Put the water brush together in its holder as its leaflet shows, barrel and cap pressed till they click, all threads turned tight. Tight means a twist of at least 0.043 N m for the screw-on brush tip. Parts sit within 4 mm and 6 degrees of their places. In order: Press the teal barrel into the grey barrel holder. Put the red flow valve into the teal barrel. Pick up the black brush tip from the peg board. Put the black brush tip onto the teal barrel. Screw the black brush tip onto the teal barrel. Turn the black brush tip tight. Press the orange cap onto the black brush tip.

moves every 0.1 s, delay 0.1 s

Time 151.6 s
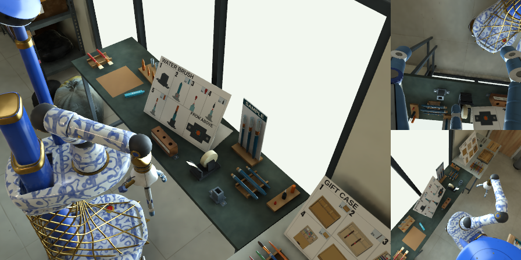C548 R457806448499600500472500596142t500418647i571541647m429541647e381740474

hold
R503500508500502500500t500506500i495497500m505497500
R507499521500505499500t500512500i490494500m510494500
R511498536500509499500i490494500m510494500
R512498549500513500500t500509499i491495499m509495499
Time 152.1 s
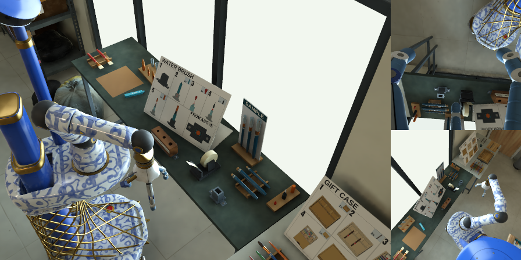C548 R459806454500600500477500597131t500427647i564537647m436537647e382738476

R510499558500517500500t500506500i491495500m509495500
R506499562501520500500t500506500i490495500m510495500
R502499564501522500500t500506500i490494500m510494500
R498500564501523500500t500507500i490494500m510494500
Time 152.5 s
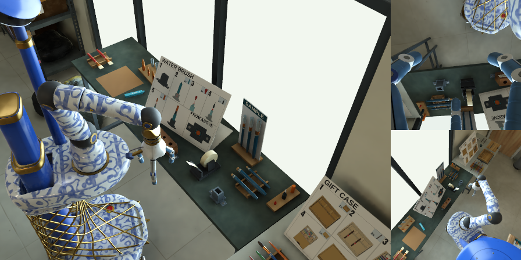C548 R463805479500600499504501600108t500435647i553531647m447531647e384731491

R494501564502525500500t500507500i490494500m510494500
R490500564502527500500t500508500i490494500m510494500
R487501564502528500500t500508500i490494500m510494500
R485502563502529500500t500509500i490494500m510494500
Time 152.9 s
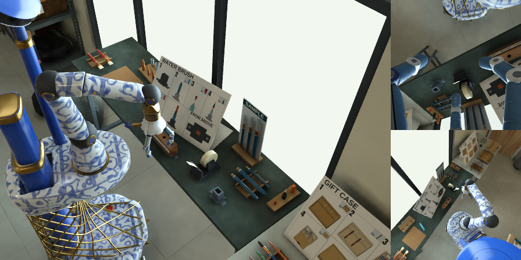C548 R461806507500600499542501591084t500444647i541524647m459524647e381728501

R483502562502530500500t500509500i489494500m511494500e496500504
R482502562502531500500t500509500i490494500m510494500e499499505
R480503561502531500500t500512500i495497500m505497500
R479504560502531500500t500512500i496498500m504498500
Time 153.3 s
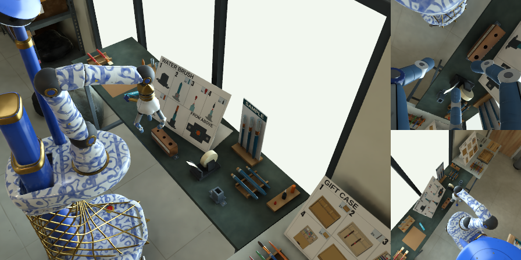C548 R453807534501600498578501562059t500455647i529517647m471517647e380728504

R478504559502532501500t500512500
R478505559503532501500t500504499i492496498m508495498
R477506559503531500500t500513495i480488491m520488491
R476506559502531500500t500504499i496498499m504498499
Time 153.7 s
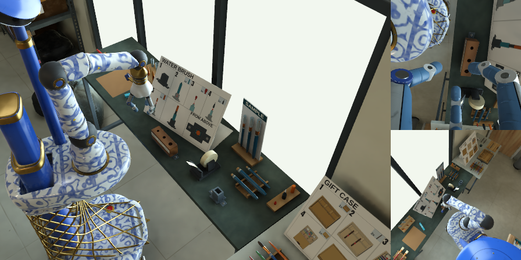C548 R444809560500600499598500519044t500467646i524514646m476514646e382726510

R476507559502532500500t500501501i506503502m494504502
R476509559502531501500
R476510559502530501500
R476511559502530500500
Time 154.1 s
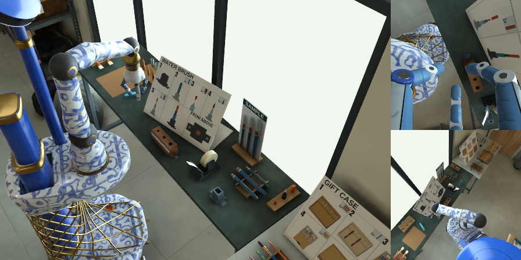C548 R434813585500600499596500472043t500470646i525514646m475515646e388726521

R477513559502529500500
R478516559502528500500
R480519559502526500500
R481521559502524500500e511515548
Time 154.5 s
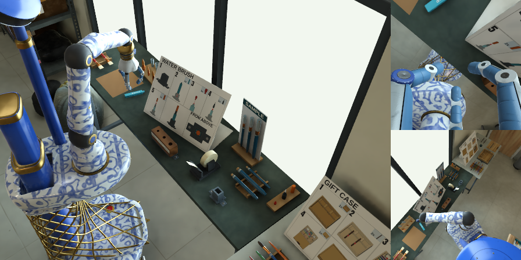C548 R425820611500600499575499434046t500469646i527515647m473516647e397728538

R485525557502523500500
R490530555502522500500
R497536550502519500500
R504542544502517500500
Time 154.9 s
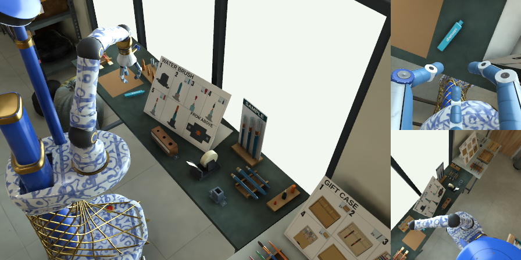C548 R419832635500600499549499413046t500469646i527515647m473516647e402737560

R509541533501512500500
R511537520501506500500
R509529510502502499500
R505522505
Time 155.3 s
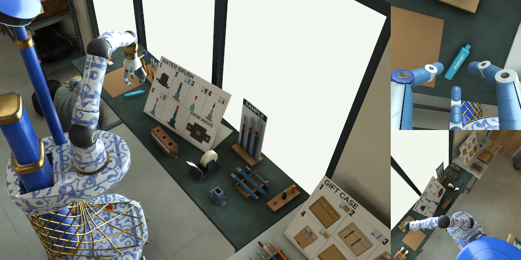C548 R423850647499600498535499406046t500469646i527515647m473516647e405749576

R502513502
R502505500501500500500
hold
R500499500
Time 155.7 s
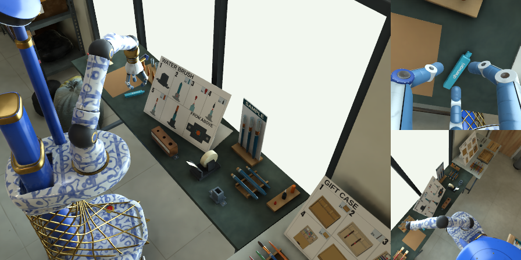C548 R424854648500600500535500406046t500469646i527515647m473516647e406752579

hold
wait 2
R501502499
R502504497
R502505496
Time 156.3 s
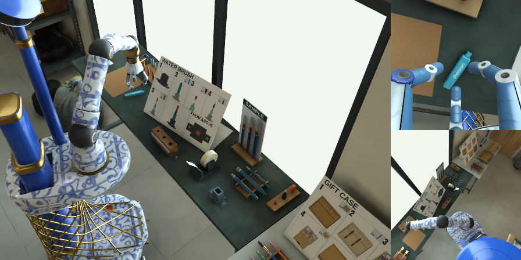C548 R424855648500600500535500406046t500469646i527515647m473516647e406752579

R502504497
R502504497
R502504497
R501504497
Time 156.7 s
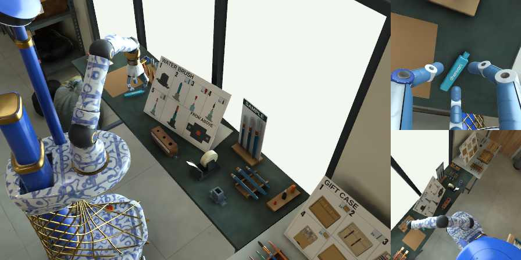C548 R425857646500600500535500406046t500469646i527515647m473516647e407752579

R501504497
R502504497500499500500
R502504498
R501505498
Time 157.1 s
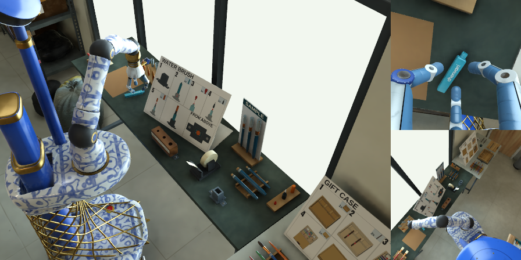C548 R426859645500600500536500407046t500469646i527515647m473516647e407752579

R501505498
R501505498
R501505498
R501505499
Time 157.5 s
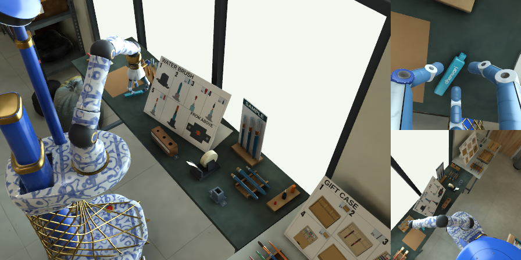C548 R426861644500600500536500407046t500469646i527515647m473516647e408753579

R501505500
R500505500
R500505499
R500505499
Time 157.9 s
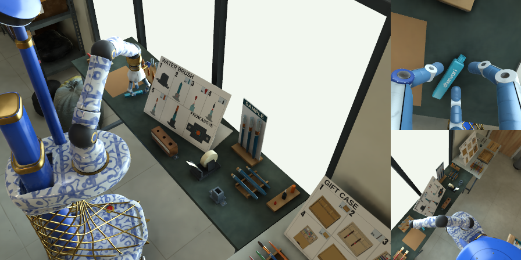C548 R426863644500600500536500407046t500469646i527515647m473516647e408754580

R500505500
R500505500
R500505500
R500506500
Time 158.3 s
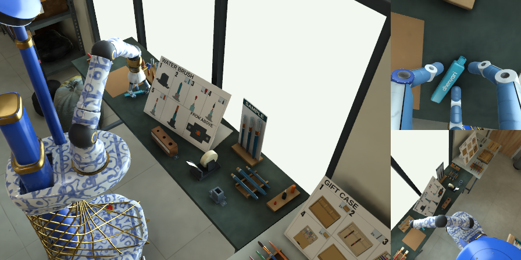C548 R426866644500600500536500407046t500469646i527515647m473516647e408755581

R500500500
hold
hold
Rm500499500
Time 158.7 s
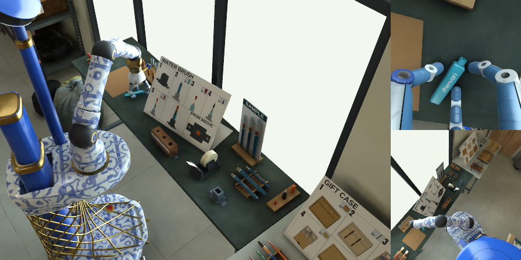C548 R426866644500600500536500407046t500469646i527515647m473516647e408755581

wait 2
Ri499500500
Rt500506500i494497500m505497500
Rt500512500i490494500m510494500
Rt500512500i489494500m510494500
Rt500502499i497498499m503498499
Rt500505497i492495496m508495496
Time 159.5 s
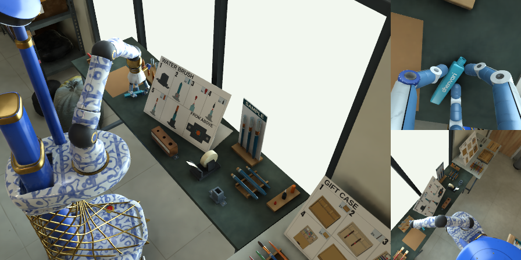C548 R426866644500600500536500407029t500478647i520511647m480512647e408755581

Rt500511494i486491492m514491492
Rt500515493i483490491m516490491
Rt500515493i488491493m511491494
Rt500515494i490491494m509492495
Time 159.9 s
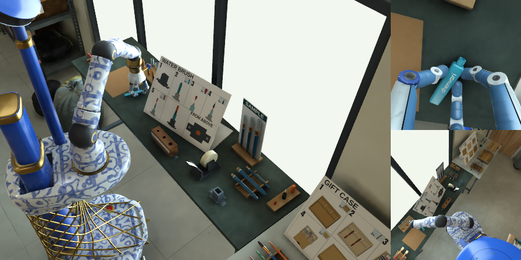C548 R426866644500600500536500407017t500478646i510509643m489509643e408755581

Ri494491496m506492496
Rt500515494i495491496
Rm505491496
hold
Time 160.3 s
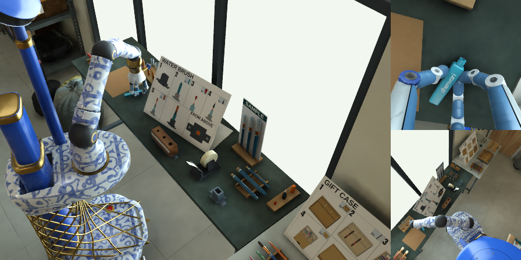C548 R426866644500600500536500407014t500479646i506509642m492509642e408755581

R500492500
R500480499i496490496
R501466498
R504454497
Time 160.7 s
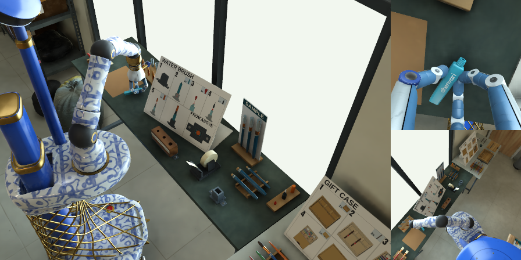C548 R426860644500600500536500407014t500478646i506509642m493509642e408753579

R505444496500501500500
R506439495501501501500t500516493i497489496m504490496
R507437494
R509437493500501501500
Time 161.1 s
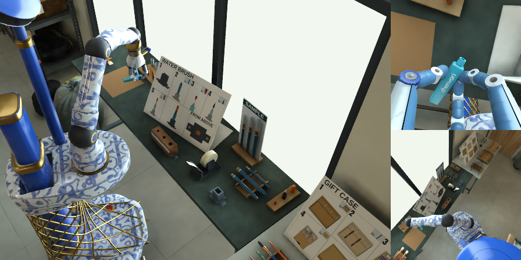C548 R429836642499600502535502406014t500478646i507509642m493509642e406744570

R513438490501501501500t500515493i494491495m506492495
R517439486502501502500
R523444480503501503500
R530450474504501503500
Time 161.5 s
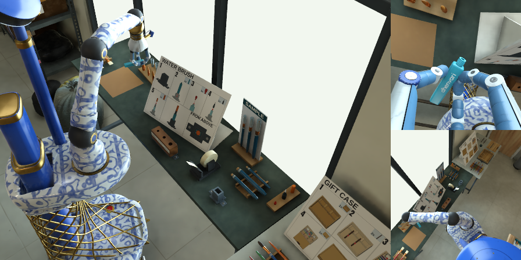C548 R435809637498600505534506406014t500478646i507509642m493509642e405738560

R537461467507501503500
R542473461510500504500
R545486455512499503500
R545497453514498501500
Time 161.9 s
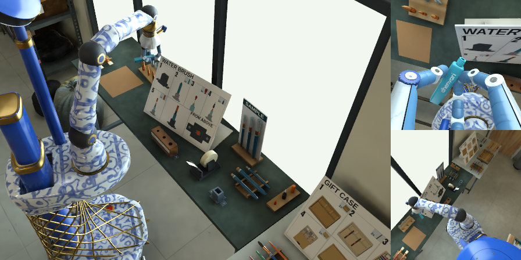C548 R451794622493598518532520407014t500478646i507509642m493509642e407732547

R543503451516497499500
R542506449518496498500
R539508449518496495500
R537510450519496492500
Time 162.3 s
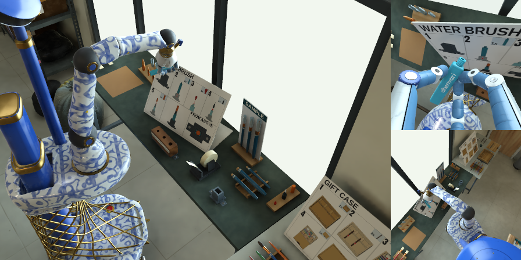C548 R470795601493590543537542417014t500478646i507509642m493509642e405728533

R535510450518496489500
R533510450517497487500
R530510451517497485500
R529510452516498483500
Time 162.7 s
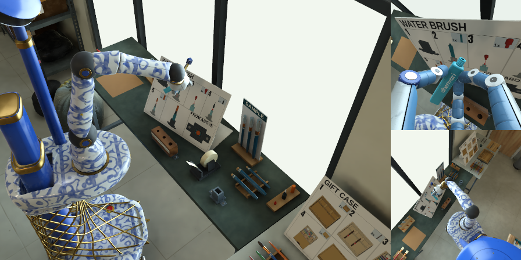C548 R485799579505575566550556433014t500478646i507509642m493509642e405727526

R528510451514499482500
R527511449514500480500
R527511447513502478500
R527511445511504476500
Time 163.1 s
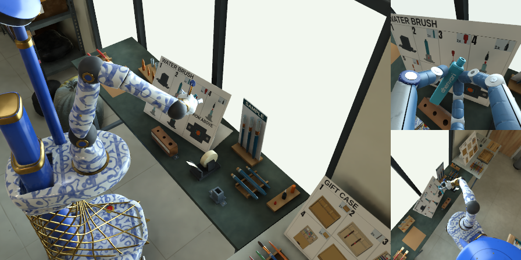C548 R497803558523554581566552446014t500478646i507509642m493509642e412729521

R525512443509505475500
R523512442508507476500
R522512441506508477500
R520512442504509478500
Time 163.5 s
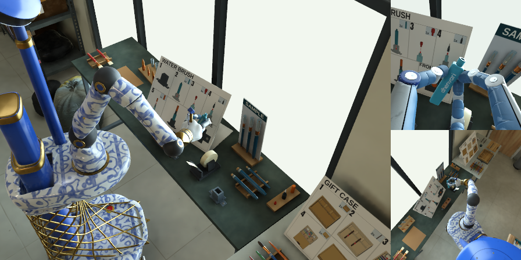C548 R509807532547530583577533445014t500478646i507509642m493509642e425734514

R519515442502510479500
R517518442501511481500
R514523444501511484500
R512528446500511486500
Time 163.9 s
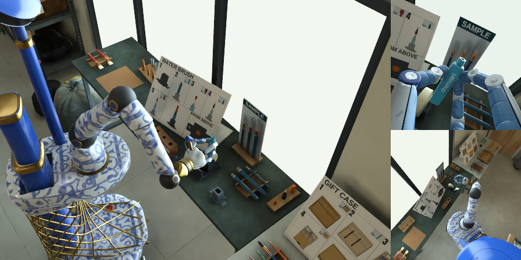C548 R517814506565511575574512434014t500478646i507509642m493509642e438745501

R510531453499510489500e523535472
R507532462499509492500
R504529475500506495500
R502524486500503497500
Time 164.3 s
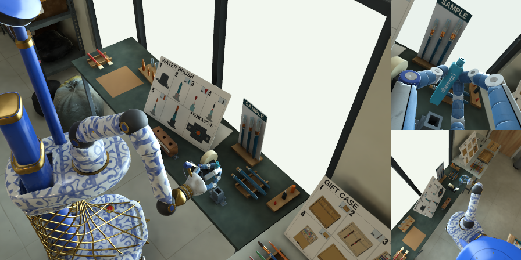C548 R521827486576501566566500424014t500478646i507509642m493509642e447759488

R501515494
R500506499
R500501501500501501500
hold
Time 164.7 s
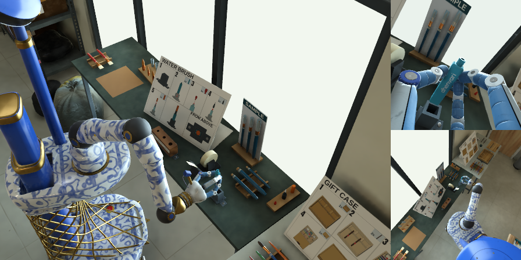C548 R521832484577500564564499423014t500478646i507509642m493509642e450766484

hold
R500500499t500523488i485486487m514487488
R501502498t500527485i481484483m519484483
R502504498501500500500t500529484i479483481m521483482
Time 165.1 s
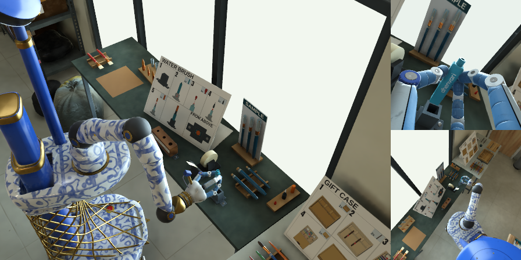C548 R521833483577501564564499423013t500479646i506509642m493509642e450765484

R502505498501501500500i480482482
R502505498
R501505498
R501505499
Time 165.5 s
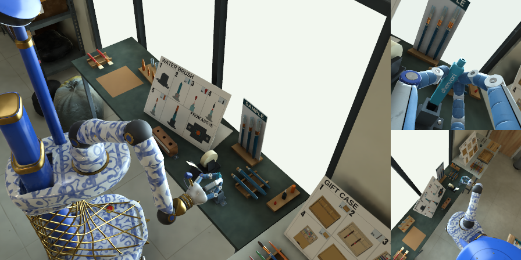C548 R522835483577500563563500423012t500480646i505510641m494509641e451768483

R501505499
R500506500
R500506500
R500505500
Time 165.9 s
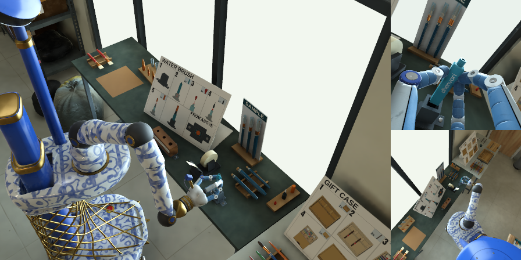C548 R522837482577500563563500423012t500480646i505510641m494509641e452770482

R500505500
R500505500
R500506500
R500506500
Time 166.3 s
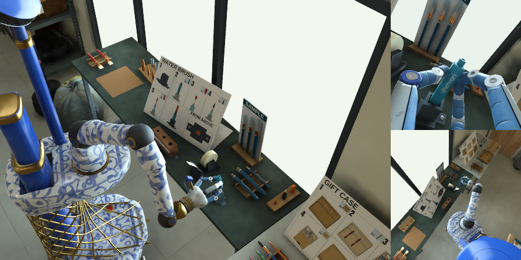C548 R523840482577500563563500423012t500480646i505510641m494510641e452771482

R500505500
R500505500
R500506500
R500506500
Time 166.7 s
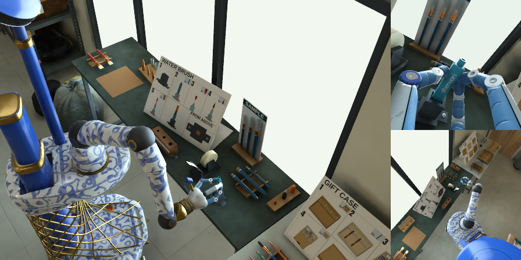C548 R523842482577500563563500423012t500480646i505510642m494510641e453773481

R499506500
R499505500
R500506500
R500507500
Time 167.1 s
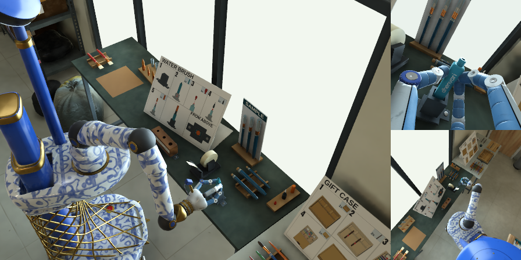C548 R522844482577500563563500423012t500480646i505510642m495510642e454775480

R500507500
R500507500
R500508499
R500509499
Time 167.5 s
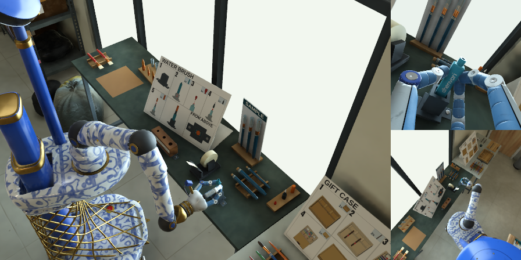C548 R522846482577499563563500423012t500480646i506510642m495510641e454777480

R500510500
R500510500
R500510499
R500509499
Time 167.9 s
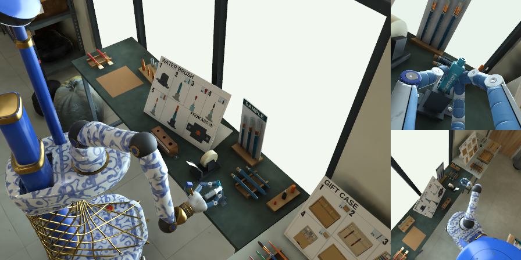C548 R522849482577499563563500423012t500480646i506510642m495510641e455779479

R500508500e504507501
R500509500
R500511499
R501500500500500501500
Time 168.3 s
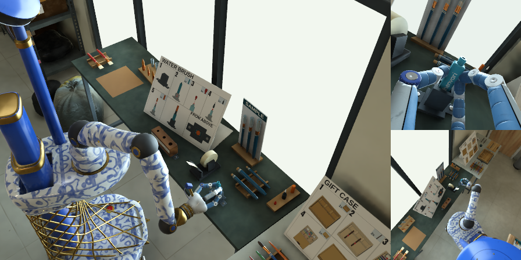C548 R522850482577499563563500423012t500480646i507510642m496510641e456781479

Rm517483483
R500500500
hold
hold
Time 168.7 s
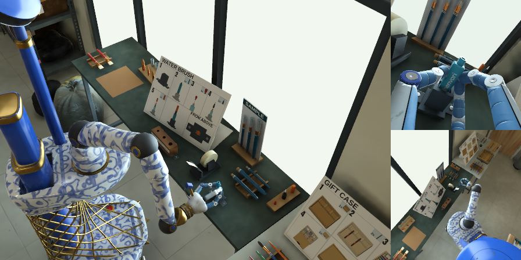C548 R523850482577499563563501423012t500480646i506510642m495510641e455780479

hold
R500499499499500500500
R500498499
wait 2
Rt500515493i489490492m510491492
Rt500501500i500500501m501500500
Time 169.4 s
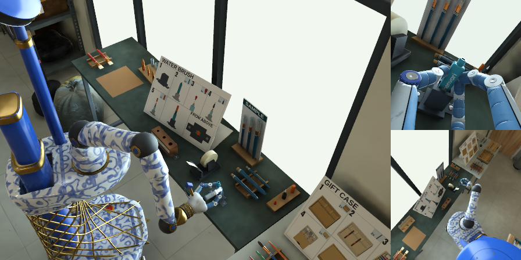C548 R523850482577500563563500423012t500480646i505510642m495510642e455780480

Rt500499500i501500500m499500500
Rt500498500i502501500m499501500
Rt500499499
Rt500499499i502501499m499501499
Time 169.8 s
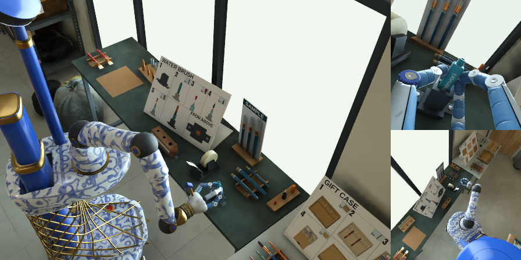C548 R523850482577500563563500423017t500477646i507511643m493511643e455780479

Ri501500500
Rt500499500m499500500
R496499498t500495501i508503502m492503502
R491498493i512503503m488503504
R484495487i513503503m487503503e491495489
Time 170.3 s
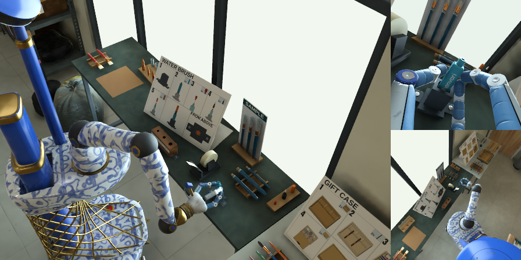C548 R522849482577500563563500423021t500475646i509512643m491512642e455779479

R478490481i510501502m490501503e483489483
R476484480i507501502m493501502e482486485
R477481481e479483486
R484485487e481486487
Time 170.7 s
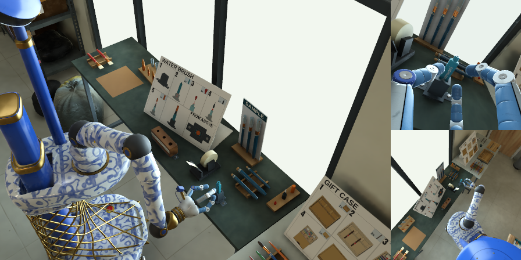C548 R513845474578500563563500422039t500471647i523514646m478514646e449775474

R493492493
Rm499500500
hold
hold
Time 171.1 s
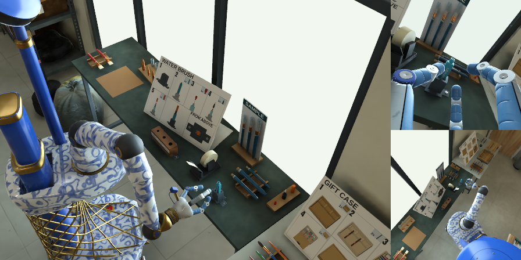C548 R509841471577500563563500423041t500471647i524515647m476515647e444771470

R500499500
R500493500e500493500
R500486500e500485500
R500480501e500480500
R500475500e499476501
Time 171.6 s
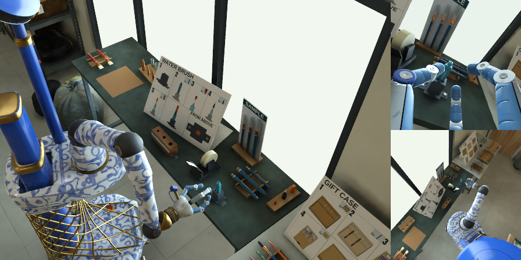C548 R509838471577500563563500423042t500471647i524515647m475515647e444768470

R500473500e499474502
R500476500e499476501
R500479500e500479500
R500480500e500480500
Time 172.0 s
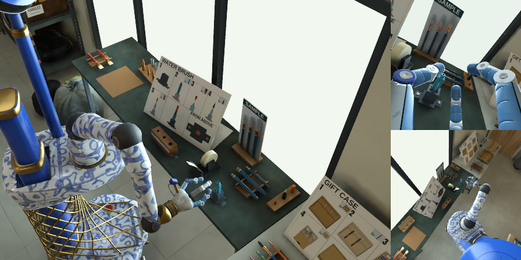C548 R509827471577500563563500423042t500471647i524515647m475515647e444758471

R500481500e500481500
R500480500e500480500
R500479500e500479500
R500480500e500479500
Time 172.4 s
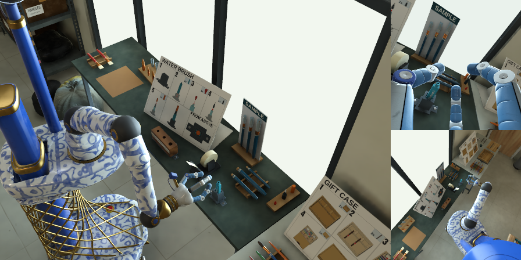C548 R509818471577500563563500423042t500471647i524515647m475515647e444749471

R500483500e501482499
R500487500e502486498
hold
hold
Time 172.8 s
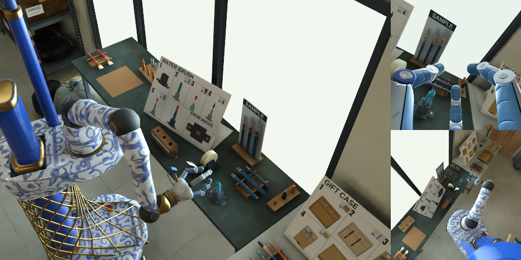C548 R509810471577500563563500423042t500471647i524515647m475515647e444741470

hold
hold
hold
hold
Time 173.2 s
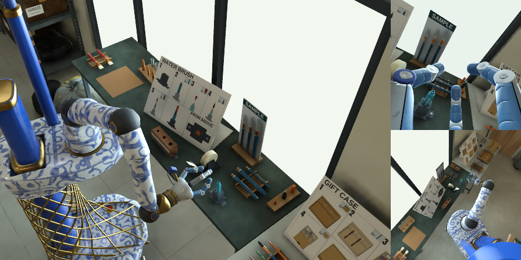C548 R509810471577500563563500423042t500471647i524515647m475515647e444741470

B501496502
B503489506
R500500499 B505482511
B507474515
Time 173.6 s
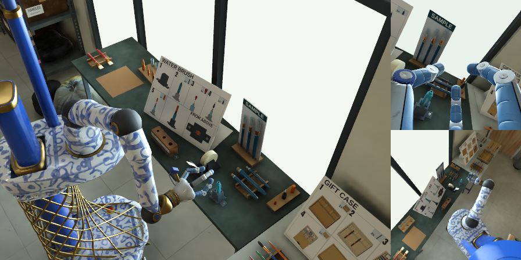C548 R511810470577500564564500423042t500471647i524515647m475515647e446741469

B508467519
B510460523
B512454526
B514449528
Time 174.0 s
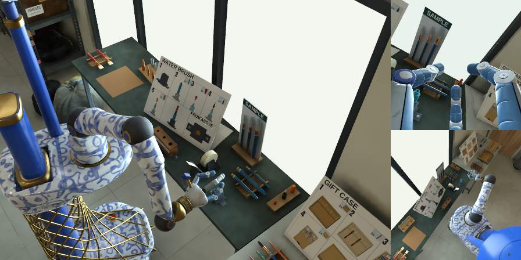C548 R522810465572500569569500428042t500471647i524515647m475515647e456741461

B515446531
B516443533
B516441534
B516440534
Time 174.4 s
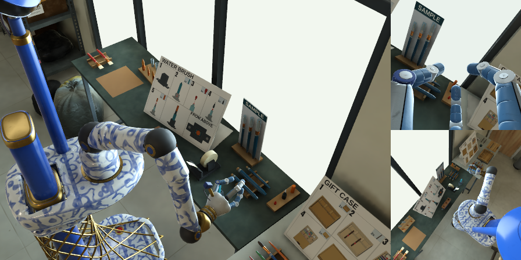C548 R540810458565500576576500435042t500471647i524515647m475515647e474741448

B516441533
B516443532
B515446531
B514450529
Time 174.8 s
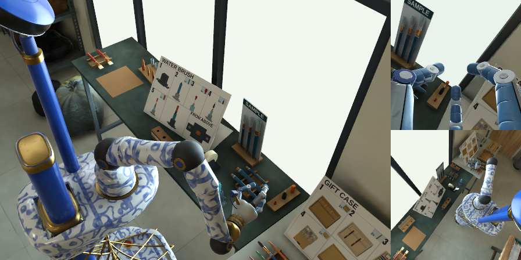C548 R559810453557500582582500443042t500471647i524515647m475515647e495741436

B512455525
B510461522
B508468519
B506475514
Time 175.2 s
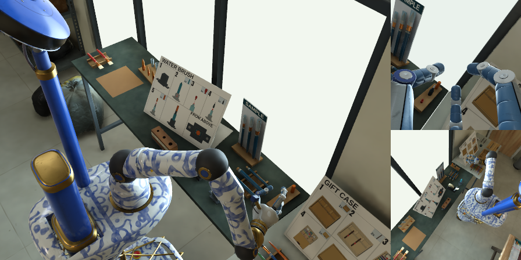C548 R574810450551500586586500449042t500471647i524515647m475515647e512741428

B505483510
B503491505
hold
hold
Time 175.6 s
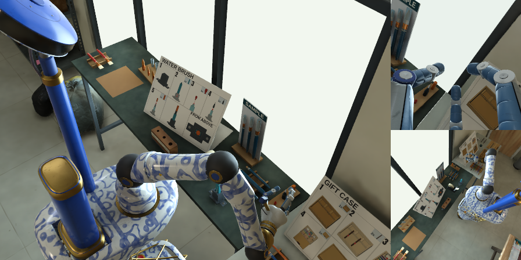C548 R579810450549500587587500451042t500471647i524515647m475515647e519741426

hold
hold
Ri501500500m499500500
Rt500492502i507504502m493504502
Rt500477505i522512505m478512505
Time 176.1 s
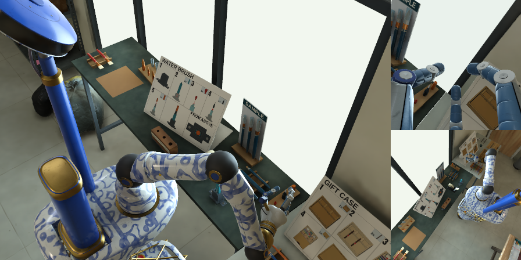C548 R579810450549500587587500451042t500471647i525515647m475515647e519741426

Rt500460503i537521502m464521502
Rt500459499i539522498m461522498
Rt500469495i528516495m472516495
Rt500483496
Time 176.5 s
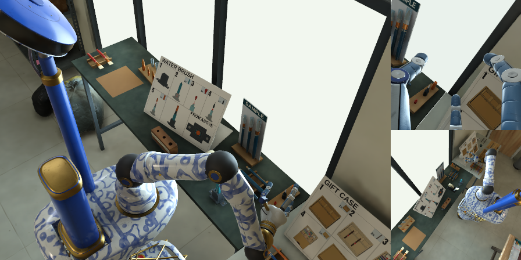C548 R579810450549500587587500451115t500435651i557533651m444533651e519741426

hold
hold
R500500500499500499500t500501500m500500499
R501499503494499496500t500512500i495497500m505497500
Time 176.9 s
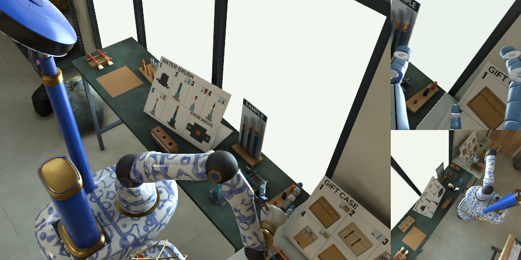C548 R579810450549500587587500451142t500418647i570541647m429541647e519741426

R501498506489498493500t500513500i490494500m510494500
R501499508483497489500t500511499i490494500m511494500
R502500509477496486500t500507499i491495499m510494499
R502501510475494484500t500505500i491495500m510494500
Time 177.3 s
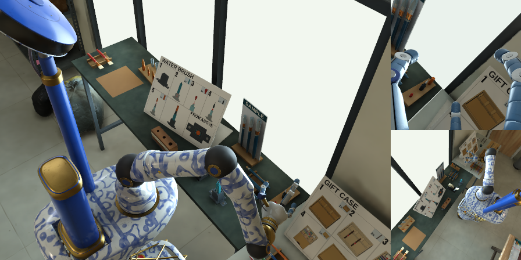C548 R579810452547509588588483455125t500430647i562536647m438536647e518737429

R502502509475492484500t500505500i490494500m510494500
R502503508475491484500t500505500i490494500m511494500
R502503508474490484500t500506500i490494500m511494500
R501503508475489484500t500507500i490494500m511494500
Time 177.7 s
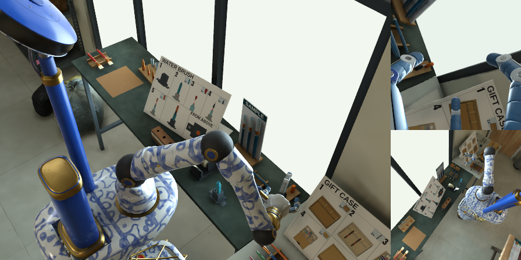C548 R580812456542531585583448478104t500437647i551529647m450529647e515730438

R501504508476487485500t500508500i490494500m511494498e493488522
R502504508476486486500t500509500i490494496m510494494e494490523
R502503508476485486500t500509500i490494492m510494490
R501503508477483486500t500509500i490494488m511494488
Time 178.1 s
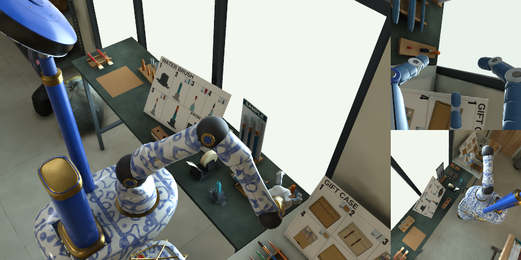C548 R580814459536552577568429516078t500446647i539522646m463521644e512724447

R501504507478482487500t500510496i490494489m510494491
R502505508478481489500t500512492i490495493m509495495
R502504508478480489500t500512489i490495497m508495499
R501504508479479490500t500512489i495497499m505497500
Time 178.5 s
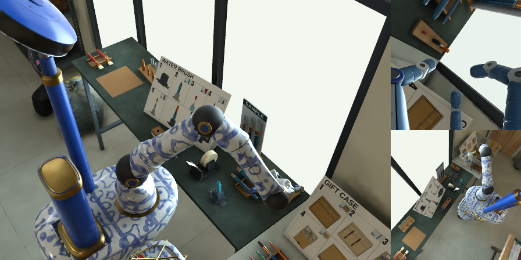C548 R581817462528570565543430557051t500459643i527515633m476514633e509721454

R501504508479478491500t500510493i495497500m504497500
R501505508480478492500t500508497i496497500m503498500
R501505508481477493500t500506499e498501521
R501505509481476494500t500505500e499503522
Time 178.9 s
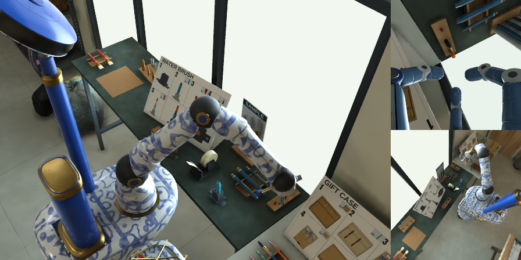C548 R581819465520585549510448585032t500472633i520511633m481511633e507720462

R502506509481475495500t500504500e499505521
R501508509482474496500t500503499i498499499m502499499e501507520
R501508510483474497500t500506497i493497496m507496496
R501509511484474499500t500501499i499500499m501500499
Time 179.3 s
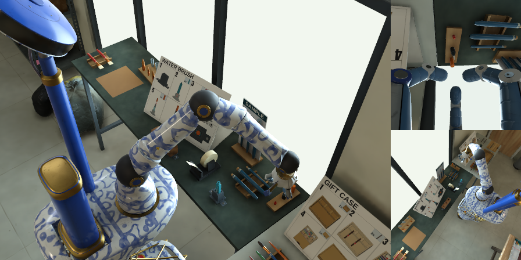C548 R581823468512595530471474592026t500478633i517510633m483510633e507722471

R501511511484473500500t500504498i495497497m505497497
R501518511485473501500t500499502i504502502m496502502
R501525512486474502500m497502502
R500533509490481502500t500499502
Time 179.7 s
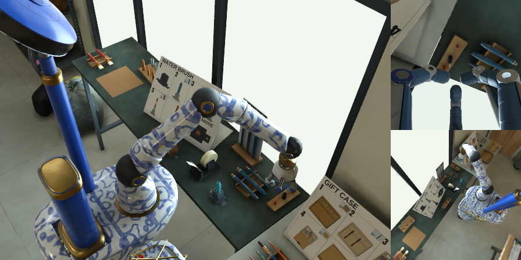C548 R582828472504599510436494576017t500481631i513508630m487508630e509727479

R500536506494489501500i502501501e510523514
R500531502
R500522501499499500500
R500511500
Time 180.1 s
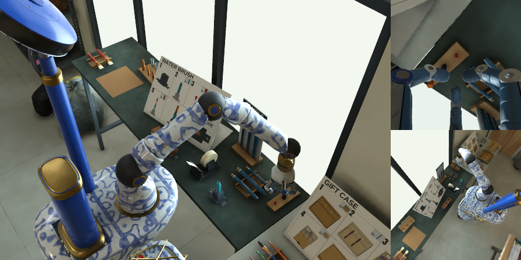C548 R582843475500600500422500562024t500480633i517510632m483510633e513736484

hold
hold
hold
hold
R499508499
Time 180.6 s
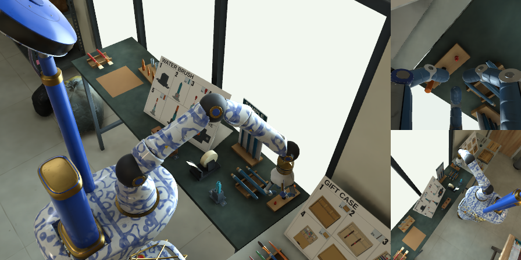C548 R582846475500600500422500562024t500480633i517510632m483510633e514738484

R499518499
R499523499
R499525499
R499525499
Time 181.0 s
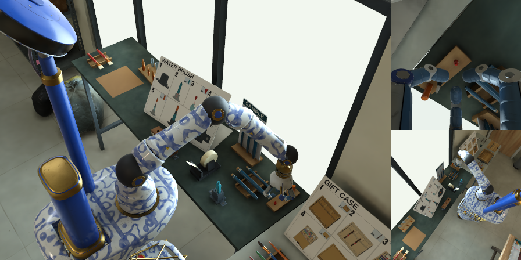C548 R581852474500600500422500562024t500480633i517510632m483510633e516741484

R500523499
R499518499e504511502
R499513499e503509502
R499509497e502505499
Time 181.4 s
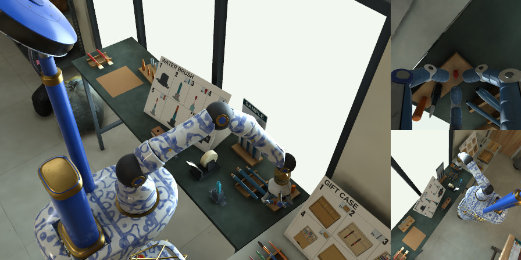C548 R581862474500600500422500562024t500480633i517510632m483510633e519747484

R500504495e502501497
R499501493e501499497
R499500493
R499500493
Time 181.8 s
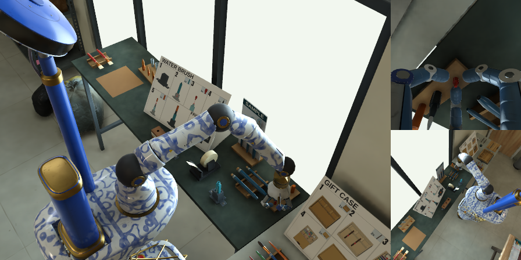C548 R581865472500600500422500562024t500480633i517510632m483510633e520748483

R499500493
R499499493
R499499493
R499499496
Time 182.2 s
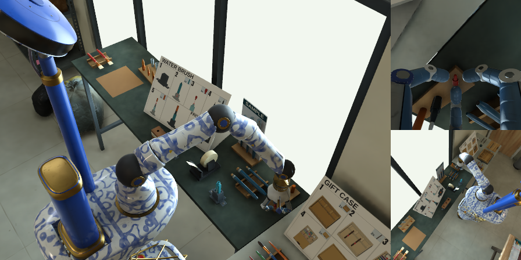C548 R580865469500600500422500562024t500480633i517510632m483510633e521748482

R500498501
R501498506
R501499510
R501499512
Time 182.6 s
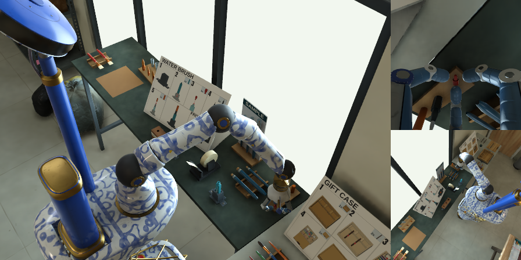C548 R580864469500600500422500562024t500480633i517510632m483510633e520747482

R502499511
R501499507
hold
hold
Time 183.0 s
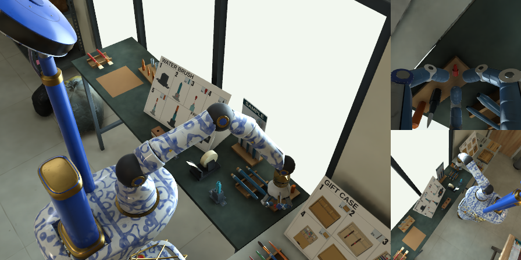C548 R581864473500600500422500562024t500480633i517510632m483510633e520748484

hold
R501501499
R501502499500501500500
R501504499500502500500
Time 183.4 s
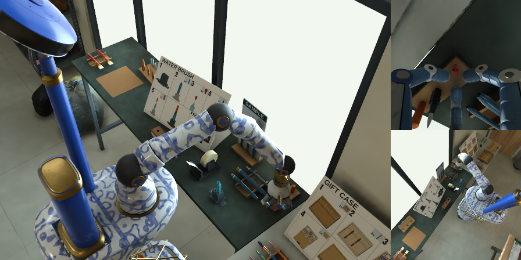C548 R581864473500600500422500562024t500480633i517510632m483510633e520748484

R500505499
R500505499
R500504499
R500504500
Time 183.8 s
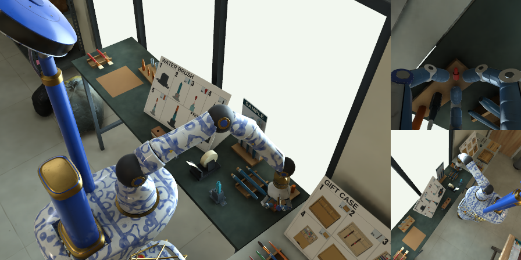C548 R581866473500600500423500564024t500480633i517510632m483510633e521750484

R500505500
R500505500
R500500500
Ri500500501
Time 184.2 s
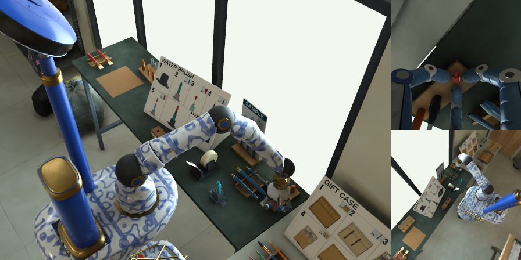C548 R581867473500600500423500564024t500480632i517510632m483510632e521751484

hold
hold
hold
Rt500499500
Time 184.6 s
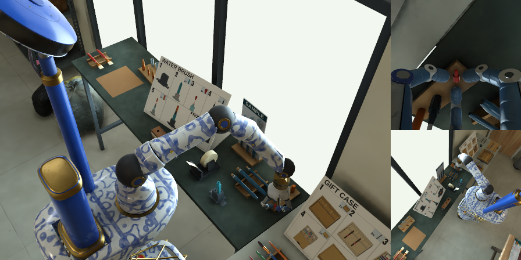C548 R581867473500600500423500564024t500480633i517510632m483510632e521750483

Rt500503500i497498500m502498500
R499500500t500505500i496498500m504497500
hold
R499501500t500504500i496498500m504498500
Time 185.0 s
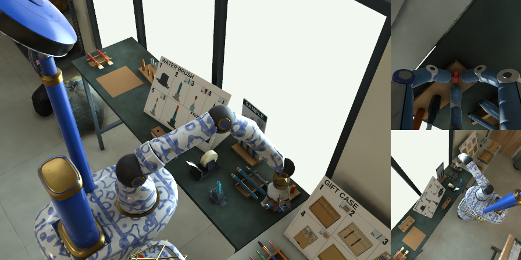C548 R581867473500600500423500564018t500484633i515509632m485508633e521750483

Rt500504500i496498500m504498500
Rt500504500i496498500m504498500
Rt500504500i496498500m504498500
Rt500499500i501500500m504498500
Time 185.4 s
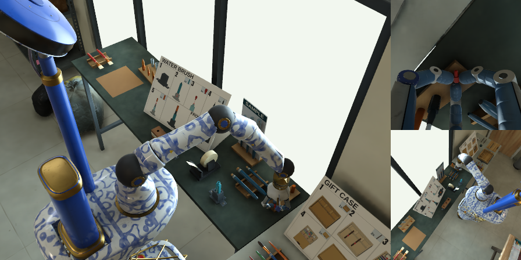C548 R581867473500600500423500564010t500488633i512507633m489506633e521750483

Ri501500500m504498500
R500499501m504498500
R500490500m504498500
R500478500500499499500t500501499i498499499m501499499
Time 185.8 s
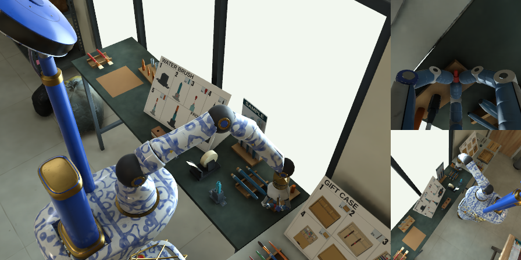C548 R581866473500600500423500563008t500486633i512507633m493504633e521750484

R500466502498498495500t500504498i495497497m503498497
R501458506496497490500t500504498i495497497m503498497
R501457512494495482500t500504501i497498501m502499501
R501462515493493476500t500503502i497499502
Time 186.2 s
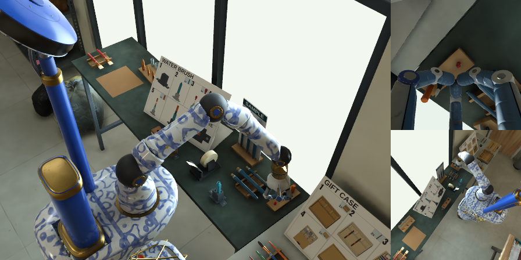C548 R582851475512599496421512560001t500489631i509505631m496502631e514739485

R500470518494494473500t500504501i497499501e464466510
R499477520497495473500t500506500i495497500e470474506
R497482521501496475500t500502498i498499498m502498498
R493485520505497477500t500503497i496497497m504497497
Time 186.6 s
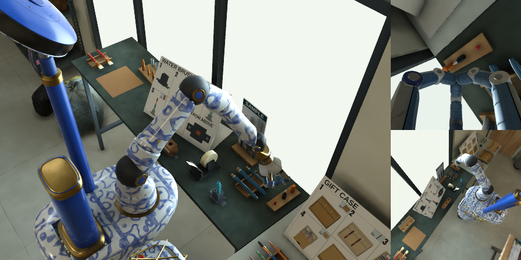C548 R583838483550587493428546552000t500492634i508505634m495504634e499724490

R489486519511497479500t500504497i495497496e498483474
R485486518517497483500e505485464
R481488517522496489500e510488454
R478490513526496496500
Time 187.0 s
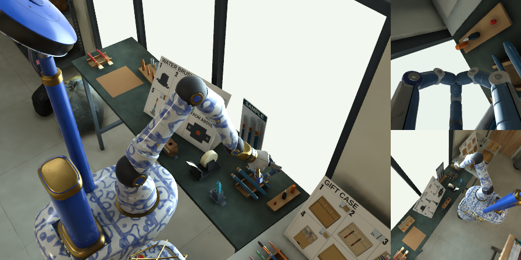C548 R578832492572569509440554559000t500492634i508504634m495503634e497716480

R477492508527494501500
R476494504526493505500
R476497500525493507500t500503497
R476498498524492509500
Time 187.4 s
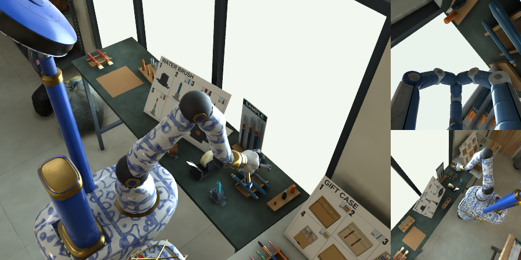C548 R567828496569561539435528571000t500492634i508505634m495503634e500713460

R476498496523491510500m504498497
R475499494523490510500
R474500493524489511500
R472502491524488512500
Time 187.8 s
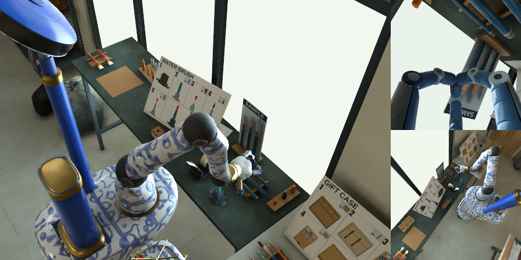C548 R556827496555551566425495566000t500492633i508504633m495503634e503716440

R470503489525487512500m504498497
R467503488526486512500
R464505485526484512500t500503498
R462508483525483510500
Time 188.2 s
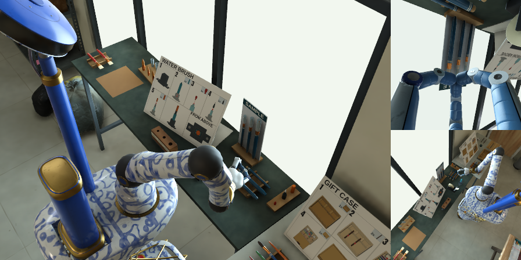C548 R541826493533528590419460543000t500492633i508504633m495503634e507728420

R462512483520485506500e511548468
R467516485514487502500e508542475
R479519489506492498500
R490519494500497496500
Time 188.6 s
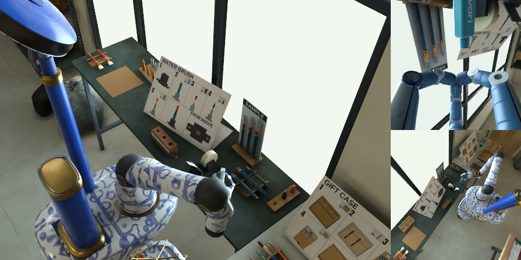C548 R525830487514504599416447514000t500492633i508504633m495503634e511746406

R496512497
hold
hold
Rm504499497
R501499500t500502498i496498497
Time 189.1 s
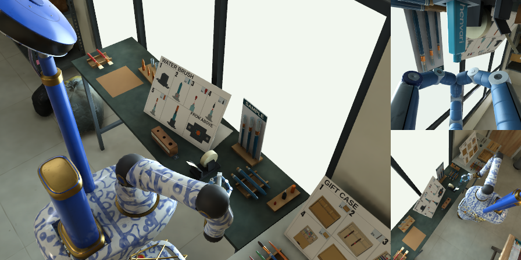C548 R524833486512504599414450513000t500492633i508504633m495503634e512752404

R504493500498499501500t500498499i500500498m499501498
R510488500494499503500t500491500i506503499m492506499
R522488500486498507500t500488500i509505500m488508500
R534489500479498509500i509505500m489507500
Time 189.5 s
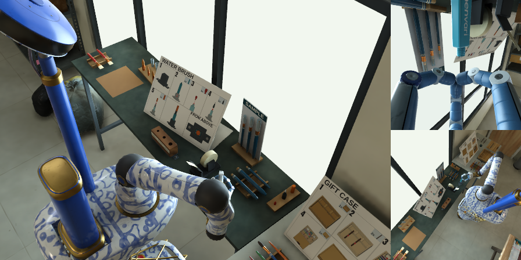C548 R526831486511509599415449514003t500489633i509505632m493504632e511746407

R543490500474498508500
R549492499472499505500m497501500
R553494498471500501500
R554496497470500498500
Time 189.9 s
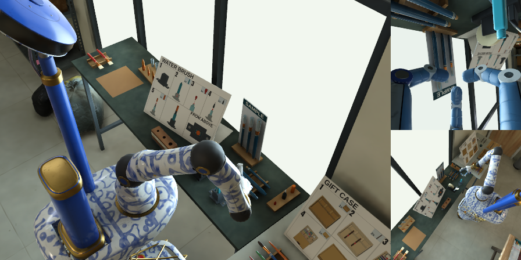C548 R543828485505545589421447531024t500479633i517510632m483511632e508725427

R552500494469500498500t500501499m500499500
R548506490469501499500
R542513489470501503500t500501500
R535519490470501506500
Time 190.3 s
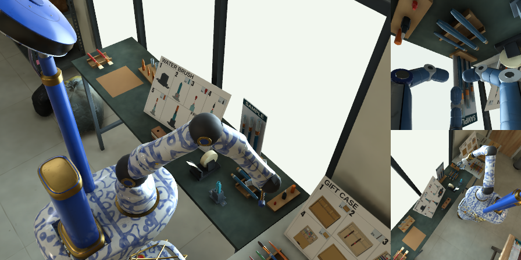C548 R566829481505579561420466550024t500480632i517510632m482510632e508720446

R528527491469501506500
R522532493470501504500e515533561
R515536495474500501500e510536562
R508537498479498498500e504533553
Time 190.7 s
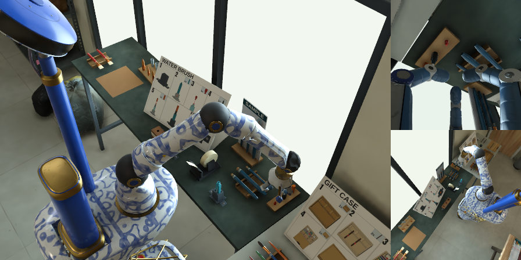C548 R579840476497597522423484562024t500480633i517510632m483510632e515730468

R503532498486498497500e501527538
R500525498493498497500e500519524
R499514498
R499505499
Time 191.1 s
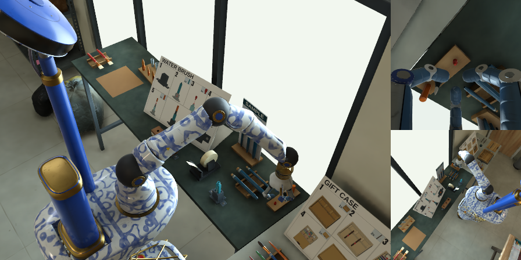C548 R581853475500600502421499562024t500480633i517510632m483510632e517742484

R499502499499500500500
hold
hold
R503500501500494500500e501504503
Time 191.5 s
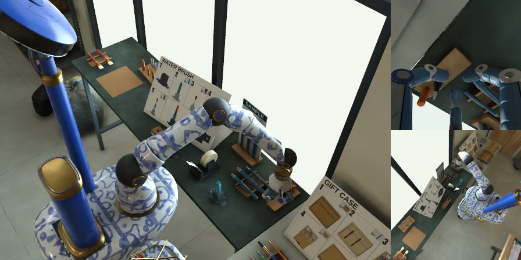C548 R581855475500600500421500562024t500480633i517510632m483510632e517743485

R506500503500488500500
R508501505500485500500
R507501505500485500500
R507501504500485500500e503507501
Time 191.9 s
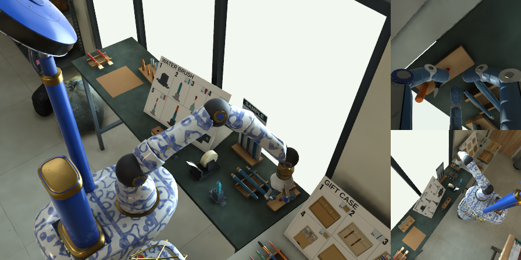C548 R583855476500600500413500549024t500480633i517510632m483510632e518745485

R507501504500485500500e502508503
R507502504500487500500e502509503
R505504503500490499500e502507502
R503506502500494499500e502506501
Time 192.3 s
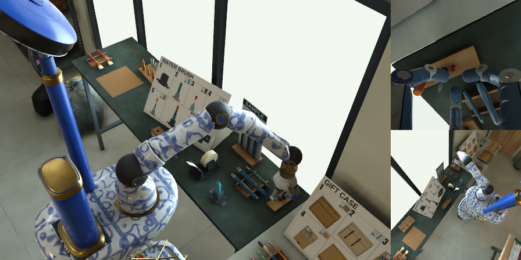C548 R587856478499600500404499529024t500480633i517510632m483510632e519749486

R501506501e502505501
R501504500
hold
hold
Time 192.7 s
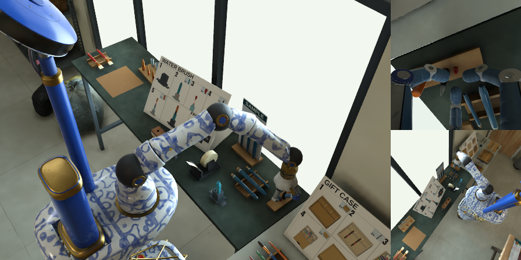C548 R588858478500600500403500524024t500480633i517510632m483510632e520751487

hold
R499504500
R499509500
R499512500
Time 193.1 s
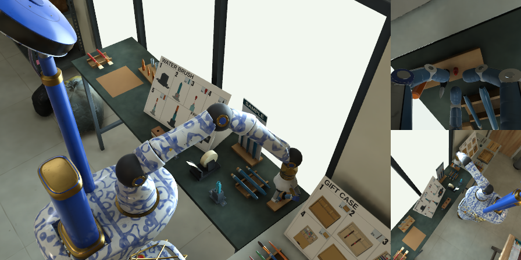C548 R587859478500600500403500524024t500480633i517510632m483510632e520751487

R500511499
R501508499
R501506499
R500504497
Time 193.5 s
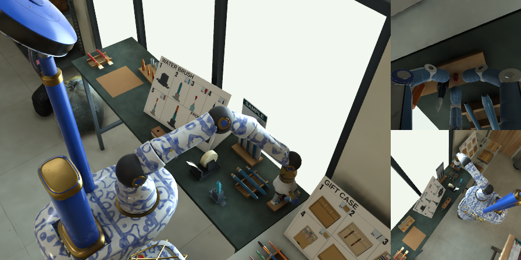C548 R588864478500600500403500524024t500480633i517510632m483510632e521754486

R501501495
R501499494497500499500
R501499494494500498500
R501499495492500498500
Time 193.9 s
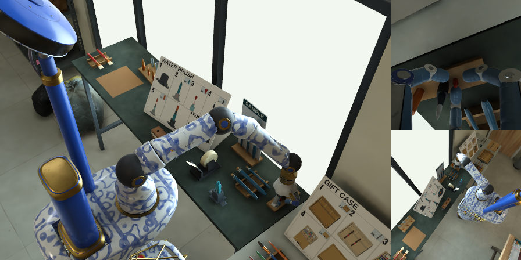C548 R588864476501600497403502524024t500480633i517510632m483510632e521755486

R502498493491500498500
R502499493492500497500e494508517
R502500494493500497500e494510517
R501499498
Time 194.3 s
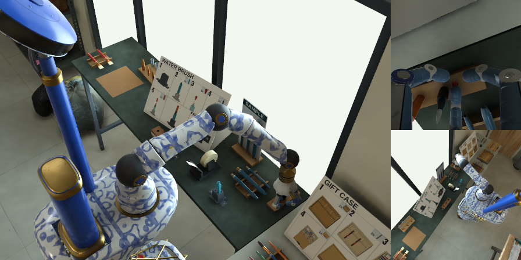C548 R589863472505599485403508524023t500480633i517510632m483510632e519757492

R500498501500500500500
R499499505505500502500
R498500509509500503500
R497500510511500503500
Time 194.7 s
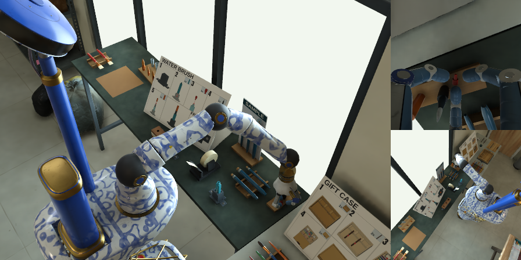C548 R589863474504599488403506524024t500480633i517510632m483510632e518757493

R497500510510500503500
R498500506507500502500
hold
hold
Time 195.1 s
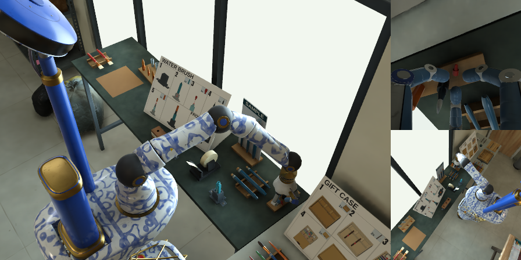C548 R588863477500600500403500524024t500480633i517510632m483510632e520755488

hold
R500501500
R500503500500502500500
R501504500
R501505500500501500500
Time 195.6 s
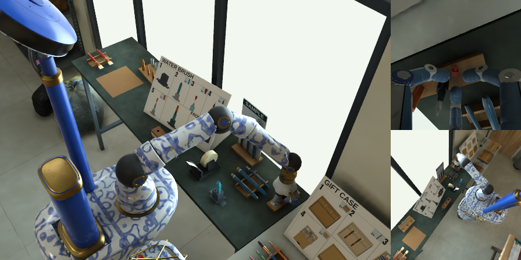C548 R588864477500600501403500526024t500480633i517510632m483510632e521756488

R500505499500501500500
R500505500
R500505500
R500504500
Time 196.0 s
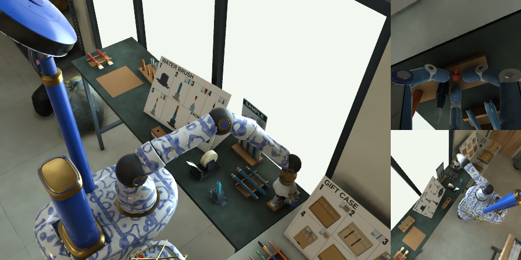C548 R588867477500600501404500527024t500480633i517510632m483510632e521758488

R500504500
R500500500
Ri500500501
Rt500499500
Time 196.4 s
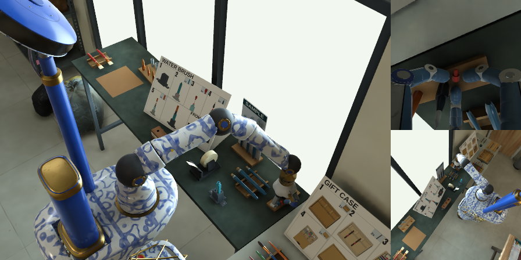C548 R588867477500600501404500527024t500481632i518510632m483510632e521758488

hold
hold
hold
hold
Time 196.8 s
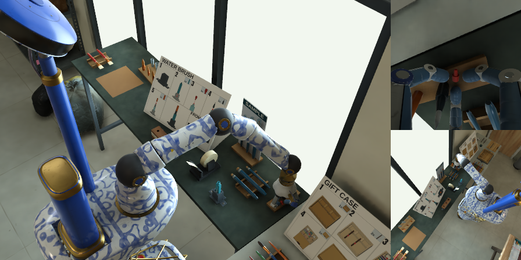C548 R588867477500600501404500527024t500480632i517510632m483510632e521758488

Rt500501500i499500500m501500500
Rt500505500i496498500m504498500
R500500499
Rt500505500i496498500m504498500
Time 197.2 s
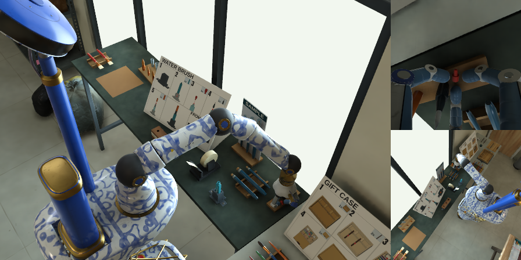C548 R588867477500600501404500527020t500482632i516509632m484509632e521758488

R500501500t500504500i496498500m504498500
Rt500504500i496498500m504498500
Rt500504500i496498500m504497500
Rt500502500i496497500m504497500
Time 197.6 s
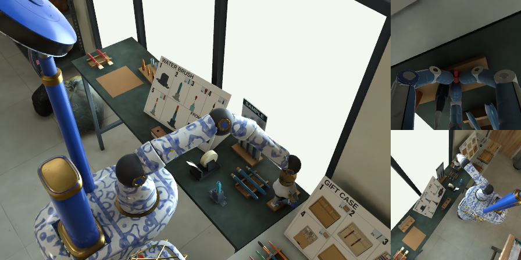C548 R588867477500600501404500527011t500487633i512507632m489507632e522758488

Rt500498500i501500500m504497500
Rt500498500i501500500m504498500
Rm504498500
R501500500t500501499i498499499m501500499
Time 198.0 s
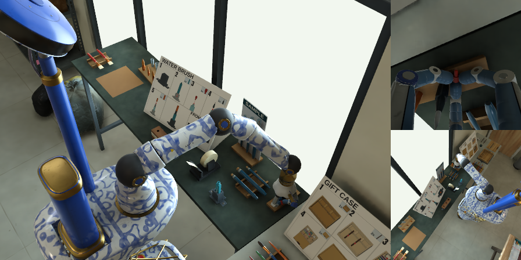C548 R588867477500600501404500527008t500486632i512507632m493504633e521758488

Rt500504498i495497497m503498497
hold
Rt500502499i497498498m502499498
Ri498498499
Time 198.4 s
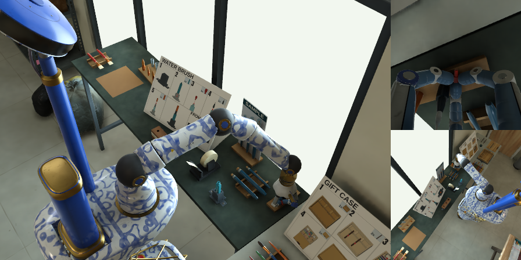C548 R588867477500600501404500527005t500488632i510506632m494503631e522758488

R499498500m501500499
R499495500
R500492500
R500491500
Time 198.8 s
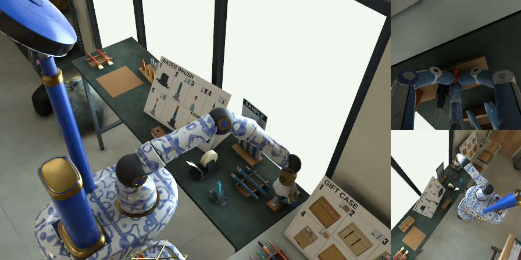C548 R588866477500600501404500527005t500487632i511506632m494503631e521757488

R500490500
R500488500
R500484500
R500481500
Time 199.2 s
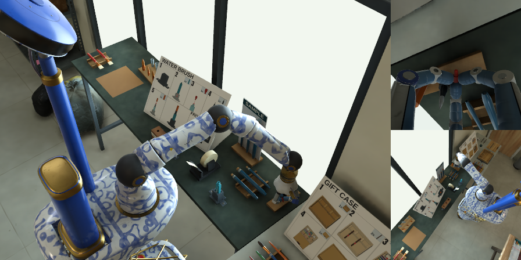C548 R588861477500600501404500527005t500487632i511506632m494503631e520755488

R500479500
R500478500
R499480499
R499482500
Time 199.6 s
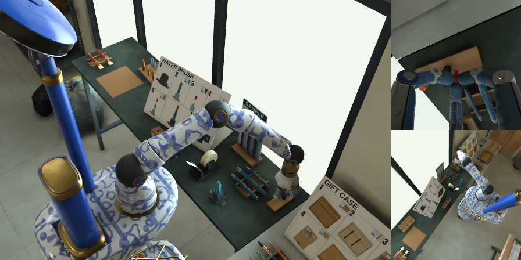C548 R588852477501600501404500527005t500487632i511506632m494503631e518749489

R500489500
R501495500
hold
hold
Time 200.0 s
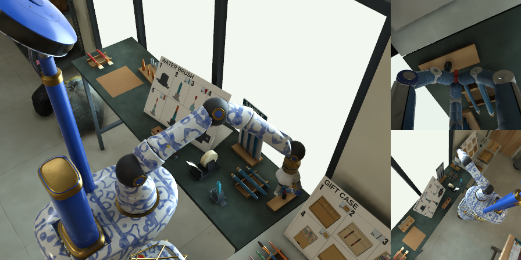C548 R588848477500600501404500527005t500487632i511506632m494503631e517746488

R496492501501500501500
R491484501504500501500
R481484499512500502500
R471488497520501504500
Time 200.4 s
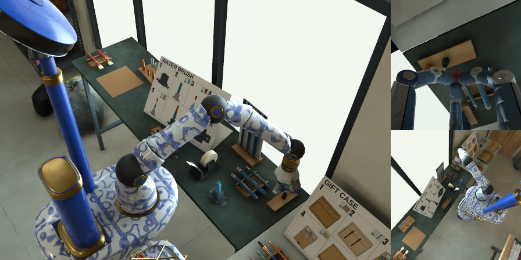C548 R585843478499600506404498527005t500487632i511506632m494503631e515743488

R462491496525502505500t500503499i496498498m501500500
R456494497529503505500t500503498i496498497m502499499
R451495500531504505500
R448494502530505504500i496497497
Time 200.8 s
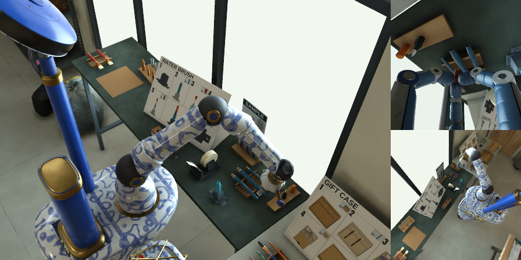C548 R568840478495590543405482527005t500488632i510507632m494504632e513730473

R445491505530505503500
R443488507530506503500
R444485507530506503500
R447484508530506503500
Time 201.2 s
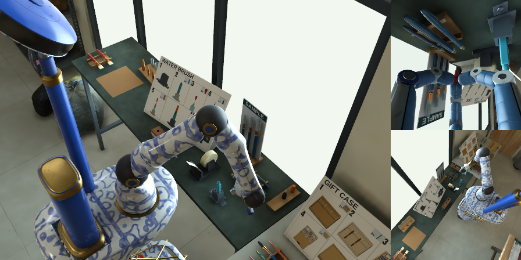C548 R543835482498563577408468524005t500488632i510507632m494503632e512724456

R455488507530506503500
R465494505530507503500
R477500502526507504500
R487506500521506504500
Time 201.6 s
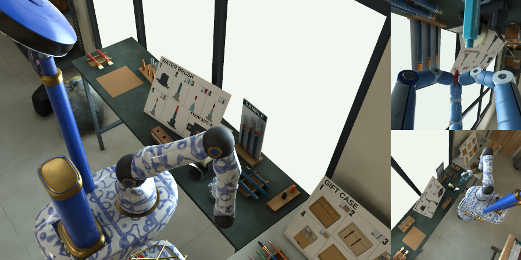C548 R526829486506525596412456517005t500488632i510507632m494503632e517731441

R493511500514505503500
R497512500508503502500t500502500i498497499m501500500
R498507500504501501500
Rt500502499
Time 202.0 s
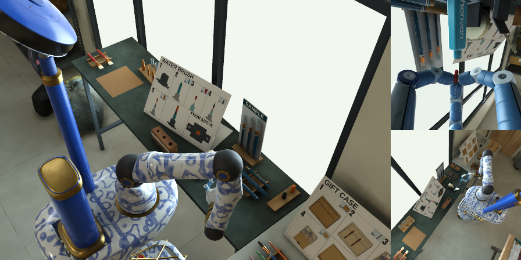C548 R524833486512508599415450514005t500488632i510507632m494504632e523747432

hold
hold
R500501500
R500503501
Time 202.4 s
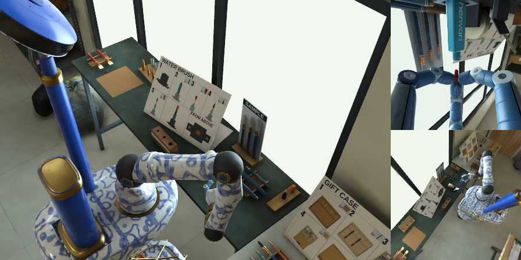C548 R523833486512507599415450514005t500488632i510507632m494504632e524748431

R500504501
R501504501
R501504500
R500504501
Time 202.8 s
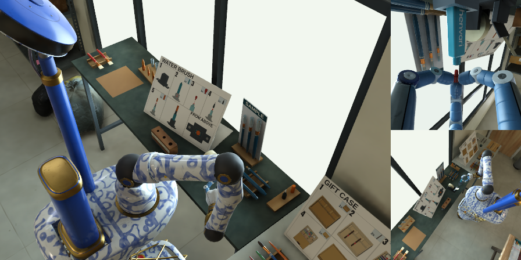C548 R524835486512507599415450514005t500488632i510507632m494504632e524749431

R500504501
R500503500
R500502500
R500502500
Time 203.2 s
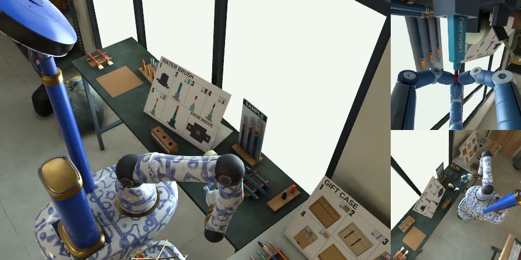C548 R524836486512507599415450514005t500488632i510507632m494504632e525751431

R500502500
R500502500
R500502500
R500503500
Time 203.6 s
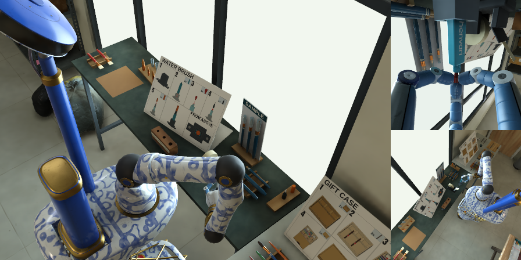C548 R524837486512507599415450514005t500488632i510507632m494504632e525752431

R500499500i497498498m503499499
Rm503499498
Ri497497497
R500500500
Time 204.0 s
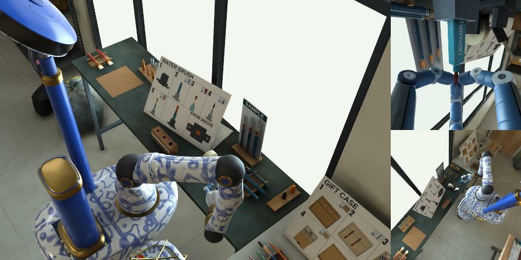C548 R524837486512507599415450514005t500488632i510507632m494504632e525752431

hold
hold
R500499500t500501499i498498498m502500499
R500497500
R499497499
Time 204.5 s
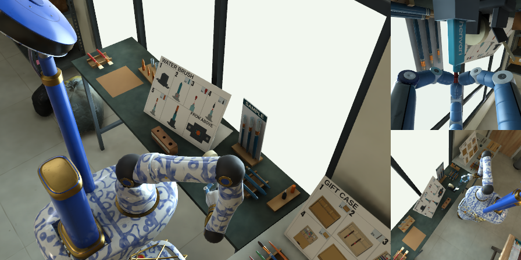C548 R524837486512507599415450514005t500488632i510507632m494504632e525752431

hold
hold
R500501500
R500502500
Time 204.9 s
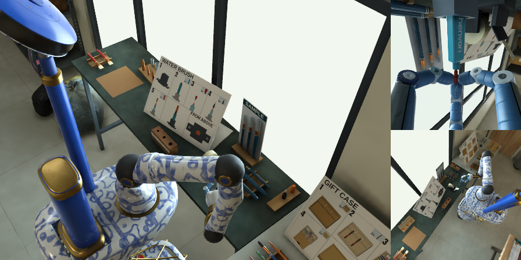C548 R523836486512507599415450514005t500488632i510507632m494504632e525751431

R500502500
R500502500
R500502500
R500502500
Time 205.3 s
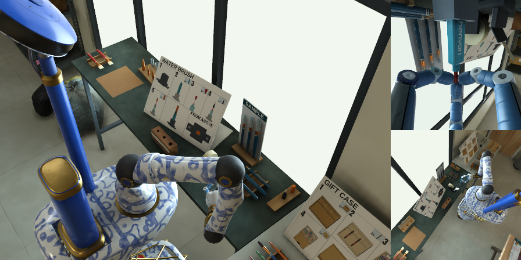C548 R523837486512507599415450514005t500488632i510507632m494504632e525752431

R500503500
R500504500
R500504500
R500503500
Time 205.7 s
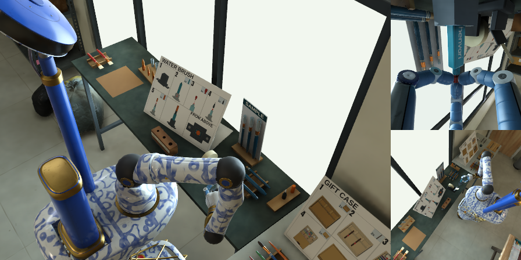C548 R523839486512507599415450514005t500488632i510507632m494504632e526754431

R500503500
R500503500
R500499500m502498498
Ri498497498
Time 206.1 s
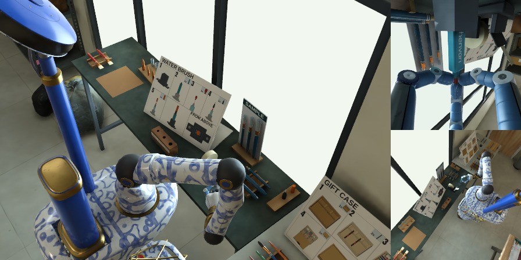C548 R523840486512507599415450514005t500488632i509508632m493505632e526755430

hold
hold
Rt500502499
hold
Rt500501500i498498499m502499500
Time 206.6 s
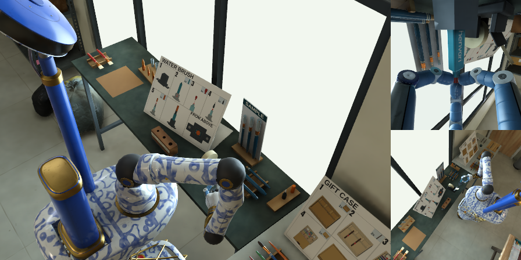C548 R523840486512507599415450514005t500488632i510507632m494504632e526754430

Rt500501500i500499500m501500500
Rt500499500i501500500m499500500
Rt500498500i501501500m498501500
Rt500497500i502501500
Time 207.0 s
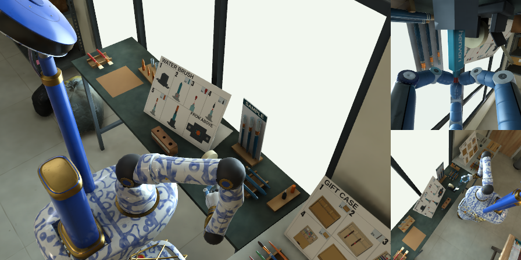C548 R523839486512507599415450514007t500487632i511507632m493504632e526754430

Rt500497500i503502500m497502500
Ri502501500
Ri501500500m495503500
R499500498t500498500i502500500m494503500
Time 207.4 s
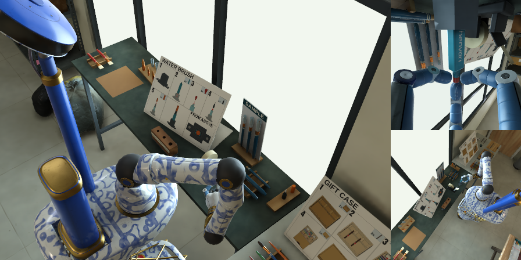C548 R523840486512507599415450514012t500484632i513509632m490506632e526754430

R499498491t500493500i507503500m491505500
R498495482m492504500
R497489474i505503501
R500482474499501500500
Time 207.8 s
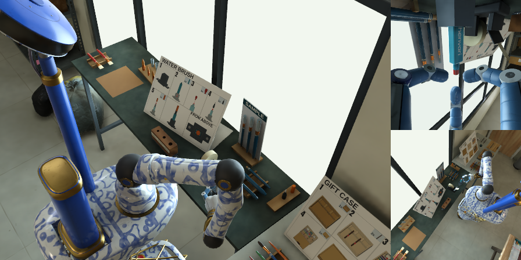C548 R523838480512508599415450514027t500478632i518511632m482510632e525753428

R509476487496504500500
R522474503492508499500i501500500
R539479515484513496500
R550486521478517492500
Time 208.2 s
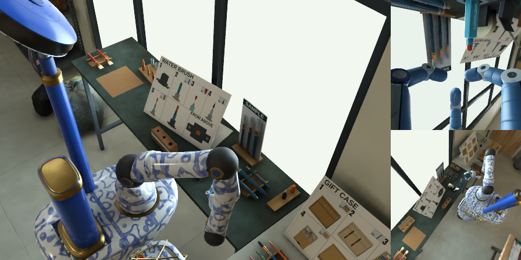C548 R530828477521517596416453527030t500477632i520512633m480511632e519740429

R551492522475517489500
R548497521473515488500
R545500521472514488500
R542502519471513488500
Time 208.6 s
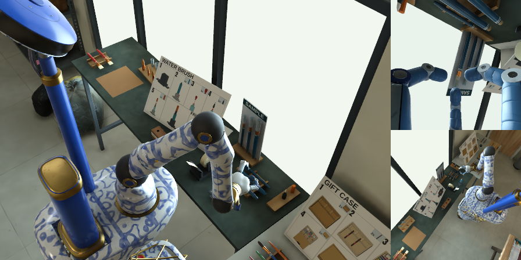C548 R553827485546545576420483558030t500477632i520512633m480511632e509721446

R539504517469511490500
R536505515468511493500
R534506512469511497500
R531508509471510501500
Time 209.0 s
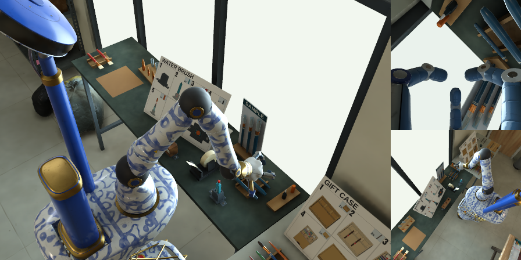C548 R570829490562566543430522568030t500477632i520512633m480511632e500713464

R528509505472509505500
R525509502475509509500
R522508499479508512500
R520508495482506515500
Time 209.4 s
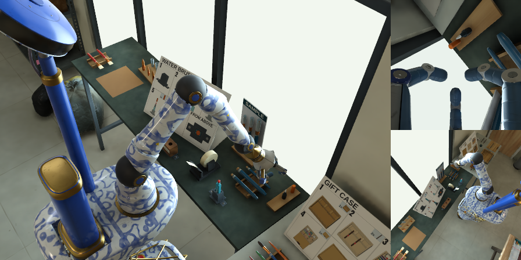C548 R581834491557582507435540564030t500477632i520512633m480511632e497716481

R518508491486505517500
R516509489490502520500
R515510488495499522500
R513511487499495523500
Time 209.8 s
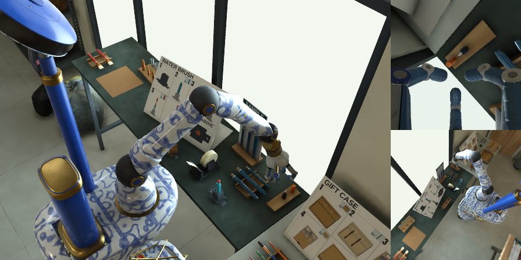C548 R588838486532594489427532561030t500477632i520512633m480511632e507724478

R509512489504491521500
R506513491507490517500
R503514494507490512500
R501512497505492507500
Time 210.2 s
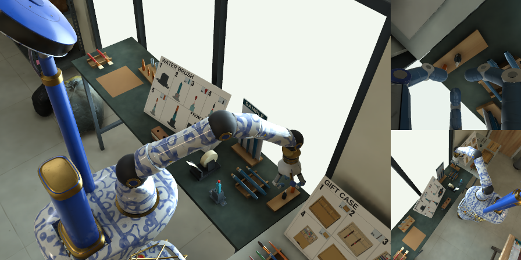C548 R591843482505600497414506551030t500477632i520512633m480511632e521737464

R501506499502496503500
R500502500
hold
hold
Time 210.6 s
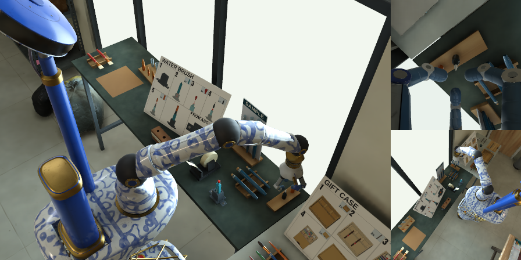C548 R591846482500600500411500546030t500477632i520512633m480511632e524743461

R500507500
R500515500
R500521500
R500524500
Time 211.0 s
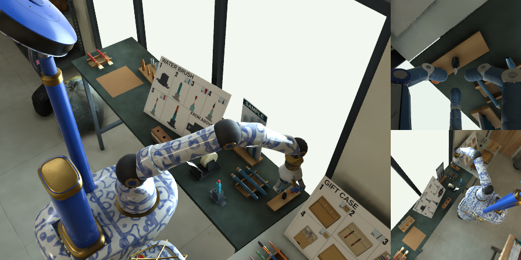C548 R591850482500600500411500547030t500477632i520512633m480511632e524744461

R500525500
R501523500
R500519500
R500514500t500503500i498499500m502499500
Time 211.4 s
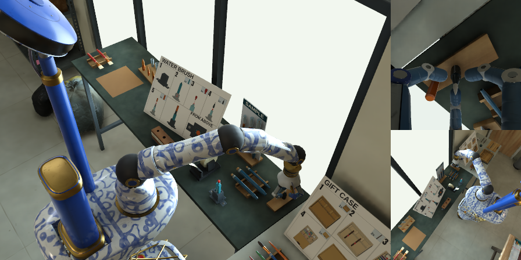C548 R591861482500600500411500547030t500477632i520512633m480511632e527751462

R500508500t500505500i496498500m504498500
hold
R500501500t500504500i496497500m504498500
R500501500i496497500m504498500
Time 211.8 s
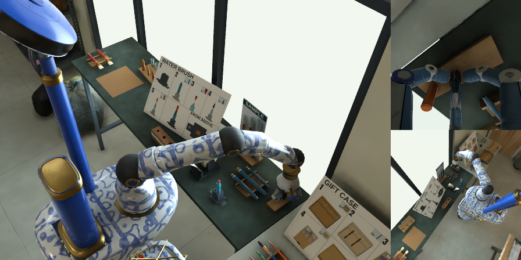C548 R591864482500600500411500547022t500482632i517510633m483509632e528754462

R500501500t500503500i496497500m504498500
R500501500t500503500i495498500m504498500
Rt500503500i495498500m504498500
Rt500499500i499500499m501500500
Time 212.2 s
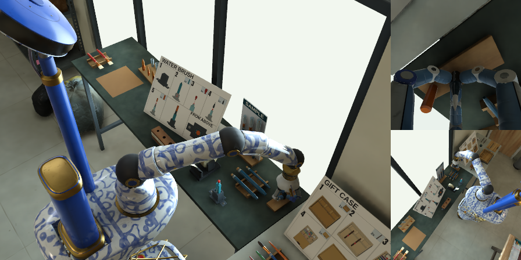C548 R591865482500600500411500547014t500485632i513507633m487507633e528754462

Rt500502498i496497496m504498497
Rt500505496i492495493m508495493
R500499500t500507495i490494492m510494492
R500489500
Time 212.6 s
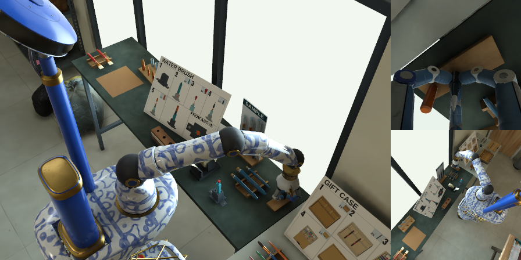C548 R591865482500600500411500547012t500485631i512506631m488507631e528754462

R498478501i491495494m509495494
R487470507500495500500t500506497
R475465513500488501500
R463466514500482501500
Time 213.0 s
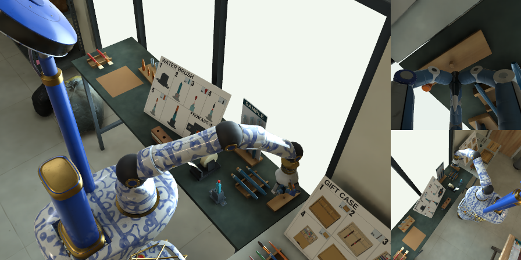C548 R587855484501600500409501542012t500485631i512506631m488507631e525747462

R453470512500478501500
R446473509500477501500e470455498
R442475505500477501500
R440477500499478501500
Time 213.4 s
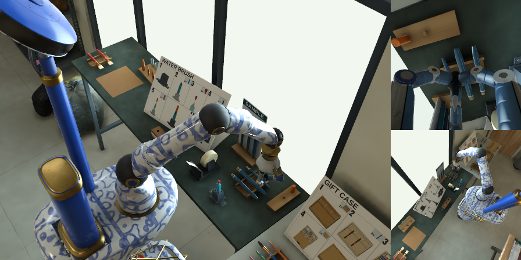C548 R567842489501600501401501511012t500485631i512506631m488507631e514727461

R439478496499479501500
R438479494500482501500
R439481491500484502500
R446487490500488502500
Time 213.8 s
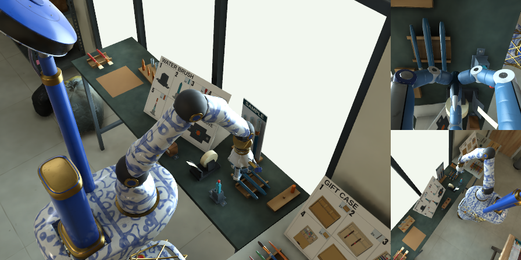C548 R540832488502600501402502482012t500485631i512506631m488507631e497710458

R457494491499492502500
R472504493499495502500
R485510496500497501500
R494508499i490496494m508494494
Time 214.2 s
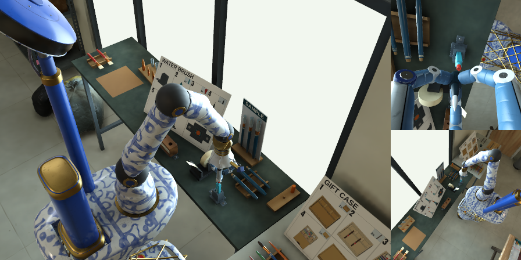C548 R524831484501600500404501471012t500485631i512506631m488507631e484703456

R498503500500500501500
hold
hold
hold
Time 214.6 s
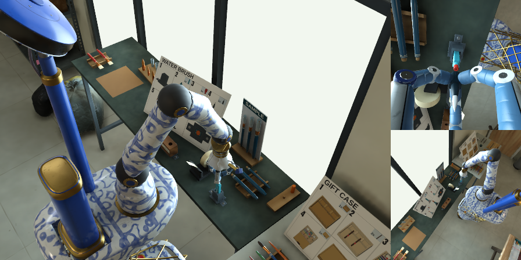C548 R523832484500600500404500470012t500485631i512506631m488507631e485703456

R500502500
R500504499
R501505499
R500505499
R500505499
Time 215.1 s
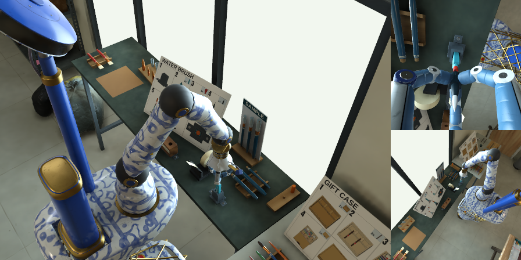C548 R523834484500600500405500470012t500485631i512506631m488507631e487704456

R500505499
R500505499
R500505500
R500505500
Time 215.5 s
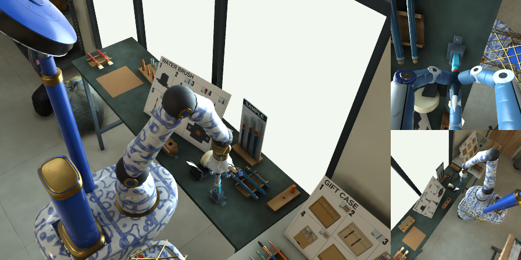C548 R523836484500600500404500470012t500485631i512506631m488507631e489705456

R500505500
R500505500
R500505500
R500505500
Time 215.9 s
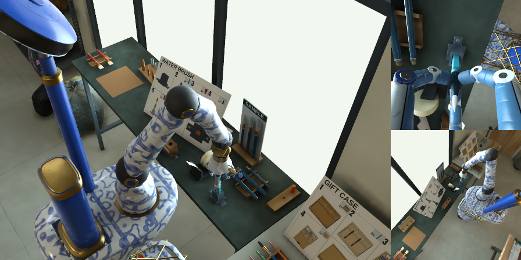C548 R523839484500600500404500470012t500485631i512506631m488507631e491706457

R500505500
R500505500
R500499500t500506496m507494495
hold
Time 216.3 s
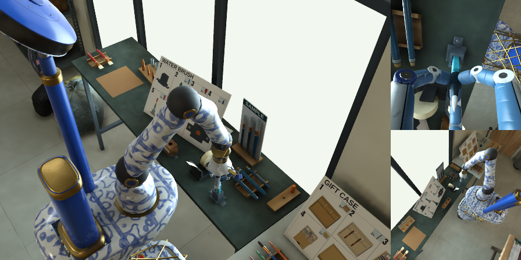C548 R523840484500600500404500470012t500485631i512506631m488506630e492707458

R500500500
hold
hold
hold
R500499500
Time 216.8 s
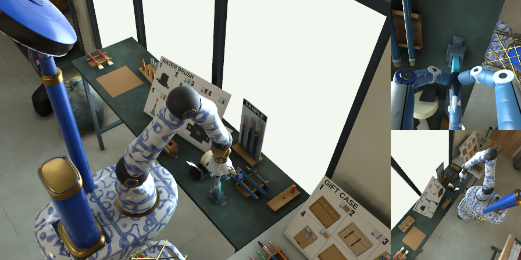C548 R523840484500600500404500470012t500485631i511506631m488506631e492707458

R500497500
R500496500
hold
hold
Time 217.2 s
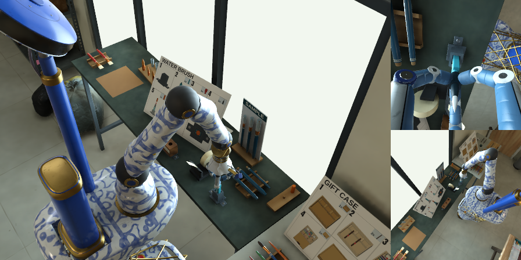C548 R523839484500600500404500470012t500485631i511506631m488506631e491706457

R500502500
R500504500
R500504500
R500504500
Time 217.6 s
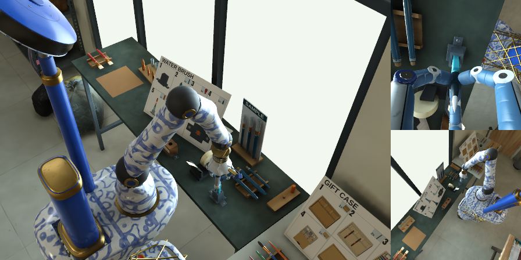C548 R523840484500600500404500470012t500485631i511506631m488506631e491707457

R500505500
R500499500i492495495m508494495
hold
hold
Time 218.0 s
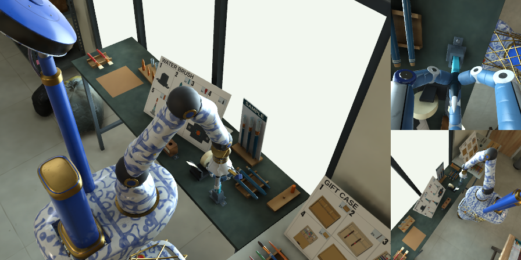C548 R523840484500600500404500470012t500485631i511506631m487506631e492707457

hold
hold
hold
hold
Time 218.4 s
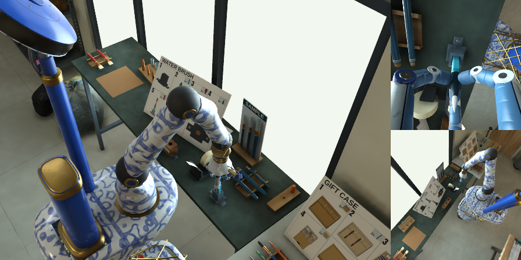C548 R523840484500600500404500470012t500485631i511506631m487506631e492707457

R500497500
R501496500499500499500
hold
hold
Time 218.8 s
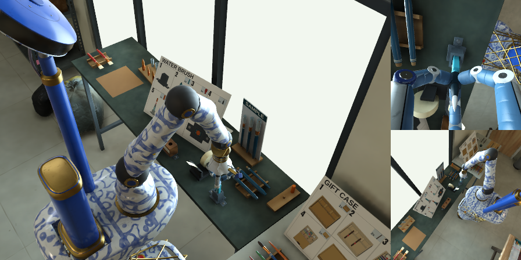C548 R523839484501600499404500470012t500485631i512506631m487506631e491706458

R500502500
R500504500
R500504500
R500504500
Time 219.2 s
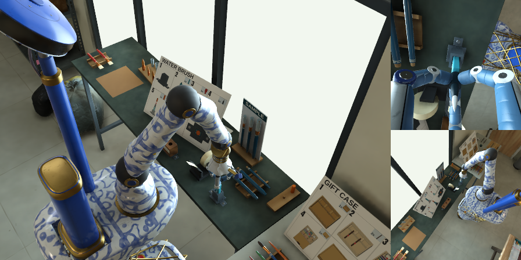C548 R523840484501600499404500470012t500485631i512506631m488506631e491707458

R500500500
hold
hold
hold
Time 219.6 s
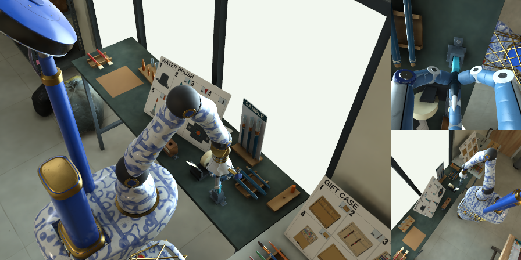C548 R523840484501600499404500470012t500485631i512506631m487506631e491707458

Rm509495494
hold
R500499500
R500497499501500501500
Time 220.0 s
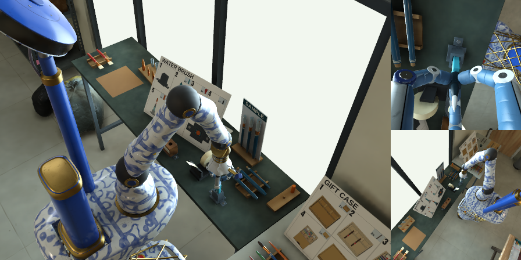C548 R523840484501600499404500470012t500485631i512506631m488506631e491707458

R501496499
hold
hold
R500502500
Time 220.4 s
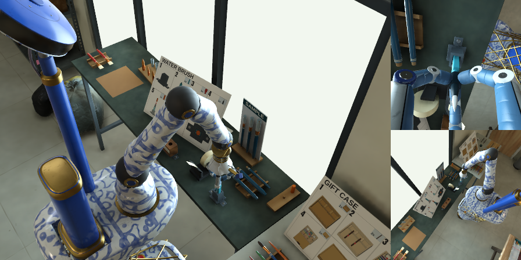C548 R523839484500600500404500470012t500485631i512506632m488506631e491706457

R500504500
R500504500
R500504499
R500505499
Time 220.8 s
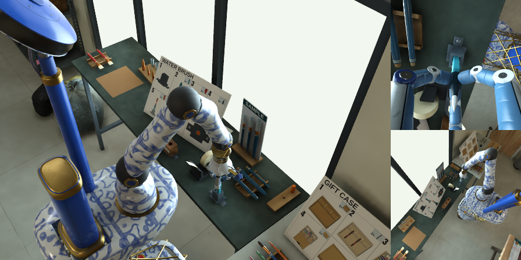C548 R523840484500600500405500470012t500485631i512506631m488506631e492707457

R500499500
hold
R500500500
hold
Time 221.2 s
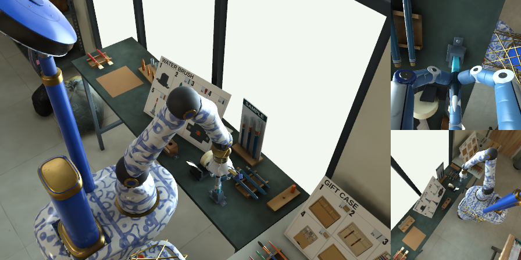C548 R523840483500600500404500470012t500485631i512506631m488506631e492707457

hold
hold
R500499500
R500497500
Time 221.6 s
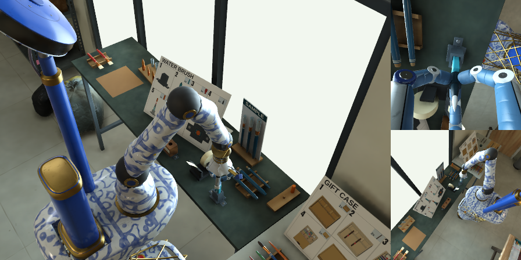C548 R523840483500600500404500470012t500485631i512506631m488506631e492707457

R499497500
hold
hold
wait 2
R500500501
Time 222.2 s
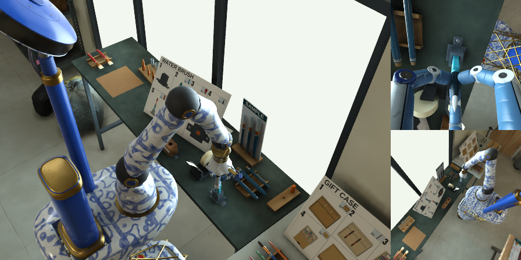C548 R523839484500600500404500470012t500485631i512506631m488506631e491706457

R499502501
R499504500
R500504500
R500505500
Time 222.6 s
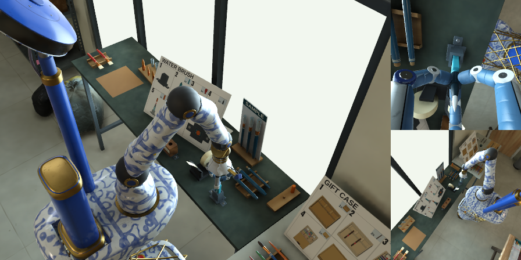C548 R523840484500600500404500470012t500485631i512506631m488506631e492707457

R500505500
R500505500
R500500500
hold
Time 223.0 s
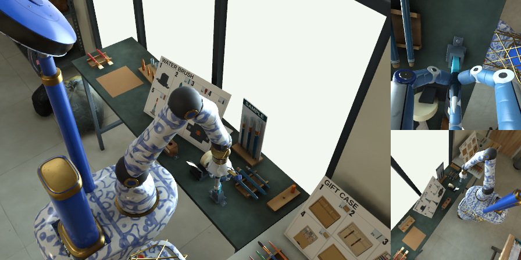C548 R523841484500600500404500470012t500485631i512506631m488506631e493707458

hold
R500500500
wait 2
R500500500500523500500
R500501500501547500500
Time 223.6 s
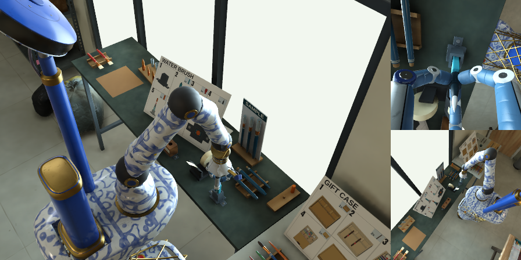C548 R523841484500600500403500475012t500485631i512506631m488506631e493707458

R500501500501556500500
R500501500500557500500
R500501500500556501500
R501501500500556501500
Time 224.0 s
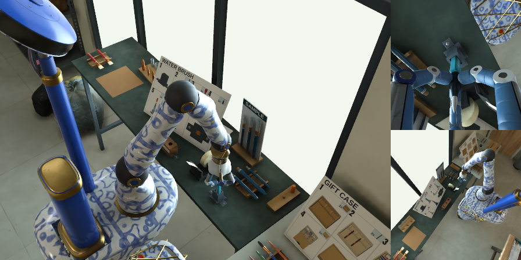C548 R523841484500600500417500555012t500485631i512505631m488506631e490707463

R501501499500556500500
R500501500500556500500
R500501500500557500500
R500501500500557500500
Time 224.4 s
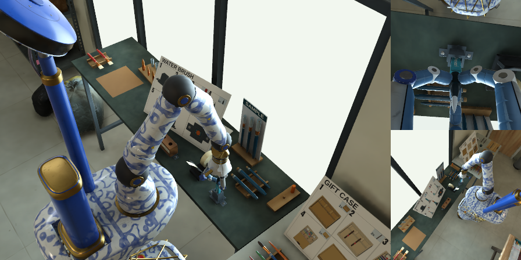C548 R523841484500600500487500599012t500485631i512505631m488506631e488706469

R500501499500556500500e494502517
R500501499501556500500
R500501500501556500500
R500501500500556501500
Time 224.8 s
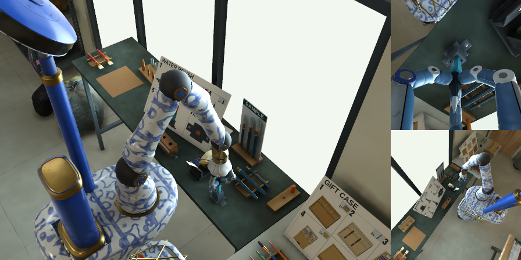C548 R523841484500600500567500574012t500485631i512505631m488506631e485707476

R500501500500557501500
R500501499500557500500
R500501499500556500500
R499501500500556500500e492506520
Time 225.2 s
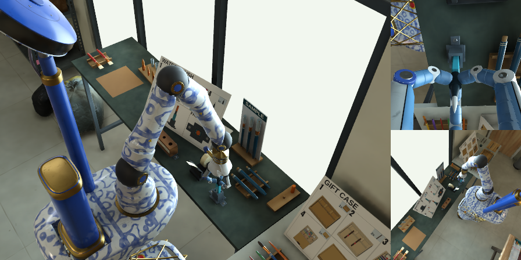C548 R523841484500600500600500498012t500485631i512505631m488506631e483708482

R499501500500556500500
R500501500500556500500
R500501499500556500500
R500501500500557500500
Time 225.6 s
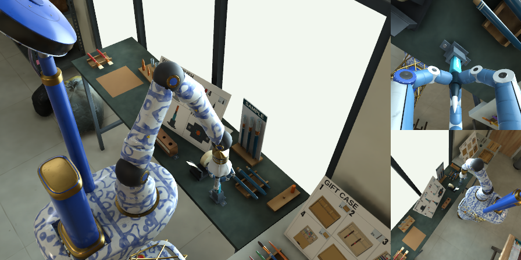C548 R523841484499600500564500423012t500485631i512505631m488506631e479710490

R499501500500557500500t500506497i491497494m508493494
R499501500500556500500
R500501500500556500500
R500502500500553500500t500505498i493497496m506495496e493512521
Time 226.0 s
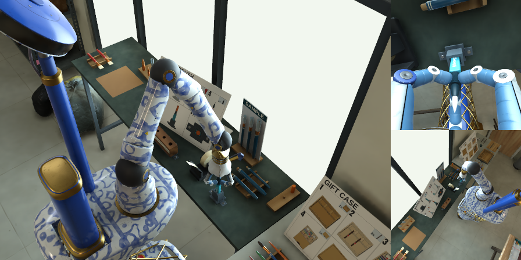C548 R523841484499600500483500401012t500485631i512506631m488506631e476714498

R500502500500534500500t500502499i498499499m502498499
R500502500500510500500t500499500i501500500m500501500
R500502499500480500500m499501500
R500502499500454500500t500498500i502501500m498501500
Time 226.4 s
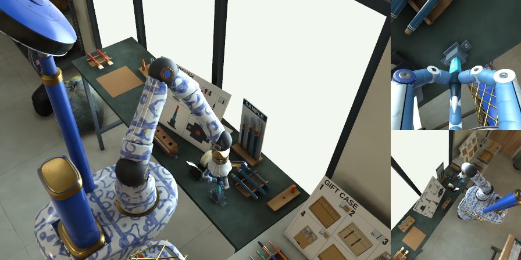C548 R523842484500600500449500414013t500484631i513506631m487506631e474717503

R500501500500442500500t500497500i502501500m498501500
R500500500500440500500i502501500m498501500
R500499500500441500500m499501500
R500499500500442500500i502502500m499501500
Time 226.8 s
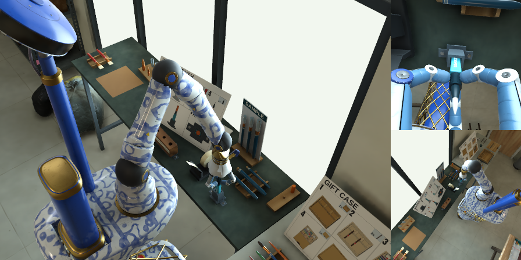C548 R523842484499600500532500405018t500481631i515507631m485507631e478713495

R500500500499441500500t500500501i502501501e506494485
R500500500499441500500i501502501m499501501
R500499500500442500500i501501501m499501501
R500499499500442500500t500500501
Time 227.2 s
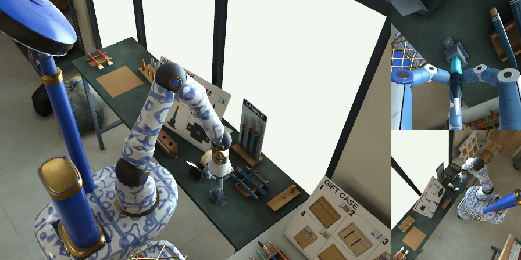C548 R523842484500600499594500466021t500481632i516509632m484508632e481710488

R500499500500442500500m499501501
R500500500500442500500
R500500500500442500500
R501499500500441500500i500501500
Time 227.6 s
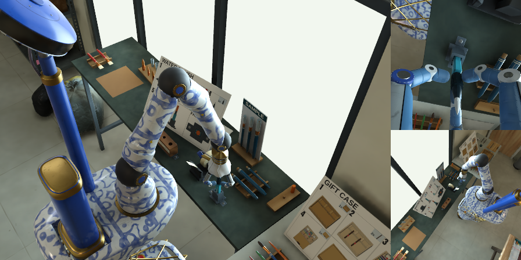C548 R523842484500600500585500552022t500481633i517509632m484509633e484707480

R500499500499441500500e505499488
R500500500499442500500
R500500500500442500500
R500499500500442500500
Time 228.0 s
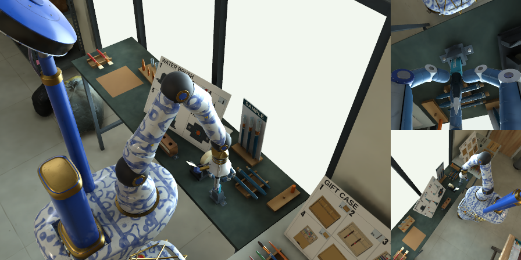C548 R523842484500600500512500599022t500481633i516510632m483509633e487707474

R500499500500442500500
R500500500500442500500
R500500500500442500500
R500500500500442499500e505501489
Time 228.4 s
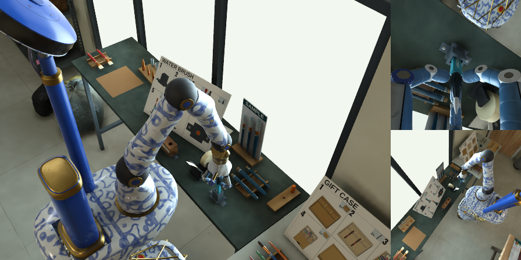C548 R523842484500600500430500572022t500481633i516510632m483509633e490707466

R500500500500441499500
R500500500499441500500t500503500i498498500m503499500
R500500499499442500500t500505500i496497500m505498500
R499500500500446500500t500505500m505497500
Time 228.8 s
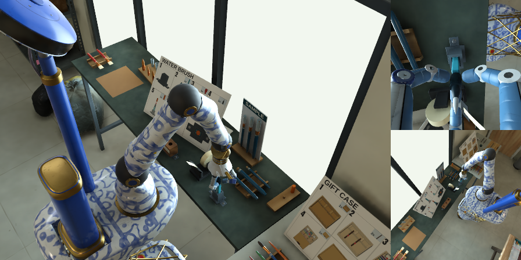C548 R523842484500600500401500490020t500482633i516509632m484509633e492707461

R500499500500467500500t500504500i496498500m505497500
R500499499500489500500t500499500i498499500m500500499
R500500500t500502498i496498497m505497496
Rt500505496i493496494m509495493
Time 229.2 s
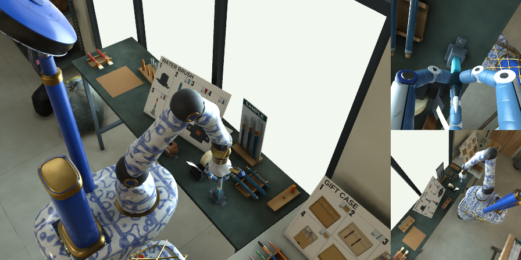C548 R523842484500600500413500451015t500485633i513508633m486508634e494708456

R500500500501505500500t500506496
R500500500501525500500i494496496m508496495
R500500499500547500500
R500500500500556500500t500505497i493496496m508495495
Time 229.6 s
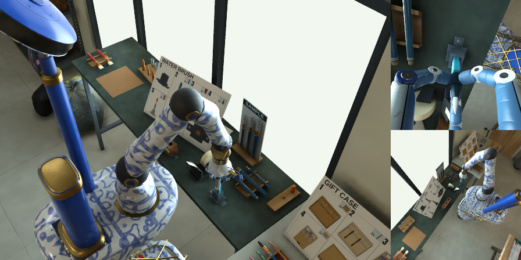C548 R523842484500600501403500475012t500486632i513506632m488507632e494708457

R500500500500558500500t500506497i491496495m508494494
R500500500500558501500t500507496i490496494m509493493
R500500500500558501500
R500500500500558500500
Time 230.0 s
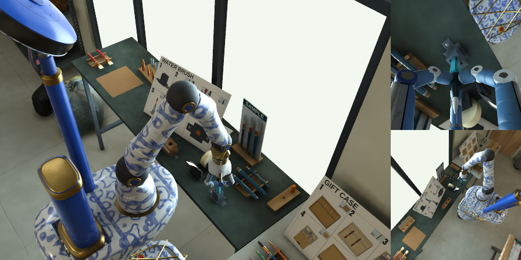C548 R523842484500600500420499559012t500486632i513506632m488507632e491707464

R500500500500558500500
R500500500500558500500
R500500500500558500500
R500500500500558500500
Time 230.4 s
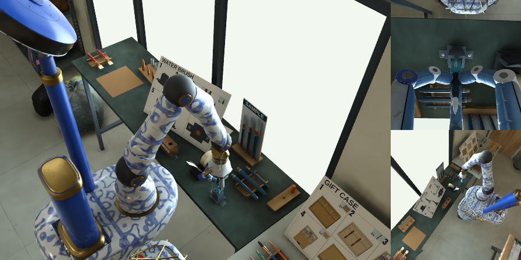C548 R523842484500600500496500600012t500486632i513506632m488507632e488707470

R500500500501558500500
R500500500501558500500
R500500500500558501500
R500500500500558501500
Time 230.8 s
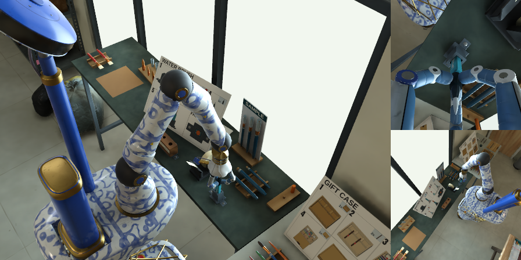C548 R523842484500600500575500566012t500486632i513506632m488507632e486707476

R500500500500557500500e491504518
R500500499500557500500
R500500500500558500500
R500500500500558500500
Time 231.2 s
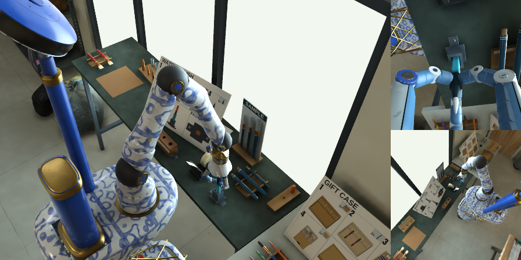C548 R523842484499600500599501483011t500486632i513506632m488507632e483709483

R499500500500558500500
R499500500500558500500i489497494
R500500500500558500500
R500500499500558500500e491509521
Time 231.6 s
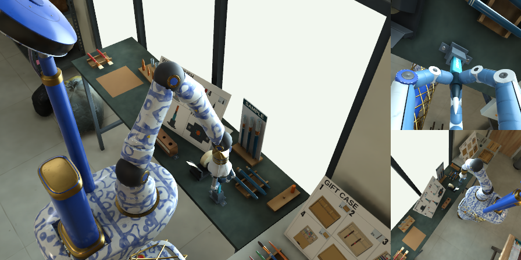C548 R523842484499600500549501413011t500486632i512506632m488507632e480711491

R500500499500558500500
R500501500500558500500
R500501500500554500500t500505497i492497495m506494495
R499501500500535500500t500502499i497499499m502498499
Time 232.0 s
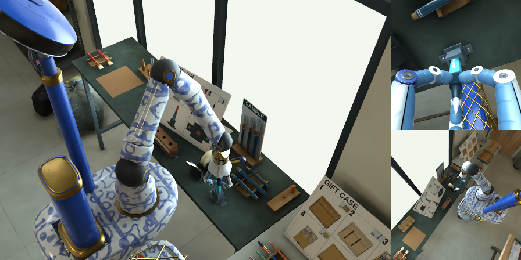C548 R523842484499600501464500407011t500486632i512507632m488507632e476715500

R499501500500511500500t500499500i501500500m500501500
R500501499499480500500i501501500m499501500
R500501500499454500500t500498500i502501500m499501500
R500500500500442500500t500498500i502501500m498501500
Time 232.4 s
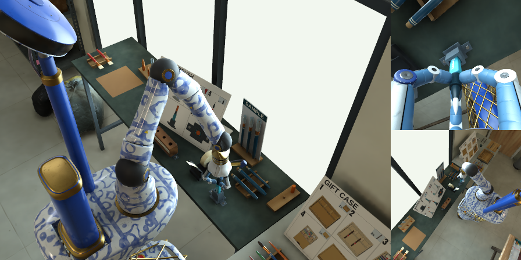C548 R523842484499600500465500406015t500485632i513507632m487508632e475716501

R500500500500440500500t500496500i503501500m497502500
R500500500500441500500t500497500e508492483
R500499500500442500500i502501500
R500499500500442500500i501501500
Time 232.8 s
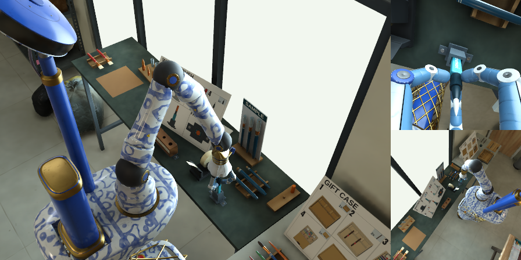C548 R523843484499600500552500415021t500481632i516508632m484509632e479712493

R500499500500441500500
R501499500500441500500
R501500500500442500500
R500500500500442500500
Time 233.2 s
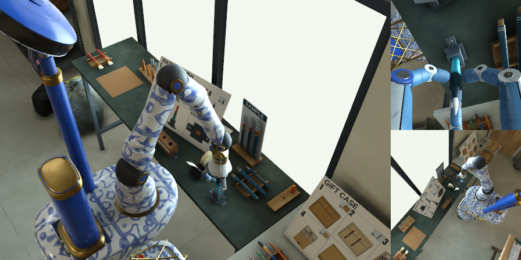C548 R523842484500600500599500488022t500481632i517509632m484510633e482709485

R500499500500442500500
R500499500500442500500
R500500500500442500500
R500500499499442500500
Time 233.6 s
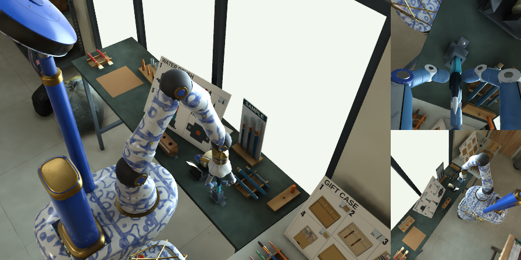C548 R523842484500600500572500570022t500481632i517509632m484510633e485707477

R500499499499441500500e505499489
R500499500500441500500
R500500500500442500500
R500500500500442500500
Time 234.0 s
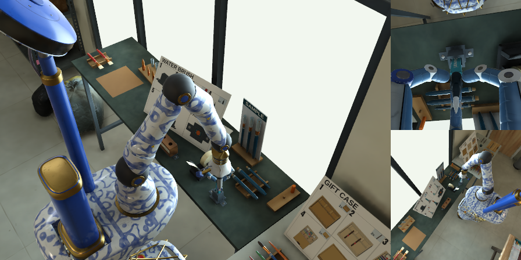C548 R523842484500600500490500599022t500481632i517509632m484510633e488707471

R500500500500442500500
R500500500500442499500
R500499500500442499500
R499499500499442500500
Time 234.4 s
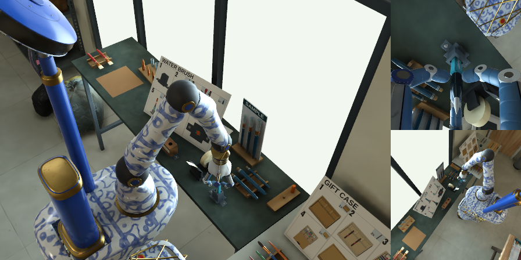C548 R523842484500600500416500554022t500481632i517509632m484510633e491707464

R500500500499442500500t500503500i498499500m502498500
R500500500500442500500t500505500i496498500m504497500e506503486
R500500500500446500500
R500500500500466500500t500504500i496498500m504498500
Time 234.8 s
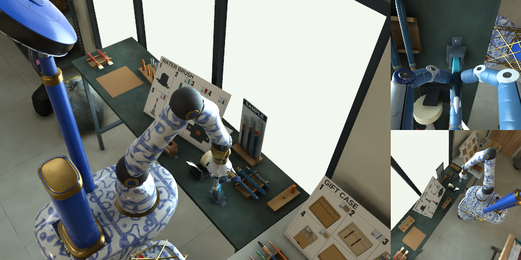C548 R523842484500600500405500469017t500484632i515508632m486508633e494708458

Rt500504501i496498501m501500500
Rt500500499i498499499m503499498
Rt500503497i494496495m507496495
R499500500500504500500t500505495i491494492m511494492
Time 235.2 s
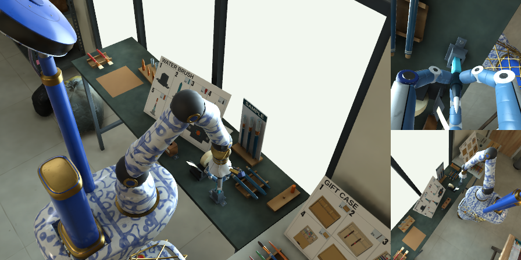C548 R523842484500600500413500451014t500486633i513508633m486507633e494708456

R500500500500522500500t500504497i494496495m508496495
R500500500500542500500m507497496
R500500500501551500500
R500500500501552500500t500504497i493497495m507496495
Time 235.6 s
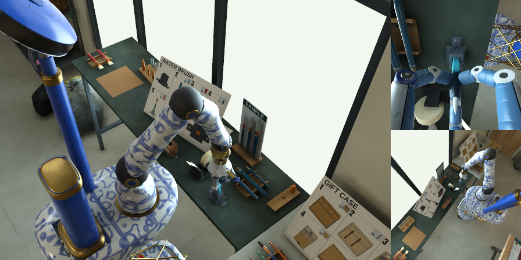C548 R523842484500600500400500492012t500486632i512506632m488507632e494708458

R500500499500552500500t500505497i492496495m508496495
R500500500500553501500i492496494m509495494
R500500500500553501500
R500500500500552500500
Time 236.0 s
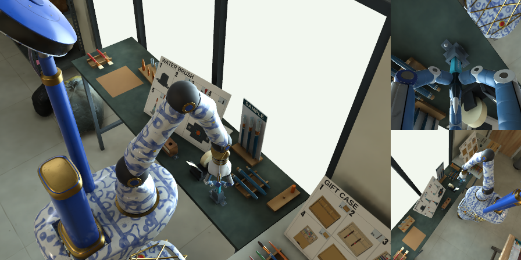C548 R523842484500600501425499567012t500486631i512506631m488506632e491707464

R500500500500552500500
R500500500500552500500
R500500500500552500500
R500500500500552500500
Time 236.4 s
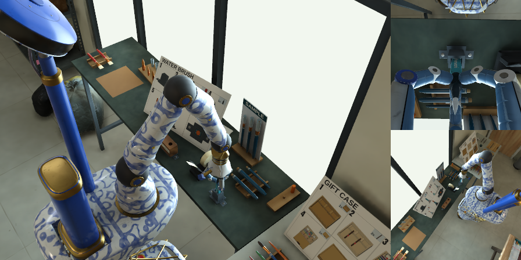C548 R523843484500600500496500600012t500486631i512506631m488506632e489707470

R500500500500552501500
R500500500501552501500
R500500499501552500500
R500500499500552500500
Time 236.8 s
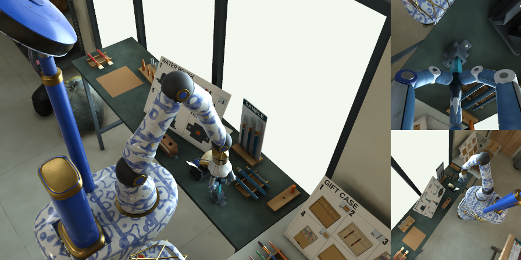C548 R523843484500600500569500572012t500486631i512506631m488506632e487707475

R500500500500552500500
R500500500500553500500
R500500500500553500500e492503518
R500500500500552500500
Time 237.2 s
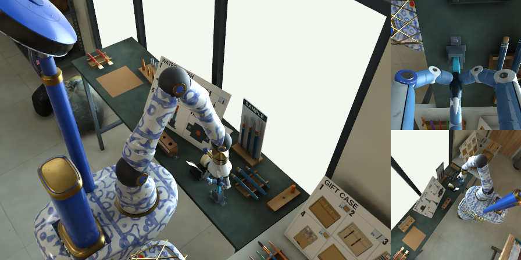C548 R523843484500600500600500500012t500486631i512506631m488506632e484708481

R500500500500552500500
R500500500500552500500
R499500500500552500500
R499500500500552500500
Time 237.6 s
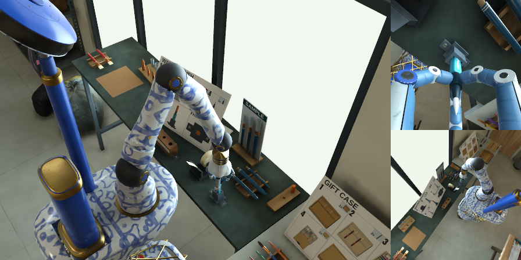C548 R523843484499600500570500428012t500486631i512506631m488506632e481710489

R500500499500552500500
R500500500500552500500
R500500500500552500500
R500500500500549500500t500504497i494497496m506496496e492509518
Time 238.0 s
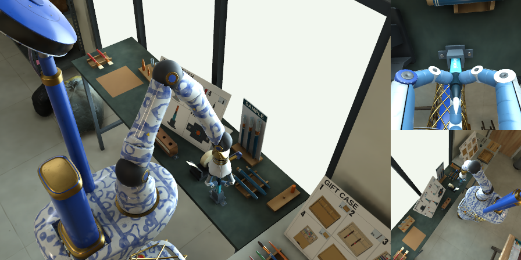C548 R523843484499600500497500400012t500486631i512506631m488506632e478713496

R500501500500532500500t500501499i498499499m502499499
R500501500500510499500t500499500i501500500m499500500
R500500499500482499500t500499500i501501500m499501500
R500500499500458500500t500498500i502501500m499501500
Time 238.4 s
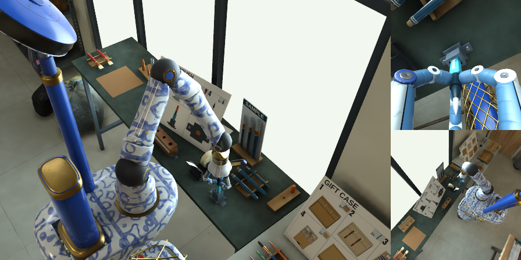C548 R523843484500600500464500407014t500485631i513507632m487507632e476716501

R500500500500447500500t500497500i502501500m498502500
R500500500500445500500t500497500i502501500m498502500
R500499500500446500500
R500499500500447500500i501501500m498501500
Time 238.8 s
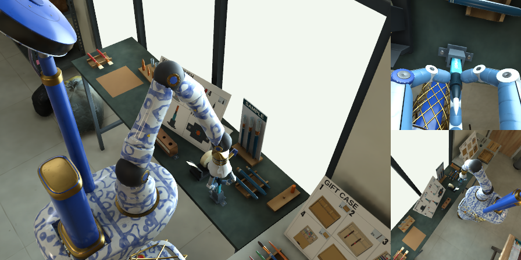C548 R523843484499600500541500409019t500482632i515508632m485508632e479712493

R500499500500446500500t500499501i501501501
R500500500499446500500i501501501
R501500500500447500500i501501501e505496488
R500499500500447500500m500501500
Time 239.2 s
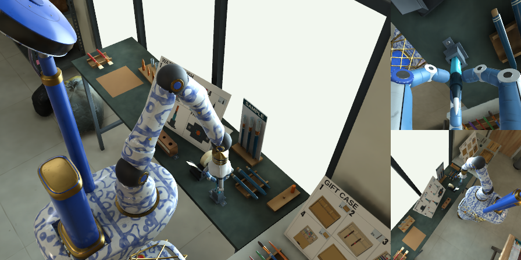C548 R523843484500600499595500468022t500481632i516509632m484509632e482709486

R500499500500446500500
R500499500500446500500t500503500i498499500m502499500
R500499500500447500500t500505500i496498500m504498500
R500499500500450500500t500505500
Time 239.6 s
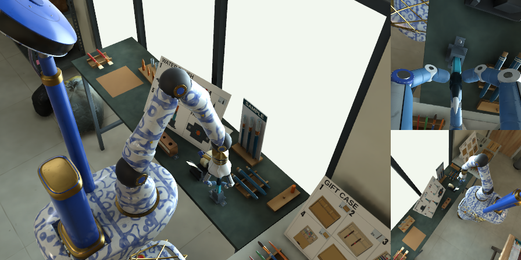C548 R523843484500600500588500547020t500482633i516509633m484509632e485708480

R500500500500469500500t500504500i496498500m504498500
R500500500500494500500t500502500i496498500m504498500
R500501500500522500500t500501499i498499499m502499499
R500501499500543500500t500503497i495497496m505497496
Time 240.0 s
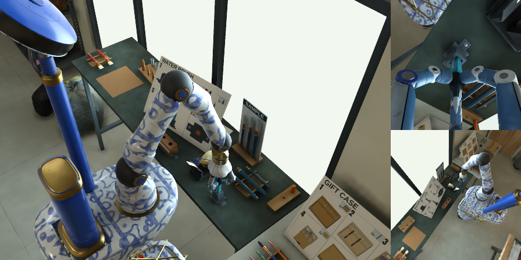C548 R523842484500600500569500572013t500485633i513507633m487508633e486707476

R500501500500551500500t500506495i491495493m508495493
R500501500500553500500i490495493
R500500500500554500500m508495494
R500500500501553500500i491495494
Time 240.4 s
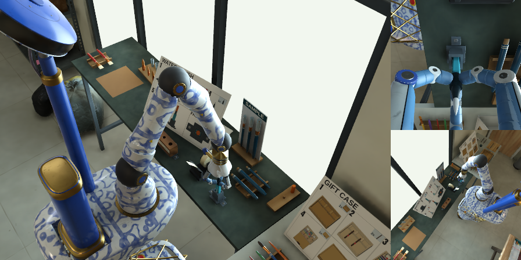C548 R523843484500600500600500503012t500486631i512507632m488507631e484708482

R500500500501553500500
R500500499500553500500e492505519
R499500500500553500500
R500500500500553500500
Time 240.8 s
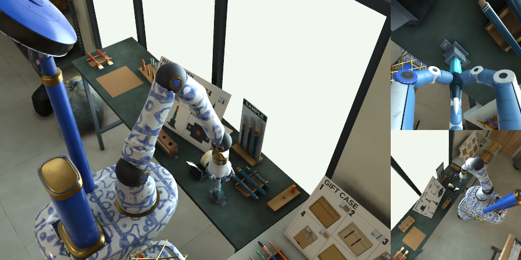C548 R523843484500600500571500429012t500486631i512507632m488507631e481710489

R500500499500553500500
R500500500500552500500
R499500500500552500500
R499500500500549500500
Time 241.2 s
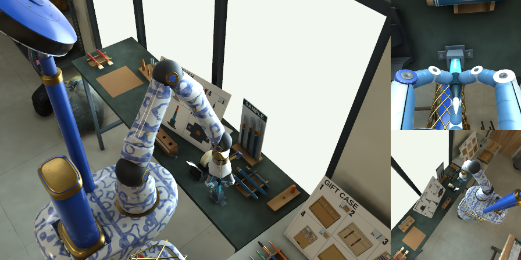C548 R523843484499600500497500400012t500486631i512506632m488507631e478713496

R500500500500531500500
hold
hold
hold
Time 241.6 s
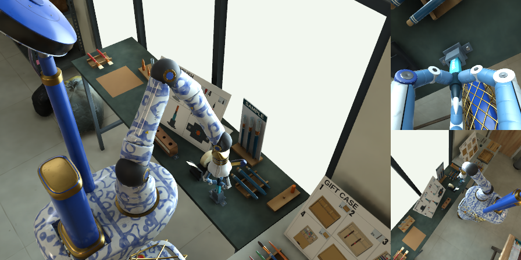C548 R523843484500600500461500408012t500486631i513505632m489508631e476716501

R500500500500512500500t500506497i490497494m507493495
R500500500500523500500t500504498i492498496m505495497
R500499500500517500500t500502499i497499499m502498499
R499496500t500499500i500501500m499500500
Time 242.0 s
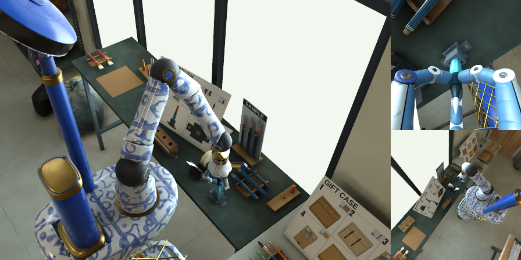C548 R523843484500600500443500418012t500486632i513505632m489508632e475717502

R499479499i501501500e484491496
R501461500500499500500t500498499i501501499m498501499e474483490
R509456503500492500500t500498499i503502499m498501499e478483487
R521461506500484500500t500493500i506505500m493503500e491490489
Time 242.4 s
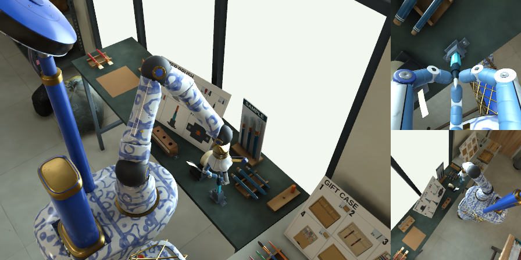C548 R523832484500600500443500418015t500484632i514506632m487509631e469713500

R538478510500473500500t500494501m494502501
R551494513499464500500m495502501
R554504512499461500500
R550508511500461500500
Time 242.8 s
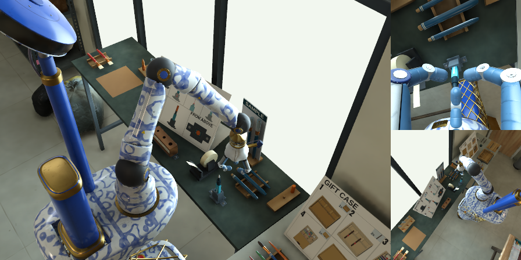C548 R541824488499600499484499401028t500478632i519511632m481511632e473713498

R545509509501462500500i500501500
R541510507501462499500
R536510505501463499500
R533509504501464499500
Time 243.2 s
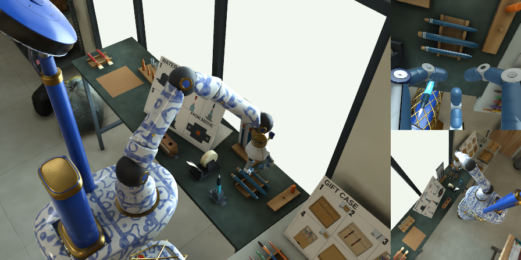C548 R560828492499600499540500408029t500477632i520511632m481512632e490721498

R531509503501465499500
R529508502501465499500e522516493
R528508502501466499500
R527509501500467499500
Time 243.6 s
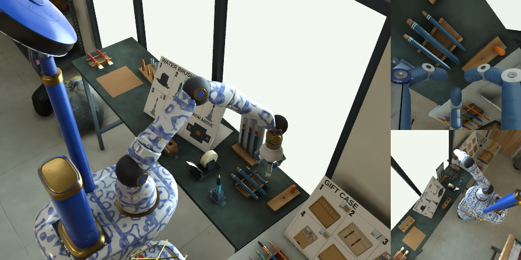C548 R573832493499600499581501441029t500477632i520512632m481512632e501729494

R527510499500468499500
R526510499501468499500
R525511498501468499500
R525512498500468499500
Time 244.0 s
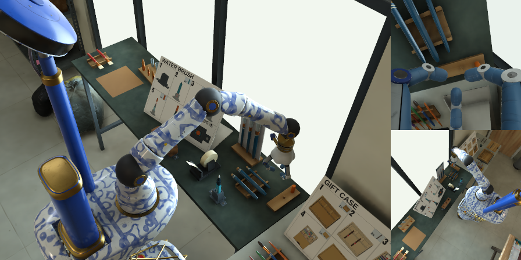C548 R585836493499600500599501487029t500477632i520512632m481512632e511737490

R526513497500468499500
R526514495500469499500
R524516493500473499500
R520517494501479499500
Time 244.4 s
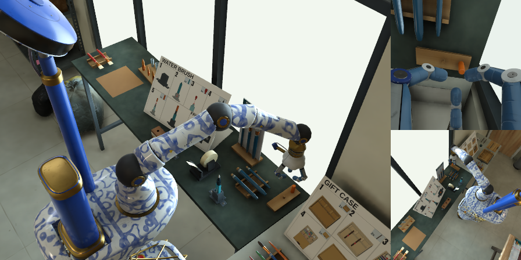C548 R596842491500600499594501534029t500477632i520512632m481512632e520748484

R512519496501488500500
R505518499
R501511500500499499500
R500504500
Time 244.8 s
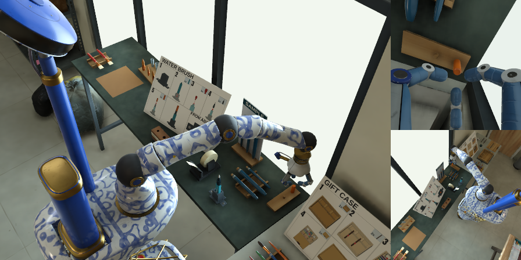C548 R600850490499600500587501549029t500477632i520512632m481512632e525758480

hold
hold
R502505500
R504511500
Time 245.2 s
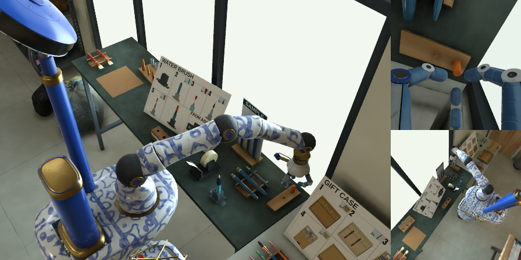C548 R600851490500600500587500549029t500477632i520512632m481512632e525758480

R504515499
R502516499
R500515500
R500512501t500503500i498499500m502499500
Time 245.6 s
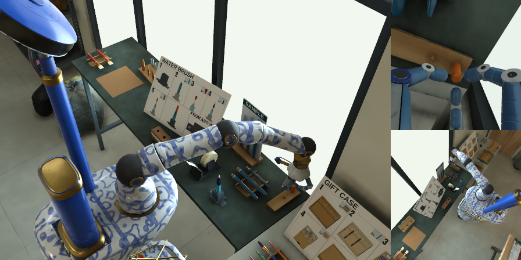C548 R602858489500600500587500549029t500477632i520512632m481512632e527764479

R500507500t500505500i496497500m504497500
R500503500
R500501500t500504500i496497500m504497500
R500501500t500503500i496498500m504498500
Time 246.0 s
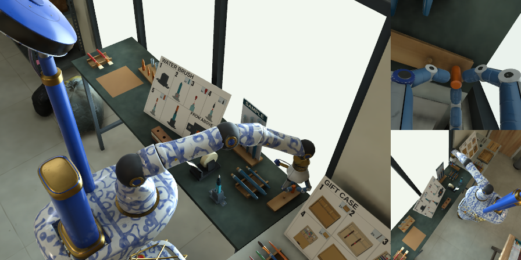C548 R602860489500600500587500549021t500482632i516509632m484509632e527766479

R500502500t500503500i496498500m504498500
Rt500504500i496498500m504498500
Rt500504500i496498500m504498500
R500500500t500500499i498499499m501499499
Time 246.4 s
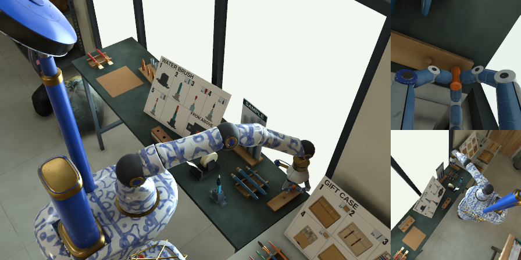C548 R602861489500600500587500549013t500485633i513507633m488507633e527767479

Rt500502497i495497496m505497496
Rt500505495i491495492m509495492
R500498500t500507495i490494492m510494492
R500489500m509495494
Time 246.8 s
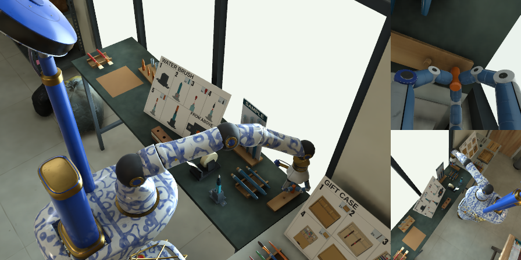C548 R602861489500600500587500549011t500486631i512506631m489506631e527767479

R498480500t500506497
R492474502500499500500i491495494
R485471505
R475471506500498500500
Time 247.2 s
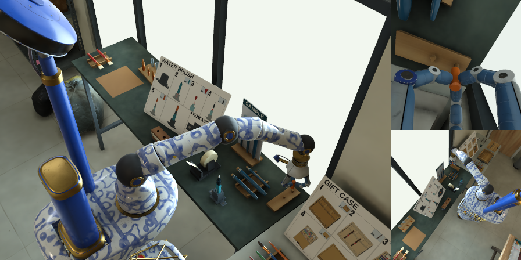C548 R599852490501600500587499549011t500486631i512506631m489506631e525760480

R468474507499497501500e477457513
R462476505499497501500e474457512
R459476503500497501500e471456507
R454476501500497501500
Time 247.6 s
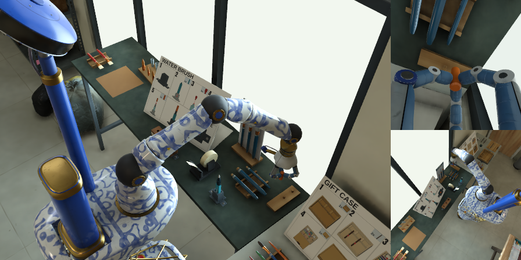C548 R585841493501600500585499553011t500486631i512506631m489506631e516740485

R450475499499497501500
R447475497499497501500
R445475494500497501500
R444475492500497501500
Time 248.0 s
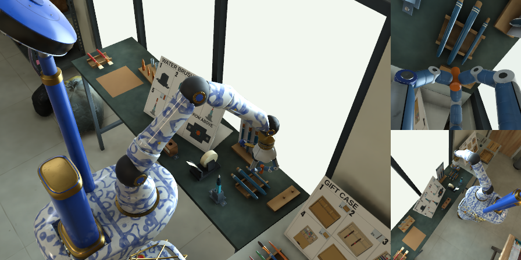C548 R563830492501600500582499557011t500486631i512506631m489506631e500720485

R443475490499497502500
R443476488499498502500
R445479487499498501500
R452485487499498501500
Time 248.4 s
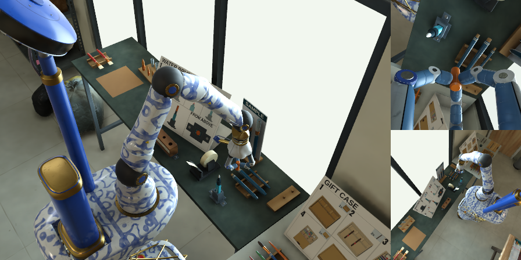C548 R538820488502600500580498560011t500486631i512506631m489506631e480704476

R462493489499498502500
R476502493
R487509496
R494508498
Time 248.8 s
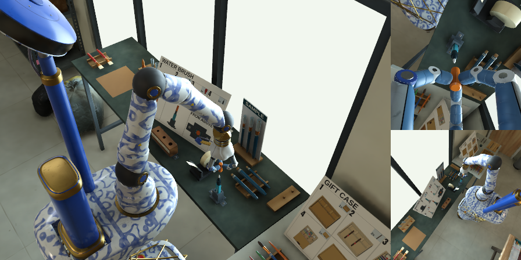C548 R523818484501600500578499562011t500486631i512506631m489506631e467698467

hold
R500500500
Ri490496494m508494494
hold
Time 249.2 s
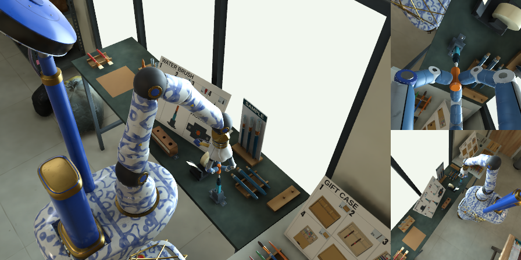C548 R522819484500600500578500562011t500486631i512506631m489506631e468698468

R501502500
R501504500
R501505500
R501505500
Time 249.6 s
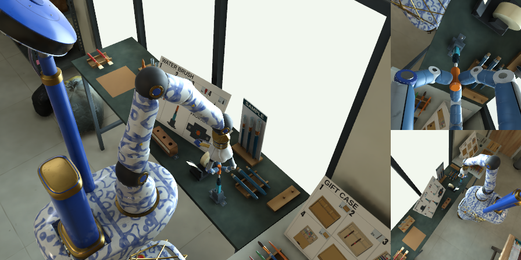C548 R522821484500600499578500562011t500486631i511506631m489506631e469698469

R501505500
R501506500
R501506500
R501505500
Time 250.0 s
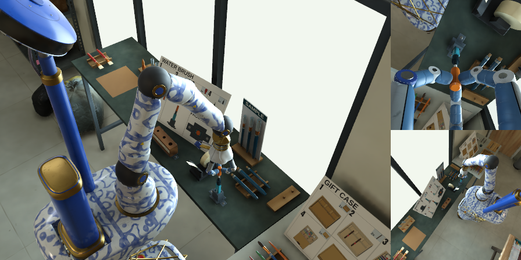C548 R523823484500600499578500562011t500486631i511506631m489506631e471699470

R500505500
R500505500
R500505500
R500505500
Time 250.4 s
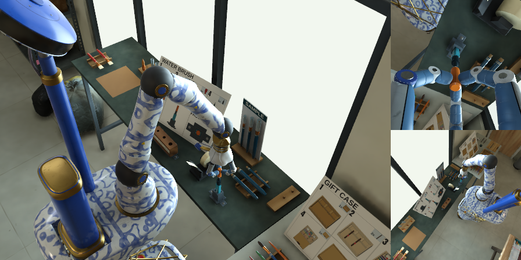C548 R523826484500600500578500562011t500486631i511506631m489506631e472700472

R500505500
R500505500
R500506500
R500506500
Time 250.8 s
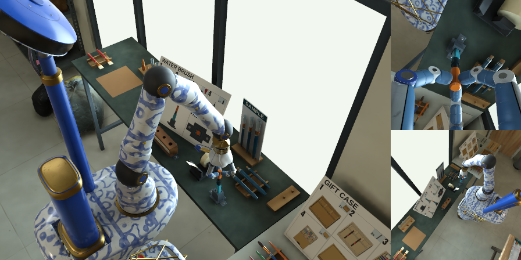C548 R523828484500600499578500562011t500486631i511506631m489506631e474701473

R500505500
R500505500
R500505500
R500505500
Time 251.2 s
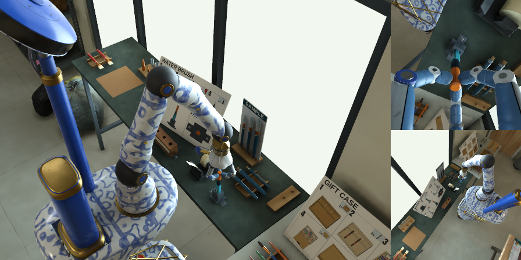C548 R523831484500600499578500562011t500486631i511506631m489506631e476702474

R500505500
R500505500
R500505500
R500507500
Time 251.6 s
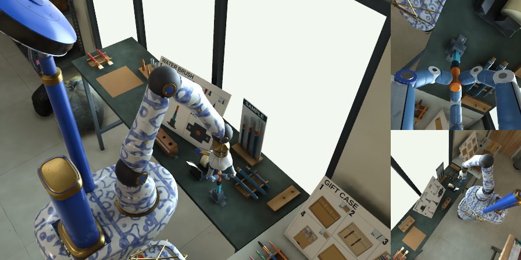C548 R523832484500600500578500562011t500486631i511506631m489506631e477703475

R500508500
R500509500
R500499500
hold
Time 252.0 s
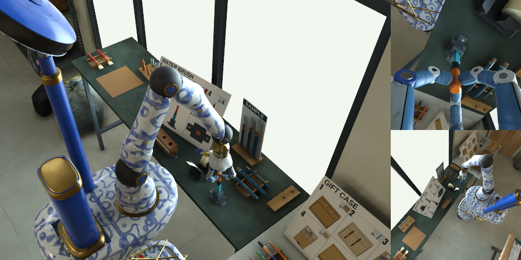C548 R523833484500600500578500562011t500486631i511506631m489506630e478703476

hold
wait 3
R500499499
R500497499
hold
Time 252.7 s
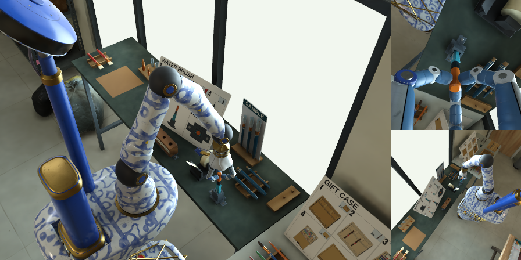C548 R523833484500600500578500562011t500486632i511506631m489506631e478703475

hold
R500498500t500505497i493496495m507496495
R500496500t500502499i498499499m503499499
R500492500t500499500i501500500m499500500
R500486500i501501500m499501500
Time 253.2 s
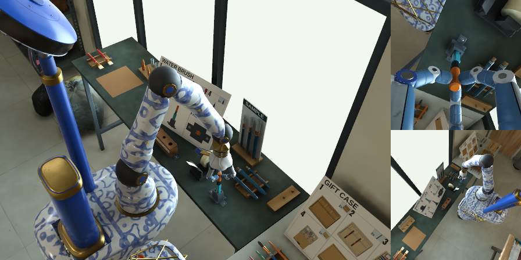C548 R523832484500600500578500562011t500485632i511506632m488506632e477703475

R499479500t500498499i501501499m498501499
R498475500t500498499i502501499m498501499
R492468500t500493500i507504500m494504500
R485463501t500488502i511506501m489507501
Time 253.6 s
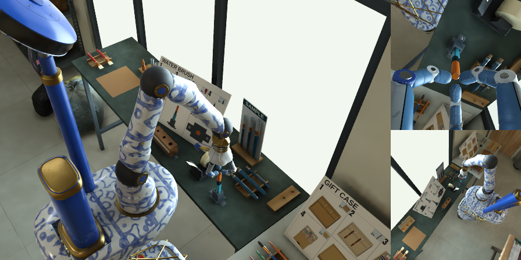C548 R523824484500600500578500562015t500483632i513507632m487507632e471699471

R480466501t500488502i511507501m489507501
R479474501t500492501
R482481501i505503500
R486486501t500499499i502501500m498501500
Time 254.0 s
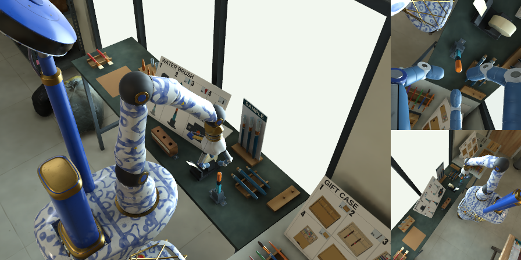C548 R515810485501600500578499562040t500471634i524514633m476514632e458695458

R493493501
R498498500
hold
R500500500
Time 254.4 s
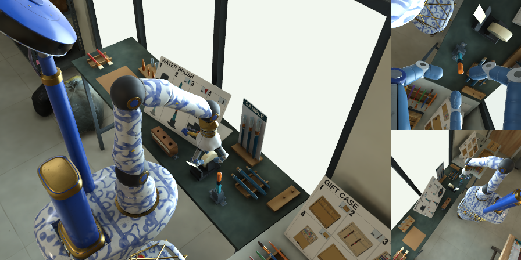C548 R511806485500600499578500562044t500470633i526515633m474515632e454694454

hold
hold
hold
hold
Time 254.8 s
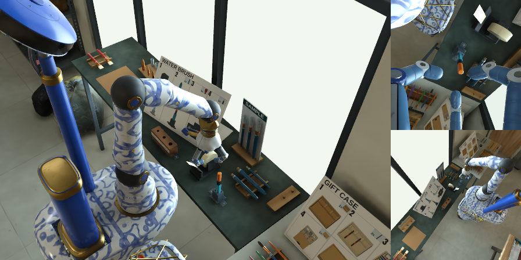C548 R511806485500600499578500562044t500470633i526515633m474515632e454694454

hold
hold
hold
hold
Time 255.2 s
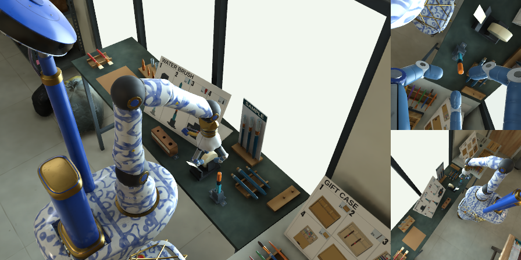C548 R511806485500600499578500562044t500470633i526515633m474515632e454694454

hold
hold
hold
hold
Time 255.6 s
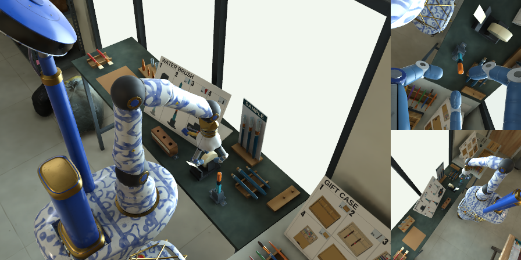C548 R511806485500600499578500562044t500470633i526515633m474515632e454694454

done
